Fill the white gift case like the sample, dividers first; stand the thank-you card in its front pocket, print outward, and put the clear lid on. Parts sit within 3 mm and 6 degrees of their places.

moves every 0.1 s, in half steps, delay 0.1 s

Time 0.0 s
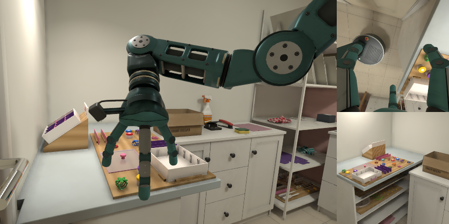C508 R490542345500600500481500598148t500416653i573542653m427542653e550486344

hold
R491500513504494511500t500506500i495497500m505497500
R475500537511484528500t500512500i490494500m510494500
R463496560519472543500t500511500i490494500m510494500
R457490575526462554500t500509500i491495500m509495500
R461480581535454556500t500506500i491495500m509495500
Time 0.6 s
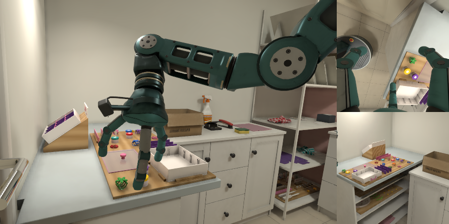C508 R482541357470595510465480592126t500428653i562536653m438536653e555489346

R471472579541450552500t500505500i491495500m509495500
R483468574546446546500t500505500i491495500m509495500
R495466567550444539500t500507500i491495500m509495500
R510466559552440531500t500508500i490495500m509495500
R524468550554438523500t500508500i490494500m510494500
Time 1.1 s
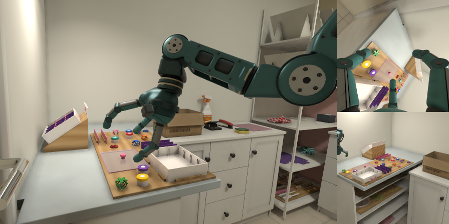C508 R478532376429568517445431548099t500438653i548528653m452528653e567496347

R538476544556438513500t500508500i490494500m510494500
R553484538556438504500t500508500i490494500m510494500
R567492532555438494500t500508500i490494500m510494500
R578502528555438485500t500508500i489494500m511494500
R588510525552440477500t500511500i489494500m511494500
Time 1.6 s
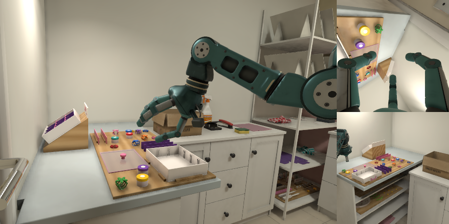C508 R493528386422562504439425473068t500451653i534519653m466520653e579501345

R596516522547444470500t500512500i489493500m511493500
R600518519540450464500t500513500i489493500m511493500
R599520517533456461500t500513499i489494499m511494499
R600520515527460460500t500513499i494497499m506497499
R601518513523462460500t500513500i496497500m505497500
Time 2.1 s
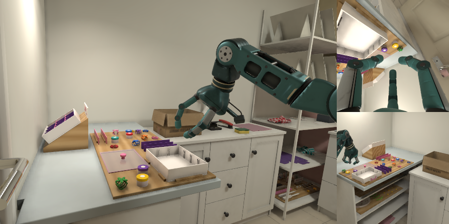C508 R521533391446584498445463425032t500470652i518511652m481511652e589503340

R602514511519466458500t500511500i498499500m502499500
R603512510515468456500t500506497i489494495m511494495
R602508507511470456500t500502500i499499500m501500500
R601504504508474457500t500504499i495497498m505497498
R590500503507478461500t500512496i489494494m511494494
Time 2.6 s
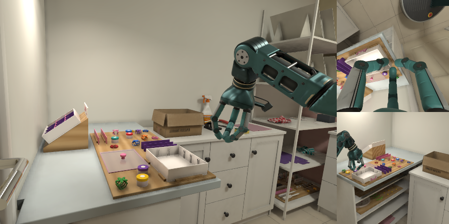C508 R549536393482598499461492408017t500480652i513508651m487508651e596504336

R580500502504480466500t500501501i503502501m497502501
R554498500503488477500
R522500500501496489500
R503500499
hold
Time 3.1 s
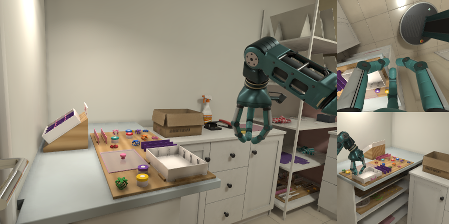C508 R562536393500600500469500405020t500482653i515509652m484509652e598505333

hold
B502500496
B506500487
B512500475
B518499462
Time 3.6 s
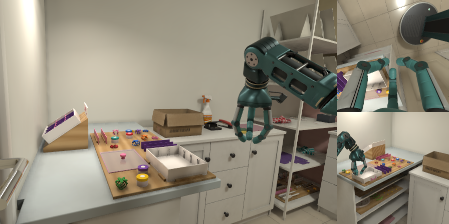C508 R564535397500600500466500406020t500482653i516509652m484509652e599505336

R501502507 B523499450
B528499441
B532498434
B534498427
B536497424
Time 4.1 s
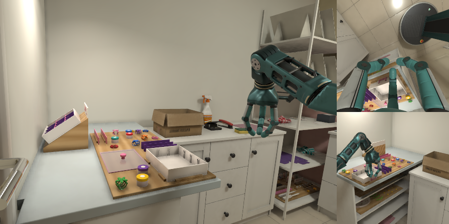C508 R584536420500600500445500416020t500482653i516509652m484509652e603505352

B537497424
B536497426
B534498429
B532498434
B528498440
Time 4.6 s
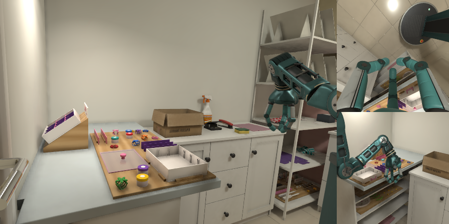C508 R614536441500600500425500434020t500482653i516509652m484509652e614505370

B524498450
B519499462
B513499474
B507499486
R495498497
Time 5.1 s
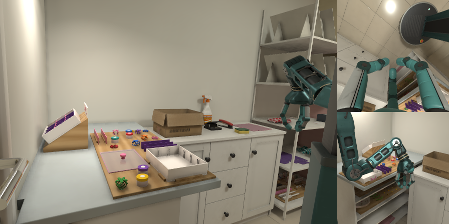C508 R630536448500600500417500445020t500482653i516509652m484509652e621505377

hold
hold
hold
hold
B500500500
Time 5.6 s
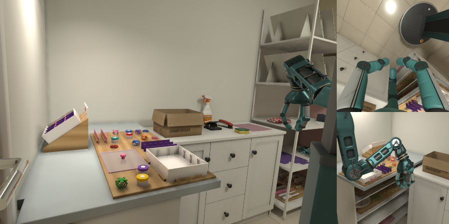C508 R629536447500600500417500445020t500482653i516509652m484509652e621505378

B502500503
B506500509
B510500517
B513500524
B517501531
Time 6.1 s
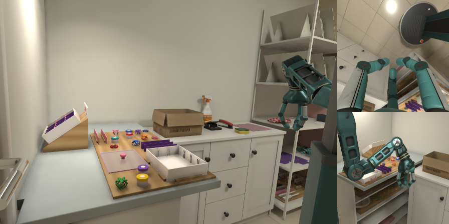C508 R627535451500600500419500442020t500482653i516509652m484509652e621505381

B522501537
R499500502 B525501542
B528501548
B532502555
B536502560
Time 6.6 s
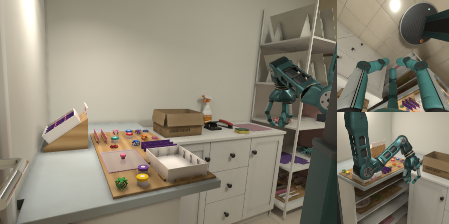C508 R617535465500600500429500429020t500482653i516509652m484509652e623505395

B538503563
R498502504 B540503568
B543503571
B546504574
R498500499 B547504578
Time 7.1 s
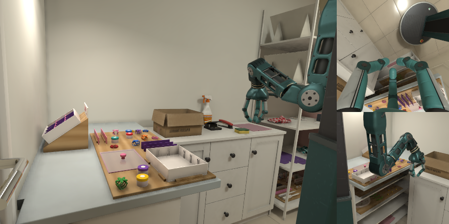C508 R597536484500600500449500414020t500482653i516509652m484509652e620505418

B549504579
B550504580
B551505583
B552505584
B553505583
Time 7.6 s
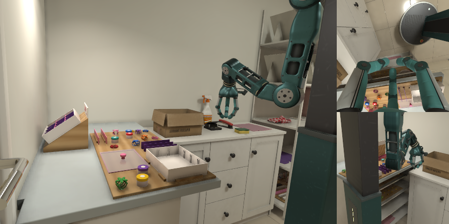C508 R567536499500600500479500402020t500482653i516509652m484509652e609505443

B553505583
B552505583
B551505582
B551505581
B550504579
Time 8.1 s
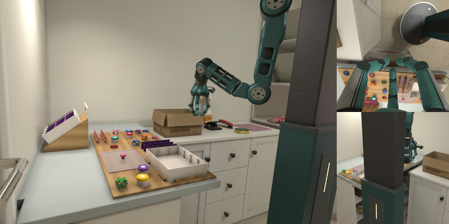C508 R532536504500600500511500401020t500482653i516509652m484509652e590505464

B549504576
B547504575
B545504572
B542504568
B540503563
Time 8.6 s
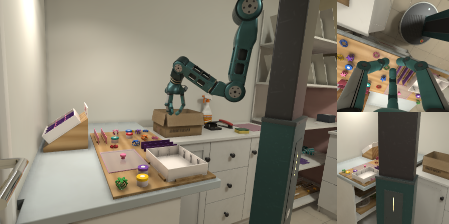C508 R501536499500600500538500408020t500482653i516509652m484509652e568505477

B537503558
B534503554
B531502548
B528502541
B525502536
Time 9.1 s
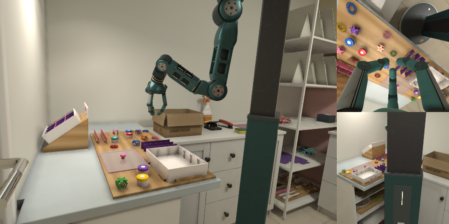C508 R481536490500600500556500417020t500482653i516509652m484509652e551505483

B521502531
R502500501 B517501524
B513501518
R504498502 B509501513
B505501508
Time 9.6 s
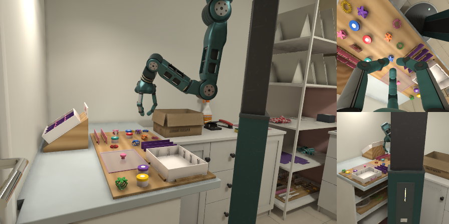C508 R472536485500600500564500423020t500482653i516509652m484509652e542505484

hold
hold
hold
hold
hold
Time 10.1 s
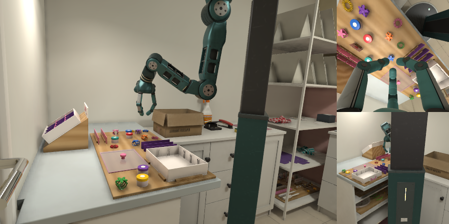C508 R472536485500600500564500423020t500482653i516509652m484509652e542505484

hold
hold
hold
R476488494500494500500
R447476489501490498500
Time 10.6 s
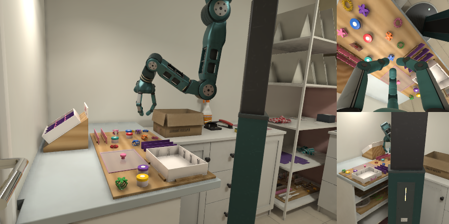C508 R470535484500600500566500424020t500482653i516509652m484509652e540505484

R425468484501486498500
R413462481501482498500
R408458478501480498500
R408458478501482498500
R410458479501482498500
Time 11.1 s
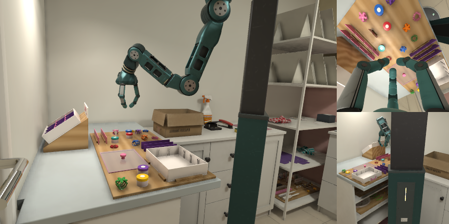C508 R447525479502600501576499436020t500482653i516509652m484509652e516499479

R409456481499480497500
R409456481499480497500
R407458480500482500500
R408458478500482500500
R410458479501482498500
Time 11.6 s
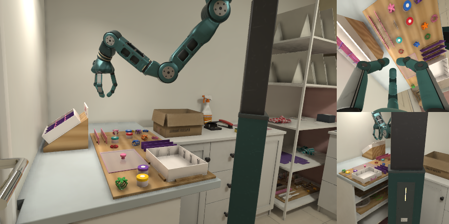C508 R422513474505600502587497450020t500482653i516509652m484509652e492485475

R409458481499482497500
R409458481498482499500
R409458481500482500500
R412460480500482500500
R424466482500484500500
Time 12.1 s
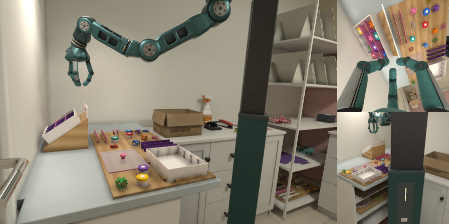C508 R398502469508600503594494466020t500482653i516509652m484509652e473460472

R440472485497488501500
R468484493
R489494499499498502500
hold
hold
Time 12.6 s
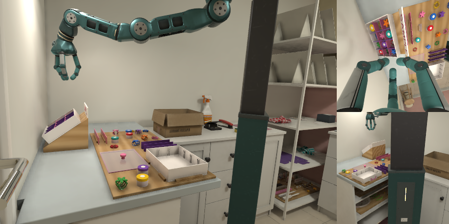C508 R390498467508600503596493471020t500482653i516509652m484509652e467446471

R521506515501502503500
R546514533501506503500
R568524548499508502500
R577530557499510502500
R580544559499512502500
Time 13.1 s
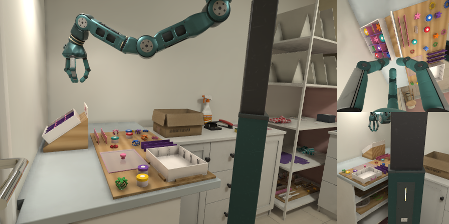C508 R402502476505600502594496466020t500482653i516509652m484509652e477468476

R576556554499512502500
R565568549499510502500
R555578542499510502500
R542590532499512502500
R529598526499512502500
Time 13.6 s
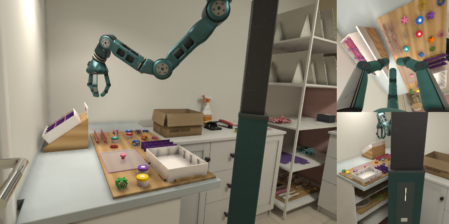C508 R418521488502600501590498457020t500482653i516509652m484509652e494487483

R518600518501510503500
R508602511501510503500
R499602502501510503500
R494596499500510504500
R491578495500508504500
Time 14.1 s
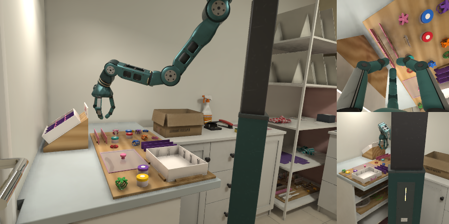C508 R420549490500600500586500448020t500482653i516509652m484509652e501491483

R491558495499506502500
R495530497
hold
hold
hold
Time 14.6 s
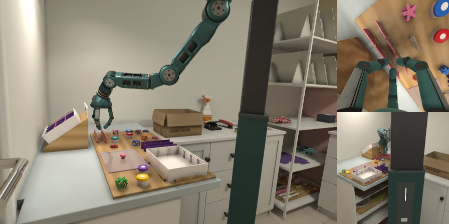C508 R419556490500600500584500446020t500482653i516509652m484509652e499491483

hold
R498500499
hold
R497500501
hold
hold
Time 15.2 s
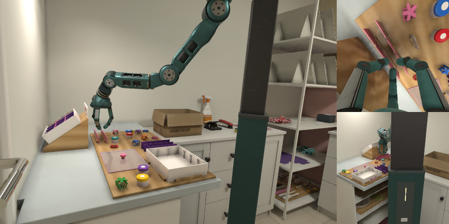C508 R418556490500600500584500446020t500482653i516509652m484509652e499490483

hold
R505508512500502500500
R510518521
R509528518
R505532512
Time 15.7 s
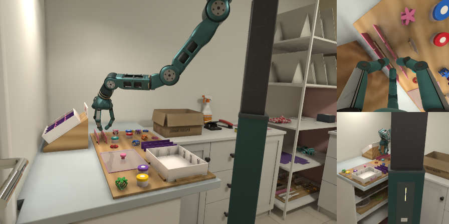C508 R420560493500600500584500445020t500482653i516509652m484509652e500491484

R502532505
R499528502
R498516499
hold
hold
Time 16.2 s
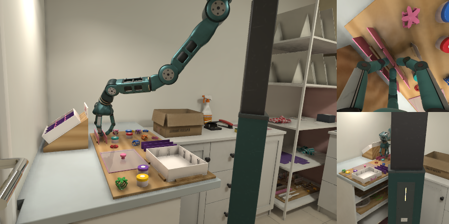C508 R420566493500600500584500445020t500482653i516509652m484509652e498490485

Rt500503500i498499501m502499501
Rt500505500i497498501m503498501
Rt500505500i496498500m504498500
Rt500505500i495497500m505497500
Rt500505500i495497500m505497500
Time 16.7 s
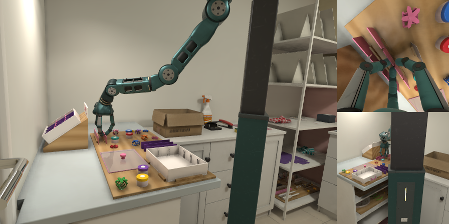C508 R420566493500600500584500445011t500487653i512507653m487507653e499490485

Rt500505500i495497500m505497500
Rt500505500i495497500m505497500
Rt500506499i499499499m506497499
Rt500506497i491495495m508496496
Rt500516490i478487484m520488485
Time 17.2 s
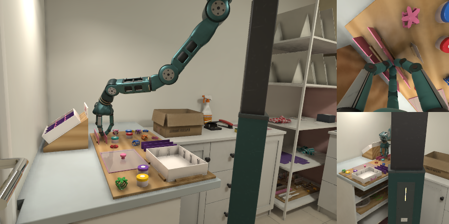C508 R420565493500600500584500445002t500492653i510506654m493504653e499490485

Rt500525482i467481472m530482472
Rt500527480i465480467m532481468
R500496500i465480468m532482469
R500472500m531482470
R504450497
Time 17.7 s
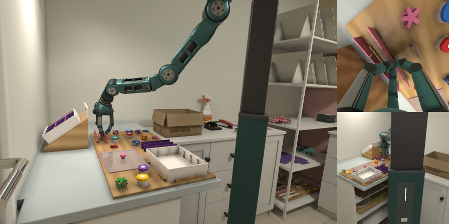C508 R420563493500600500584500445000t500494651i508505652m495503651e499491485

R514444489
R530452477
R549464456
R567478440498500499500
R577490432
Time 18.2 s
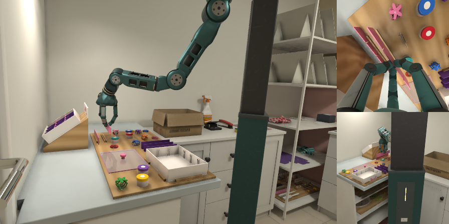C508 R430552485499600500584501445000t500494651i508505652m495503651e511497482

R581496429497500496500
R581500429
R580502431497500496500
R581504429
R579502428496500498500
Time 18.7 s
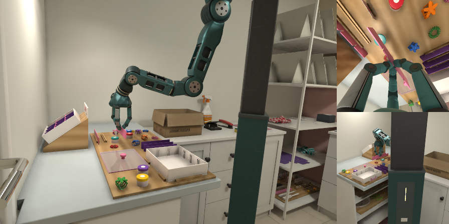C508 R452551465500600498584499445000t500494651i508505652m495503651e528502478

R581502429
R581502429497500496500
R581502429497500496500
R578502430
R578502430496500498500
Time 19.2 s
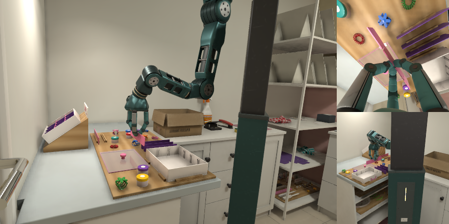C508 R473552446501600497584497445000t500494651i508505652m495503651e539504479

R581502429
R581500429497500496500
R579500428497500496500
R576502431497500496500
R567502438497498496500
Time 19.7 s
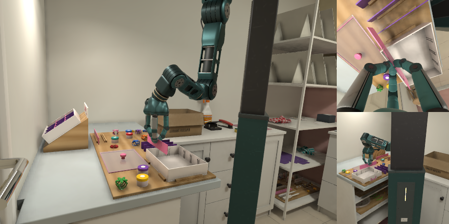C508 R495552427502600495584496445000t500494651i508505652m495503651e542504476

R551506452
R535510466
R517508484
R505502496498500499500
hold
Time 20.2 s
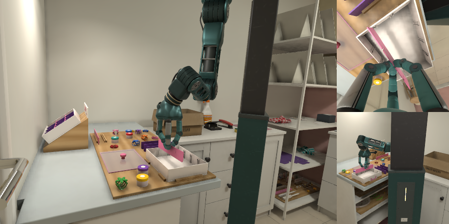C508 R503553419503600494584494446000t500494651i508505652m495503651e542504474

R498500499498500499500
hold
hold
R500508500500500496500
R498516499499500493500
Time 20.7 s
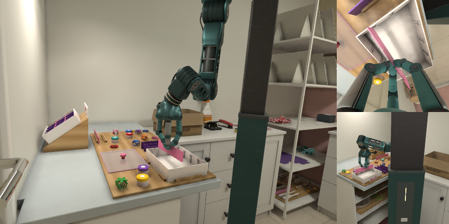C508 R503554419504600493584493446000t500494651i508505652m495503651e542504473

R497514501498500495500
R498508504499500497500
R498504504
R498504504504500502500
R499508502509500505500
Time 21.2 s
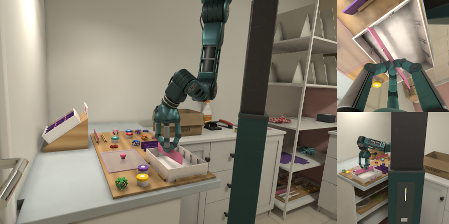C508 R502557420507600494584491446000t500494651i508505652m495503651e541504473

R502512496512500506500
R502512496509500505500
R502512496504500502500
R501518498
R502524501
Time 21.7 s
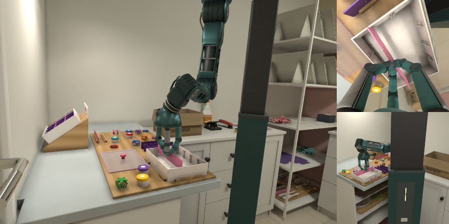C508 R503560419503600500584497445000t500494651i508505652m495503651e541503471

R502526501
R500524500
R500514500
R500504500
hold
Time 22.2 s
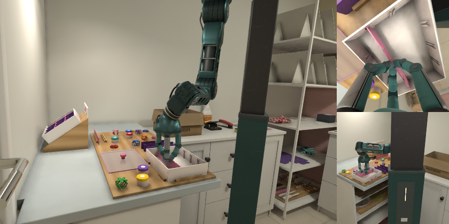C508 R503565419504600500584497446000t500494651i508505652m495503651e541503471

hold
Rt500522484i469482473m528484474
Rt500511492i481489486m516491487
Rt500496499i498499497m499500498
Rt500491501i505503500m493504501
Rt500492502m493504502
R500500500t500493502i504502501m493504502
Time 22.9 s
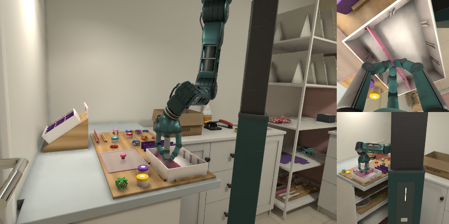C508 R503565419503600500584497446006t500488651i511506652m491505651e541503471

R500488500t500494501i505503501m493504501
R500466500
R494458504m497502500
R483464512499500502500
R467478526
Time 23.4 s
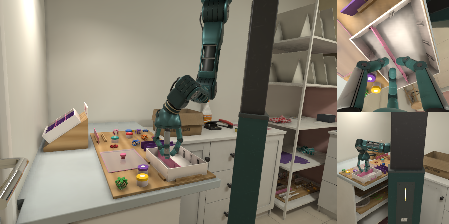C508 R502559420503600499584497446021t500481653i516509653m483510653e541504471

R447490543496500503500
R430498554495500504500
R421500563495500506500
R417500566495500506500
R415500565495500506500
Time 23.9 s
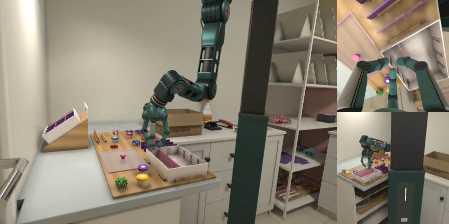C508 R485556433500600495584497446022t500481653i517510653m483510653e541504478

R414500564495500509500
R415500565495500509500
R416500563495498506500
R415500565495500506500
R414498564495500509500
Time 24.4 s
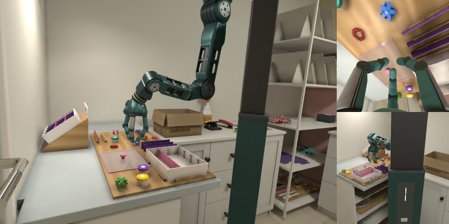C508 R462556450495599490584499446022t500481653i517510653m483510653e536504479

R414500564495500509500
R414500564495500506500
R415500565495500506500
R415498565496500507500
R415498565496500507500
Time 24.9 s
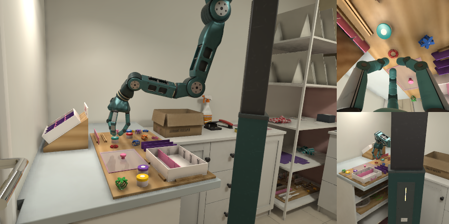C508 R439556468490598485584500446022t500481653i517510653m483510653e523501481

R416500563495500506500
R419500562494500508500
R427498555496500507500
R441498546497500505500
R460500529
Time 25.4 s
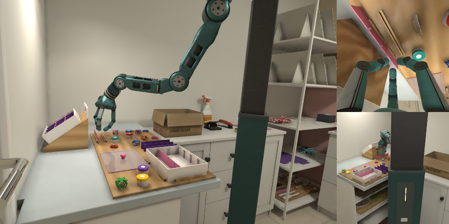C508 R418556484485597480585502447022t500481653i517510653m483510653e506495486

R484500514
hold
hold
hold
hold
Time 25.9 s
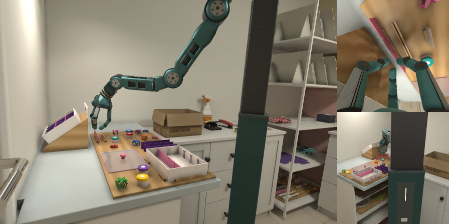C508 R415556487484597480584503447022t500481653i517510653m483510653e504494487

R491518509499500502500
R485536517
R488544514
R495542506
R499526502
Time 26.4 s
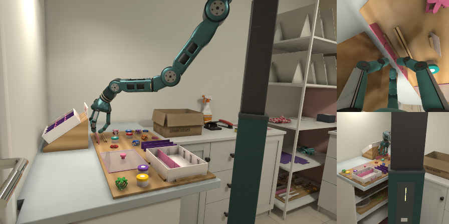C508 R413564490484596479585503447022t500481653i517510653m483510653e500491488

hold
hold
Rt500503500i497498500m503499500
Rt500506500i495497500m504497500
hold
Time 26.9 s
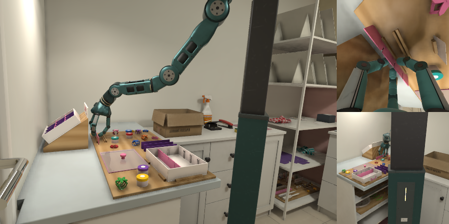C508 R413566490483596480584503447019t500482653i516509653m484509653e500491488

Rt500506500i495497500m505497500
Rt500505500i495497500m505497500
Rt500505500i495497500m505497500
Rt500506500m505497500
Rt500500499i499499499m505497500
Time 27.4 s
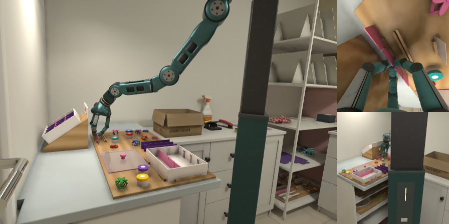C508 R413566490483596480584503447005t500490653i510506654m490506653e500491488

Rt500502499i495497498m503498499
Rt500512493i481489488m515492490
Rt500523486i469482476m526485478
Rt500528480i463478465m533481468
R498494499
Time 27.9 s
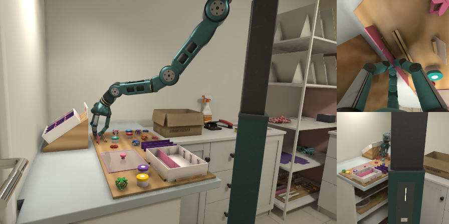C508 R413566490483597480584503447000t500494652i508505653m494503652e500491488

R501472498i464479466m532482470
R505448496t500526482i465479467
R523446485t500526481
R546456472499500497500
R569470457500500496500
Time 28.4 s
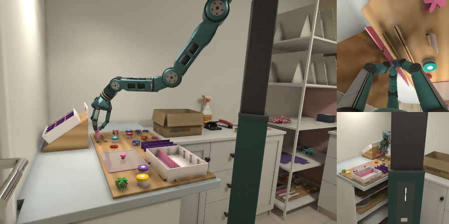C508 R416557488483596480584504446000t500494651i508505653m494503651e508495486

R585482447500500496500
R593494440499500493500
R596498439499500493500
R595500441499500493500
R594500442499500493500
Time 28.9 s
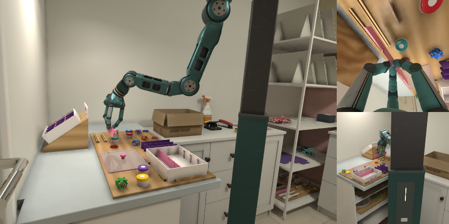C508 R439553472487597480584500446000t500494651i508505653m494503651e529503482

R593500442499500493500
R593502440501498494500
R595502441501498494500
R595500441499500493500
R593500440499500493500
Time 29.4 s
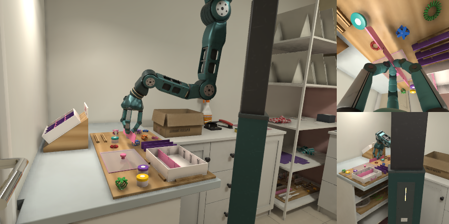C508 R464553456492598481584496447000t500494651i508505653m494503651e545505484

R593500442499500493500
R593500442499500493500
R593500440499500493500
R593500440499500493500
R593500440499498493500
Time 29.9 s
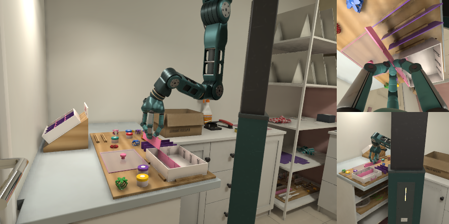C508 R490552440496598481584492446000t500494651i508505653m494503651e551505490

R590500442499498493500
R586500445499500493500
R571500453
R554500465498500495500
R528502481
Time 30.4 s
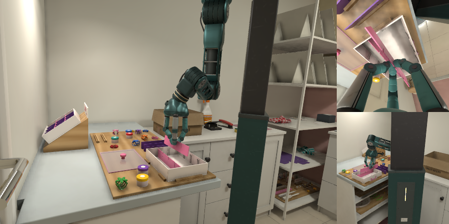C508 R511552426500598480584489446000t500494651i508505653m494503651e548505489

R510502494
R501500498
hold
hold
R500500500
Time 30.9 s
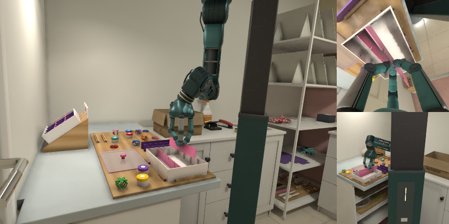C508 R514552425502598480584488446000t500494651i508505653m494503651e548505489

R499500502503498495500
R496502503509496487500
R497508501509496487500
R498518499
R500520500501500498500
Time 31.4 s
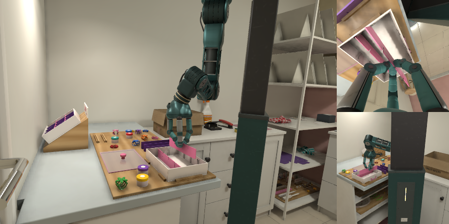C508 R513554425510598485584484448000t500494651i508505653m494503651e547505485

R501512503
R500506504
R497504505502500501500
R498506504505500503500
R501508498511500505500
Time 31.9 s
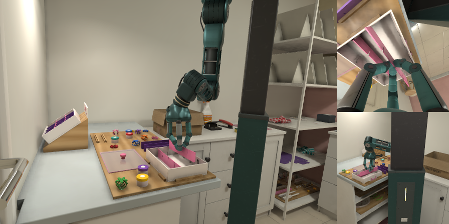C508 R513556426509599486584485447000t500494651i508505653m494503651e547505485

R501512498512500506500t500526482
R501512498
R501516498
R500522500
R500526500
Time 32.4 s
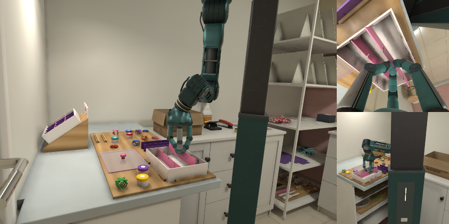C508 R513561425506599492584490447000t500494651i508505653m494503651e546505483

R500526500
R500520500
hold
hold
hold
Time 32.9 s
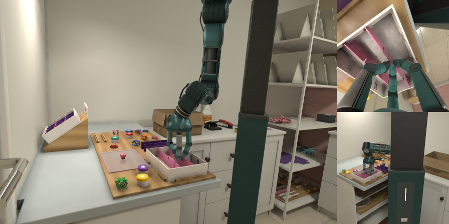C508 R513565425506599492584490447000t500494651i508505653m494503651e546505483

Rt500514492i480488486m518490487
Rt500499500i499500500m501500500
Ri501500500m499500500
R502500501t500499500i501501500m499501500
Rt500499499i501500499m499501499
Rt500498499i501501499m498501499
Rt500494500i503502499m496502500
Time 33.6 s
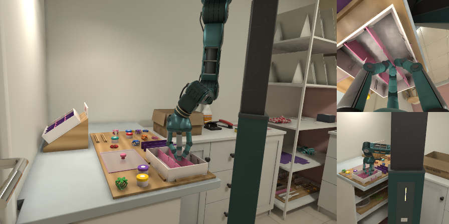C508 R513565425506599492584490447004t500491651i511506654m492505652e546505483

Rt500493501m495503501
Rt500493502i502501500m495503501
Rt500498501m498501501
R498488499t500496500i503502500m496502500
R498466499
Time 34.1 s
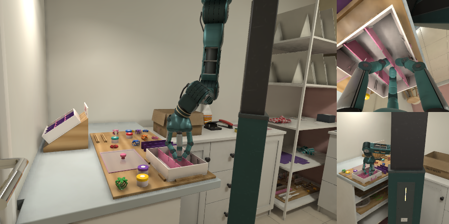C508 R514565425506599492584490447015t500484653i513508653m487508653e546505483

R495456506502496501500t500498500
R488464519503488504500
R477480540503478504500
R463490564504466506500
R453496579505456507500
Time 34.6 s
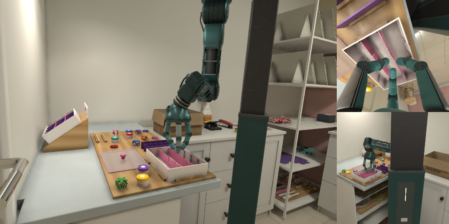C508 R510556431505600494590493457021t500482652i516509653m484509652e549505490

R448498584507452508500
R454498578505458507500
R461498563505466507500
R475500541504476506500
R489500517
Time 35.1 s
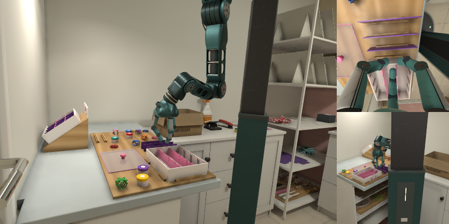C508 R498556451501600500600499493021t500482652i516509653m484509652e560503499

hold
hold
hold
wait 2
R501502498
hold
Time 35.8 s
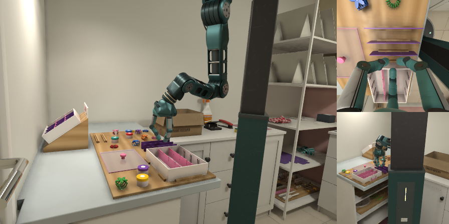C508 R497556452500600500600500495021t500482652i516509653m484509652e560503499

hold
R500500500501500498500
hold
R499502502
R495518513
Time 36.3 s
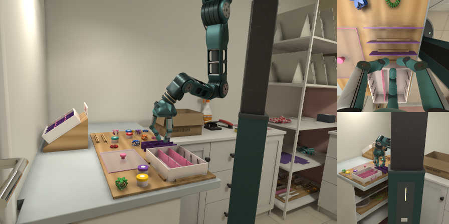C508 R497556452500600501600500495021t500482652i516509653m484509652e560503499

R492534525
R494544521
R498542508
R501528503
hold
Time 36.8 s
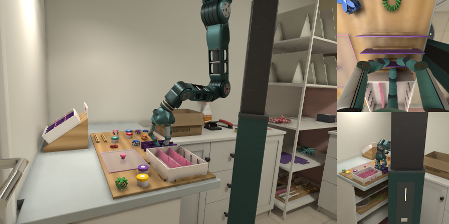C508 R496565456501600501600500495020t500482652i516509653m485509652e562502499

hold
Rt500503500i497498500m502499501
Rt500505500i495497500m504498501
Rt500505500m504498500
Rt500505500i495497499m505497499
Rt500505500i495497499m505497499
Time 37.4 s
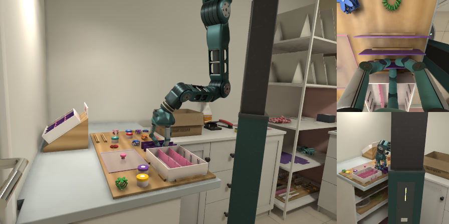C508 R496566456500600501600500495011t500486652i512507653m488507653e562502499

Rt500505500i495497500m505497500
Rt500505500
Rt500506500i501500500m500500499
Rt500506497i493496495m508495495
Rt500516489i479488484m522487484
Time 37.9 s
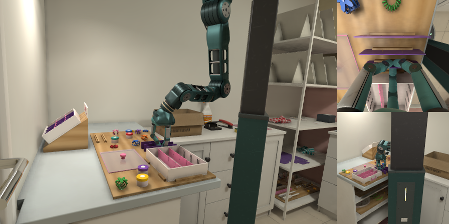C508 R496566456500600501600500495003t500492654i509505653m490506653e562502499

Rt500524482i469482473m533481472
Rt500526480i468481470m535480468
R500496500i469482471m534480469
R498474499
R499452497t500525482i469482472
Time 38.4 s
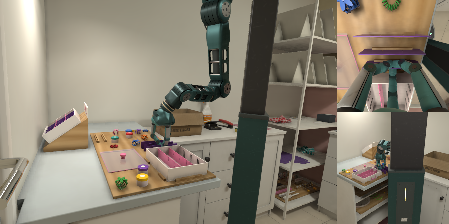C508 R496565456501600501600500495000t500494651i505503650m492505652e562502499

R505446489497500501500
R513454475
R521464450499500502500
R530474428498500504500
R536486415497500505500
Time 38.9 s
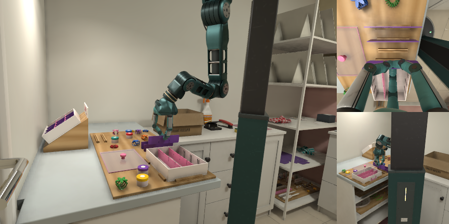C508 R500553448499600499600501495000t500494651i505503650m492505652e557503499

R538494412497500505500
R539498410497500505500
R541500411495500504500
R538500416496500503500
R534500425498500504500
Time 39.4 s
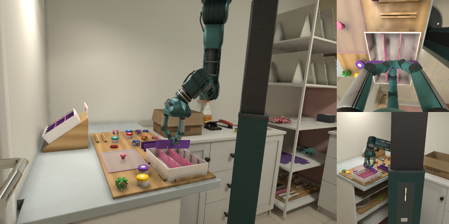C508 R510551424493600497600507495000t500494651i505503650m492505652e547505487

R525504441
R517508462497500501500
R509506482
hold
hold
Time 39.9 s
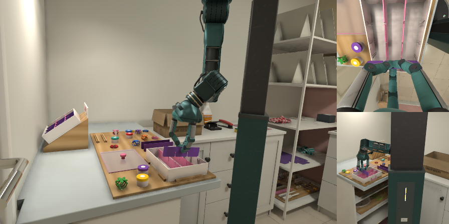C508 R515553412491599496599509494000t500494651i505503650m492505652e546505479

hold
hold
R498512499
R497522501503500499500
R499520502
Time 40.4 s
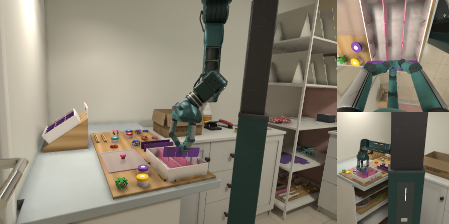C508 R515554413491599496599509494000t500494651i505503650m492505652e546505479

R500510500
R504504502501500498500
R505502503502500496500
R500506500505500489500
R495510497508500484500
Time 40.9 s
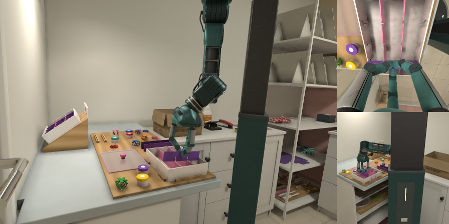C508 R515557413493600497600506495000t500494651i505503650m492505652e546505478

R495512497506500488500
R496514498503500495500
R498520499
R500524500
R500524500
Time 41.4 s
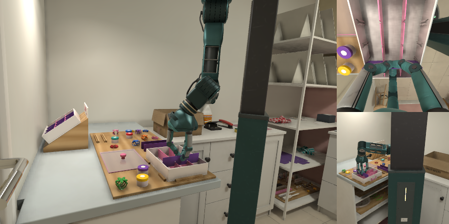C508 R514561412501600501600499495000t500494651i505503650m492505652e545504475

R499522502
hold
R500504500
hold
hold
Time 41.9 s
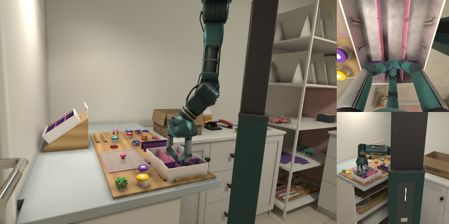C508 R514565412501600501600499495000t500494651i505503650m492505652e545504475

hold
Rt500513492i483490488m519489487
Rt500499500i499500500m501500500
Ri501500500m499500500
Rt500499500i501501500m499501500
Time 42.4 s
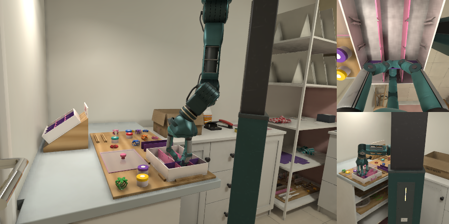C508 R514565412501600501600499495002t500492652i507504651m490506653e545504475

Rt500499499i502501499m499500499
Rt500498499m499501499
Rt500498499i504502500m498501499
hold
Rt500499500i504502501
Ri504503501m501500500
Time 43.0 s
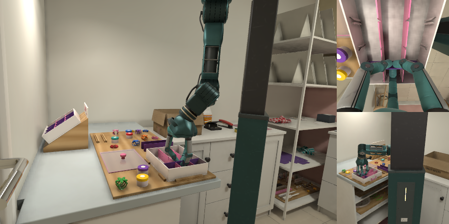C508 R514565412501600501600499495006t500489651i508504649m488507652e545504475

R501488503t500494501i510506503m497502501
R502468501t500493502i512507504
R496460507t500494501i510506503
R491466518i502501501m498501500
R483478538t500498500
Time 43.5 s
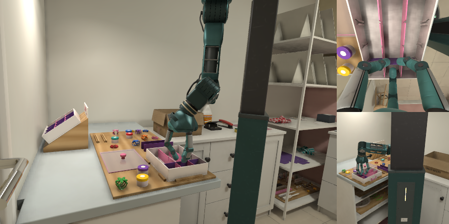C508 R514558414501600501600499495021t500483652i519511653m485509653e545504477

R473490562
R464496580
R458498591499500502500i499499500
R457498593
R458500595
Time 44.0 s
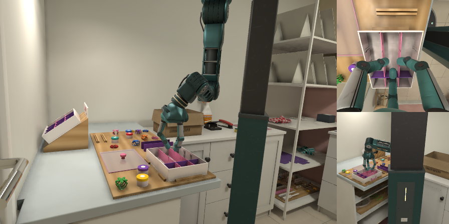C508 R505556433501600501600499495021t500481652i517510653m484509652e551504493

R460500592
R459500589
R463498578
R470498563
R481500542501500503500
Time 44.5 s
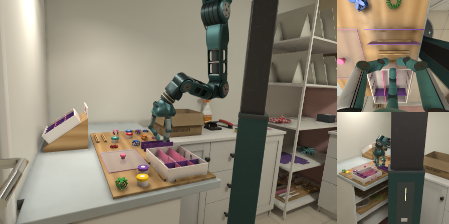C508 R495556456501600500600499495021t500481652i516509653m484509652e563502498

R493500519
hold
hold
hold
R494520512500498500500
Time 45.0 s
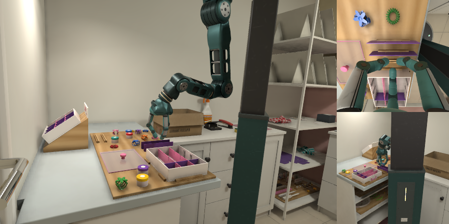C508 R493556460500600501600500495021t500481652i516509653m484509652e564502498

R488538523
R493546519
R497542505499500502500
R500526500
hold
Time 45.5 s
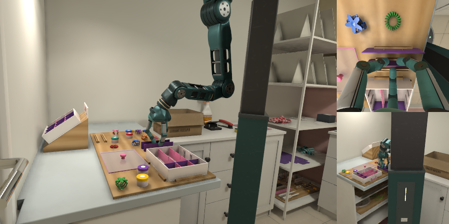C508 R492565463500600500600500496021t500481652i516509653m484509652e566502497

R500500500
R500500500t500502500i497498500m502499500
Rt500505500i495497500m504498500
hold
Rt500505500i495497500m504498500
Rt500505500i495497500m504498500
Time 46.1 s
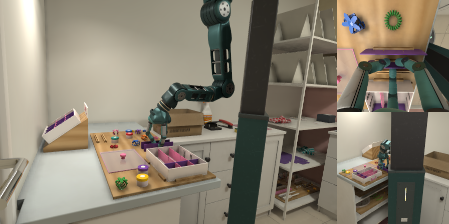C508 R492566463499600500600501496012t500485652i512507653m487507652e566502497

Rt500505500i495497500m504498500
Rt500505500i495497499m504498500
Rt500505500i495497499m501500500
Rt500505500i499500499
Rt500505497i492495495m509495495
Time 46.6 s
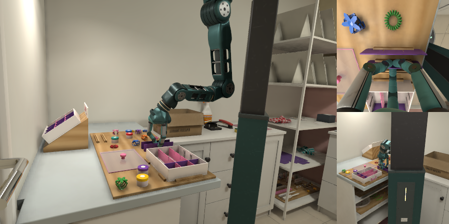C508 R492566463499600500600501496003t500492653i507504653m489506653e566502497

Rt500515490i479488484m522487485
Rt500523483i469482473m532482474
R500496500t500523483m531482474
R500476500t500523484i470483473m531482474
R503454495t500523484i470482473m531482473
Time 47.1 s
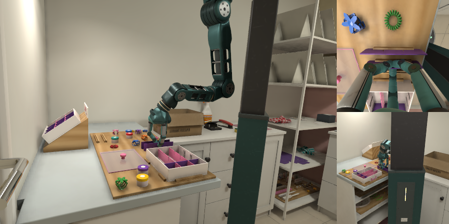C508 R492565463500600500600500496000t500494651i505503652m492505652e566502497

R509448478t500524483i469482472
R519456458499500502500i469482471m532482472
R529470434497500505500t500525482i467481469m533481470
R536480415495500504500
R541490406495500504500
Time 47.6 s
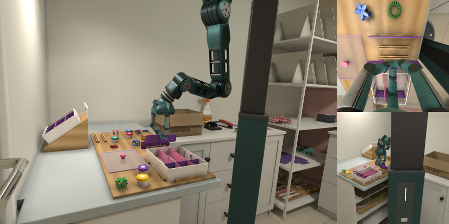C508 R497554452496600499600504496000t500494651i505503651m492505652e559503500

R544496405495502504500
R542500409497502505500
R538500416497500505500
R530500432496500503500
R522498453497500501500
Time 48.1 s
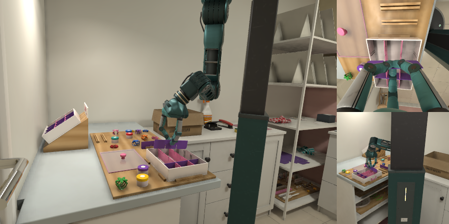C508 R507553428490599496599509495000t500494651i505503651m492505652e549505491

R512500477
R504500493
hold
hold
hold
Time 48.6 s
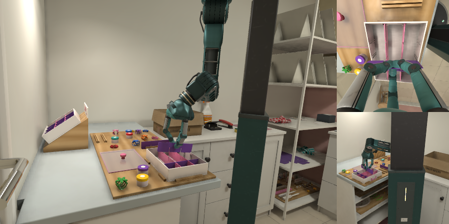C508 R509553423490599495599509495000t500494651i505503651m492505652e548505489

R498510499
R496518498501500498500
R498516499
R503510499
R504506502501500498500
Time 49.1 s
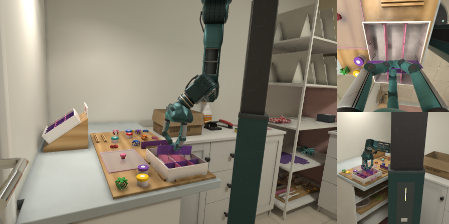C508 R509556423491600496599508495000t500494651i505503651m492505652e548505488

R504504502502500496500
R500506500505500489500
R496510498508500484500
R495514497506500488500
R496514498503500495500
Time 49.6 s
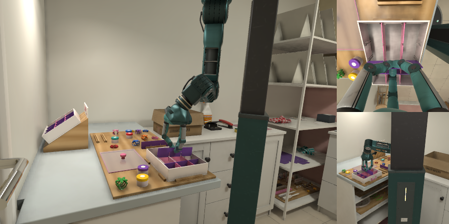C508 R509558423500600500600500495000t500494651i505503651m492505652e547505485

R500518500
R502524501
R500526500
R499522502
R500512500
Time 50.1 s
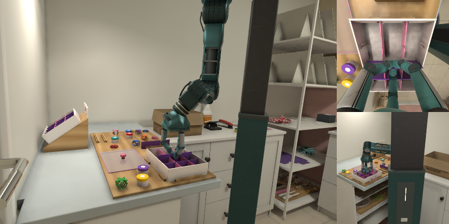C508 R509564423501600500600499495000t500494651i505503651m492505652e547505484

R500504500
hold
hold
Rt500522484i470483473m530482474
Rt500511492i484491487m518490487
Rt500497500i501500498m502499498
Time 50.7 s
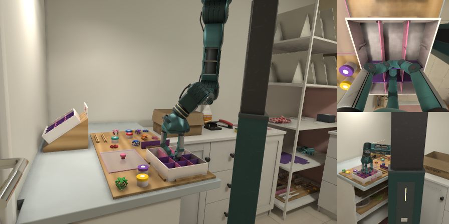C508 R509565423501600500600499495000t500494651i505503651m492505652e547505484

Rt500492502i507504501m496503501
Ri508505502m495503501
Rt500494502i508505502
Rt500496501i508505502
Rt500495501i508505503m499500500
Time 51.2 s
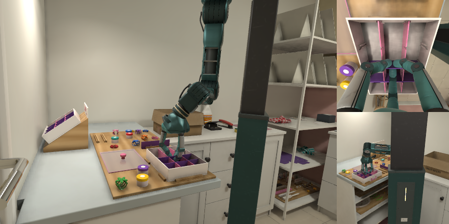C508 R509564423501600500600499495009t500488652i509505650m487508653e547505484

R502490501t500491501i512507503m497502500
R501470503t500489501i513508503
R496462507t500491501i512507503
R492468516t500496500i507504501
R485478535t500502500i498499500
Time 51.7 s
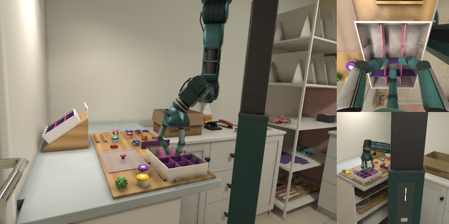C508 R508558425501600500600499495029t500477653i523513654m484509653e547505486

R476488555t500504500i494497499
R467496573
R462498584i496498499
R461498590
R460498592
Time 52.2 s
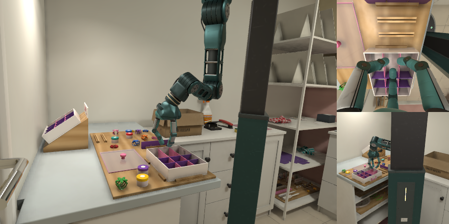C508 R500556444501600500600499495022t500481653i517510653m484509653e555504496

R461500590501500503500
R461500586
R466500575
R472498560
R483500538
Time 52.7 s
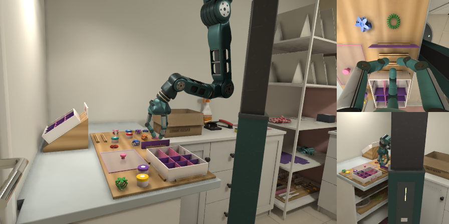C508 R490556465501600500600499495022t500481653i517510653m484509653e566502495

R493500519501500503500
hold
R500500500
hold
hold
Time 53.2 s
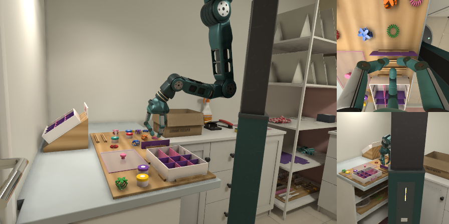C508 R489556468500600500600500495022t500481653i517510653m484509653e567502494

R494518512
R491538522499500497500
R493546519
R496542507
R500526500
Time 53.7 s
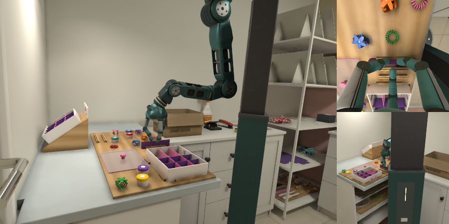C508 R488565471501600500600499495022t500481653i517510653m484509653e567502492

hold
R502500501
Rt500503500i497499500m503498500
Rt500506500i496497500m505497500
hold
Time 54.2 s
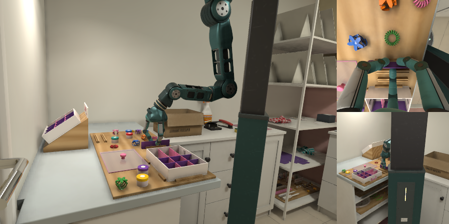C508 R488566471501600500600499495017t500484653i515509653m486508653e567502492

Rt500506500i495497500m505497500
Rt500506500i495497500m505497500
Rt500506500i495497500m505497500
Rt500506499i495497499m506497499
Rt500500499i495497500m501499499
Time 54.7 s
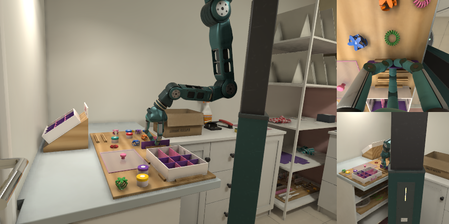C508 R488566471501600500600499495003t500491653i509505653m490506654e567502492

Rt500503499i498499499m504498498
Rt500513493i486492491m518490489
Rt500524485i474485478m530483476
Rt500529479i467481468m537479466
R500496500i468482470
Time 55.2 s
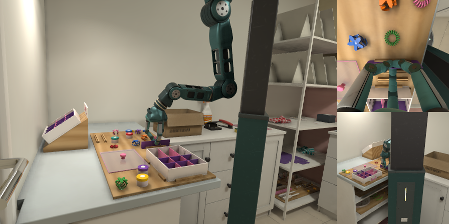C508 R488566471501600500600499495000t500494652i506503651m492505653e567502492

R500476500
R502456496
R507452481499500502500
R515458463498500504500
R526468439498500504500
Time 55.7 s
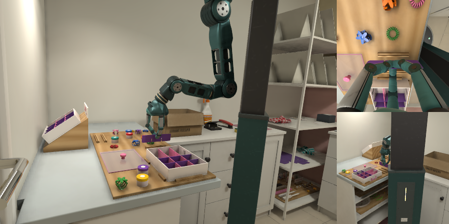C508 R490556467499600499600501495000t500494652i506503651m492505653e567502495

R535478422497500505500
R538488412496500507500
R539496410495500504500
R537498413495500504500
R534498421495500504500
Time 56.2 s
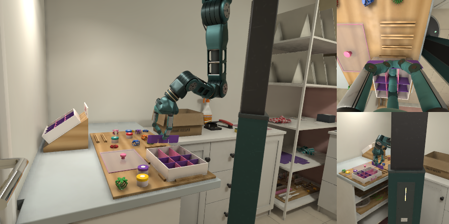C508 R499553444493600497600507495000t500494652i506503651m492505653e557503500

R528500436496500503500
R521500455499500502500
R512500477
R504500493498500499500
hold
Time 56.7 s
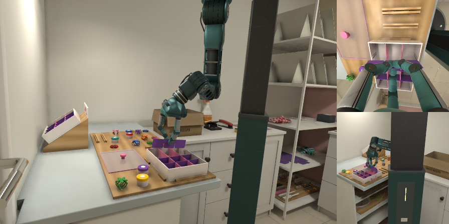C508 R504553434491599495599509494000t500494652i506503651m492505653e551504496

hold
hold
hold
R500510500
R498518499
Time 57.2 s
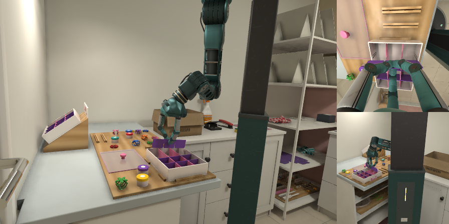C508 R504553434491599495599509494000t500494652i506503651m492505653e552504497

R499518502
R500510500
R504504502
R504504502502500496500
R500508500505500489500
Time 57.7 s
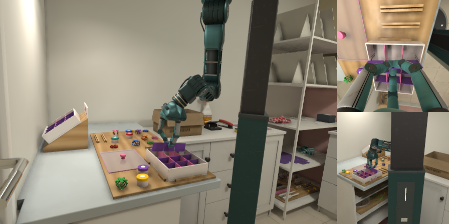C508 R504556434492600495600508494000t500494652i506503651m492505653e552504497

R496510498508500484500
R496512498506498488500
R498514499
R498520499
R500524500
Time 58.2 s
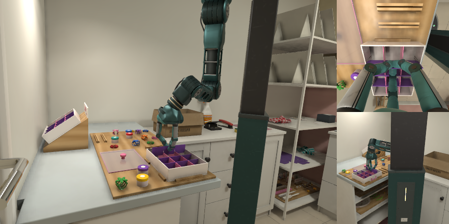C508 R503560434500600499600500495000t500494651i506503651m492505653e550505492

R500524500
R500522500
hold
R500504500
hold
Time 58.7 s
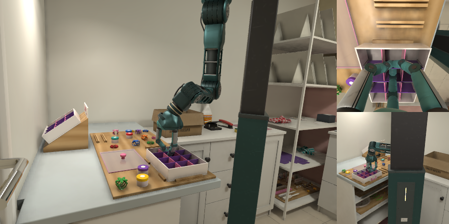C508 R503565434500600499600500495000t500494652i505503651m492505653e550504492

hold
Rt500526481i469482471m535480468
Rt500519487i477487480m527484478
Rt500504496i493496494m510494492
Rt500493501i506503501m497502499
Rt500492501i508504502m495503500
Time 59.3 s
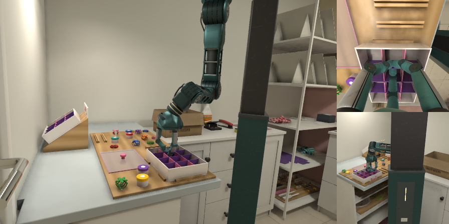C508 R503565434500600499600500495001t500492651i506504651m491505652e550505492

Rt500493501i508505502m495503500
Rt500495501i508505503
Ri509505503m499501500
R501498503t500493501i512507503m498501500
R501478503t500486501i518510503m494504500
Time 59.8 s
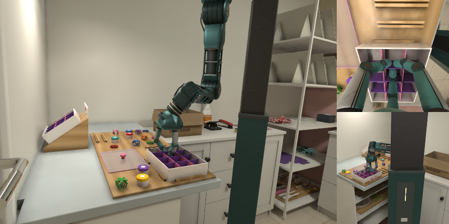C508 R503564434500600499600500495011t500486652i510506651m486508652e550504492

R500460504t500479501i524514502m489506500
R491462518500502500500t500474500i526515500m486508501
R481474537501504498500t500484499i515509499m487507500
R467486561500506500500t500496500i502501499
R456496583502506501500t500503501i495497500
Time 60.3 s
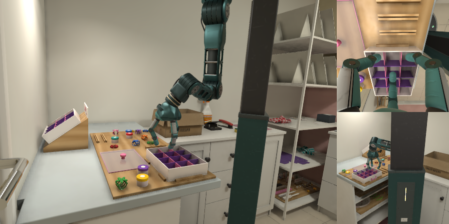C508 R499556442500600499600500493061t500460652i537521652m471517652e554504495

R449500595502506501500
R447498599500508500500t500502500
R448500602502508501500
R447500601501508503500
R448500597501508503500
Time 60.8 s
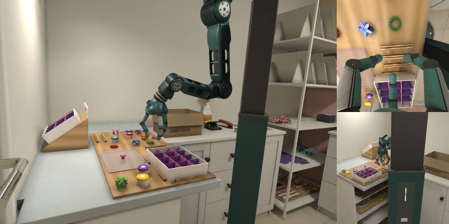C508 R486556468501600499599499486056t500464652i532518652m469518652e563503492

R451500592502506501500
R461504572502504501500
R472506551504504502500
R486504527
R495500509
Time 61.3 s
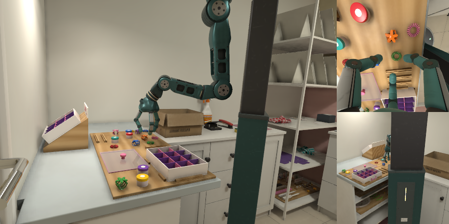C508 R477557485500600500598500482056t500464652i532518652m469518652e560504486

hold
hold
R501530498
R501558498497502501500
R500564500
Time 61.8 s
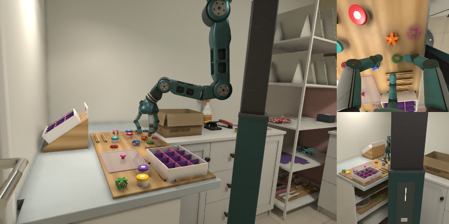C508 R477563485500600500598500481056t500464652i532518652m469518652e560504486

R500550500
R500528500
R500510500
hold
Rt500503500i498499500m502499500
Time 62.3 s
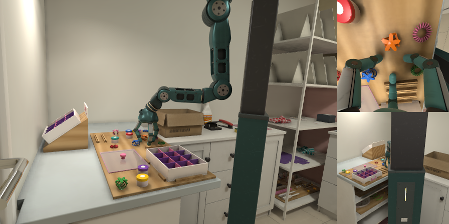C508 R477570485500600500598500481056t500464652i531518652m469518652e560504486

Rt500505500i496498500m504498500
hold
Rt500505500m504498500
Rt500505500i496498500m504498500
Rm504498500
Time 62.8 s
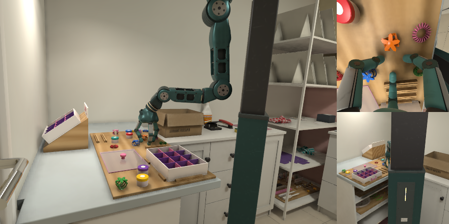C508 R477570485500600500598500481047t500471652i531518652m473515652e560504486

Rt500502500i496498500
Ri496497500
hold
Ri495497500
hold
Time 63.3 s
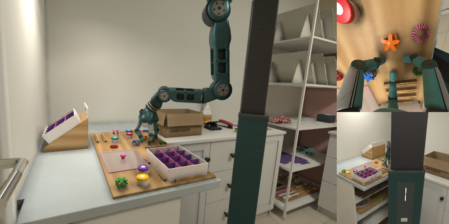C508 R478570485500600500598500481043t500473652i530517653m476514652e560504486

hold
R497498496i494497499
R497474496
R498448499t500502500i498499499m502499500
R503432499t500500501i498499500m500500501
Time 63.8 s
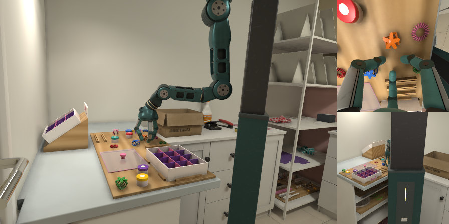C508 R477564485500600500598500481039t500473652i525514652m476514652e561504486

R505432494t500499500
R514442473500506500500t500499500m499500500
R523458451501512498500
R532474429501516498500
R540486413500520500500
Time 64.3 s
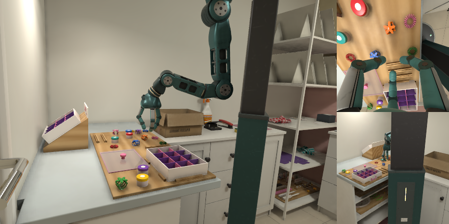C508 R482551475500600500596501474038t500473653i524514652m476514652e561504490

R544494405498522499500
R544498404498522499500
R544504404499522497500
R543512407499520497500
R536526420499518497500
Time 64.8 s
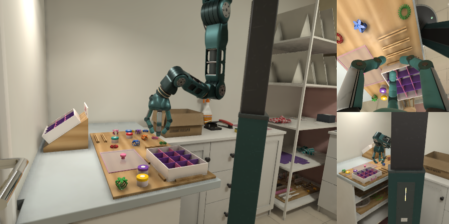C508 R493551450499600500589501455038t500473653i523514652m476514652e552505491

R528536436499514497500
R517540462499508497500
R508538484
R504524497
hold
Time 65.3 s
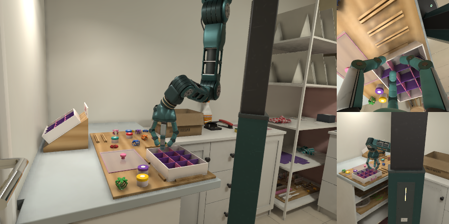C508 R498560440500600500586500449038t500473653i523514652m476514652e548505487

hold
hold
R495488509t500497500i503502500m498501500
R489478521t500492500i507504500m493504500
R479482545t500492500i507504500m493504500
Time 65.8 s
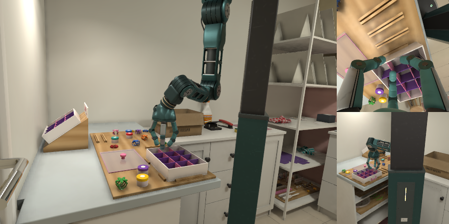C508 R497558443500600500586500449043t500470653i526515652m474515652e549505488

R470492568
R463498587500498500500
R459498594
R457498597501498503500
R456500596501498503500
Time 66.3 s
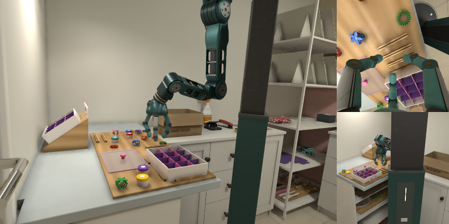C508 R487556465501600499587499450055t500464653i531518652m469518652e558504492

R457500593502498501500
R461500586502498501500
R467504569
R477508549
R489506526
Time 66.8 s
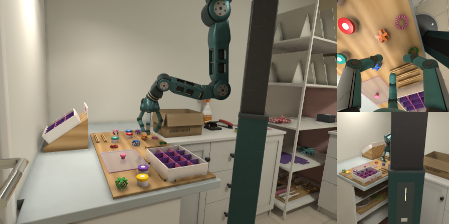C508 R478557485501600499587499451055t500464653i531518652m469518652e558504487

R496500507
hold
R500500500502498501500
R500500500
hold
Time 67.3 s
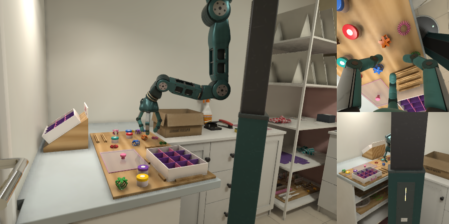C508 R478557486500600500588500452055t500464653i531518652m469518652e558504487

hold
hold
R511500501500516500500
R522500505500534500500
R532500507499546502500
R537500507500554500500
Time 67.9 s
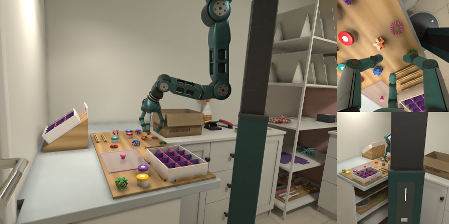C508 R482557487499600500576500435055t500464653i531518652m469518652e560504488

R541500507500560500500
R541500507500560500500
R539502507498556499500
R538502506499554497500
R531500505501546498500
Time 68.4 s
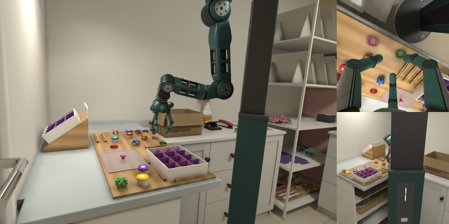C508 R493557489499600500531500405055t500464653i531518652m469518652e562503489

R522500505501534498500
R512500504501518498500
hold
hold
R500528500498498499500
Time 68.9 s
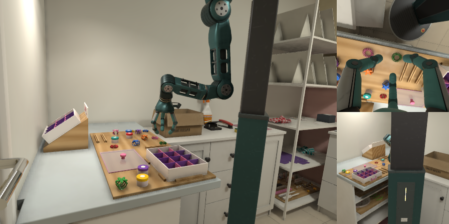C508 R496557490500600500515500401055t500464653i531518652m469518652e562503489

R502556501
R502560501
R500550500
R500530500500500500500
hold
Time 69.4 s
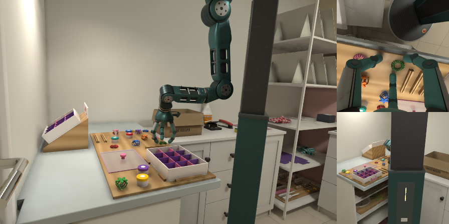C508 R496570490500600500516500401055t500464653i531518652m469518652e562503489

hold
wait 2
Rt500502500i498499500m501499500
Rt500505500i496498500m504498500
hold
Rt500506500i496498500m504498500
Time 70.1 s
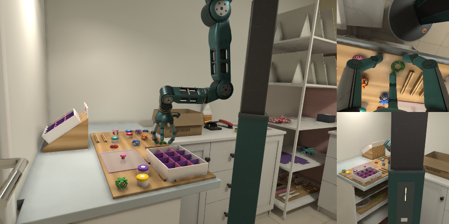C508 R496570490500600500516500401050t500466653i529516652m472516652e562503489

Rt500506499i496498500m504498500
Rt500502499i499500500m501500500
Rt500506498i495497498m505497498
Rt500507498i491495497m508495497
hold
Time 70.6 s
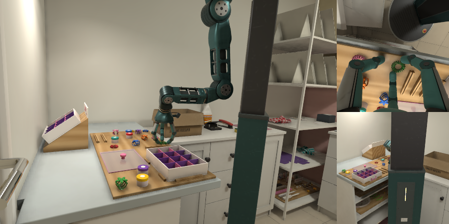C508 R496570490500600500516500401039t500473651i524514651m476514651e562503489

R501498498t500504499
hold
hold
R500472500 B500500500
R501444498
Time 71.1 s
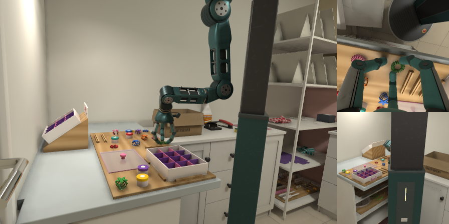C508 R496568490500600500516500401035t500476650i523513651m476514651e562503489

R501436489500496500500
R502444474500490500500
R502458447500482500500
R502470420500472500500
R503484401501464498500
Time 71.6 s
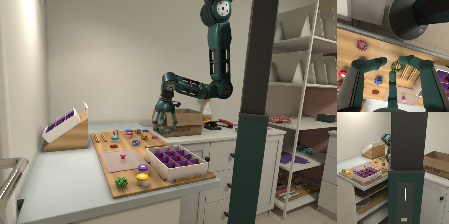C508 R497554479499600500529500404035t500476650i523513651m476514651e560504492

R505494393499462497500
R507500389498462499500
R506502391498462499500
R505510397498464499500
R505518411498468499500
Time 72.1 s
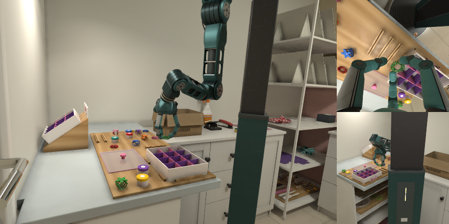C508 R498554450500600501560501420035t500476650i523513651m476514651e549505487

R504528439498478499500
R501532467498488499500
R501522489
hold
hold
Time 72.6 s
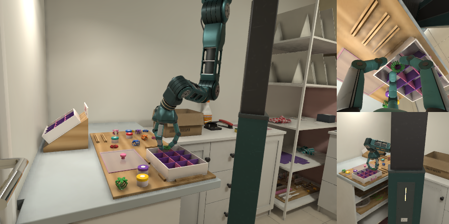C508 R499560441500600501568500427035t500476650i523513651m476514651e546505484

hold
hold
R498504499
R498506499
Rt500497501i498499499m503498499
R500502500t500492502i503502501m497502501
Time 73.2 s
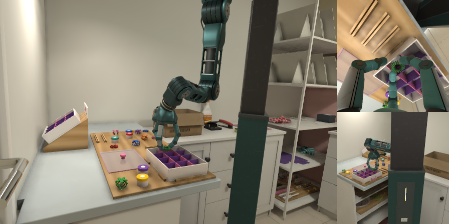C508 R498561441500600500568500427035t500476650i523513651m476514651e546505484

Rt500489502i507504501m493504501
Rt500491501i508504501m493504501
Ri508504501m493504501
Ri506504501m494503501
Rt500499500i503502500m495503501
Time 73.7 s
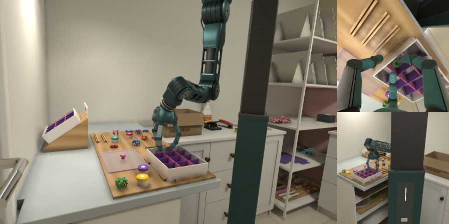C508 R498561441500600500568500427053t500465652i531518653m471517652e546505484

R500498500i499500500
R495486504
R489476512500498500500i498499500m499500500
R476478530m502499500
R461488550500496500500m503498500
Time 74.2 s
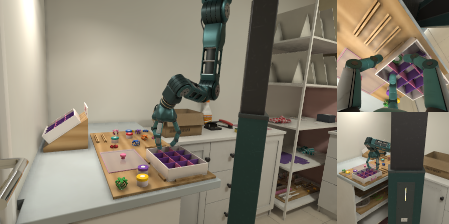C508 R497557443500600500569500428057t500464652i531518653m467519653e547505485

R448496568500494500500
R438498578500494500500
R433500583501494503500
R433500583501494503500
R432500585502492501500
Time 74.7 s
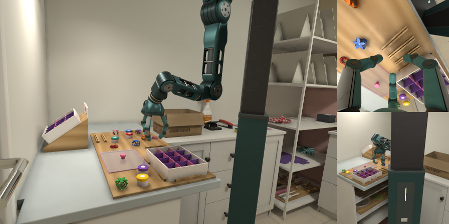C508 R482556463501600499572499431055t500464652i531518653m469518653e549505486

R431500584502492501500
R433500583501494503500
R432500585501494503500
R431500584501494503500
R431500582502494501500
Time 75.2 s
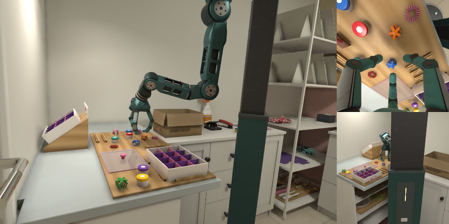C508 R464556486501600499577499436055t500464652i531518653m469518653e540505484

R435500579502494501500
R440500573501494503500
R453502557501494503500
R468506540
R485504521
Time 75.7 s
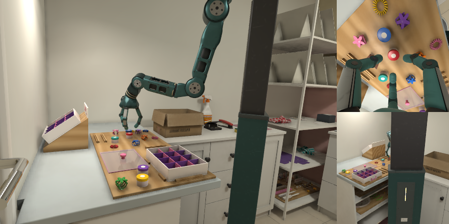C508 R449557504500600499580499440055t500464652i531518653m469518653e528503487

R495500506
hold
hold
hold
hold
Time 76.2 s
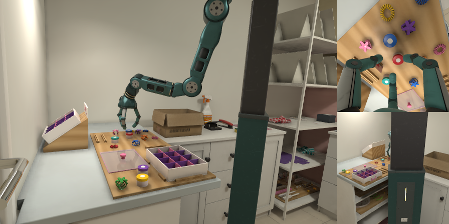C508 R447557506500600500580500440055t500464652i531518653m469518653e527503488

R504522502
R506542501501498498500
R506544501
R502536501
R500522500
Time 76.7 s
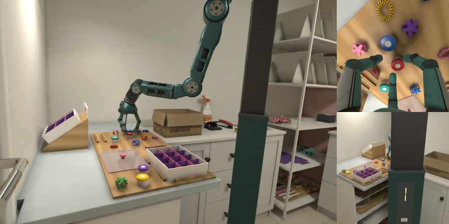C508 R448566506501600500580500441055t500464652i531518653m469518653e527503488

hold
hold
Rt500503500i497498500m503498500
Rt500505500i495497500m505497500
hold
Rt500505500i495497500m505497500
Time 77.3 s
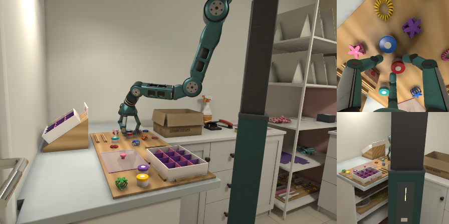C508 R448567506500600500580500441048t500468652i528516653m473516653e527503488

Rt500505500i496498500
Rt500503499i496498498m504497498
Rt500505498i492496497m508495497
Rt500504498i492495496m509495496
R500496500i492496497
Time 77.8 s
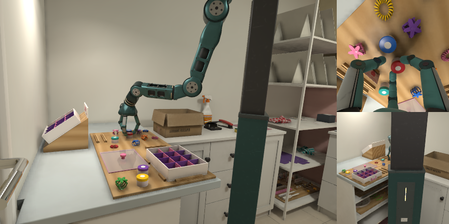C508 R448567506500600500580500441037t500474651i524514652m476514652e527503488

R500474500
R503450499
R512444490
R523450476
R544464457
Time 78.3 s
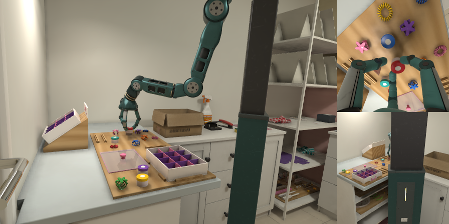C508 R450557505500600500580500441036t500476650i524514652m477513652e530503487

R561476441
R571488431
R575496428
R576500429
R575500428
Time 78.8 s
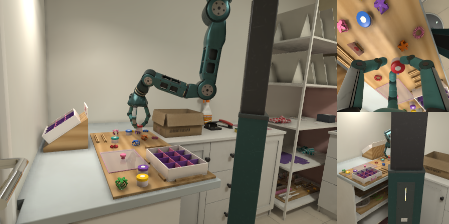C508 R467552488500600501580501441036t500476650i524514652m477513652e548505485

R575502428
R576502426
R576502426
R576500426
R576500426
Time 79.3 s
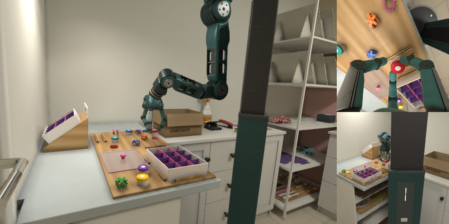C508 R487552468500600501580501441036t500476650i524514652m477513652e557504492

R576502426
R572502429
R565504434
R549512448
R532522467
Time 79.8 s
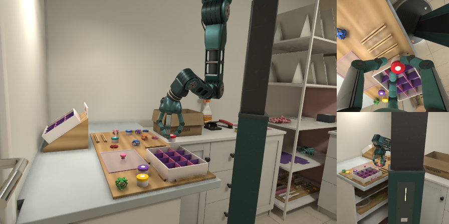C508 R506553450499600501581501441036t500476650i524514652m477513652e552504496

R515530483
R505532494
R501522498
hold
hold
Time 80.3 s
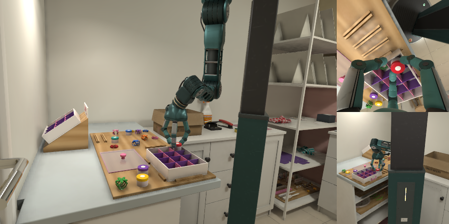C508 R509559447500600500580500441036t500476650i524514652m477513652e552504495

hold
hold
R498502499500502500500
R496506498
Rt500497501i496498499m504498499
R498502499499500502500t500492502i502501500m497501500
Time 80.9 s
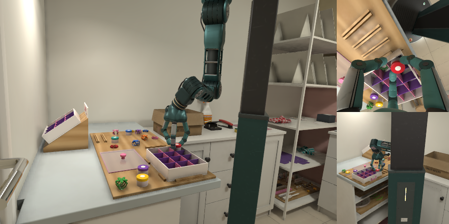C508 R509560446501600500580500440036t500476650i524514652m477513652e552504495

Rt500489502i506504501m493504501
Ri507504500m493504500
Rm494503500
Ri506504501m497501500
Ri506504501
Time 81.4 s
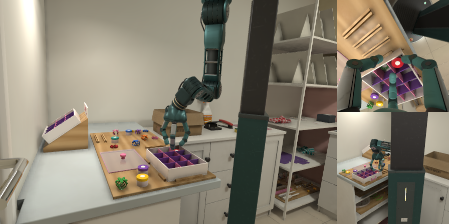C508 R508560446500600500580500440053t500465652i529517651m469518652e552504495

R499498502t500501500i502501501m502499500
R493490505t500503499i497498500m504498499
R484480510502498501500t500507499i491495498m508495498
R464482522502496501500t500501500i499499500m501500500
R445490533500492500500t500498501i501501501
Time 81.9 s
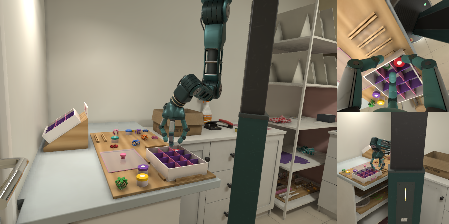C508 R504557449500600501581501441043t500470652i526515651m474515651e553504495

R431496543500490500500
R421498550500490500500
R416500551499490502500
R415500553501490503500
R415500553501488503500
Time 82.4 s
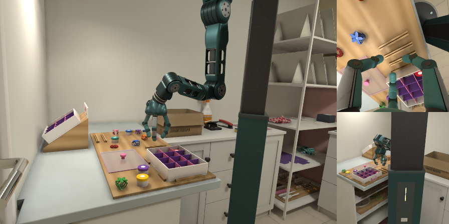C508 R484556462501600500586499449050t500466653i529517653m472516652e553505489

R416498551501488503500
R419498549501490503500
R428500544502492501500
R443504536502492501500
R460506525
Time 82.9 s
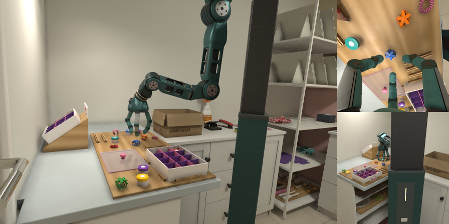C508 R464557474501600500590500457050t500466653i529517653m471516652e543505484

R480504512
hold
hold
hold
hold
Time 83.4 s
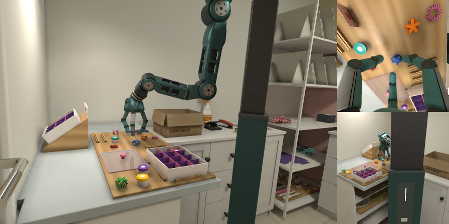C508 R462557476500600501590500457050t500466653i529517653m471516652e542505484

R499522497500498500500
R500544496498498499500
R501548498
R500538500
R500522500
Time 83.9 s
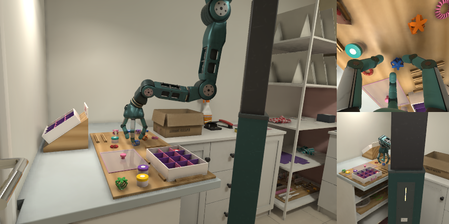C508 R462566475501600500591499458050t500466653i529517653m471516652e542505484

hold
hold
Rt500503500i497498500m502499500
Rt500505500i495497500m504498500
Rt500505500
Rt500505500i495497500m504498500
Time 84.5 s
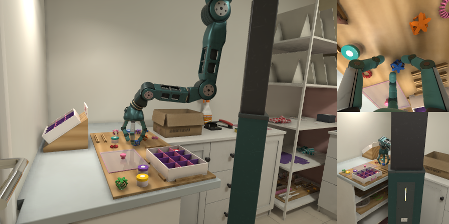C508 R462567475500600500591500458042t500471653i525515653m474515652e542505484

Rt500504500m504498500
Rt500502499i497498499m502499499
Rt500504498i493496497m506497498
Rt500505498i492495496m507496497
Rt500505498i492495496m508495497
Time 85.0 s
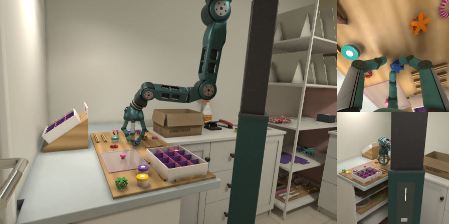C508 R462567475500600500591500458034t500476651i522513652m476514652e542505484

Ri492496497
R500496500
R500474500t500501500
R505452496
R515446479500506500500
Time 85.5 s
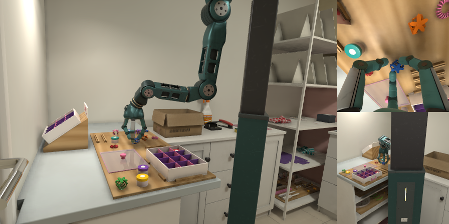C508 R462562475500600500591500458031t500480650i521512652m477514652e542505484

R528456458500512500500
R544470435500518500500
R556482416500524500500
R561492410500526500500
R561498407499528497500
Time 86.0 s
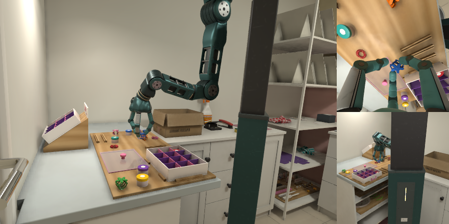C508 R474554457499600500582501443031t500480650i521512652m477514652e544505483

R559502411499526497500
R557502415499524497500
R547504430499520497500
R533506447499516497500
R519520472
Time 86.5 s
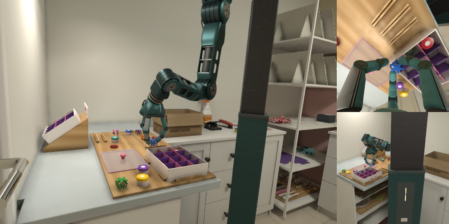C508 R487555437499600500568501427031t500480650i521512652m477514652e540504476

R507530490
R500522500
hold
hold
R500500500
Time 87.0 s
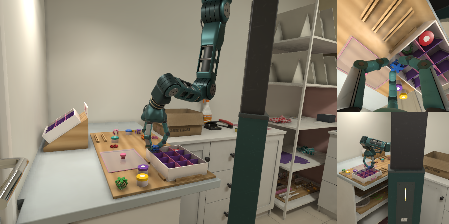C508 R488559436500600500568500427031t500480650i521512652m477514652e540504476

R500502500500502500500
R500504500500506500500
R500506500500508500500
R500504500500506500500t500496501i496498499m504498499
Rt500491502i503502500m499501500
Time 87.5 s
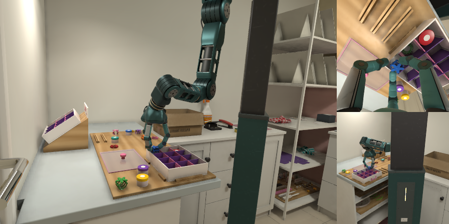C508 R488560436500600500564500424032t500479650i522513652m477513652e539504475

Rt500487503i507504501m495503501
Rt500490502i507504501m494504501
Ri506503500m493504501
Rt500498500i502501500m493504501
hold
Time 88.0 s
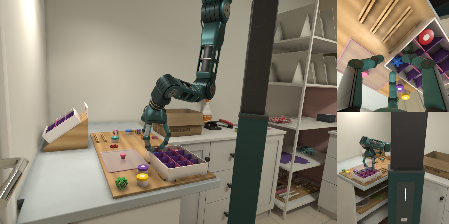C508 R488560436500600500564500423050t500467653i529517652m472516652e539504475

R500500500502498501500t500498500i501501500m493504501
R501488503503486504500t500492500i506504500m488507501
R501478503503472508500t500488500i510506500m484510500
R502478505504456511500m491505500
R502484510507446513500m498501500
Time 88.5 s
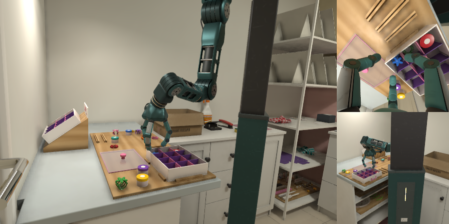C508 R488556436495600502578505438074t500456653i537521653m458525652e542505479

R503490513512442513500
R502494510512442513500m503498500
R502496510512442513500
R502498510514440512500
R502500510517442511500
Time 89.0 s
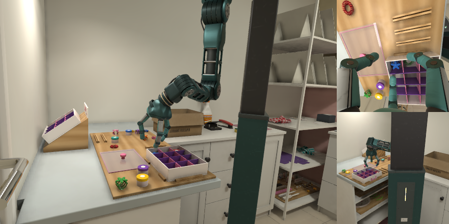C508 R488554439481598507598519489075t500454653i539523652m460523653e550505490

R502500510517442511500
R502500510517442511500
R502500510520444510500
R501502512522446509500
R502506510523448507500
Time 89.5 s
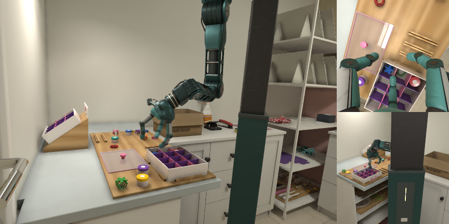C508 R488554442468594512586524544075t500454653i539523652m460523652e556503500

R501510507520456505500
R499518506515466505500
R500530504508482502500
R501538503
R500530500
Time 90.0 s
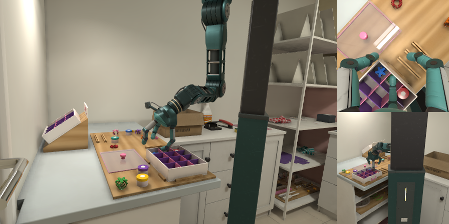C508 R488561444462591514571520567075t500454653i539523652m460523652e558502503

R500516500
R500506500
hold
R501502498m498501501
R502502496
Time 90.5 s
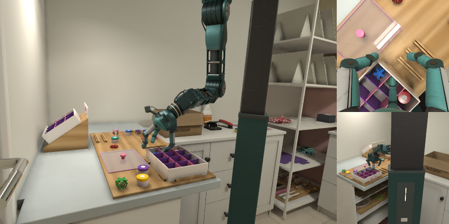C508 R488562443462591513572520567073t500454653i539523652m462522652e558502502

R505502496m497502501
R505502496
hold
R503500499m495503501
R502494501
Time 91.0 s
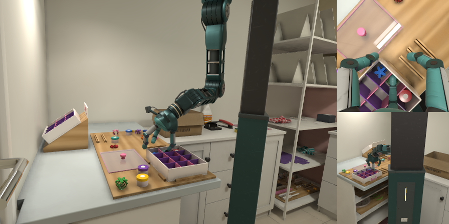C508 R489562443462591513572520567073t500454653i539523652m462522652e557502503

R500486500
R498474499m497502500
R500466500m501499499
R500462500
R500466500
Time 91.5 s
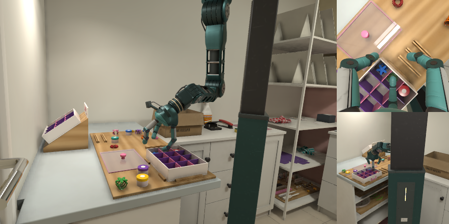C508 R489555443462591513572520567076t500454653i539523652m459524652e558502503

R500478500m501499500
hold
hold
hold
R472502511493510496500t500505500i496498500m505497500
R444504521487524491500m509495500
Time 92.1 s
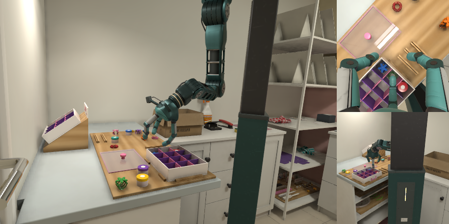C508 R489553443462592513572520566075t500454653i539523652m460523652e558502502

R422504530484534487500t500505500i496498500m504498500
R411504533482536486500t500506500i496497500m504497500
R402506538481538484500i496497500m503498500
R401506540484538483500t500502500i498499500m502499500
R401504540487536482500t500505498i494496498m507496498
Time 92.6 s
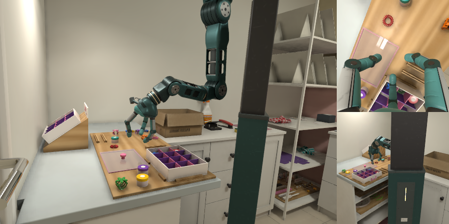C508 R467554452478597507592518536058t500463653i533519653m468519652e550505487

R402504538489534481500t500502500i499499500m501499500
R408504536491530482500t500501500
R416506533493528483500
R435508526495522488500t500499500
R455508518497514492500
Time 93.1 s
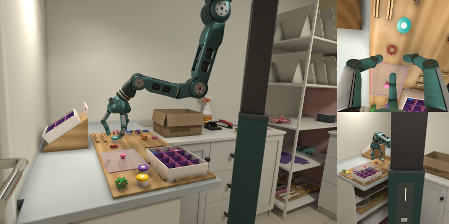C508 R443556461497600501600503507054t500465652i531518652m470517652e524502479

R478504509
R494500504500502500500
hold
hold
R501528498
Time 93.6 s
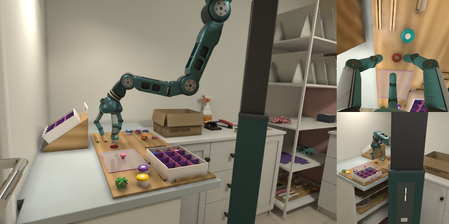C508 R439557463500600500600500502055t500464652i531518652m470518652e521501479

R502556496
R503562499
R502550501500500500500
R502528501
R500510500
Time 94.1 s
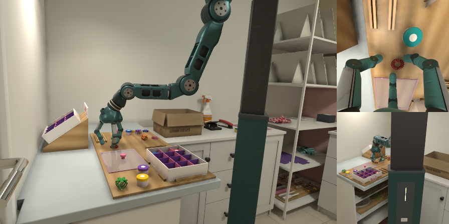C508 R439570463500600500600500502055t500464652i531518652m470518652e520500479

R500500500
Rt500503500i498499500m502499500
Rt500505500i496498500m504498500
hold
Rt500505500i496498500m504498500
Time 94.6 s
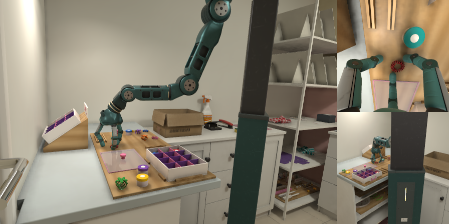C508 R439570463500600500600500502049t500468652i529517652m472516652e520500479

Rt500504500i496498500m504498500
Rt500501500i499500500m501500500
Rt500504499i495497498m505497498
Rt500501500i498499500m501499500
Rt500502499i497498499m503498499
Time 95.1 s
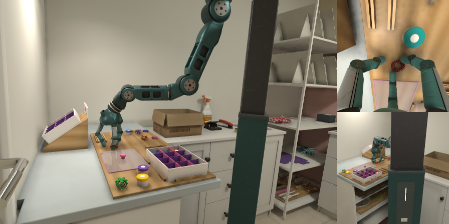C508 R439570463500600500600500502039t500473652i525514652m476514652e520500479

Rt500504499i494496498m506496498
R500496500t500505498i492496497m508496497
R500472500t500505499
R504446497t500496502i500500501m499500501
R517440488t500495502
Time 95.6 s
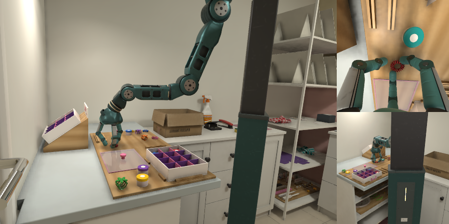C508 R439566463500600500600500502034t500478650i524514652m477513652e521501479

R535450475
R557466455
R577480441
R588490433i498499500
R591496432
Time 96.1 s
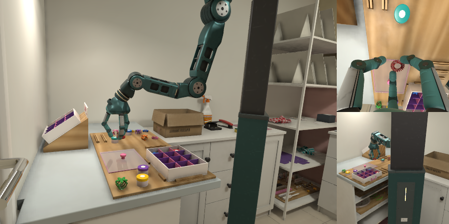C508 R453556452499600500600501502039t500473652i525514653m475514653e533504479

R591500432
R589502431m501499500
R589502431
R588502433i498499499
R585504435m502499499
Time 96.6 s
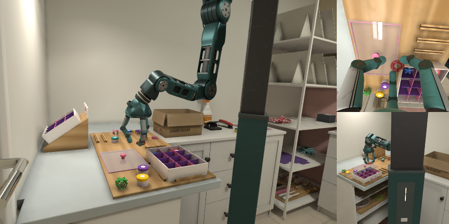C508 R478556433499600501600501502039t500473652i524514653m475514653e542505480

R575508441
R551520461
R527526478m502499499
R509518491
Rm502499499
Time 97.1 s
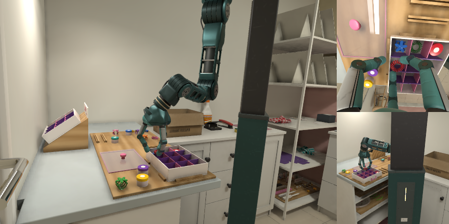C508 R492560422499600501600501502039t500473652i524514653m476514653e543505479

R500500500
Ri498499499m503498500
hold
hold
R499504502
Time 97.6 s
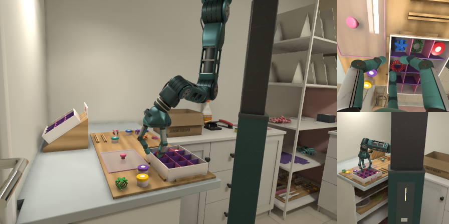C508 R492560422500600500600500502039t500473652i524514653m476514653e543505479

R500506504500502500500t500498500i500500499m501500499
R501506503t500492500i505503499m495503499
Rt500492500i507504499m493504499
Ri508505500m492504499
Ri508504501
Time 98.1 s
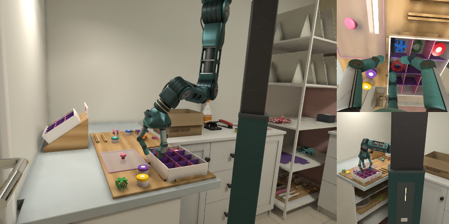C508 R492561422500600500600500502049t500466652i528516651m473516652e543505479

Rt500499500i506503501m494503501
R500498500i502501501m496502501
R498488495t500503499i498499500m501499500
R495476488t500507499i492495499m506496499
R481476470500498500500t500507498i491495498m509495498
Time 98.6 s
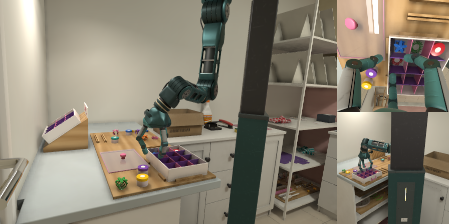C508 R492559422500600500600500502054t500466652i532518652m470517652e543505478

R468486452t500498501i501500501m498501501
R458494436500496500500t500495501
R453498429500496500500
R459502439
R472506459500498500500
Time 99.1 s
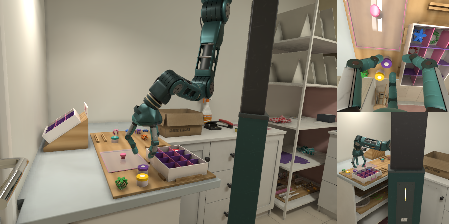C508 R482557407500600501600500504053t500465652i530517652m470517652e533501462

R486504479
hold
hold
hold
R500522500497500501500
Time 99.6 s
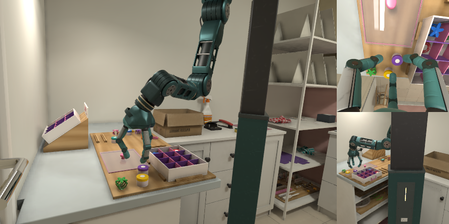C508 R479557403500600501600500505053t500465652i531518652m470517652e531500460

R503542499
R502546501500498500500
R500536500
R500520500
hold
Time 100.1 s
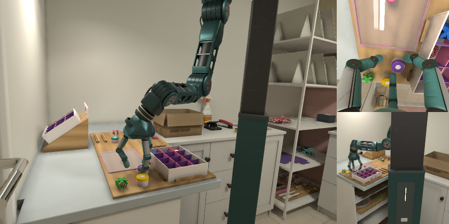C508 R479567403500600500600500506054t500465652i531518652m470517652e531500460

hold
Rt500502500i498499500m502499500
Rt500505500i496498500m504498500
hold
Rt500505500i496498500m504498500
Rt500504500i496498500m504498500
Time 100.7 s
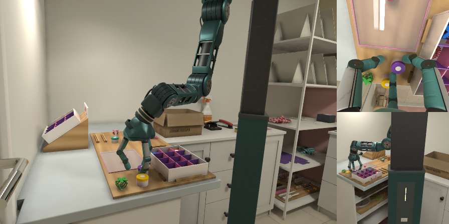C508 R479567403500600500600500506046t500470652i527516652m473516652e531500460

Rt500502499i497498499m503498499
Rt500505498i493496497m507496497
Rt500506498i492495497m508495497
hold
hold
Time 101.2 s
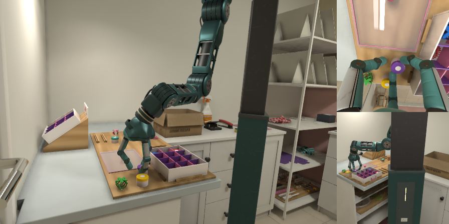C508 R479567403500600500600500506036t500477650i524514652m476514651e531500460

R500496500
R500474500
R502452501
R506442505
R512446513
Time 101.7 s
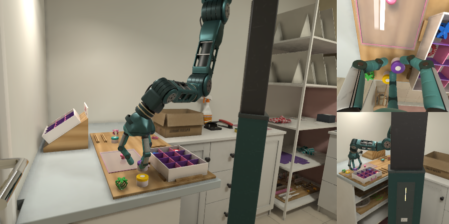C508 R480560403500600500600500506035t500478650i524514652m476514652e532500461

R528456530
R543468549
R558480563
R565490571
R565502571
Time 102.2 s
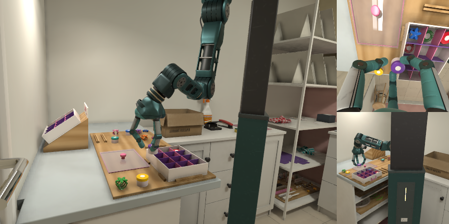C508 R490551414500600499600500506035t500478650i524514652m476514652e541504475

R559512566
R544526547
R528536530
R513540514
R504536505
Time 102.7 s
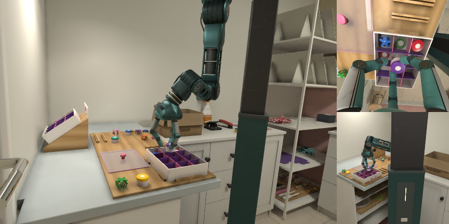C508 R502556428500600500600500506035t500478650i524514652m476514652e548505488

R500522500
hold
hold
hold
hold
hold
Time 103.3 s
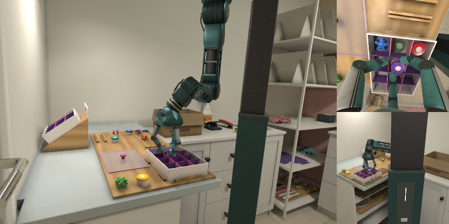C508 R503560428500600500600500506035t500478650i524514652m476514652e548505489

R498498499
hold
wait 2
R501504498
R501506498500502500500
R501504498t500497501i496498499m503498499
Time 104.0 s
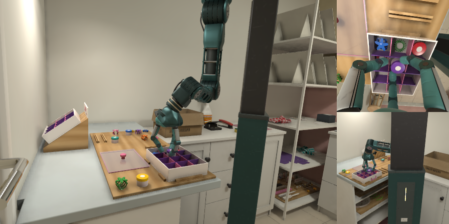C508 R503561427500600500600500505035t500478650i524514652m476514652e548505488

R500502500t500491502i502501500m497502500
Rt500487502i506504501m493504501
Ri507504501
Ri507504501m495503501
Ri506504501m495503501
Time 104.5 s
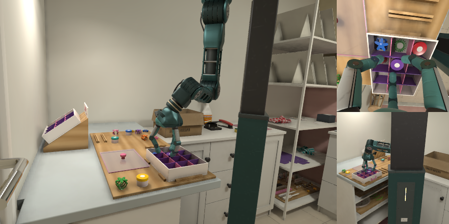C508 R502561427500600500600500505051t500465652i529517652m471517652e548505488

hold
R500500500i502501500m499501500
R498488495500498500500t500504499i495497499m506497498
R491476487t500507498i490494498m511494497
R476476468500494500500
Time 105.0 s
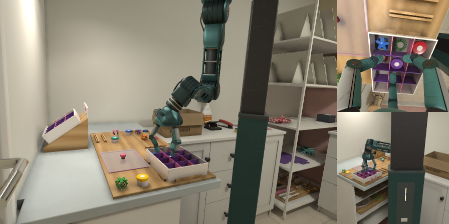C508 R502558426500600500600500506046t500468651i527516652m473516651e548505487

R461486449500490500500t500498501i502501501m498501501
R449496429500486500500
R442500419500486500500
R439498413500484500500
R437498412499484502500
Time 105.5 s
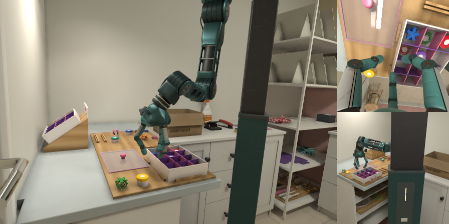C508 R488557407501600501598499518050t500467652i529516652m472516652e537503468

R438498415499484502500
R440498416499484502500
R441498418497484501500
R444500425497486501500
R456504442499490502500
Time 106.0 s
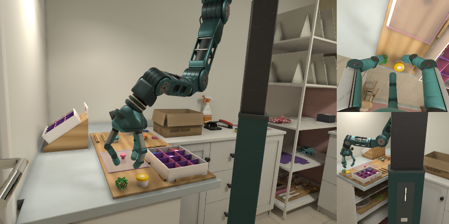C508 R471556385500600500595500532050t500466652i529517652m471516652e523492447

R472506459499492502500
R488504480
hold
hold
R500500500
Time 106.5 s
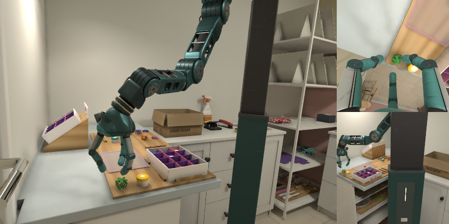C508 R468557380500600500593500536050t500466652i529517652m471516652e519487441

hold
R501512498
R501532498500498500500
R500544500
R502542501
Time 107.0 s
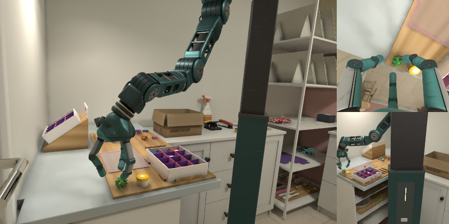C508 R468563380500600500593500536050t500466652i529517652m471516652e518486439

R502530501498500499500
hold
hold
hold
Rt500505500i496498500m504498500
hold
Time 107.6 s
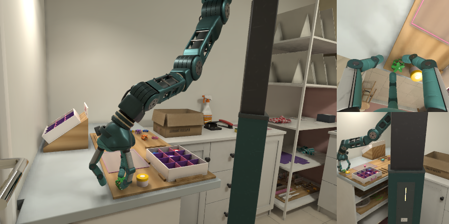C508 R468567380500600499593500536050t500466652i529517652m471516652e517484438

Rt500505500i496498500
Rt500505500i496497500m504498500
Rt500501500i499499500m501500500
Rt500504498i494497498m505497498
Rt500506498i492495497m508495497
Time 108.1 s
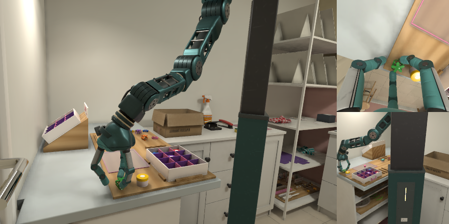C508 R468567380500600500593500536038t500473652i524514653m476514652e517484438

Ri492495497
hold
hold
R500486500
R499462502
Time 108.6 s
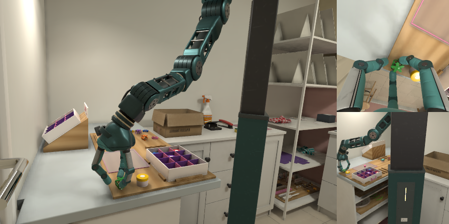C508 R468567380500600500593500536032t500479650i522513652m477513652e517485439

R510448512500502500500
R523450530500508500500
R543464551501512498500
R559476570501516498500
R568488582500518500500
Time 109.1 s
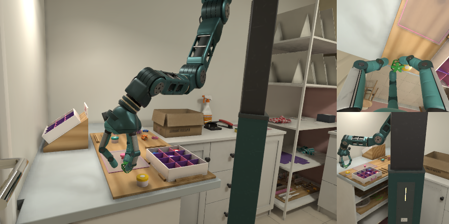C508 R474555387500600499595500530032t500479650i522513652m477513652e527496452

R571496585502520501500
R573502586503520499500
R571502585501520498500
R569502585501520498500
R571502585503520499500
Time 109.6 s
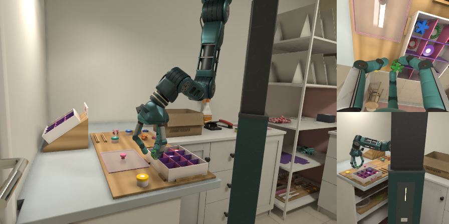C508 R493554410500600499599501513032t500479650i522513652m477513652e541504474

R569502585503520499500
R567502581501518498500
R557506569501516498500
R543510553501512498500
R527520531501508498500
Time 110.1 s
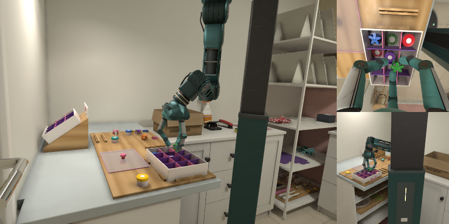C508 R511555430500600499600500496032t500479650i522513652m477513652e550504494

R512530513
R503530504
hold
hold
hold
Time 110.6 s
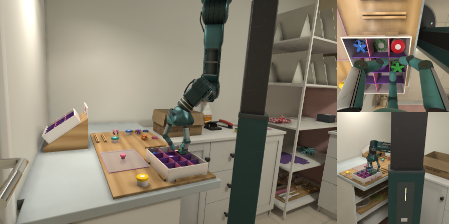C508 R513560433500600500600500494032t500479650i522513652m477513652e550504496

R502502501502504501500
R504504500502506501500
R503504499t500497500i496498498m504498498
Rt500491502i502501500m498501500
Rt500488502i506504501m494503501
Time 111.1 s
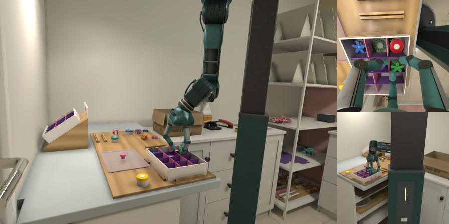C508 R514561433500600500600500491033t500478651i523513652m477513652e550504495

Rt500490502i507504501m494504501
Ri506504501
Rt500498500i505503500
Ri504502500
R499498502t500498500i505503500m497502500
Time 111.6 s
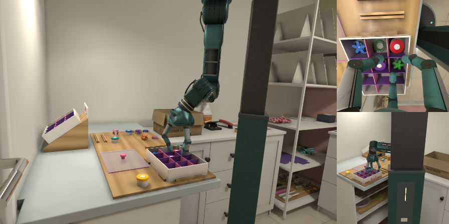C508 R513561433500600500600500491049t500467653i529516652m472516652e550504495

R495486504i505503501
R487476509
R467480521500502500500i500500501
R445488533i498499500m501500500
R426494543
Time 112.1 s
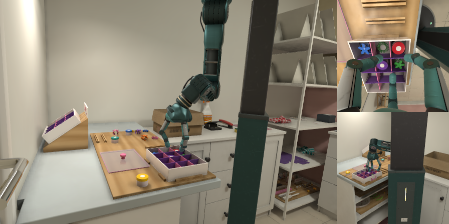C508 R508557437500600500600500491056t500465653i533519653m469518652e552504496

R416498550499502502500
R412500554
R409500555502502501500
R408500554502502501500
R408500554501502503500
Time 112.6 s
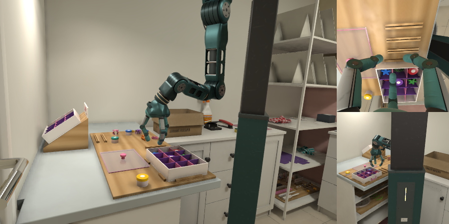C508 R486556451501600500599499489054t500465653i531518653m470518652e553505489

R409500555501502503500
R409498555501502503500
R410498553501502503500
R409498555
R409500555502502501500
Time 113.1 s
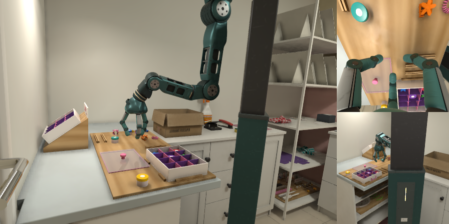C508 R461556466500600500599500487054t500465653i531518653m470518652e540505483

R410500553
R414498550499502502500
R422498548499504502500
R438502538
R458506526
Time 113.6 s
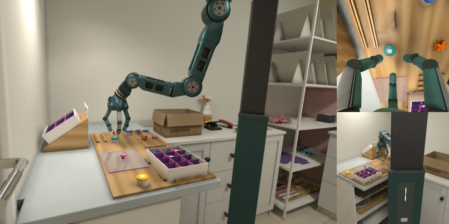C508 R439556480500600500599500485054t500465653i531518653m470518652e521501483

R478504513
hold
hold
hold
hold
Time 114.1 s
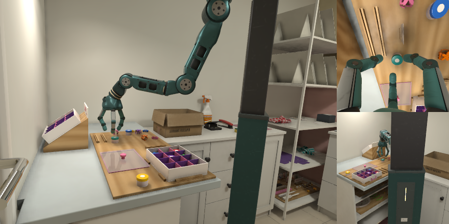C508 R435557482500600500599500485054t500465653i531518653m470518652e518500483

hold
R500522500
R500544500
R500546500
R497536501
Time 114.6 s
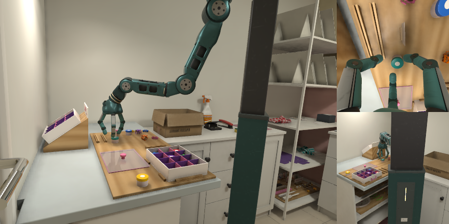C508 R435564482500600500599500485054t500465653i531518653m470518652e518500483

R500522500
hold
hold
Rt500503500i497498500m502499500
Rt500505500i495497500m504498500
Rt500505500m504498500
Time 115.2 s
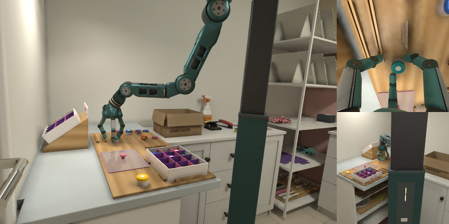C508 R435567482500600500599500485052t500466653i530517653m470517652e517500483

Rt500505500i495497500m504498500
Rt500504500i496498500m504498500
Rt500503499i495497499m504498499
Rt500501500i498499500m502499500
Rt500502499i496498498m503498499
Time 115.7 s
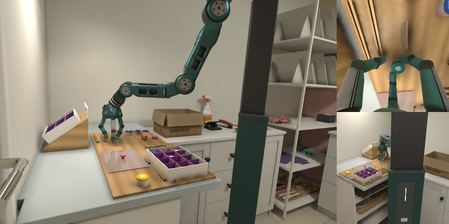C508 R435567482500600500599500485039t500473652i524514653m475514652e518500483

R499496502t500505499i492496497m507496498
R500470500t500500501i499499500m502499500
R500442500t500498501m502499500
R502430496t500497501
R509432491501500498500m503498500
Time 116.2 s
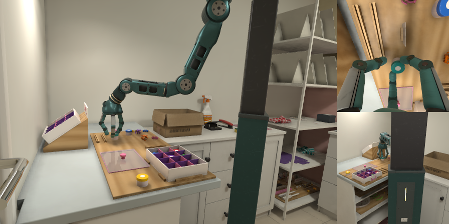C508 R435558482499600500599501485039t500474653i525514653m475514653e518500483

R524444474i498499499
R541460454501498498500m503498499
R558476435501496498500
R568486423500496500500i497498499
R575496419m503498499
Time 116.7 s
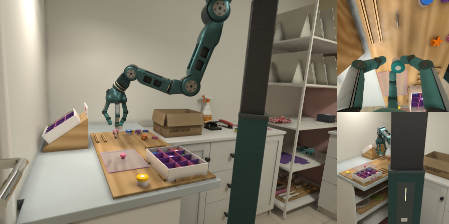C508 R445547471500600501599500486039t500473653i525514653m476514653e528503480

R574500421498496499500i496498499
R572500420499496497500
R573500418499496497500
R573502418i496498499
R572502420500496500500i496497498m504498498
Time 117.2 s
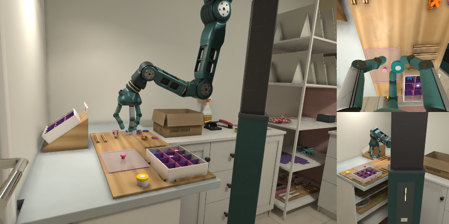C508 R465546448500600501599500490039t500473653i525514653m476514653e538504479

R575502419
R575500419499496497500i495497498
R573502418499496497500
R572504420499496497500
R571510422
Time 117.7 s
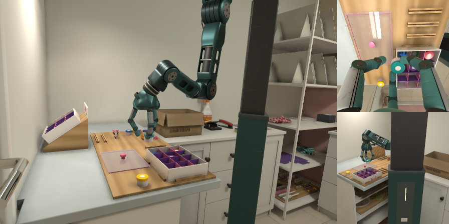C508 R484547426499600501600501493038t500473653i524514652m476514652e540504476

R566522428498496499500m505497499
R547536448
R529546470i495497499
R514548487m505497498
R502544496
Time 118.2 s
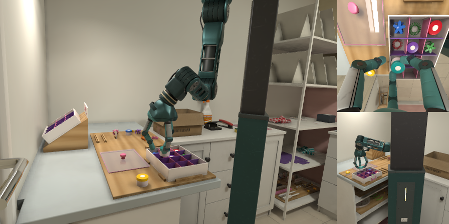C508 R497556412499600501600501495038t500473653i524514653m476514653e541504471

R500528500i494497498
hold
R500500500m505497498
hold
Ri494496498
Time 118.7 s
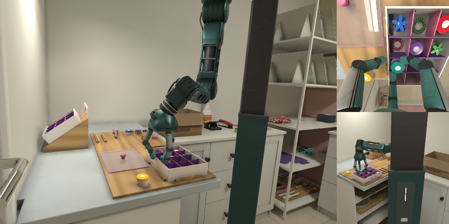C508 R497560412500600500600500495038t500473653i524514653m476514653e541504471

R499502502
Rt500498500i496497498m503498498
R499502502t500492500i501501498m498501498
Ri503502498m496502498
Ri504503499m496502499
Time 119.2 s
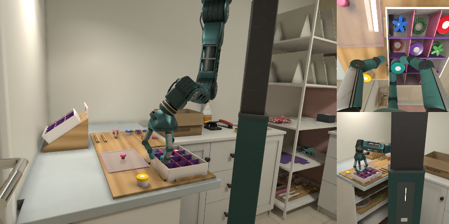C508 R497561412500600500600500495044t500467653i525514651m474515651e541504472

Ri505503500m496502500
Ri504502501m497502501
R500498500
R503486504497498501500i502501501m498501501
R506476510492496503500
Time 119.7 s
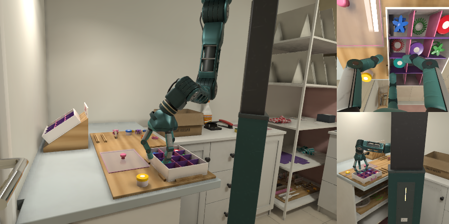C508 R497560412499600500600501496053t500465653i530517652m470517652e541504472

R512480520485492508500
R519488528478490511500
R522496531476488512500
R519504528476488512500
R513516518484492510500
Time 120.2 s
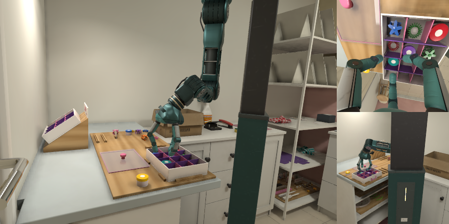C508 R502557418491598481599510504054t500465653i530518652m469518652e549505491

R507522508493496505500
R502520501
R500514500
hold
hold
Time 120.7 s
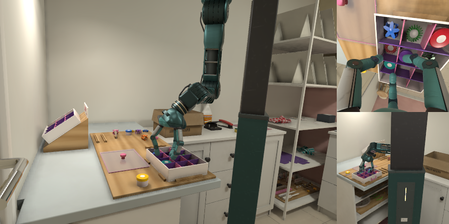C508 R503561419489597478599513505053t500465653i530517652m469518652e551504495

R500502504
R499502506
R500502509i502501501
R502500510
R501500507i503502502
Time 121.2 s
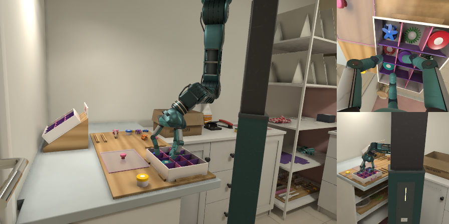C508 R503561421489597478599513505053t500465653i529517652m469518652e551504496

hold
R499494502
R499486502i504502501
R498474499498500499500i502501500
R500468500i500500499
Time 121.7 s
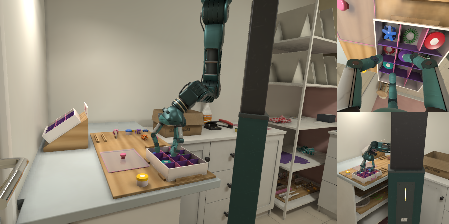C508 R503558421489597477599513505055t500465653i532519653m469518652e552504497

R500478500i498499499
R500492500
R500498500
hold
R498500495
R494504472500494500500
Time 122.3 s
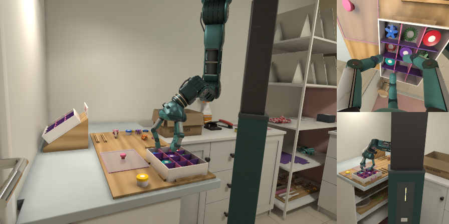C508 R503555421489597477599512505054t500465653i531518652m469518652e551504496

R488506449502488501500
R485508436501484503500
R486512435499484502500
R490520457500490500500
R495524479500496500500
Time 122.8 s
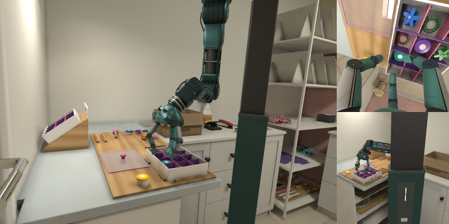C508 R500557407491597476598513517054t500465653i531518652m469518652e547505485

R498520495
R500512500
hold
hold
R499504497i502501501
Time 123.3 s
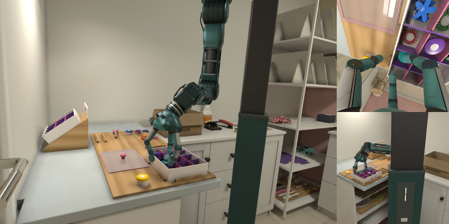C508 R499561406491597476598513517053t500465653i529517652m469518652e546505484

R498502495
R496502491
R496502489
Ri503502501
R499502497
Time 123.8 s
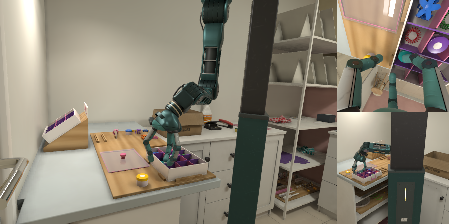C508 R499561404491597476598513518053t500465653i530517652m469518652e546505482

R500496500
R500488500
R500474500i501500501
R500466500i499499500
R500476500
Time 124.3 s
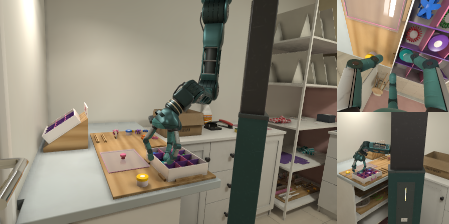C508 R498557404491597476598513517055t500465653i532519653m469518652e546505482

R500492500
hold
hold
R517504524505510496500t500506500i494497500m504498501
R533506550509520491500t500512500i490494500m509495501
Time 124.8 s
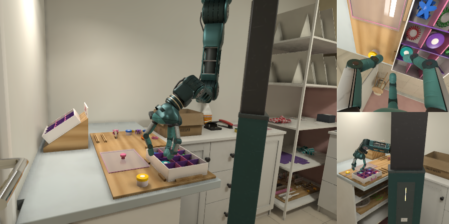C508 R500555406492597478598512515053t500466653i530517653m470517652e546505483

R547506571514528489500t500513500i489494500m510494500
R555508582518532487500t500513500i489493500m511493500
R557508583520534488500t500513500i488493500m511493500
R551510575521534490500t500506500i489494500m511494500
R541510561518526491500t500506499i494497499m506497499
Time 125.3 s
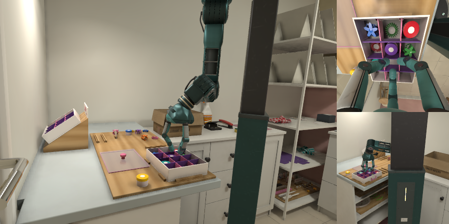C508 R514557427497600494599502487015t500486653i514508653m485509653e548505492

R529510544513518493500t500504499i495497499m506497499
R515508523506510496500i496498498m503498498
R505502507t500505497i492496496m507496496
Rt500499500i499500500m500500501
Rt500502499i497499499m503498499
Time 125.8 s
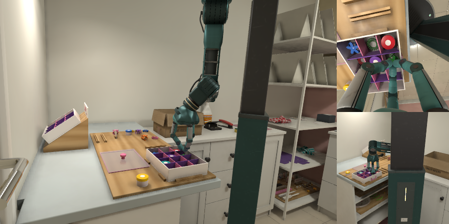C508 R518559433500600499598500478003t500490651i507504651m491505651e549504494

Rt500504498i494497497m506497497
Rt500500501i501501501m500500501
Rt500499501i499500500m501499500
R500502500t500501500i498499499m502499499
R500514500t500500501i499500500m501500500
R500524500i501501501m499500501
R500520500
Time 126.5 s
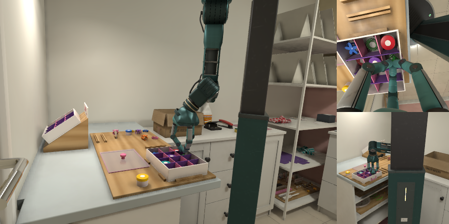C508 R518561433500600500598500478002t500490653i508504652m492505652e549504494

R500512500
hold
Ri502501501
R500504500500492500500
R497504501500484500500i503502501
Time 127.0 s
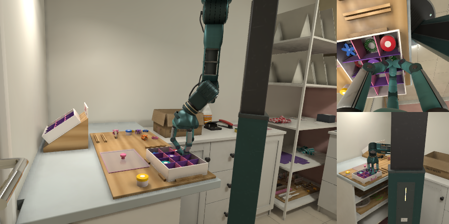C508 R518563432500600500598500480002t500490653i507504652m492505652e549504494

R495502502500480500500
R492502503500480500500
R491502504500480500500i502501501
R492502507500480500500
R495502506500478500500
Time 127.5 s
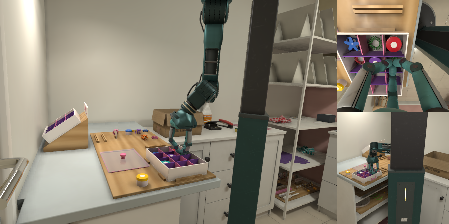C508 R516563433500600500600500498003t500490653i509505652m492505652e550504497

R496502507500478500500
R501502507500480500500
R504502506500480500500m499501501
R504502505500480500500
R505502503500480500500
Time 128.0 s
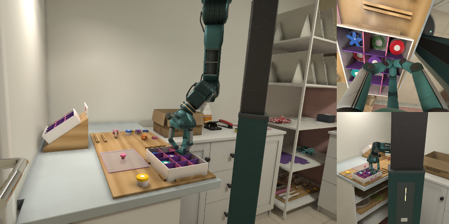C508 R516563434500600500598500517003t500490653i509505652m492505652e551503501

R506502501500480500500
R505502498500478500500m498501501
R505502496500478500500
R503502495500480500500
R500502496500480500500
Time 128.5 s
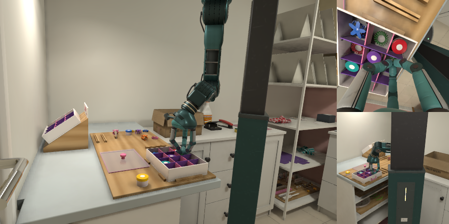C508 R517563434500600500593500536003t500490653i509505652m492505652e552503503

R498502495500480500500
R496502494500480500500
R496502495500480500500i500500502
R496502503i500500502m498501501
R498504508i500500501
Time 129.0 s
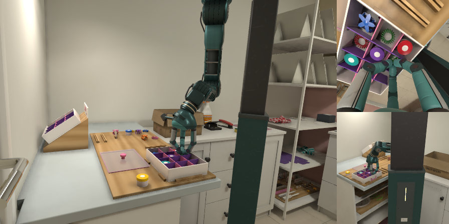C508 R516563433500600500586500550003t500490653i508505653m491505653e553503504

R498504508
R500502504
R501496503m499500500
R501486503
R500466500i501501500m501500500
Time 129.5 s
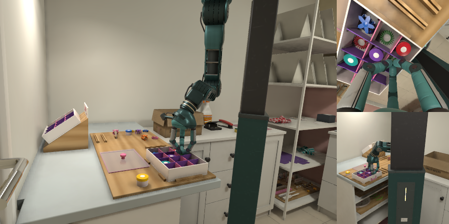C508 R516561434500600500586500550004t500490653i509505653m490506653e554502505

R500454500500498500500i500500499
R500468500
R499490502500500500500
hold
R500500500
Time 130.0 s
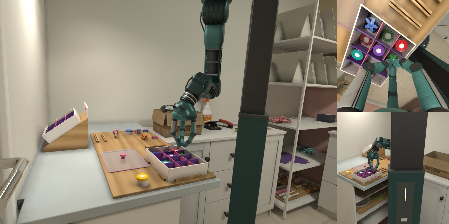C508 R516555434500600500586500551003t500490653i509505652m491505653e554502505

R496500503500502500500t500498500i502501500m498501500
R476500521500514500500t500492500i507504500m494504500
R452502545500528500500t500487500i511507500m489506500
R433502562500538500500t500483499i515509500m485508499
R423500573500544500500t500483500i516509501m484509500
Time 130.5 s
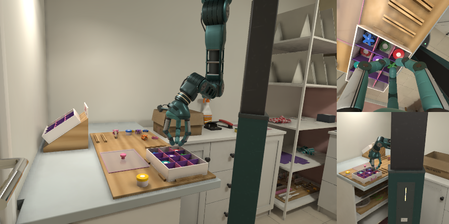C508 R507555442501600499594500535026t500478653i518510652m482510653e559502504

R418500577502546501500i511506500
R416500576502544501500
R414502577502542501500
R414502577502540501500
R413500579503536504500
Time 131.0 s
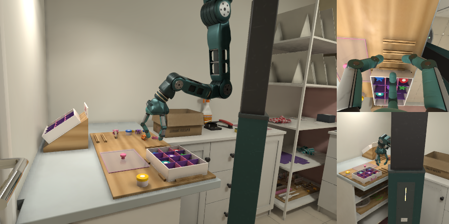C508 R485556463501600499600499495051t500466653i529517652m471517653e561503492

R415500580504532502500
R415502578502528501500
R415502578502526501500
R415500578502522501500
R414500577504518502500
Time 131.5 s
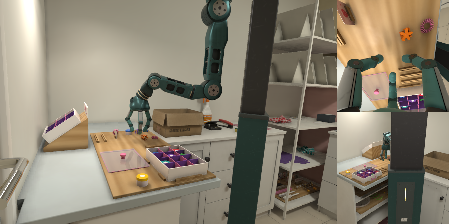C508 R463556485501600499595499469051t500466653i529517652m471517653e545505485

R414500577504516502500
R415500578502514501500
R415500578502510501500
R415500578501508503500
R419500575501508503500
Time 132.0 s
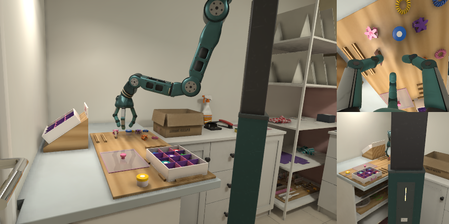C508 R440556506501600499591499458051t500466653i529517652m471517653e521501489

R424500569502506501500
R439502554502504501500
R458506539
R478504520
hold
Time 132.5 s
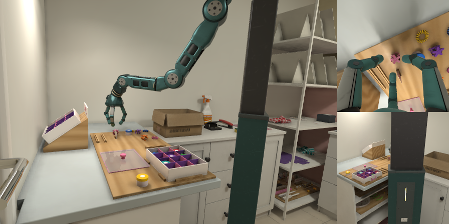C508 R426557519501600500589499455051t500466653i529517652m471517653e506494495

hold
R501500498
R498504499
R499522497500502500500
R497540496
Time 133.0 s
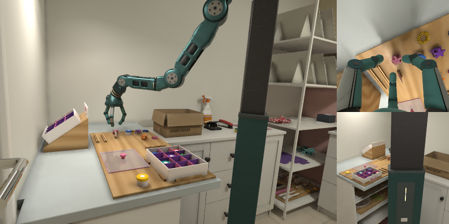C508 R426559519500600500589500455051t500466653i529517652m471517653e505494495

R499544497
R500536500
R500522500
hold
hold
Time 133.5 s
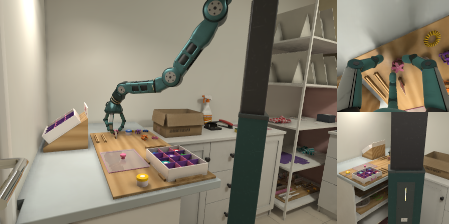C508 R426567519500600500589500455051t500466653i529517652m471517653e504492496

Rt500504499i498499500m503498499
Rt500506499i496498500m505497499
Rt500506500m505497500
Rt500504500i496498500m504498500
Rt500504500i496498500m504498500
Ri496498499m503498499
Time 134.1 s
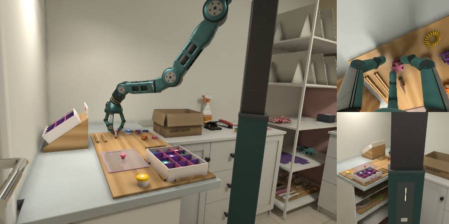C508 R426567519500600500589500455039t500473652i525514652m476514652e504492496

Rt500505498i493496497m507496497
Rt500505498i492495497m508495497
R500496500t500505498i491495497m509495497
R501474498
R505452496
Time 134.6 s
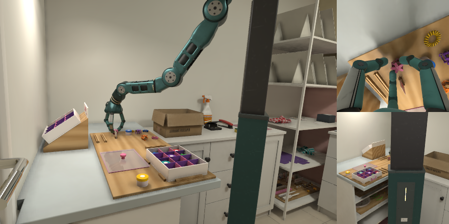C508 R426566519500600500589500454032t500480650i523513652m477513652e504493495

R519446480
R533454461
R550470440500498500500
R561484423
R570494415
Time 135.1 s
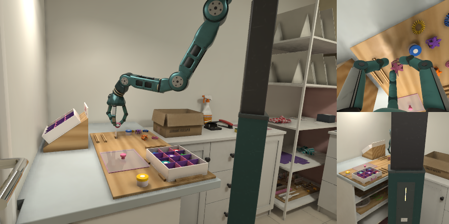C508 R434555509499600500589501455031t500480650i522513652m477513652e518500489

R570498415
R570502415
R570502415498498499500
R570502415
R569502416501498498500
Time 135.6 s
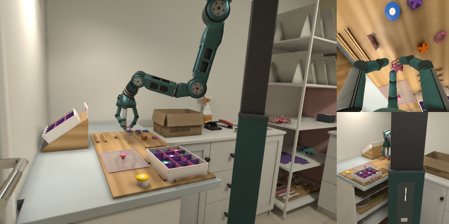C508 R453554485499600500590501456031t500480650i522513652m477513652e536504484

R569502416501498498500
R570502415
R570502415498498499500
R570502415
R569500416
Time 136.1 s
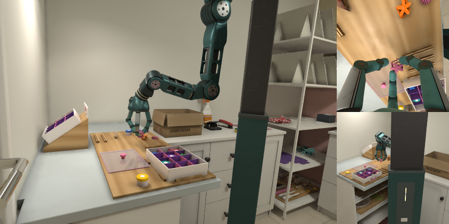C508 R472554462499600501590502457031t500480650i522513652m477513652e547505485

R568500415499498497500
R569502414
R569502412
R569502412497498496500
R569502414
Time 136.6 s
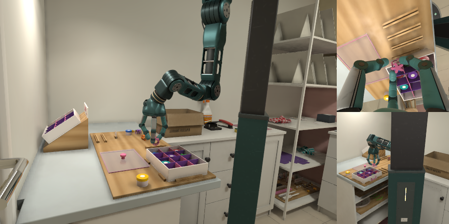C508 R490554439499600501591502458031t500480650i522513652m477513652e546505484

R567502417499498497500
R564502423
R551506436
R535512453
R519524476
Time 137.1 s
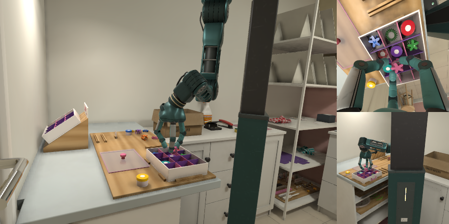C508 R506556420499600501591501459031t500480650i522513652m477513652e543504474

R506532492498498499500
R500522500
hold
hold
hold
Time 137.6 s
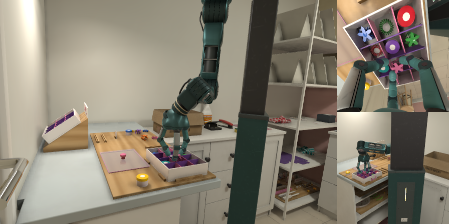C508 R508560418500600500592500460031t500480650i522513652m477513652e543504474

R504502502500504500500
R506502505501508498500
R504502505t500497501i496498498m505497498
Rt500491502i502501500m499501500
Rt500487502i506504500m494503500
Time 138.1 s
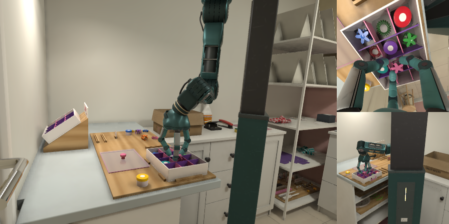C508 R509561418500600500590500457033t500479650i523513652m477513652e543504474

Rt500489502i506504501m493504501
Ri506503501m493504501
Ri502501500m494504501
hold
R499500502t500498500i503502500m494504501
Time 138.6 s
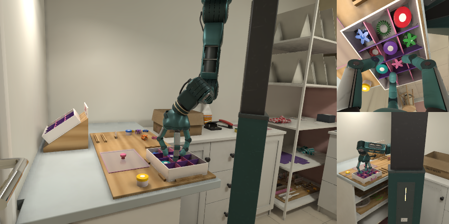C508 R509561419500600500590500457049t500467653i528516652m472516652e543504474

R499486506500502500500m494504501
R495474515t500498500
R485478539500506500500m499500500
R478488565500510500500m502499500
R472496587500512500500m503498500
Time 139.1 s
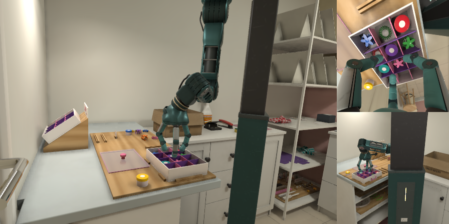C508 R507557425501600500589500454057t500464653i531518652m466520653e545505480

R466498597500514500500
R464500603502516501500
R464500603501516503500
R464500603501516503500
R464500603502516501500
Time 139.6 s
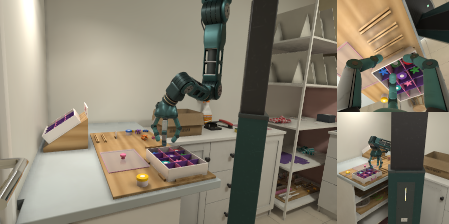C508 R498556451501600500582499442055t500464653i531518652m469518653e554504493

R464500603502516501500
R464500603502514501500
R464500603501514503500
R463500604501516503500
R463500604502516501500
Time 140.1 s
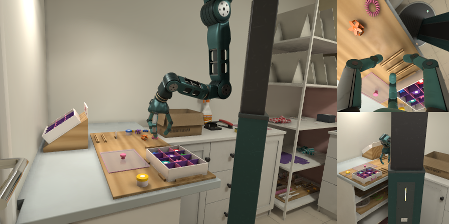C508 R488556479501600499572499431055t500464653i531518652m469518653e562503490

R461498603504516502500
R461500603504516502500
R461500603502516501500
R463500604502514501500
R462500606502514501500
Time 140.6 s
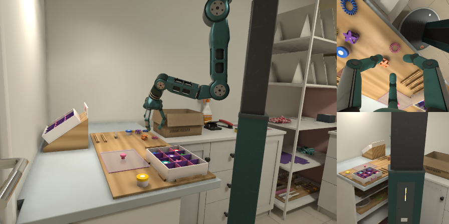C508 R479556507501600499561499421055t500464653i531518652m469518653e553505484

R460500605502516501500
R461498603504516500500
R464498598503514499500
R465500590502514501500
R472502573502512501500
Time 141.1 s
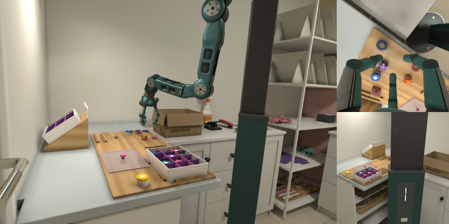C508 R470556535501600499550499413055t500464653i531518652m469518653e535504491

R480504553502508501500
R488504528
hold
R500500500
hold
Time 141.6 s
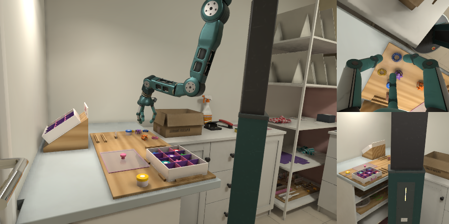C508 R466557544500600500545500411055t500464653i531518652m469518653e531503495

R500502500
R500514500500504500500
R500528500500506500500
R500542500
R501548498
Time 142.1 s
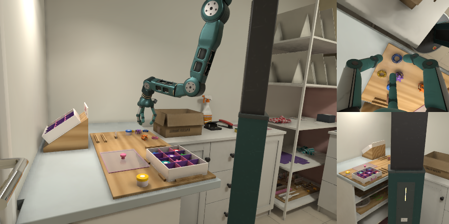C508 R466561544500600500543500410055t500464653i531518652m469518653e531503495

R503544499
R502532501t500503500i498499500m503498500
R499516502502502501500t500506500i496498500m505497500
hold
R500500500500500500500t500506500i496498500m505497500
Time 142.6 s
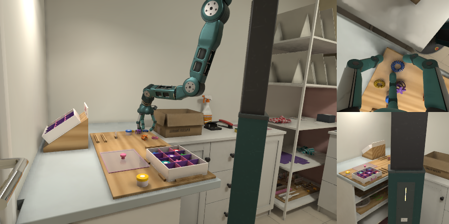C508 R466570544500600501542501409049t500468653i529517652m472516653e530503495

Ri496498500
Rt500502499i498499499m502499499
R501496498t500505498i494496498m507496497
R501476498t500500499i498499500m501499500
R503454495t500499501
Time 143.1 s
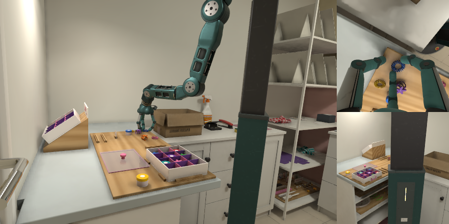C508 R467569544500600500543500409037t500475651i525514652m477513652e531503495

R509448478
R519456458t500499501
R529470434500498500500i498499500
R537480413500496500500
R542492405498494499500
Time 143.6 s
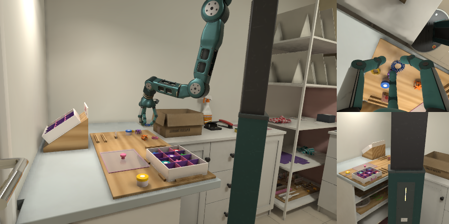C508 R471558533499600501544501410039t500472653i525514653m476514653e541505488

R544498404498492499500i498499500
R544502404498490499500
R543502403498486499500m502499499
R543502403498482499500
R543502403498480499500
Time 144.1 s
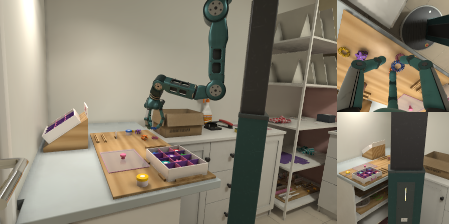C508 R483557507500600501552501415039t500472653i524514653m476514653e559504484

R543502403498476499500i498499499
R543502403498470499500
R544502401498466499500
R544502401498462499500i498499499
R543502403496458498500m502499499
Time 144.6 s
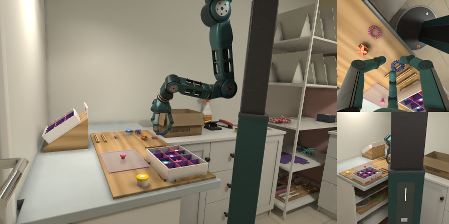C508 R494557481499600502573502431039t500472653i524514653m476514653e567502496

R542502400497456496500
R542502400499456497500i498499499
R542502400498456499500
R543502398496456498500
R544502399497460496500m503499500
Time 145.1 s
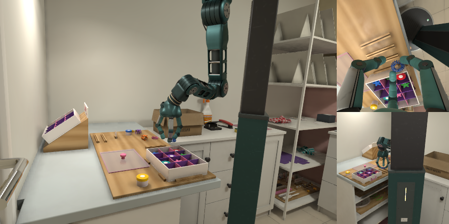C508 R505557454499600502594502466039t500472653i524514652m476514652e557503502

R544502399499464497500
R544502401499468497500
R540502408496474498500
R534504421498480499500
R524510445499488497500i497498500m503498499
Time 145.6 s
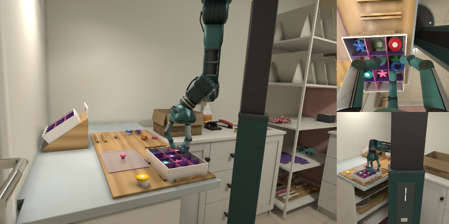C508 R516558429499600501600501494039t500472653i524514652m476514653e548505490

R514516469499494497500
R505512487
R502504496i497498499
hold
Ri497498498m503498498
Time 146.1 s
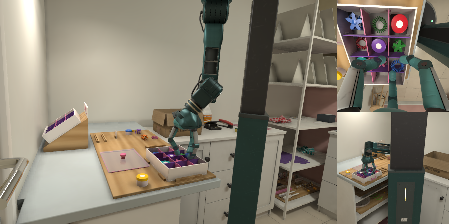C508 R519560423500600501600500498038t500472653i524514653m476514653e547505487

hold
R498504499
R497506501497498501500t500498500i499500499m500500499
Rt500492500i505503499m494503499
Rt500489500i507504499m493504499
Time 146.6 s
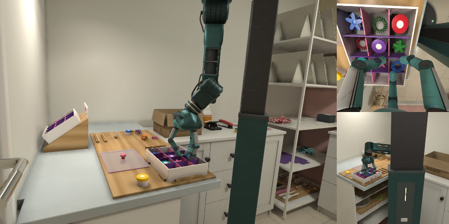C508 R519561423500600500600500499039t500473652i524514652m476514652e547505488

R498502499t500489500i508505500m493504500
Rt500492500i505503501m496502501
Rt500494500i502501501
Rt500502500i498499500m502499500
Rt500508499i494496499m507496498
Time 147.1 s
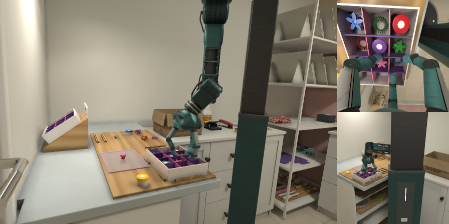C508 R519561423500600500600500499058t500460652i530518652m469518652e547505488

R499500502t500510499i492496499m508495498
R497488505500502500500t500506499i495497499m505497499
R492474512t500505499i495497499m505497499
R480476530500504500500t500498501i505503502m496503502
R474488538500506500500
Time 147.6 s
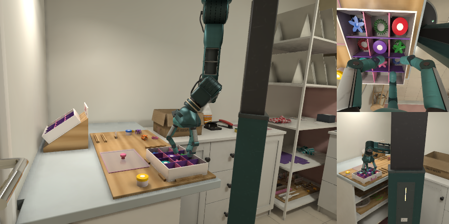C508 R517557425500600500600500498039t500470651i523513650m476514650e548505490

R485496526
hold
hold
Rt500498500i501501500m499501500
Rt500497500i502501500m498501500
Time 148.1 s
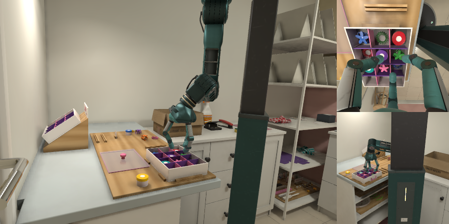C508 R515556429500600500600500496050t500467652i529517653m471517652e549505492

Rm498501500
hold
R499500502t500501500i499499500m501500500
R488500519500502500500i497498499m503498499
R471500544500506500500t500500501i499499500m501500500
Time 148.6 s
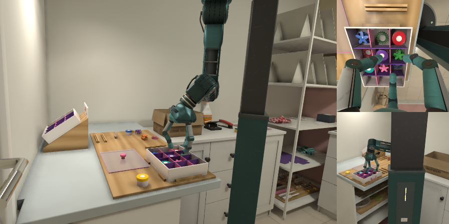C508 R514556430500600500600500496053t500465652i530517653m470517652e549504493

R455498567500510500500t500501500i498499499m502499500
R444498584500512500500t500505499i494496499m506497499
R439500593500514500500t500502500i501500500m500500501
R439500593502514501500m499501500
R438500592501514503500
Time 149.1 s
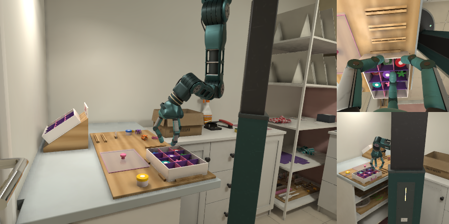C508 R501556450501600499599499485046t500468652i526515652m473515652e559503500

R438500592501514503500t500499500m498501500
R438500592502514501500
R437500594502512501500
R436500595502512501500
R437500594504514502500
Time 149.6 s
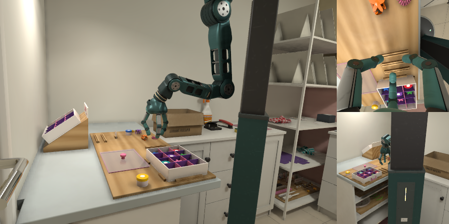C508 R485556475501600499596499473051t500466652i529517652m471517652e563503489

R439500590504514502500
R440500586502512501500
R450502571502510501500
R464504553502508501500
R480504530
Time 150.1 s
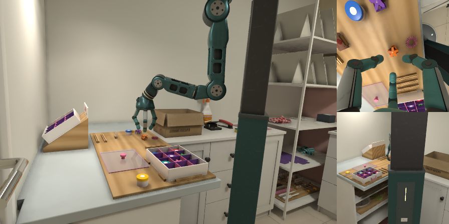C508 R470557497501600500593499462051t500466652i529517652m471517652e551505485

R492502512
hold
hold
R501522498501500503500
R500542500
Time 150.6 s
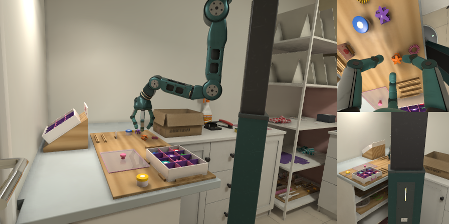C508 R468558500500600500592500461051t500466652i529517652m471517652e550505485

R500546500
R500536500
R500522500
hold
hold
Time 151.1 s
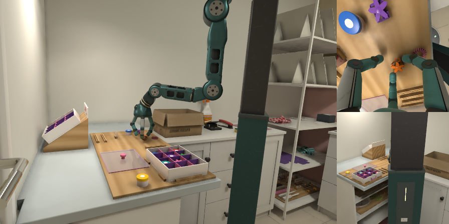C508 R468567500500600500592501462051t500466652i529517652m471517652e550505485

Rt500503500i498499500m502499500
Rt500505500i496498500m504498500
hold
Rt500505500i496498500m504498500
Rt500504500i496498500m504498500
Ri496498500m504498500
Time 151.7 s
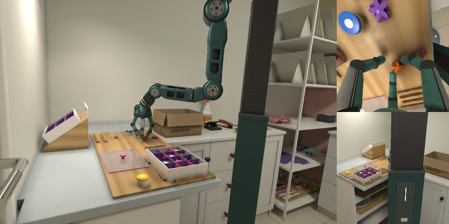C508 R468567500499600500592501461040t500472652i525515652m475514652e550505485

Rt500502499i496498499m504498499
Rt500505498i493496497m508496497
R500496500i493496497
R501474498t500505499i492495497m509495497
R501452494
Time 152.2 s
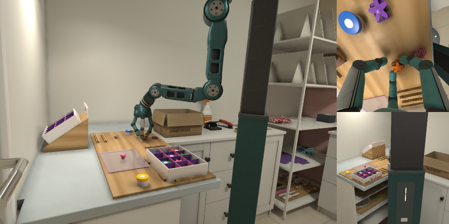C508 R469566500500600500592500461033t500478651i523513652m477513652e551505485

R507448477
R518456455t500495502i498499500m501500500
R526470430500496500500
R532482411500494500500i497499500
R536494402m502499500
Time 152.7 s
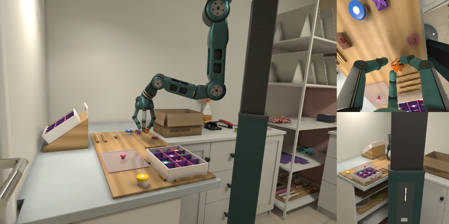C508 R473555488499600501593501463036t500476652i524514653m477513653e556504486

R537498400498496499500i496498500
R536502397499494497500
R536502397499494497500i496498499m504498499
R536502399498494499500i496497499
R536502399498494499500i495497498
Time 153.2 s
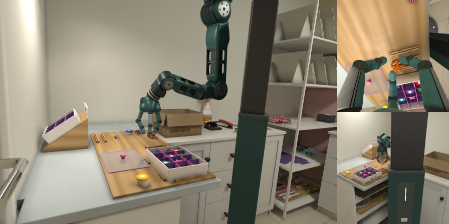C508 R482554460499600501595501467036t500475652i523513653m476514653e554504490

R536500397m505497498
R536500397498496499500
R535502396498494499500i495497498
R536502397499494497500m506497498
R536500397499494497500
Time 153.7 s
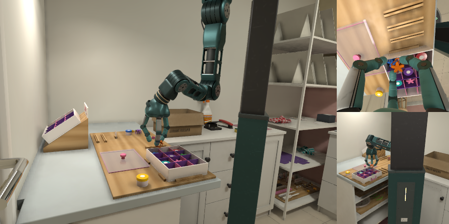C508 R492555433498600501596502472036t500475652i523513653m477514653e544505481

R536500399499494497500i494497497m506496498
R535500401
R534500407498496499500
R526502426498496499500m507496497
R520508447498496499500
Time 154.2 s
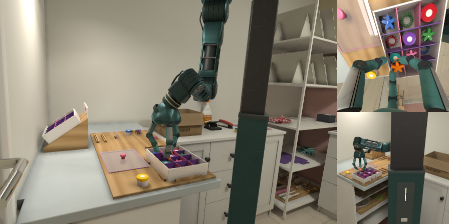C508 R501555407499600501597501476035t500475652i523513653m477513653e540502463

R511520474i493496498m508496497
R504528493
R500520500
Ri492496497
Rm508495497
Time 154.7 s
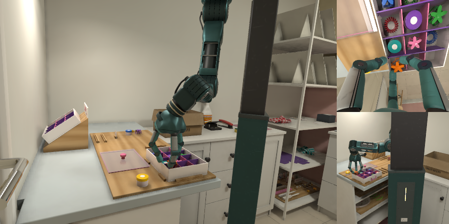C508 R503560402499600500597501478035t500475652i523513653m477513653e540501461

hold
Ri492495497
R499502502501498498500
R499502502501496498500t500497500i494496497m506497497
Rt500491500i499500497m500500498
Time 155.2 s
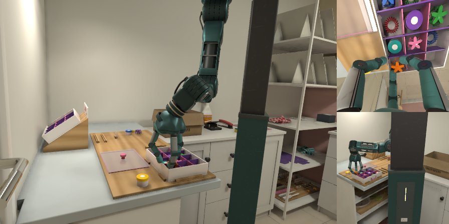C508 R503560402500600501598500479035t500475652i523513653m477513653e539501461

R500500500498498499500i501500497m499501498
Ri502501498m498501499
R500500500500500500500i502501499m498501499
Ri503501500m497502500
R499498502t500498500i505503501m495503501
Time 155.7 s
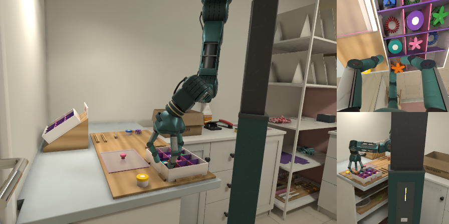C508 R503560402500600500598500480045t500466652i526515650m474515651e539501461

R496488512i505503502m495503502
R490478524500502500500t500498500
R480482548500506500500
R468492571500510500500m499501500
R461498590500512500500
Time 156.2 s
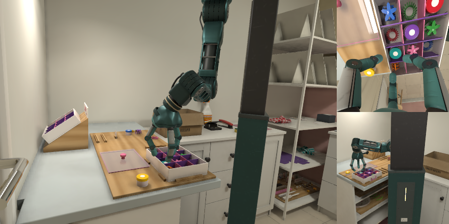C508 R499556412500600500597500475054t500464652i530517652m470518653e540503468

R457500597500512500500
R456500601502512501500
R456500601502512501500
R456500601502512501500
R456500601502512501500
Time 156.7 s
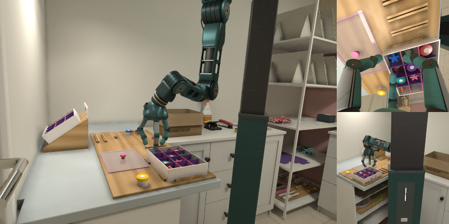C508 R487556439501600500594499465054t500464652i530517652m469518653e545505483

R456500601502512501500
R456500601501512503500
R456500601501512503500
R456500599502512501500
R454500600502514501500
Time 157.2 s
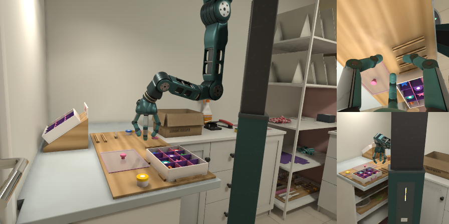C508 R476556466501600500589499454054t500464652i530518652m469518653e550505487

R454500600502514501500
R454500600502512501500
R453500602502512501500
R453500602502512501500
R453500602502512501500
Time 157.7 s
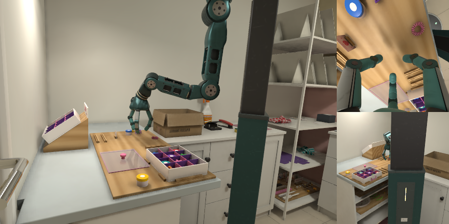C508 R464556493501600499583499444054t500464652i530518652m469518653e544505485

R454498600502512501500
R454498600502512501500
R454500600502512501500
R456500601502512501500
R456498595502512501500
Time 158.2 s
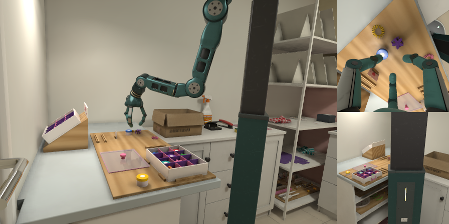C508 R452556521501600499576499435054t500464652i530518652m469518653e528503491

R460498587502512501500
R468502571502510501500
R478506552502506501500
R488504528
hold
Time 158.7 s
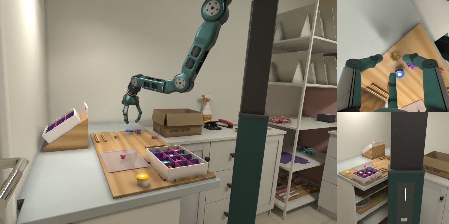C508 R445557538501600500571499430054t500464652i530518652m469518653e517498498

hold
hold
hold
R501530498
R501558498501502503500
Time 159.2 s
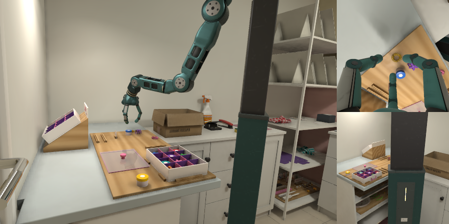C508 R445559538501600500571500430054t500464652i530518652m469518653e517499498

R501562498
R500550500
R500530500
hold
hold
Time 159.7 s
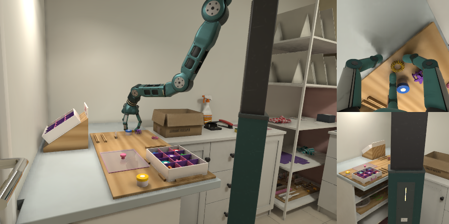C508 R445570537499600500571501429054t500464652i530518652m469518652e516498498

Rt500503500i498499500m502499500
Rt500505500i496498500m504498500
Rt500505500
Rt500505500i496498500m504498500
Rt500504500i496498500m504498500
Rm504498500
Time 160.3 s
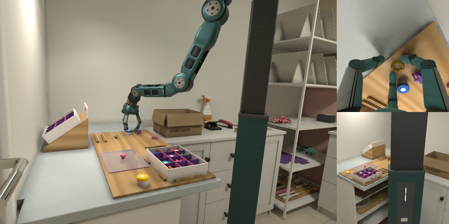C508 R445570537499600500571501429045t500470652i526515652m472516652e517498498

Rt500502499i498499499m503498499
Rt500505498i494496497m507496497
R500496500t500506498i492496497m509495497
R498474499
R501452494
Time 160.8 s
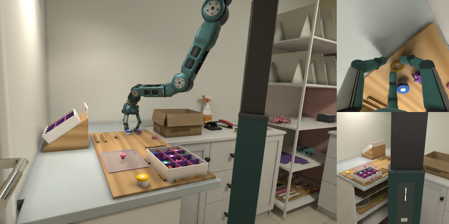C508 R445569537500600501570501429036t500477651i524514651m475514652e517498498

R512448477498498499500
R524458458t500495502i500500501m501499501
R535470435500496500500
R547482416500494500500t500495502
R552492407i498499500m502499500
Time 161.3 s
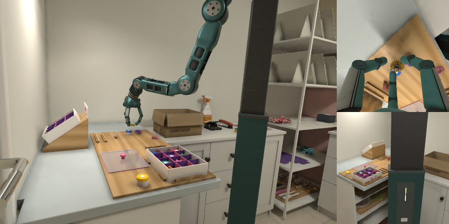C508 R451558526499600501572501431040t500474652i526515653m475515653e528503491

R552498406498496499500m503498499
R552502406499494497500i497498500
R552502407499494497500
R550502406498494499500i496498499
R550502406m503498499
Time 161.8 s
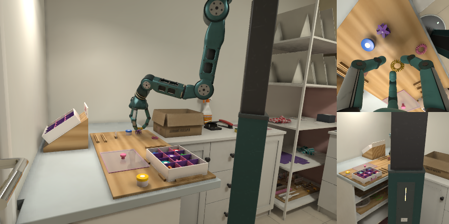C508 R464557501500600501576501434040t500473653i525515654m475514653e545505485

R551502405500496500500
R551502405500494500500i496498498
R552502406498494499500m504498499
R552502406496494498500i496497498
R551500405496494498500
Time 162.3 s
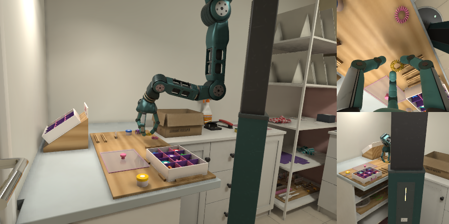C508 R478558475499600501579502438040t500473653i525514653m475514653e554505488

R551502405499496497500
R551502405499496497500i495497498m505497498
R549502404498494499500
R552502403498494499500
R552500403499494497500
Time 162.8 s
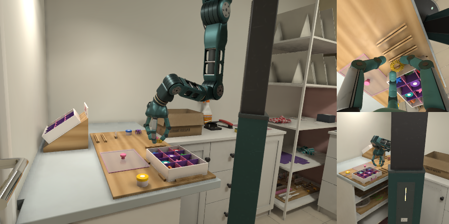C508 R492558449498600501582502442039t500473653i524514652m475514653e549505488

R552500403
R550502402497496496500m505497498
R550502402499494497500
R551500405499494497500i494497499
R547500412499494497500
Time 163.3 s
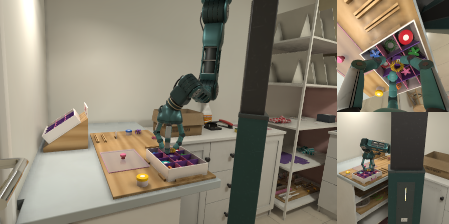C508 R505558424499600501584502446039t500473653i525514653m476514653e543504474

R542502422i494496498m505497498
R530508446498498499500
R518514469498498499500
R506510488m506497498
Ri494496498
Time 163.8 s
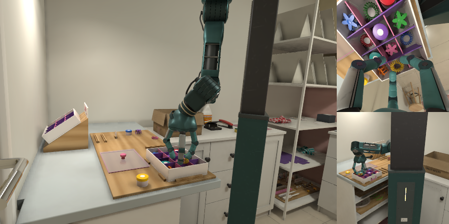C508 R514560408499600501586501448039t500473653i524514653m476514653e542502463

R500500500
hold
hold
R502502501i493496497
R503502504t500497500i496497498m504498498
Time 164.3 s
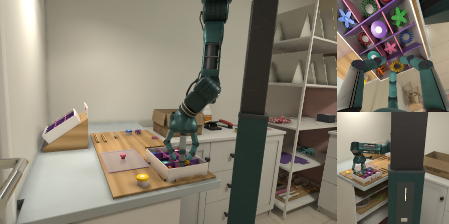C508 R514560408500600500586500448039t500473653i524514653m476514653e542502464

Rt500492500i501501498m499501498
Rt500492500i503502498m497502498
Ri504502498m496502499
Ri504502499m496502500
Ri504502501m496502501
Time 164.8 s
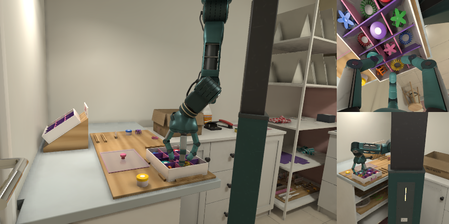C508 R514560409500600500586500449050t500464653i528516650m472516651e543502464

R500498500498498499500t500501500i503502502
R503488504497496496500t500504499i498499501m503498500
R506480510497492492500t500502500i500500501m500500501
R512482517496486487500t500503499i498499500m502499500
R518492522494480481500t500500501i500500501m499500501
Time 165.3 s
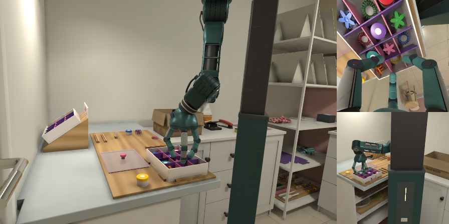C508 R516557410506600498589494454050t500467652i529517652m471517652e543503468

R519500525490478479500
R517506524491480482500t500499500
R511516514493486487500
R506524505
R501520503
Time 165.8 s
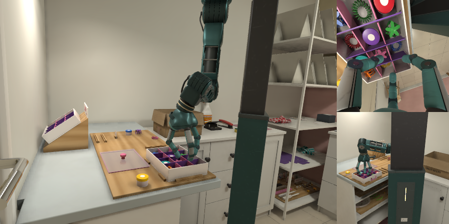C508 R520560415520598493593479468051t500466652i529517653m471517653e544504476

R500512500500500500500
R500506500
Rt500499501
R500504500
R498504499
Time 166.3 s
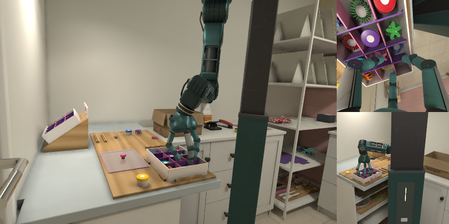C508 R520561415519598493593480468050t500468652i529517653m471517653e544504476

R496504498t500497502
R496504500
hold
R500502500t500495502
R500496500t500494502
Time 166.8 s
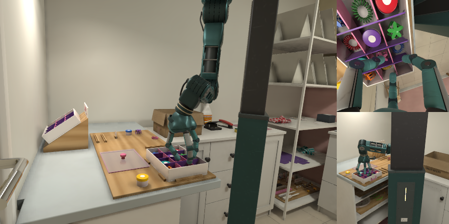C508 R519561415519598493593480468049t500469652i529517653m471517653e544504476

R500488500t500493501
R500472500
R500462500t500501499
R500474500t500503499
hold
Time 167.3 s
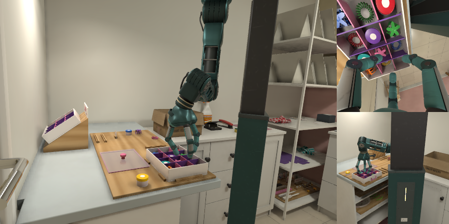C508 R519555415519598493593479468052t500465653i529517653m471517653e544504475

hold
hold
R517496506499494493500t500495500i505503500m495503500
R537494515497490485500t500490500i510506500m491505500
R555496524495486479500t500489500i510506500m490506500
R564502528495484475500
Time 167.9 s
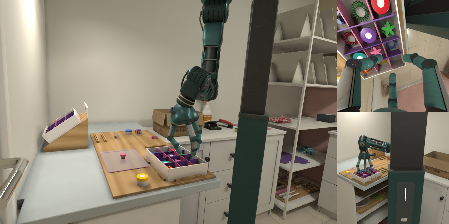C508 R524554417527596493592472473064t500459653i535520653m465520653e545505479

R554512523495488479500
R533520515496492487500
R514532507497496492500
R504538502
R500530500
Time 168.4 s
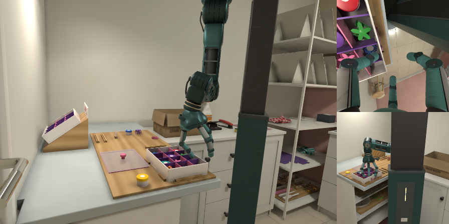C508 R535559421540591492590459482075t500454653i539523653m460523653e547505485

R500516500
hold
hold
R501502498
hold
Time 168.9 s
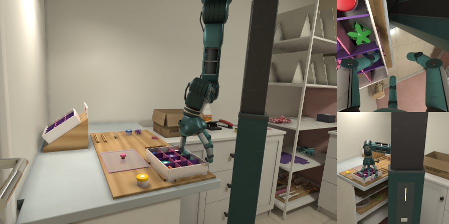C508 R535562421540591492590459482074t500456652i539523653m460523653e547505485

R502502496t500497501
R503502495
hold
R501502498
R500496500t500496500
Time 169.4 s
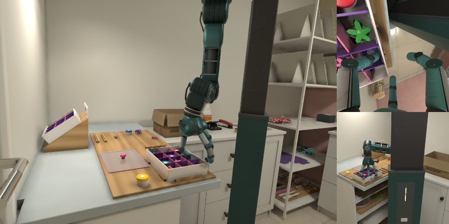C508 R535562420540591492590459482074t500456653i539523653m460523653e547505484

R500486500
R500474500t500499500
R500466500t500502500
R500464500
R500466500
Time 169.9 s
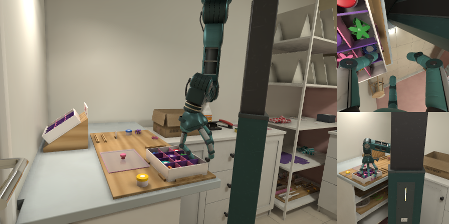C508 R535556420540591492590459482075t500453653i539523653m460523653e546505484

R500478500
hold
hold
hold
R478500486502500505500t500506500i495497500m505497500
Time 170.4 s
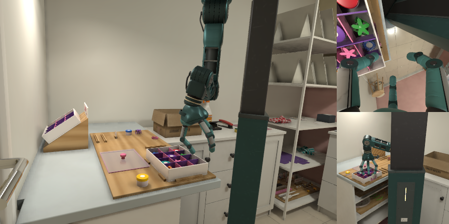C508 R535553420540591492589459482075t500454653i539523653m460523653e546505483

R453502469502500510500t500511500m509495500
R434504458502500514500t500505500m504497500
R423506452504500518500t500506500i495497500m505497500
R419506448503500520500t500503499i497498499m503499499
R417506447503498520500t500507498i493496498m507496498
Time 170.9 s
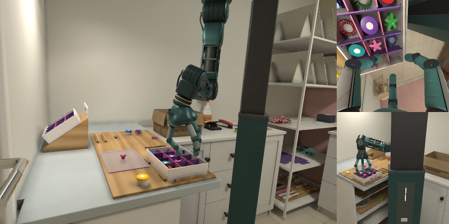C508 R517554409528596495594472481058t500464653i533519653m468519653e541503470

R419504448503500520500t500502500i498499500m501499500
R419504448503500521500t500504499i495497499m504497499
R416506448503500521500t500498501i501501501m499501501
R417506447502500519500
R423504449502500519500t500497501
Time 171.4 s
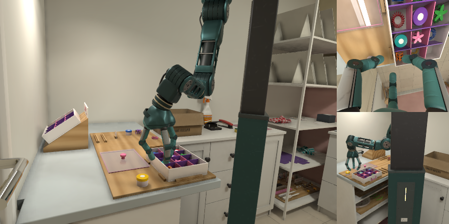C508 R494556395511599499598489481052t500466652i530517652m471517652e532497453

R429504455502500519500
R446508466502500514500
R463510476500500509500
R481506488499500506500
hold
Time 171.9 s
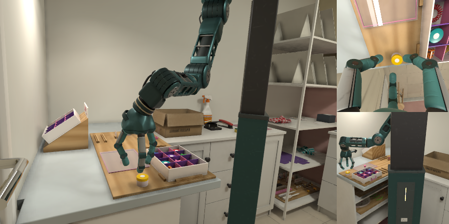C508 R480557387501600500598499481054t500465653i531518653m470517652e526491443

hold
hold
hold
hold
R503522504
R504540505
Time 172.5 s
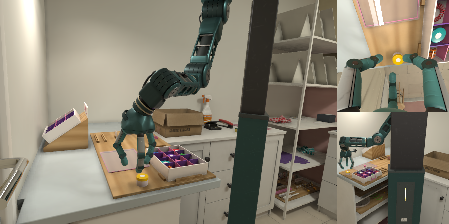C508 R481558387500600500598500481054t500465653i531518653m470517652e526491443

R504544505
R502534501500500500500
R501520498
hold
hold
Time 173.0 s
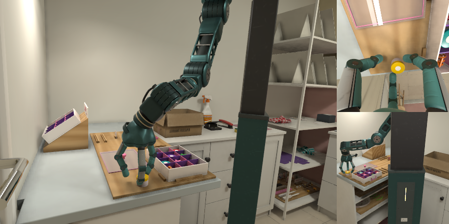C508 R481567388500600500598500481054t500465653i531518653m470517652e526490441

Rt500503500i497498500m502499500
Rt500505500i495497500m504498500
R499500502t500505500
Rt500505500i495497500m504498500
Rt500502500i499499500m501499500
Rt500504499i495497499m505497499
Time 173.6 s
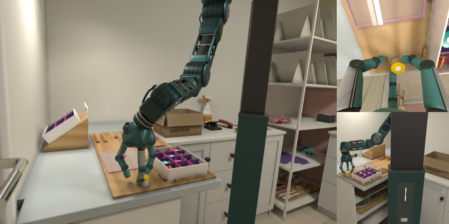C508 R481567388500600500598500481042t500471653i525515653m474515652e526490441

Rt500507498i491495497m509495497
hold
R500496500t500505498i491495496m508495497
R500474500t500496501i499500500m501499500
R504452502t500495502m501499501
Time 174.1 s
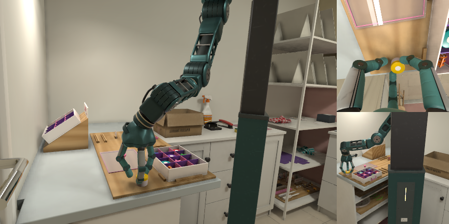C508 R481566388500600500598500481034t500478650i523513652m476514652e526490442

R514444507
R528450516
R550464530m503498499
R570476542
R584486552m504498499
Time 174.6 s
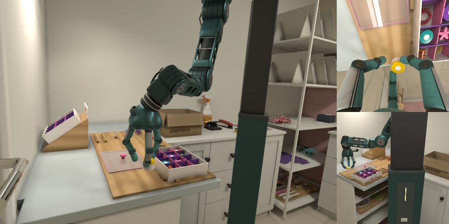C508 R489553392500600500598500481039t500473653i524514653m475514653e533497452

R589494554i498499499m504498499
R591500555i497498499
R587502553
R585502550m504498498
R576504545i496498499
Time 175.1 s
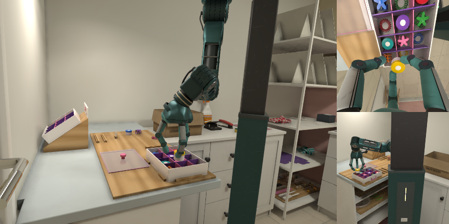C508 R513552406499600500598501481039t500473653i525514653m476514653e544503469

R559512534
R538522522i495497499
R518530509
R505534503i495497498
R500522500i495497498
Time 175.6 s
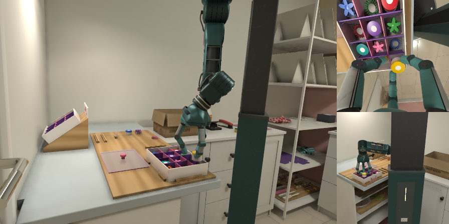C508 R524557413500600500598500481039t500473653i525514653m476514652e546504475

hold
Ri495497498
hold
R500500500m505497499
R500504500i495497498
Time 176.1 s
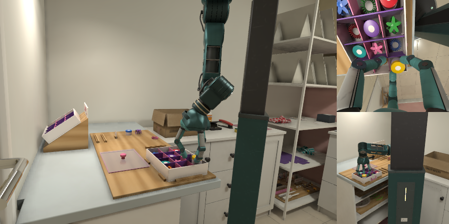C508 R524559413500600500598500481038t500473653i524514653m476514653e546504475

R500506500t500497500i497498498m502499499
R500504500t500492500i503502498m497502498
Rt500492500i504502498m496503498
Ri505503499m495503499
Ri505503501
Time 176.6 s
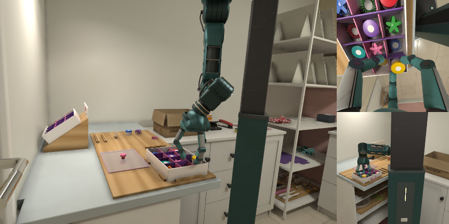C508 R524560413500600500598500481047t500466653i526515651m473516651e546504475

R500500500m497502501
R500496500
R502474501500492500500
R503450499500482500500
R504438497500462500500
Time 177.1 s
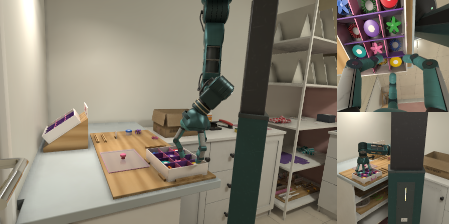C508 R524556413500600500599500485054t500465653i530518652m469518652e546504476

R506436496500444500500
R505440498503438499500
R504450497503438499500
R501470498500446500500
R500490500500458500500
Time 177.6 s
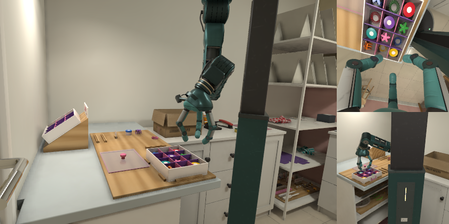C508 R526540412500600501593500536054t500465653i530518652m469518652e546505480

R500500500500476500500
hold
hold
hold
hold
hold
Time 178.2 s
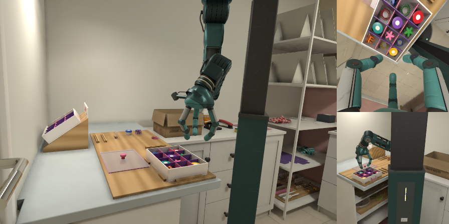C508 R526540412500600501587500549054t500465653i530518652m469518652e547505482

R501502503
hold
R500500500
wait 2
R489524504504490511500
R480550508509482522500
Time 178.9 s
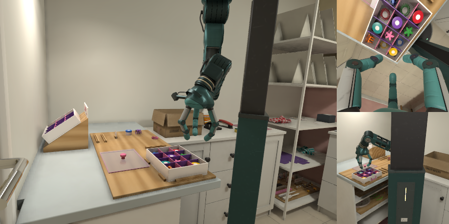C508 R525541412499600501587500550054t500465653i530518652m469518652e547505483

R474568511511476528500
R471572512512474529500
R479564510510482521500
R489550504504490511500
R496530500
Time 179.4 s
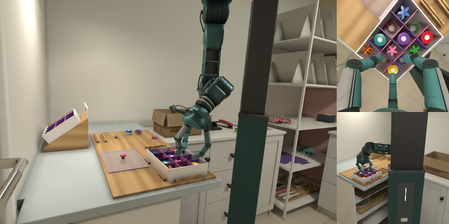C508 R519558415477597509574512566054t500465653i530518652m469518652e547505487

R499516502
hold
hold
R502502501m499501501
R504502500
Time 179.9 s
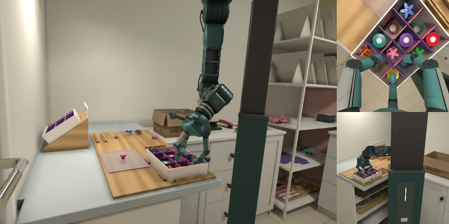C508 R518561415476597508574513567053t500465653i530518652m470517652e547505488

R507502499
R510500498m497502502
R507500499
Rm496503502
R500494500m495503502
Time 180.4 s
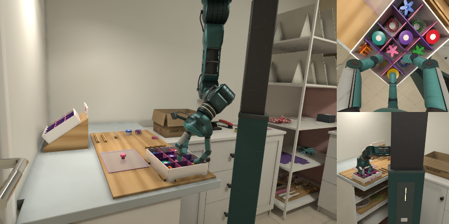C508 R520561414476597508574513567052t500465653i530518652m472516652e547505487

R500486500
R500474500
R500468500m501499499
R500476500
hold
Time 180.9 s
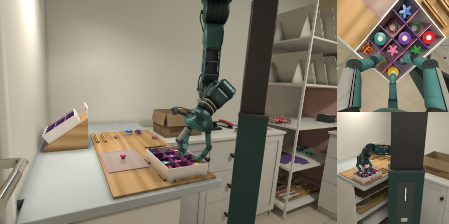C508 R520555414476597508574513567055t500465653i530518652m468519653e547505487

hold
hold
R480498495502496505500t500494500i505503501m496503500
R462496487503490513500t500490500i509505501m491505500
R445498481504486518500
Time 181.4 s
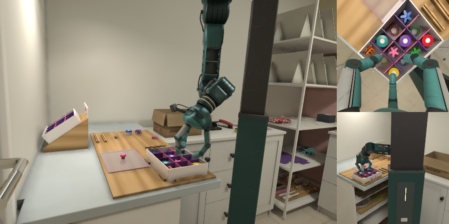C508 R516554413471595509571515569063t500460653i534520653m466520653e547505486

R437502479504484518500
R446510482503488515500t500498500
R465522489502492510500
R484532496502496505500
R496536500
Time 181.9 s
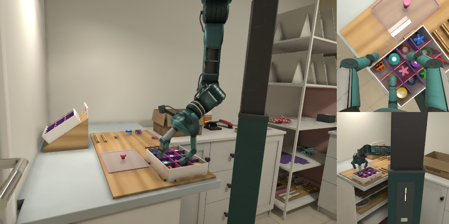C508 R504559409460591509562519576074t500455653i539523653m460523653e547505483

R500528500
R501514498
R500506500
hold
R502502501
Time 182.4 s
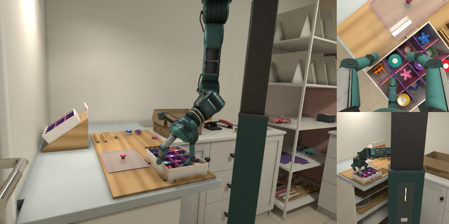C508 R504562409460591509562520576073t500455653i539523653m462522652e546505483

R503502499m498501500
R504502497
R502500496m497502500
R502500496
R501500498
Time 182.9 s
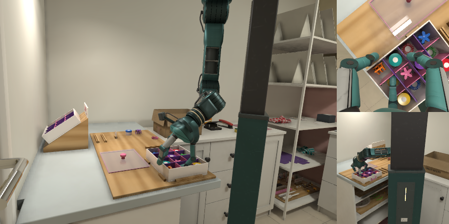C508 R505563409460591509562520576073t500455653i539523653m461522652e546505482

R500494500m497502501
R500484500
R500474500m499500501
R500466500m501499500
R500462500
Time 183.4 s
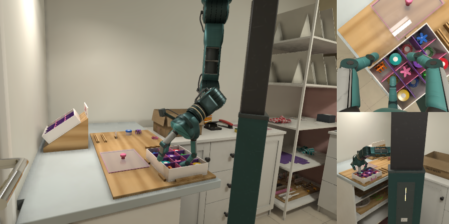C508 R505557409460591509562520576075t500455653i539523653m459524653e547505483

R500466500
R500480500
R500492500
hold
hold
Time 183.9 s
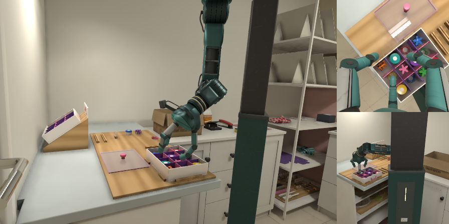C508 R505553409460591509562520576075t500455653i539523653m460523653e547505483

R500504491488508501500t500503500i497498500m503498500
R499506484476516503500t500505500i495497500m505497500
R500508478467522503500t500505500
R499510475463526502500t500505500i495497500m505497500
R498510472462528501500t500505500i495497500m505497500
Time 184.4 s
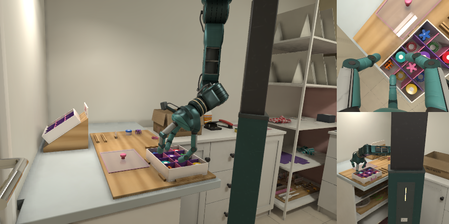C508 R504554404459591495572536559064t500460653i534520653m465520653e547505483

R498508472464526500500t500505500i495497500m505497500
R499510479470520498500t500505500i495497500m505497500
R500512487479514498500t500505500i495497500m505497500
R501508494489508499500t500505500i495497500m505497500
R501504498496502500500t500505500i495497500m505497500
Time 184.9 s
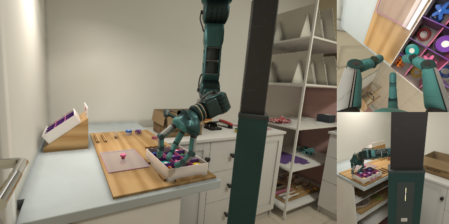C508 R504557399457588481580547537047t500468653i527516653m472516653e547505481

R500512500t500505500i495497500m505497500
R499522502t500505500i495497500m505497500
R500522500t500505500i495497500m505497500
R498524504t500505500i495497500m503498501
R499518502t500505500i495497500m501500502
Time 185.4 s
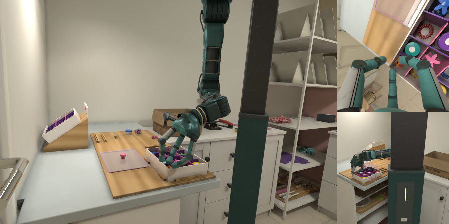C508 R505560398457588479580548536027t500475653i520511653m485509650e547505481

Rt500505500i495497500m499500503
R500508500t500505500i494497499m499501503
R504508502t500505500i494497499m499501503
R504506505t500505500i495497500m500500503
R506504505t500505500i496498500m500500503
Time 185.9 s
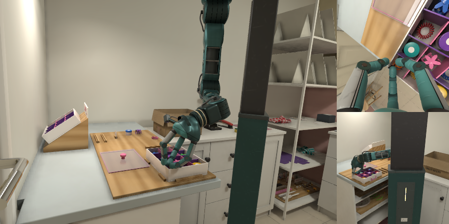C508 R505561399457588480580547536011t500483653i512507652m491505650e547505481

R507502504t500505500i497498500m500500502
R507502504t500501499i499499499m498501501
R506502505t500504498i494497497m503499499
R506502505t500506497i491495495m506497497
R507502504
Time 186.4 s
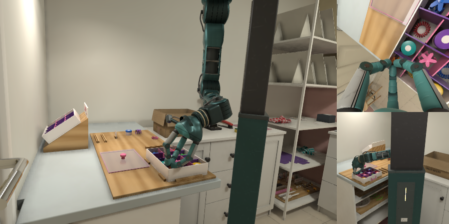C508 R507561400457588480580547537001t500489651i507504651m493504651e547505482

R505500503
R505500503t500501500i497499499m502499499
Rt500497502i502501502m497501502
R502500501t500500501i499499500m501499500
R502498501t500502499i496498498m503498498
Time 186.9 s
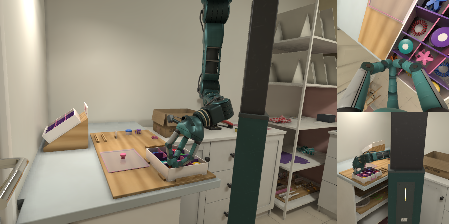C508 R508561400457588480580547537002t500489652i508505652m493504651e547505483

R503490499t500506497i492496495m507496496
R501480498t500500501i502501501m498501501
R500466500
R499458502
R499470502
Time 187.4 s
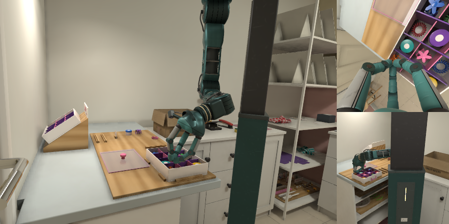C508 R508555400457588480580547537003t500490653i509505652m492505652e547505484

hold
hold
hold
R506496496513498497500t500494500i505503500m495503501
R514492494526498493500t500489500i510506500m490506501
R520488492538498488500t500484500i514508500m486508500
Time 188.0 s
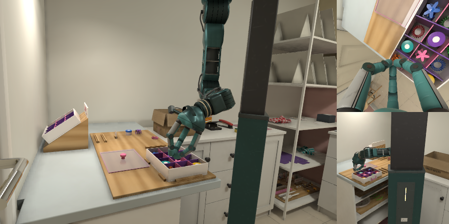C508 R509553400459590485581544540009t500487653i511506652m489506652e547505480

R522488491544496484500t500483500i516509500m484509500
R522486489545496482500
R521488490544496484500
R519488494537496485500
R515490497529496488500
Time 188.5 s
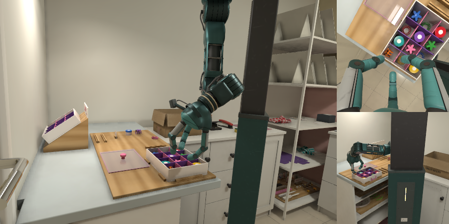C508 R515550399472594520583513554047t500468653i528516652m472516653e547502461

R507494499515498492500
hold
hold
hold
R492504498492514503500t500495500i504502500m496503500
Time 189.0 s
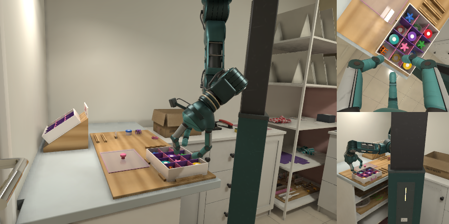C508 R517549399476593529583504556048t500468653i528516652m472516653e546500458

R482508495484526505500t500491500i507504500m493504500
R473508495478538509500
R469510495474544507500
R467510494472548506500
R467510494472548506500
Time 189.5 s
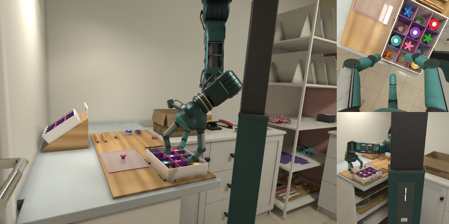C508 R511551398478596519595516527064t500459653i535520652m465520653e544500457

R467510494473550504500
R468510493472550502500
R468510493473550500500
R467510494474550498500
R467508494476548499500
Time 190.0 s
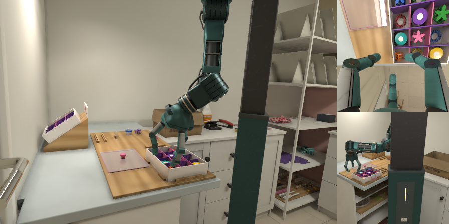C508 R502554396482598504595519476065t500459653i535520652m465520653e541499454

R471510496479544498500
R478512495482534495500
R484512496487524495500
R490514497494514499500
R497518501498504499500
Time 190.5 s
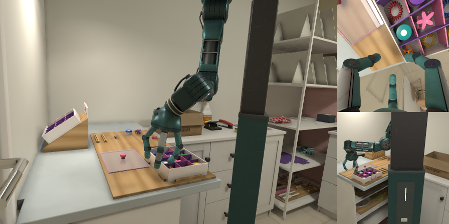C508 R495557394484598493583509444065t500459653i535520652m465520653e537498452

R502514501
R502510501
hold
R500504500
R502502501i502501501
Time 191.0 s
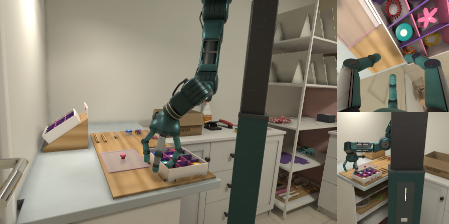C508 R495559394484598492582509444064t500459653i534520652m465520653e537497452

R505502503
R507500504
R509498505i503502501
R509498505
R509498505i501501501
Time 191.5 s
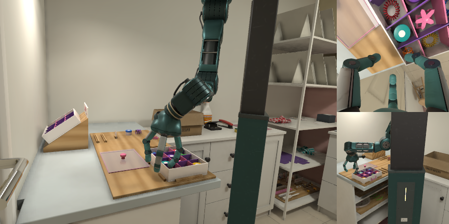C508 R497559395484598493582509444065t500459653i536521653m465520653e538498453

R509498505i499500500
R509498505
R507500504
R507500504
R509500505
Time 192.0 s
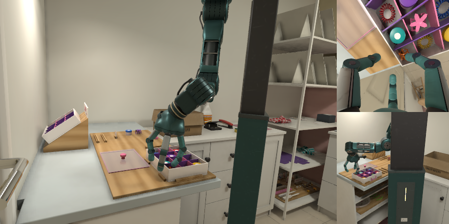C508 R499559396484598492582509444065t500459653i536521653m465520653e539499454

R510500503
R508502502
R507502504
R507502504
hold
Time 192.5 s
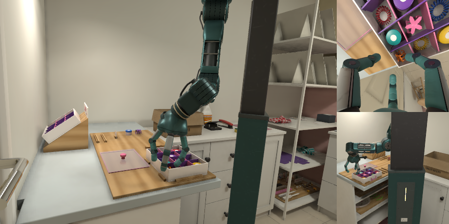C508 R501559397484598492582509444065t500459653i536521653m465520653e540499456

R502500501
hold
R500490500
R500480500
R499466502
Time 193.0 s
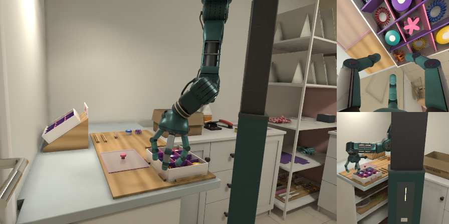C508 R502557397484598492582509444065t500459653i536521653m465520653e540499456

R501458503
R502470501
hold
R500500500
hold
R496502498
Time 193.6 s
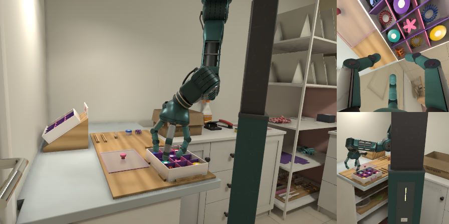C508 R502551397484598492582509444065t500459653i536521653m465520653e540500456

R484514492
R471526487
R471530486
R479530489
R488524494
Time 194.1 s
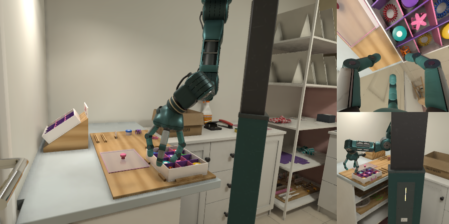C508 R497557395484599493582509444065t500459653i536521653m465520653e538498452

R496516498
R502510501
R501510503
hold
Ri503502501
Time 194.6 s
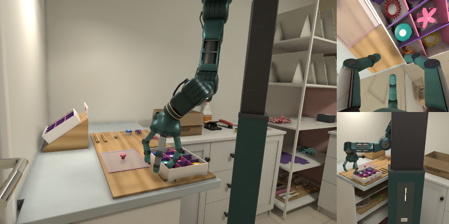C508 R496560394484598492582509444063t500459653i533519651m465520653e537497451

R500508500
Ri505503502
hold
R502504501i506503503
R504502502
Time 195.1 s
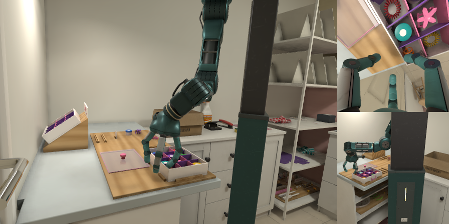C508 R496560394485599493582509444063t500459653i533519651m465520653e537497451

R507504504i506503502
R509504505
R511504505
R512504508
R512502508i505503502
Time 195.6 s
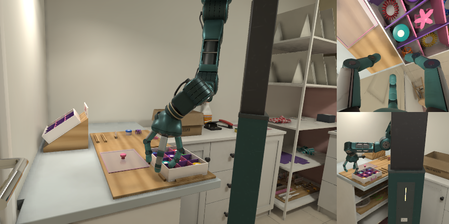C508 R497559395484598492582509444064t500459653i535520653m465520653e538498453

R512504506
R511504505i504503501
R509502505
R509500505i499499499
R509500505i496498499
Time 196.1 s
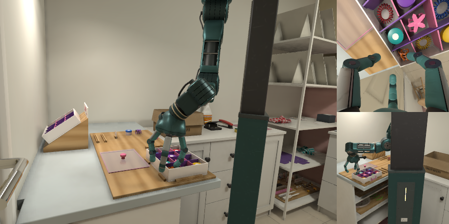C508 R500560396484598492582509444068t500459653i540523654m465520653e540499455

R509500505i496498499
R509500505
R507500504
hold
R502500501
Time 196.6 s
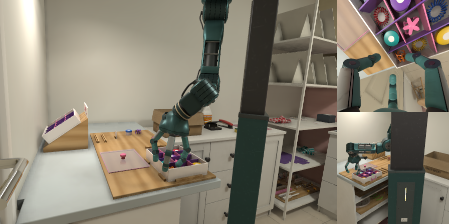C508 R502560397484598492582509444065t500459653i536521653m465520653e540499456

hold
hold
hold
R499486502
R498474499
R488474494498500504500
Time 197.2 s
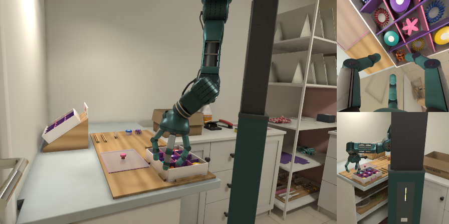C508 R502557397484598492582509444065t500459653i536521653m465520653e540500456

R473480486496500507500
R466492483495500511500
R466504483495500511500
R479516489496500507500
R493524496
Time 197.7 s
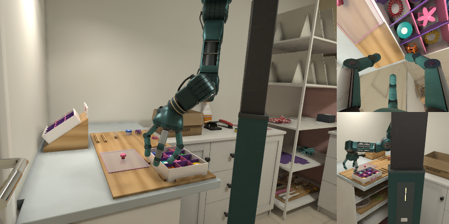C508 R495556393477597489582513444065t500459653i536521653m465520653e539499454

R504524502
R507518504
R505514503
R502508501i499500500
hold
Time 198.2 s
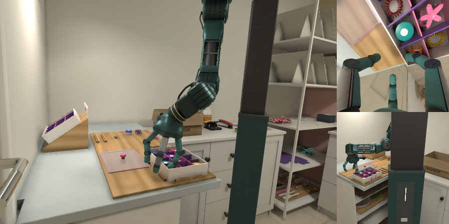C508 R496561394477597489582513444065t500459653i536521653m465520653e539499454

hold
R500498500
R502496501
hold
R503498504
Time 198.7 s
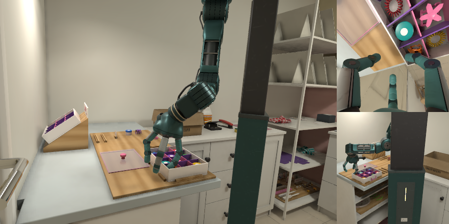C508 R496560394477597489582513444065t500459653i535520653m465520653e539499454

R504496505
R507496504
R507496504
R507498504
R507500504
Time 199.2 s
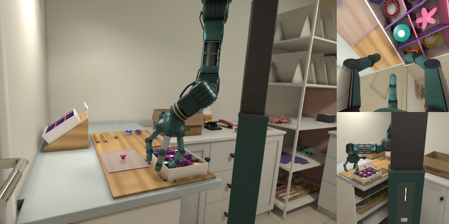C508 R498559395477597489582513444065t500459653i535520653m465520653e540499455

R507500504
R507498504
R509498505
R509500505
R509502505
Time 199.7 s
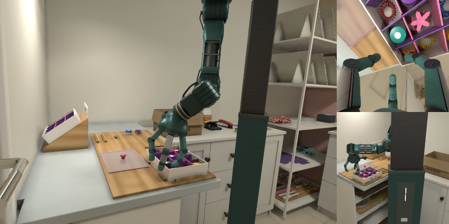C508 R500559396477597489582513444065t500459653i535520653m465520653e541500457

R507502504
R507500504
R505490503
R502480501
R500466500
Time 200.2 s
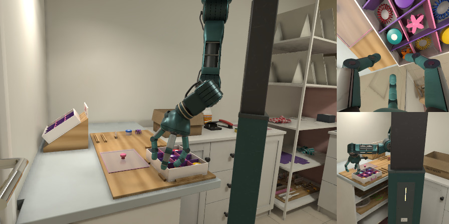C508 R501557397477597489582513444065t500459653i535520653m465520653e542500458

R500458500
R500472500
R500490500
hold
hold
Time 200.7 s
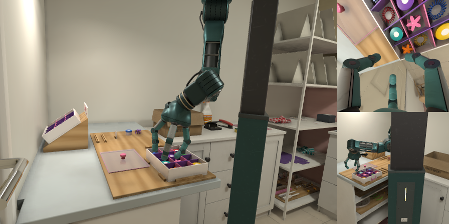C508 R501551396477597489582513444065t500459653i535520653m465520653e542500458

R513514509507498486500t500503500i497498500m503498500
R528528516514494471500t500509500i492495500m508496500
R531532518516494468500t500513500i489494500m511494500
R526530515514494471500t500506500i495497500m505497500
R515518510508496484500t500506500i495497500m505497500
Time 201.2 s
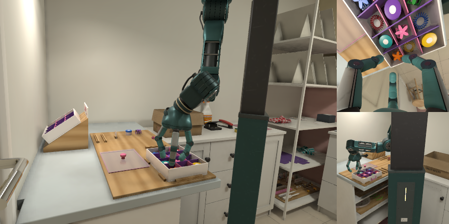C508 R508558400498600499585501448044t500470653i526515653m474515653e540499456

R505506503503498495500t500506500i495497500m505497500
hold
Rt500506500i495497500m505497500
Rt500506500i495497500m505497500
Rt500506500i495497500m505497500
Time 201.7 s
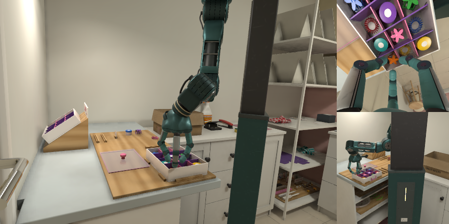C508 R509559401500600500586500449030t500478653i520512653m480512653e540499456

Rt500506500i495497500m505497500
Rt500506500i495497500m505497500
Rt500506500i495497500m505497500
Rt500506500i495497500m505497500
Ri494497499m506497499
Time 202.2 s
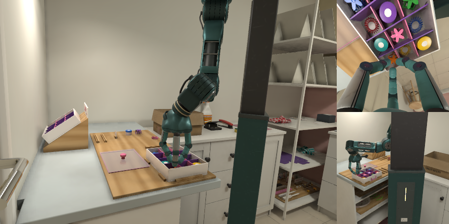C508 R509559401500600500586500449012t500487653i513508653m487508653e540499456

Rt500502499i496498498m503498498
Rt500506497i493496496m507496496
R502502501t500502499i498499499m502499499
R502512501t500504498i496498498m504497498
R499524502t500502499i498499499m502499499
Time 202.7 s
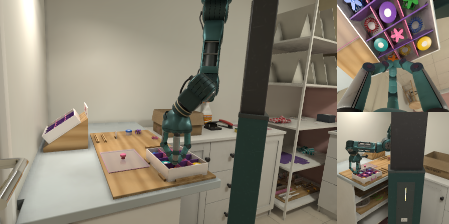C508 R509560401500600500586500449001t500491651i508505651m492505651e540499456

R500522500t500505498i494497497m506497497
R500512500t500501500i498499500m501499500
R500504500
hold
R498502499500490500500t500499501i502501502m498501502
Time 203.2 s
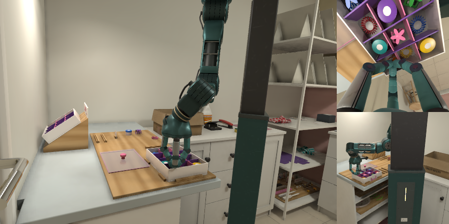C508 R509562401500600500586500449000t500491652i507504651m493504651e540499456

R496504498502482501500
R492504498502478501500m498501502
R492504498500476500500m497502502
R489502499500476500500
R488502501500476500500m496502502
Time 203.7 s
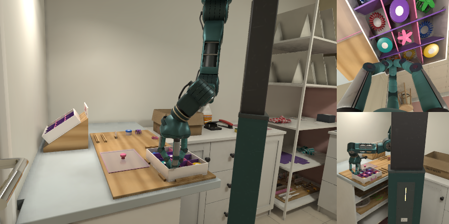C508 R507563400500600500594500466002t500490653i509505653m493504652e540500458

R490502502500476500500
R494502504500476500500m497502502
R497502505500476500500
R501502507500476500500
R503502508500478500500
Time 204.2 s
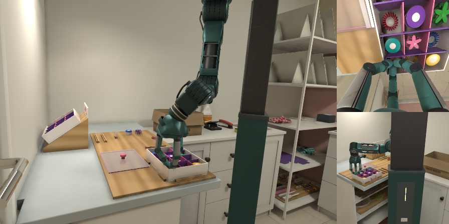C508 R505563401500600500599500488004t500491653i509505653m491505653e541502463

R504502506500478500500
R505502503500476500500
R506502501500476500500
R507502499500476500500m499501500
R506502496500476500500
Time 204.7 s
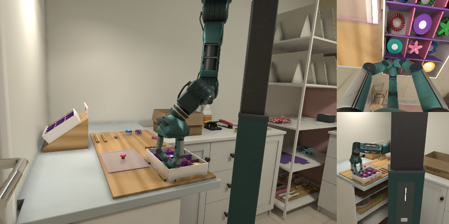C508 R507563402500600500600500510003t500491653i509505653m491505653e542503467

R505502496500476500500
R501502494500476500500
R498502495500478500500m499501501
R498502495500480500500
R496502498500486500500i500500499
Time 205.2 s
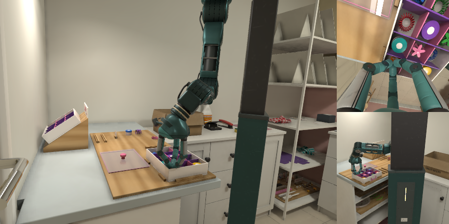C508 R507563400500600500595500530002t500491653i509505653m492504652e542503469

R495502504
R495502504m497502501
R498500504
R499494502i500500501
R499484502
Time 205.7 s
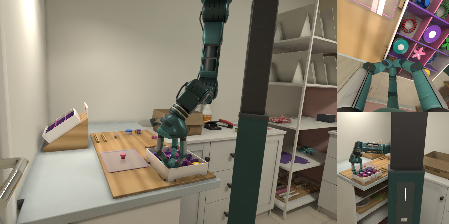C508 R506562401500600500595500533004t500491653i509505652m490506653e542503470

R500466500m501500500
R500454500
R501468498
hold
R500500500m501499500
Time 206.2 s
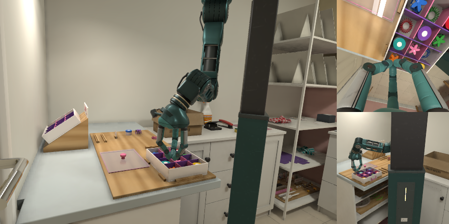C508 R506555401500600500595500533003t500491653i509505653m491505653e542503470

hold
R500500500500502500500
R500500500500514500500
R500500500500528500500
R500500500500542500500
R500502500500550500500
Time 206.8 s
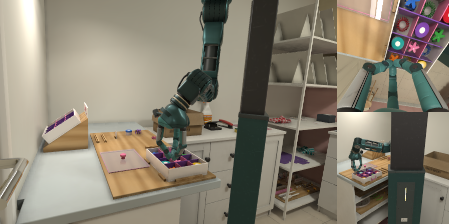C508 R506555401500600500599500514003t500491653i509505653m492505653e542503467

R501504498500552500500
R503506499500554500500
R502508501500552500500
R502510501502548501500
R502512501502538501500
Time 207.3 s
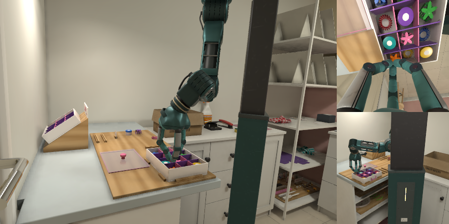C508 R507557401500600500594500466003t500491653i509505653m492505653e540501459

R503514499500526500500
R503520499
R500524500500504500500
R500522500
R500514500
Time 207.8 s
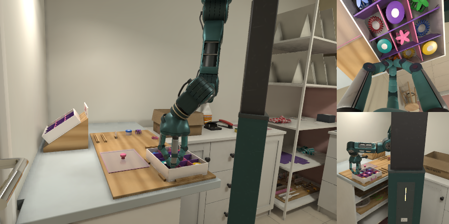C508 R507562401500600500589500455003t500491653i509505653m492505653e539500457

hold
R499502502501498498500
R497502501501490498500
R496502500500482500500m499500500
R493502501500478500500
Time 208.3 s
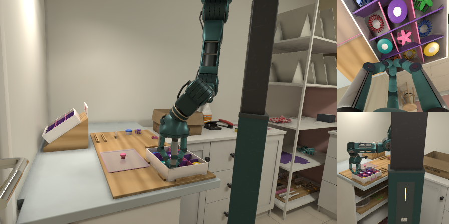C508 R506563401500600500592500461002t500491653i508505653m492505653e540500458

R492502503500476500500
R495502506500476500500
R498502508500476500500
R501502507500476500500i501500500m499500500
R504502506499476502500
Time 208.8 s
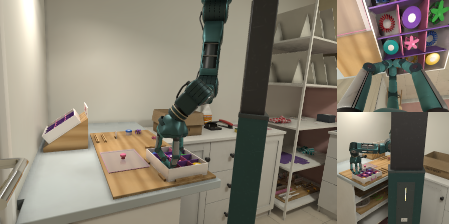C508 R505563402500600500598500482002t500491653i508505652m492505652e540502462

R506502505499476502500
R508500502500476500500
R508500497500476500500
R505500494500478500500
R501502494500478500500
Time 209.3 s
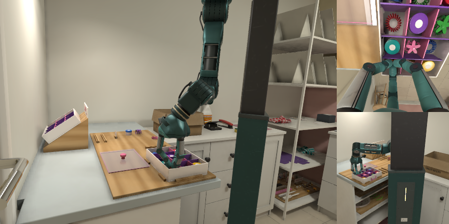C508 R507563402500600500600500504003t500490653i508505652m491505652e542503466

R498502495500476500500
R496500498500476500500
R495500502500478500500
R495500504500478500500
R497500505498476499500
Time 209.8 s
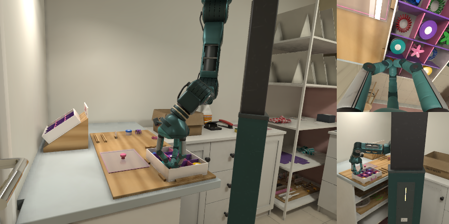C508 R506563402500600501597500525003t500490653i508505652m491505652e542503469

R502502505498476499500
R505500503500478500500
R506500501500478500500
R505502498500476500500
R505502496500476500500
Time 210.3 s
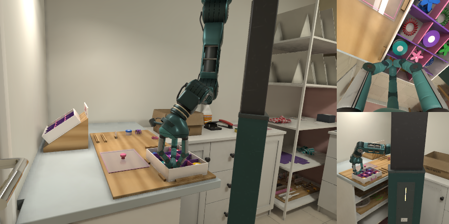C508 R507563402500600500589500546003t500490653i508505652m491505652e543504473

R503502495500478500500
R498502495500478500500
R496500495500476500500t500501499
R495500497500476500500
R494502499498478499500
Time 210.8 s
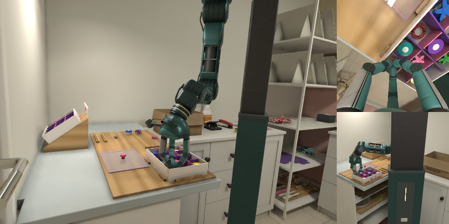C508 R507563401500600500577500564003t500491652i508505652m491505652e543504474

hold
R498500504500496500500t500499500
R499494502
R500484500
R501476498
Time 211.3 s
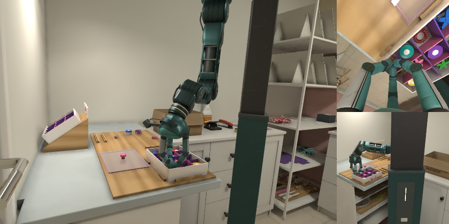C508 R506561401500600500573500569004t500490652i509505652m491505652e543504475

R503472499
R511470496
R519470494
R515482497
R505494498
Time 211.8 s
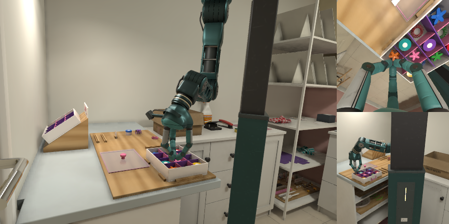C508 R509554400500600500573500569004t500490652i509505652m491505652e543504475

hold
hold
hold
hold
R499502497487510498500t500494500i505503500m495503500
R498504495477520497500t500488500i510506500m490506500
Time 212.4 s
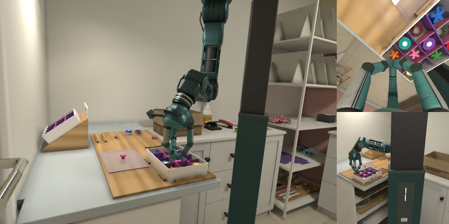C508 R509554400500600499573501568004t500490652i509505652m491505652e543504476

R497512485473522495500t500484500i514508500m486508500
R494520472473520495500t500482500i516509500m484509500
R495528475484512496500i513507500m487507500
R497530485
R499522493
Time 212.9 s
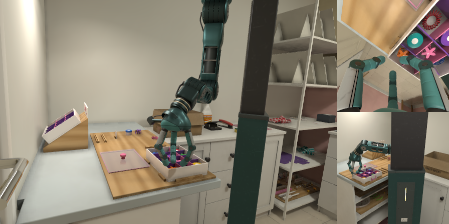C508 R508559395502598480583510555046t500468652i527515652m473516652e544505478

R498512499499500502500
hold
R501504503
R500502500
R497502496i502501501
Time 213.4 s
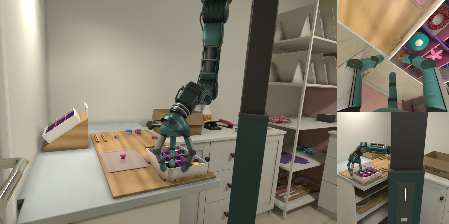C508 R508561394501598479583511554049t500467652i527516651m471517652e544505478

R495502493
R495502493i503502502
hold
hold
R499496502i503502502
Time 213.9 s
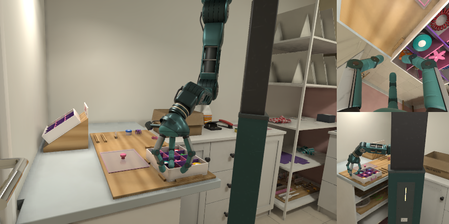C508 R507561393501598479583510555050t500467652i528516652m471517652e544504476

R500486500
R500472500
R500462500i499500499
R500474500
R500490500
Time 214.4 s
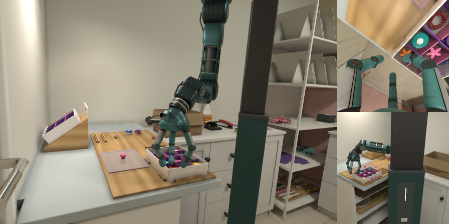C508 R507555393501598479583511554051t500467652i530517653m471517652e544504477

hold
hold
R501514503
R502526505
R502528505
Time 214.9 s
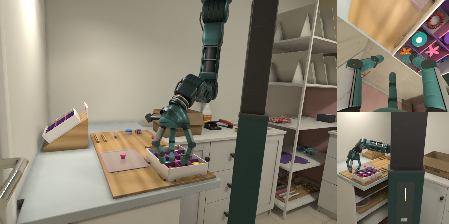C508 R507557393501598479583510555051t500467652i529517653m471517652e544504477

R501524503
R500518500
R500510500
R500506500
R500504500
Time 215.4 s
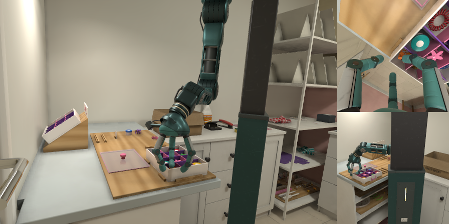C508 R507561394501598479583511555050t500467652i529517652m471517652e544504477

R499504497
R501504494
R502502492
R502502492
Ri502501501
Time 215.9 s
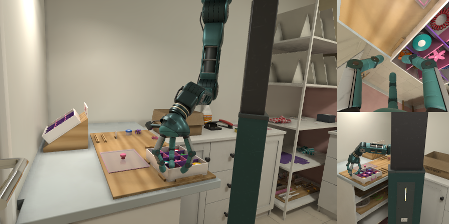C508 R507561393501598479583510555050t500467652i528516652m471517652e544504476

hold
R502496501i503502501
R502486501i503502502
R501470498i502501501
R501462498i499500500
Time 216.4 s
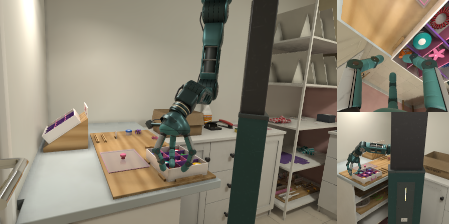C508 R507558393501598479583510554052t500467652i531518653m471517652e544504476

R500474500
R500490500
hold
hold
hold
R505502525505510498500t500502500i497498499m502499500
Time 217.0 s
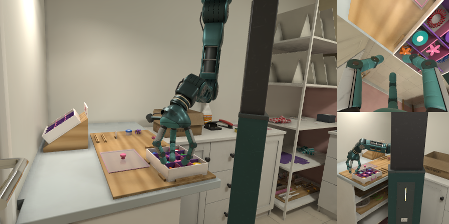C508 R507555392501598479583510555051t500467652i530517653m471517652e544504476

R511504553508520497500t500508500i492495499m507496500
R519506577511526496500t500511500i489494500m510494500
R523506588513530496500t500511500i490494500m510494500
R524506595515532497500t500511500i490494500m510494500
R522508594515534497500t500511500i489494500m510494500
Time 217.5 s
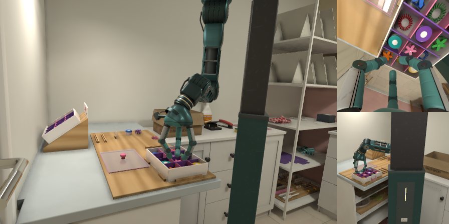C508 R512556410501599488593504536028t500478652i519511653m480511652e548505488

R522508590514532498500t500501500i497498499m503499499
R520506580513530500500t500505498i493496497m507496497
R517508565512524499500t500504500i497498500m503498500
R512510547510516498500t500503499i497498499m503499499
R506506523506508501500t500503499i495497498m505497498
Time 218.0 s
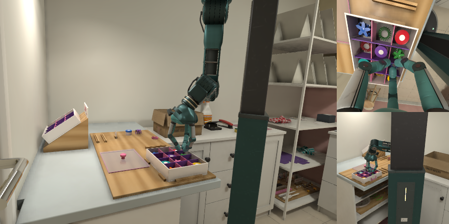C508 R517558431500600498599500511008t500488652i510506652m489506651e550504499

R501502507t500501501i500500501m501499501
Rt500502500i498499500m502499500
Rt500499501i502501502m498501502
Rt500501500i499500500m500500501
Rt500503499i496498498m504498498
Rt500499500i499500500m501500500
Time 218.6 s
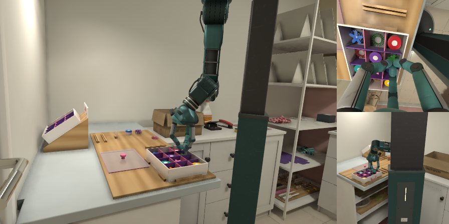C508 R517559433500600500600500509005t500489652i509505652m490505652e550504499

R501502498t500503499i496498498m504497498
R501512498t500500501i501501501m499500501
R500522500t500502500i498499499m502499499
R499522502t500505498i494496497m506496497
R500514500t500500501i501501501m499500501
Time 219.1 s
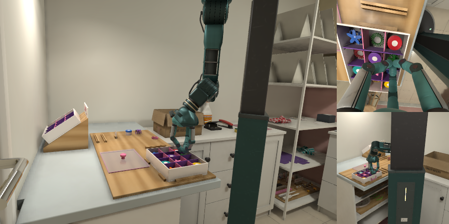C508 R517562433500600500600500509001t500491652i507504652m492504652e550504499

Rt500499501
hold
R501500498501496498500
R499502497501492498500t500499500
R497502496500490500500
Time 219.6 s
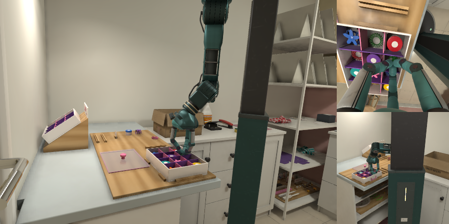C508 R518563433500600501599500511002t500491653i508505652m492505652e550504499

R495502497500488500500t500499500
R496500500500488500500
R496500503500490500500
R497502505500490500500
R499502506500490500500
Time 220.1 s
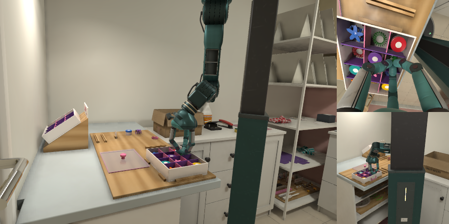C508 R517563433500600501598500521003t500490652i508505652m492505652e551503500

R502500505500490500500
R503500504500488500500m499501500
R504502500500488500500
R504502497500490500500
R502500496500490500500
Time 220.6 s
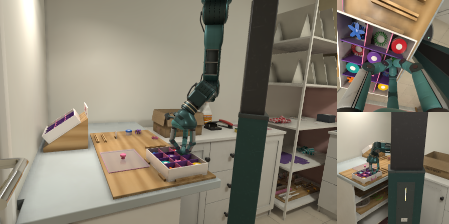C508 R517563433500600501595500531003t500490652i508505652m491505652e551503502

R499500497498490499500
hold
R498500499500498500500m501500500
R498494499
R500484500
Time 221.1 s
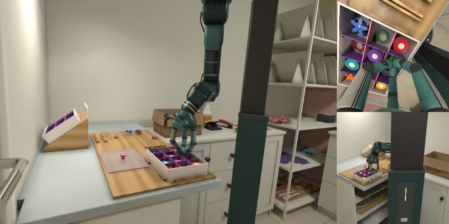C508 R517563433500600500593500536003t500490652i508505652m491505652e552503502

R500476500
R503472499
R510470494
R515472488
R512482490
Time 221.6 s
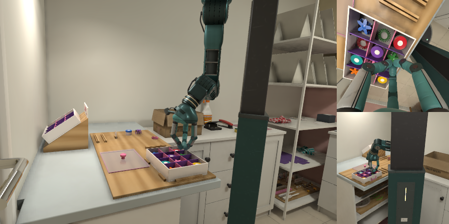C508 R518556432500600500593500536003t500490652i508505652m492505652e551503502

R505494496
hold
hold
R475500519498508499500t500497500i503502500m497502500
R450502537498516499500t500492500i507504500m493504500
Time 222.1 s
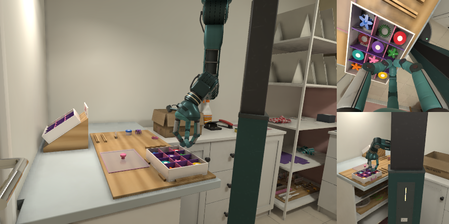C508 R519554431500600500594500535003t500490652i508505652m492505652e551503502

R431502552498522499500
R420502560498526499500
R415502565498526499500
R414502564498526499500
R414500564498528499500
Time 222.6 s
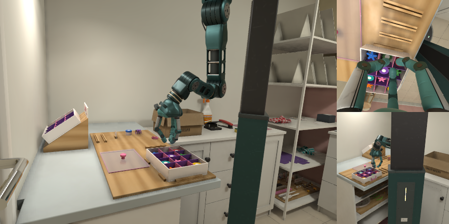C508 R499555447502600498599498514019t500482652i515509652m485509652e560503498

R413500566500528500500
R411502565500528500500
R413502566500528500500
R413502566500526500500
R414502564499526497500
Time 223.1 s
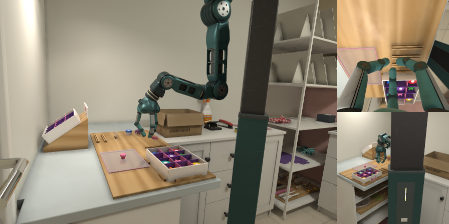C508 R476555464503600495599496488019t500482652i515509653m485509652e552505487

R414502564499528497500
R414500564501528498500
R412500563501526498500
R412500563499526497500
R416500563499528497500
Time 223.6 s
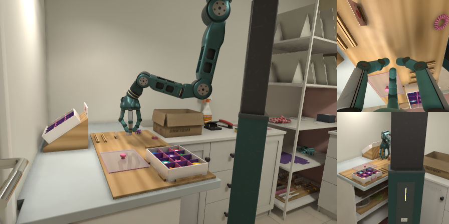C508 R453556482505600492593493464019t500482652i515509653m485509652e529503484

R420500560501526498500
R432500551500522500500
R448500541500516500500
R473500522
R490500506502502501500
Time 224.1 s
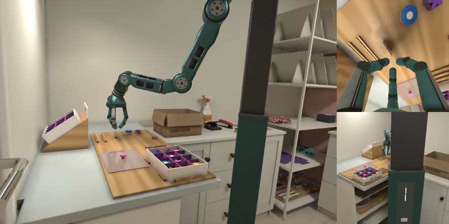C508 R435556496505599490584490447019t500482652i515509653m485509652e512498487

hold
hold
R499504511500504500500
R495512522500506500500
R494520524
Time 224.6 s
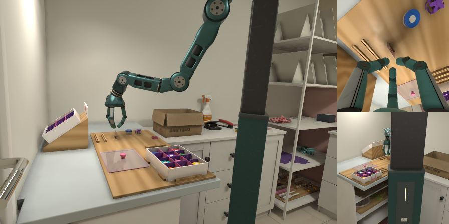C508 R434557497505599491583491445019t500482652i515509653m485509652e512497488

R496528516
R498530508
R501526503
R500514500
hold
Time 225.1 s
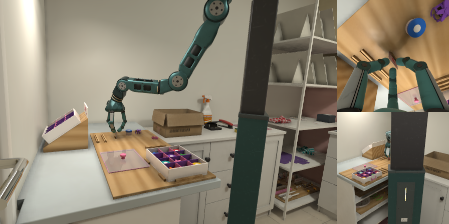C508 R434563500505599491582491444019t500482652i515509653m485509652e511497489

R500500500
Rt500503500i497499500m502499500
Rt500505500i496497500m504498500
hold
Rt500505500i495497500m504498500
Rt500505500i495497500m504497500
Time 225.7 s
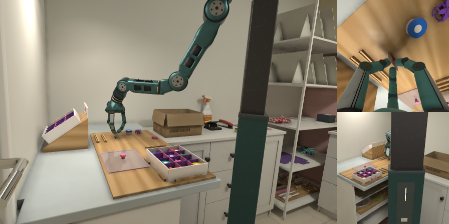C508 R434564500505599491582491444011t500487652i512507653m488507652e511497489

Rt500505500i495497500m504498500
Rt500505500i495497500m505497500
Rt500505500i499500499m505497500
Rt500502499i497498498m501499499
Rt500511493i483490489m514492490
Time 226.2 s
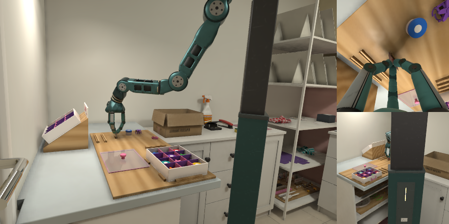C508 R434564500505599491582491444002t500492654i509505654m492504654e511497489

Rt500521486i472484478m525486479
Ri472484478
R500496500m524486481
R500474500t500520487i472484478m524486481
R505452496i472484477m525486480
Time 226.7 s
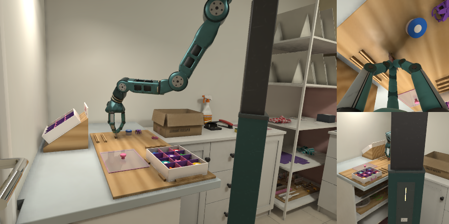C508 R434563500505599491582491444000t500494652i507504652m494503651e511497489

R522448484t500521486i471483476m525486479
R541458472t500523484i468482473m528484476
R563472456498500499500t500526482i466480469m530482472
R579484441496500498500t500526481i465480468m531482471
R586494436
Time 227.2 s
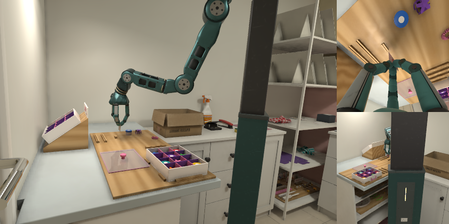C508 R444552493504599490582491444000t500494651i507504652m495503651e524502486

R587498434497498496500
R586500436497498496500
R586502436496500495500
R586502436
R587502434496498498500
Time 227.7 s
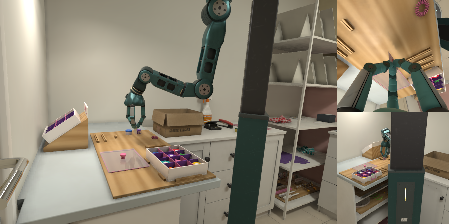C508 R467551475506599488582488445000t500494651i507504652m495503651e544505484

R588502437496498498500
R588502437495500497500
R586502436
R586502436496500495500
R587502434
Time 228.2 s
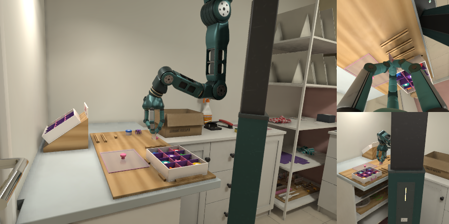C508 R491551457506599486583487445000t500494651i507504652m495503651e557504492

R585502433496498498500
R585502433495498497500
R586500436
R583500439497500496500
R576502442496500495500
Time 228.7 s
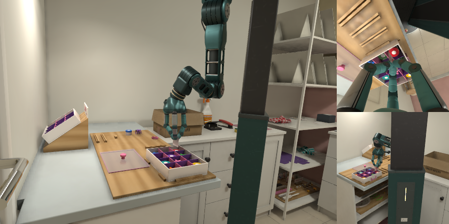C508 R514551440507598483583485446000t500494651i507504652m495503651e553504498

R560506452
R542506465
R522504482
R508502493499498497500
hold
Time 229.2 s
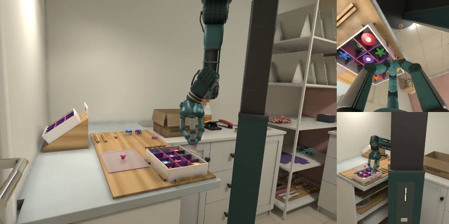C508 R526552431509598482583483447000t500494651i507504652m495503651e549504496

R500500500
R500502500
R499508502
R499516502498498499500
R496518500
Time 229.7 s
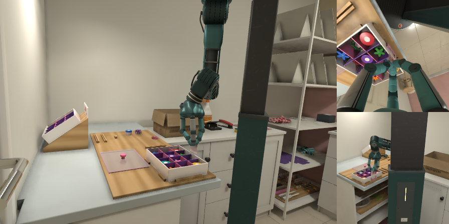C508 R526554431510598481583482447000t500494651i507504652m495503651e549504496

R494516499
R496514498
R498514499
R497508505
R495504509502500501500
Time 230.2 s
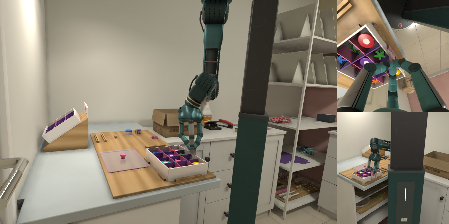C508 R525558431510598481583481448000t500494651i507504652m495503651e550504497

R499504502511500505500
R504506493520500510500
R505508491516500508500
R503508495
R501504498
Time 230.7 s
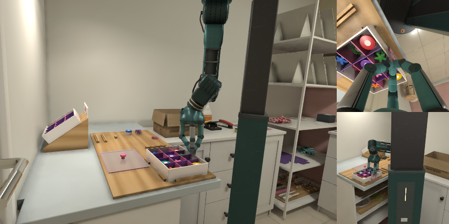C508 R525559431505599491584491447000t500494651i507504652m495503651e548505492

hold
hold
hold
R501498498t500525482i466480469
Rt500518488i474485479m523487481
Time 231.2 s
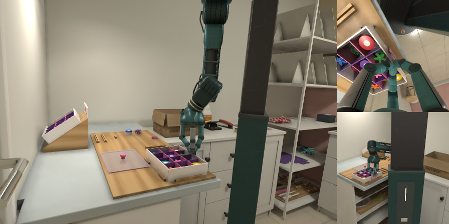C508 R525560431505599491584491447000t500494651i507504652m495503651e548505492

Rt500503497i491495493m506496495
Rt500492501i505503500m493504501
Rt500491501i507504500m492505501
Ri507504500m492505502
Rt500496501
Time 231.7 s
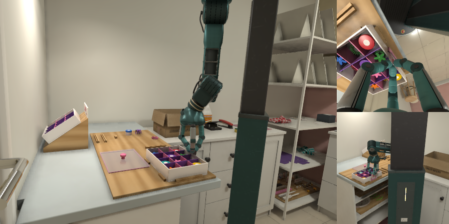C508 R525559431505599491584491447010t500486652i512507652m489506651e548505492

Ri501501501m498501501
R497498501t500497500i502501500m497502500
R486488502t500491500i506504500m493504500
R469480500502498501500t500490500i507504500m492505500
R443486498504496502500t500493500i506504500
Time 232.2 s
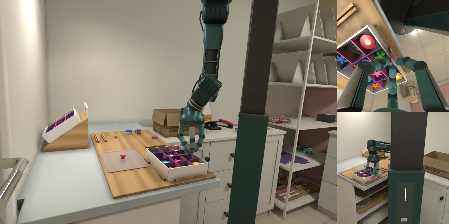C508 R523558431505599491584491447024t500479652i517510652m482510652e548505491

R420494495503496504500
R403500498503494504500
R392500497504494505500
R389500497504494505500
R389500497504492505500
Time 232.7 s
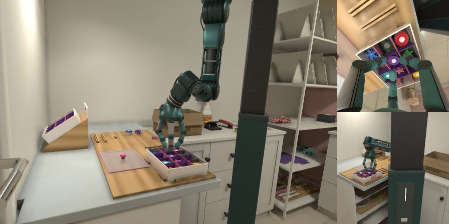C508 R499556430504600494587494451035t500474652i522513652m478513653e544505481

R389500497504492505500
R390500496504494505500
R394500496504494505500
R403500496504494505500
R423504497503496504500
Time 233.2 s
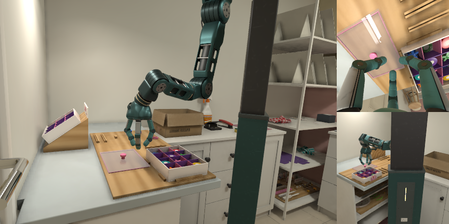C508 R470556430502600498590498456035t500474652i522513652m478513653e530502469

R447506498503496504500
R473504500
hold
hold
hold
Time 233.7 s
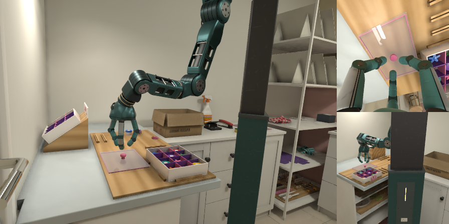C508 R460557430501600500591500458035t500474652i522513652m478513653e525500466

R503524499
R503546499
R504550500
R502540501
R500524500
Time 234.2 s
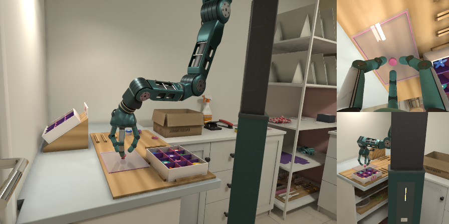C508 R461566430500600500591500458035t500474652i522513652m478513653e525500466

R500508500499502502500
hold
Rt500503500i498499500m503499500
Rt500505500i496498500m504497500
Rt500505500
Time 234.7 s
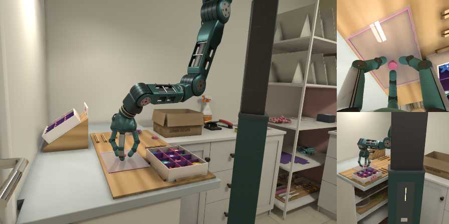C508 R461568430500600500591500458033t500476652i522512652m478512653e526500466

Rt500505500i496498500m505497500
Rt500505500i496498500m505497500
Rt500505500i496498500m505497500
Rt500499500i496498500m505497500
R500500500t500499499i496498500m500500499
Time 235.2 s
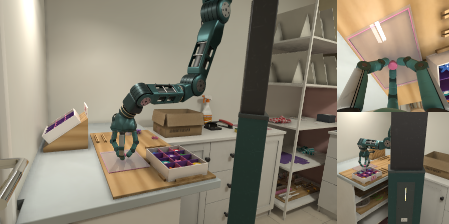C508 R461568430500600500591500458020t500482653i516509653m484509653e526500466

Rt500507497i493496497m508495496
Rt500519491i480488487m522487486
Rt500523488i475485481m528484481
Rt500521489i475486483
R500494500m526485482
R500470500
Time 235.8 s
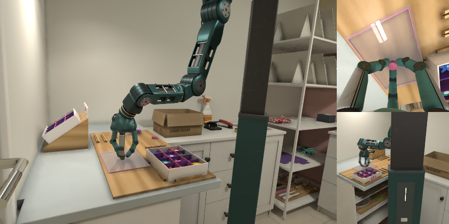C508 R461568430500600500591500458016t500484652i514508652m486508652e526500466

R503446499
R510438498
R524444497t500523487i473485480m529484478
R553456493t500526485i470483477m532482475
R579470491t500528483i467482474m535481472
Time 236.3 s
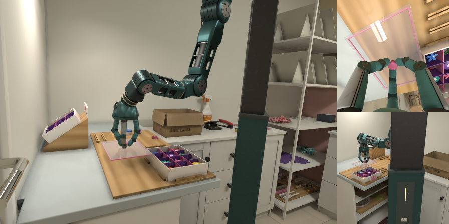C508 R464555429499600500591500457016t500484652i514508652m486508652e530501468

R597484486
R605492484
R607498485m535481472
R607502485
R602506485
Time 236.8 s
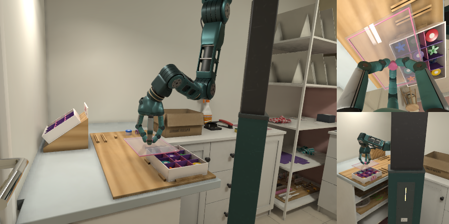C508 R491551425499600500591501458015t500484652i514508652m486508652e541504475

R592512486
R565524491
R537530494
R517520497i467482474m535481472
Ri467482474m535481472
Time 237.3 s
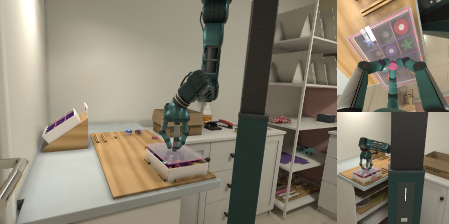C508 R509556422499600500591501458015t500484652i514508652m486508652e545505478

Ri467482474m535482472
Ri467482474m535482472
R500500500i467482474m535482472
R499502502501500498500i467483474m535482472
R498504504504502497500i467483474m535482472
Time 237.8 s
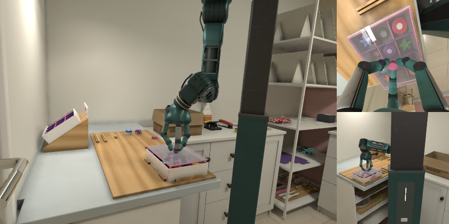C508 R509557422500600500591500458015t500484652i514508652m486508652e545505478

R499506502504502497500i467483474m535482472
R500506500i467483474m535482472
R499504497t500528482i467483474m535482472
R498502495i467483474m535482472
R500502496497500501500i467483474m535482472
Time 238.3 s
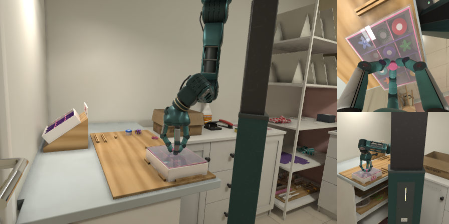C508 R509558422501600502590500457015t500484651i514508652m486508652e544504476

R500504500495500502500i467483474m535482472
R500504500i467483474m535482472
R502504501499500502500i467483474m535482472
Ri467483474m535483472
Ri467483474m535483472
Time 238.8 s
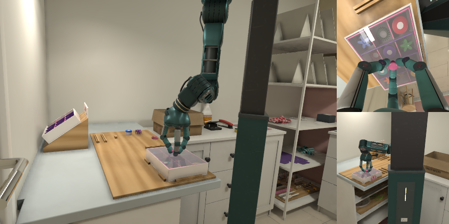C508 R509559422500600500590500457015t500484651i514508652m486508652e545505478

Ri467483474m535483472
Ri467483474m535483472
R499502502t500522488i474487482m528486481
Rt500508496i490495495m511495495
Rt500499500i500500501m500500501
R500502500t500499500i501500500m499500500
Rt500499500i501501500m499501500
Rt500498500i502501499m499501499
Rt500494500i505503500m495503500
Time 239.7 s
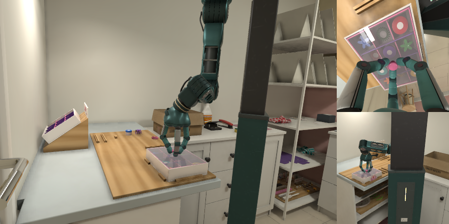C508 R509559422500600500590500457021t500481652i516509652m484509652e545505478

Rt500492500i506503500m493504500
Rt500495500m492504500
Rm493504500
R500496500t500497501i505503501m493504500
R500478500t500494500i508504500
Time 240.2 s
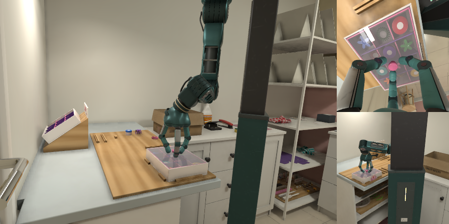C508 R509559422500600500590500457037t500474652i522513652m475514652e545505478

R501456503499498502500i506503500m498501500
R512448511492496507500t500497500i502501500
R528450525486492515500
R545452543477488527500
R558452554470484532500
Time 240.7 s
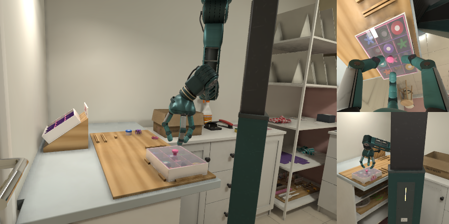C508 R514546426489599489592507462045t500469652i527515652m473516652e548505490

R554458552471484530500
R540466541478488525500
R521482520487492516500
hold
hold
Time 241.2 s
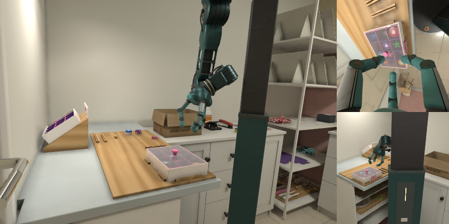C508 R523538434472592471593519468045t500469652i527515652m473516652e542501508

hold
hold
hold
hold
hold
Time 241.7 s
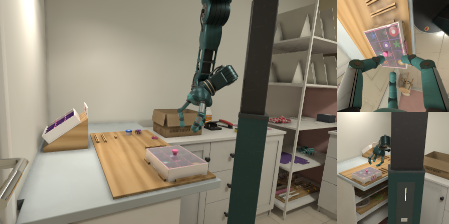C508 R523539434472592472593519469045t500469652i527515652m473516652e542502508

hold
hold
hold
hold
hold
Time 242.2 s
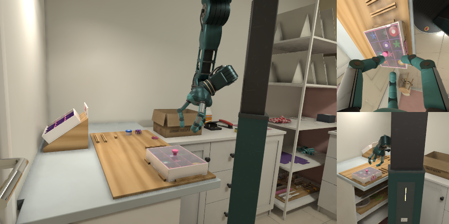C508 R523539434472592472593519469045t500469652i527515652m473516652e542502508

hold
R500500500
hold
hold
hold
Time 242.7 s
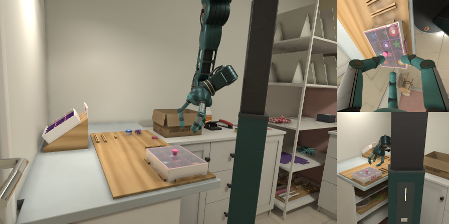C508 R523539434472592472593519469045t500469652i527515652m473516652e542502508

done
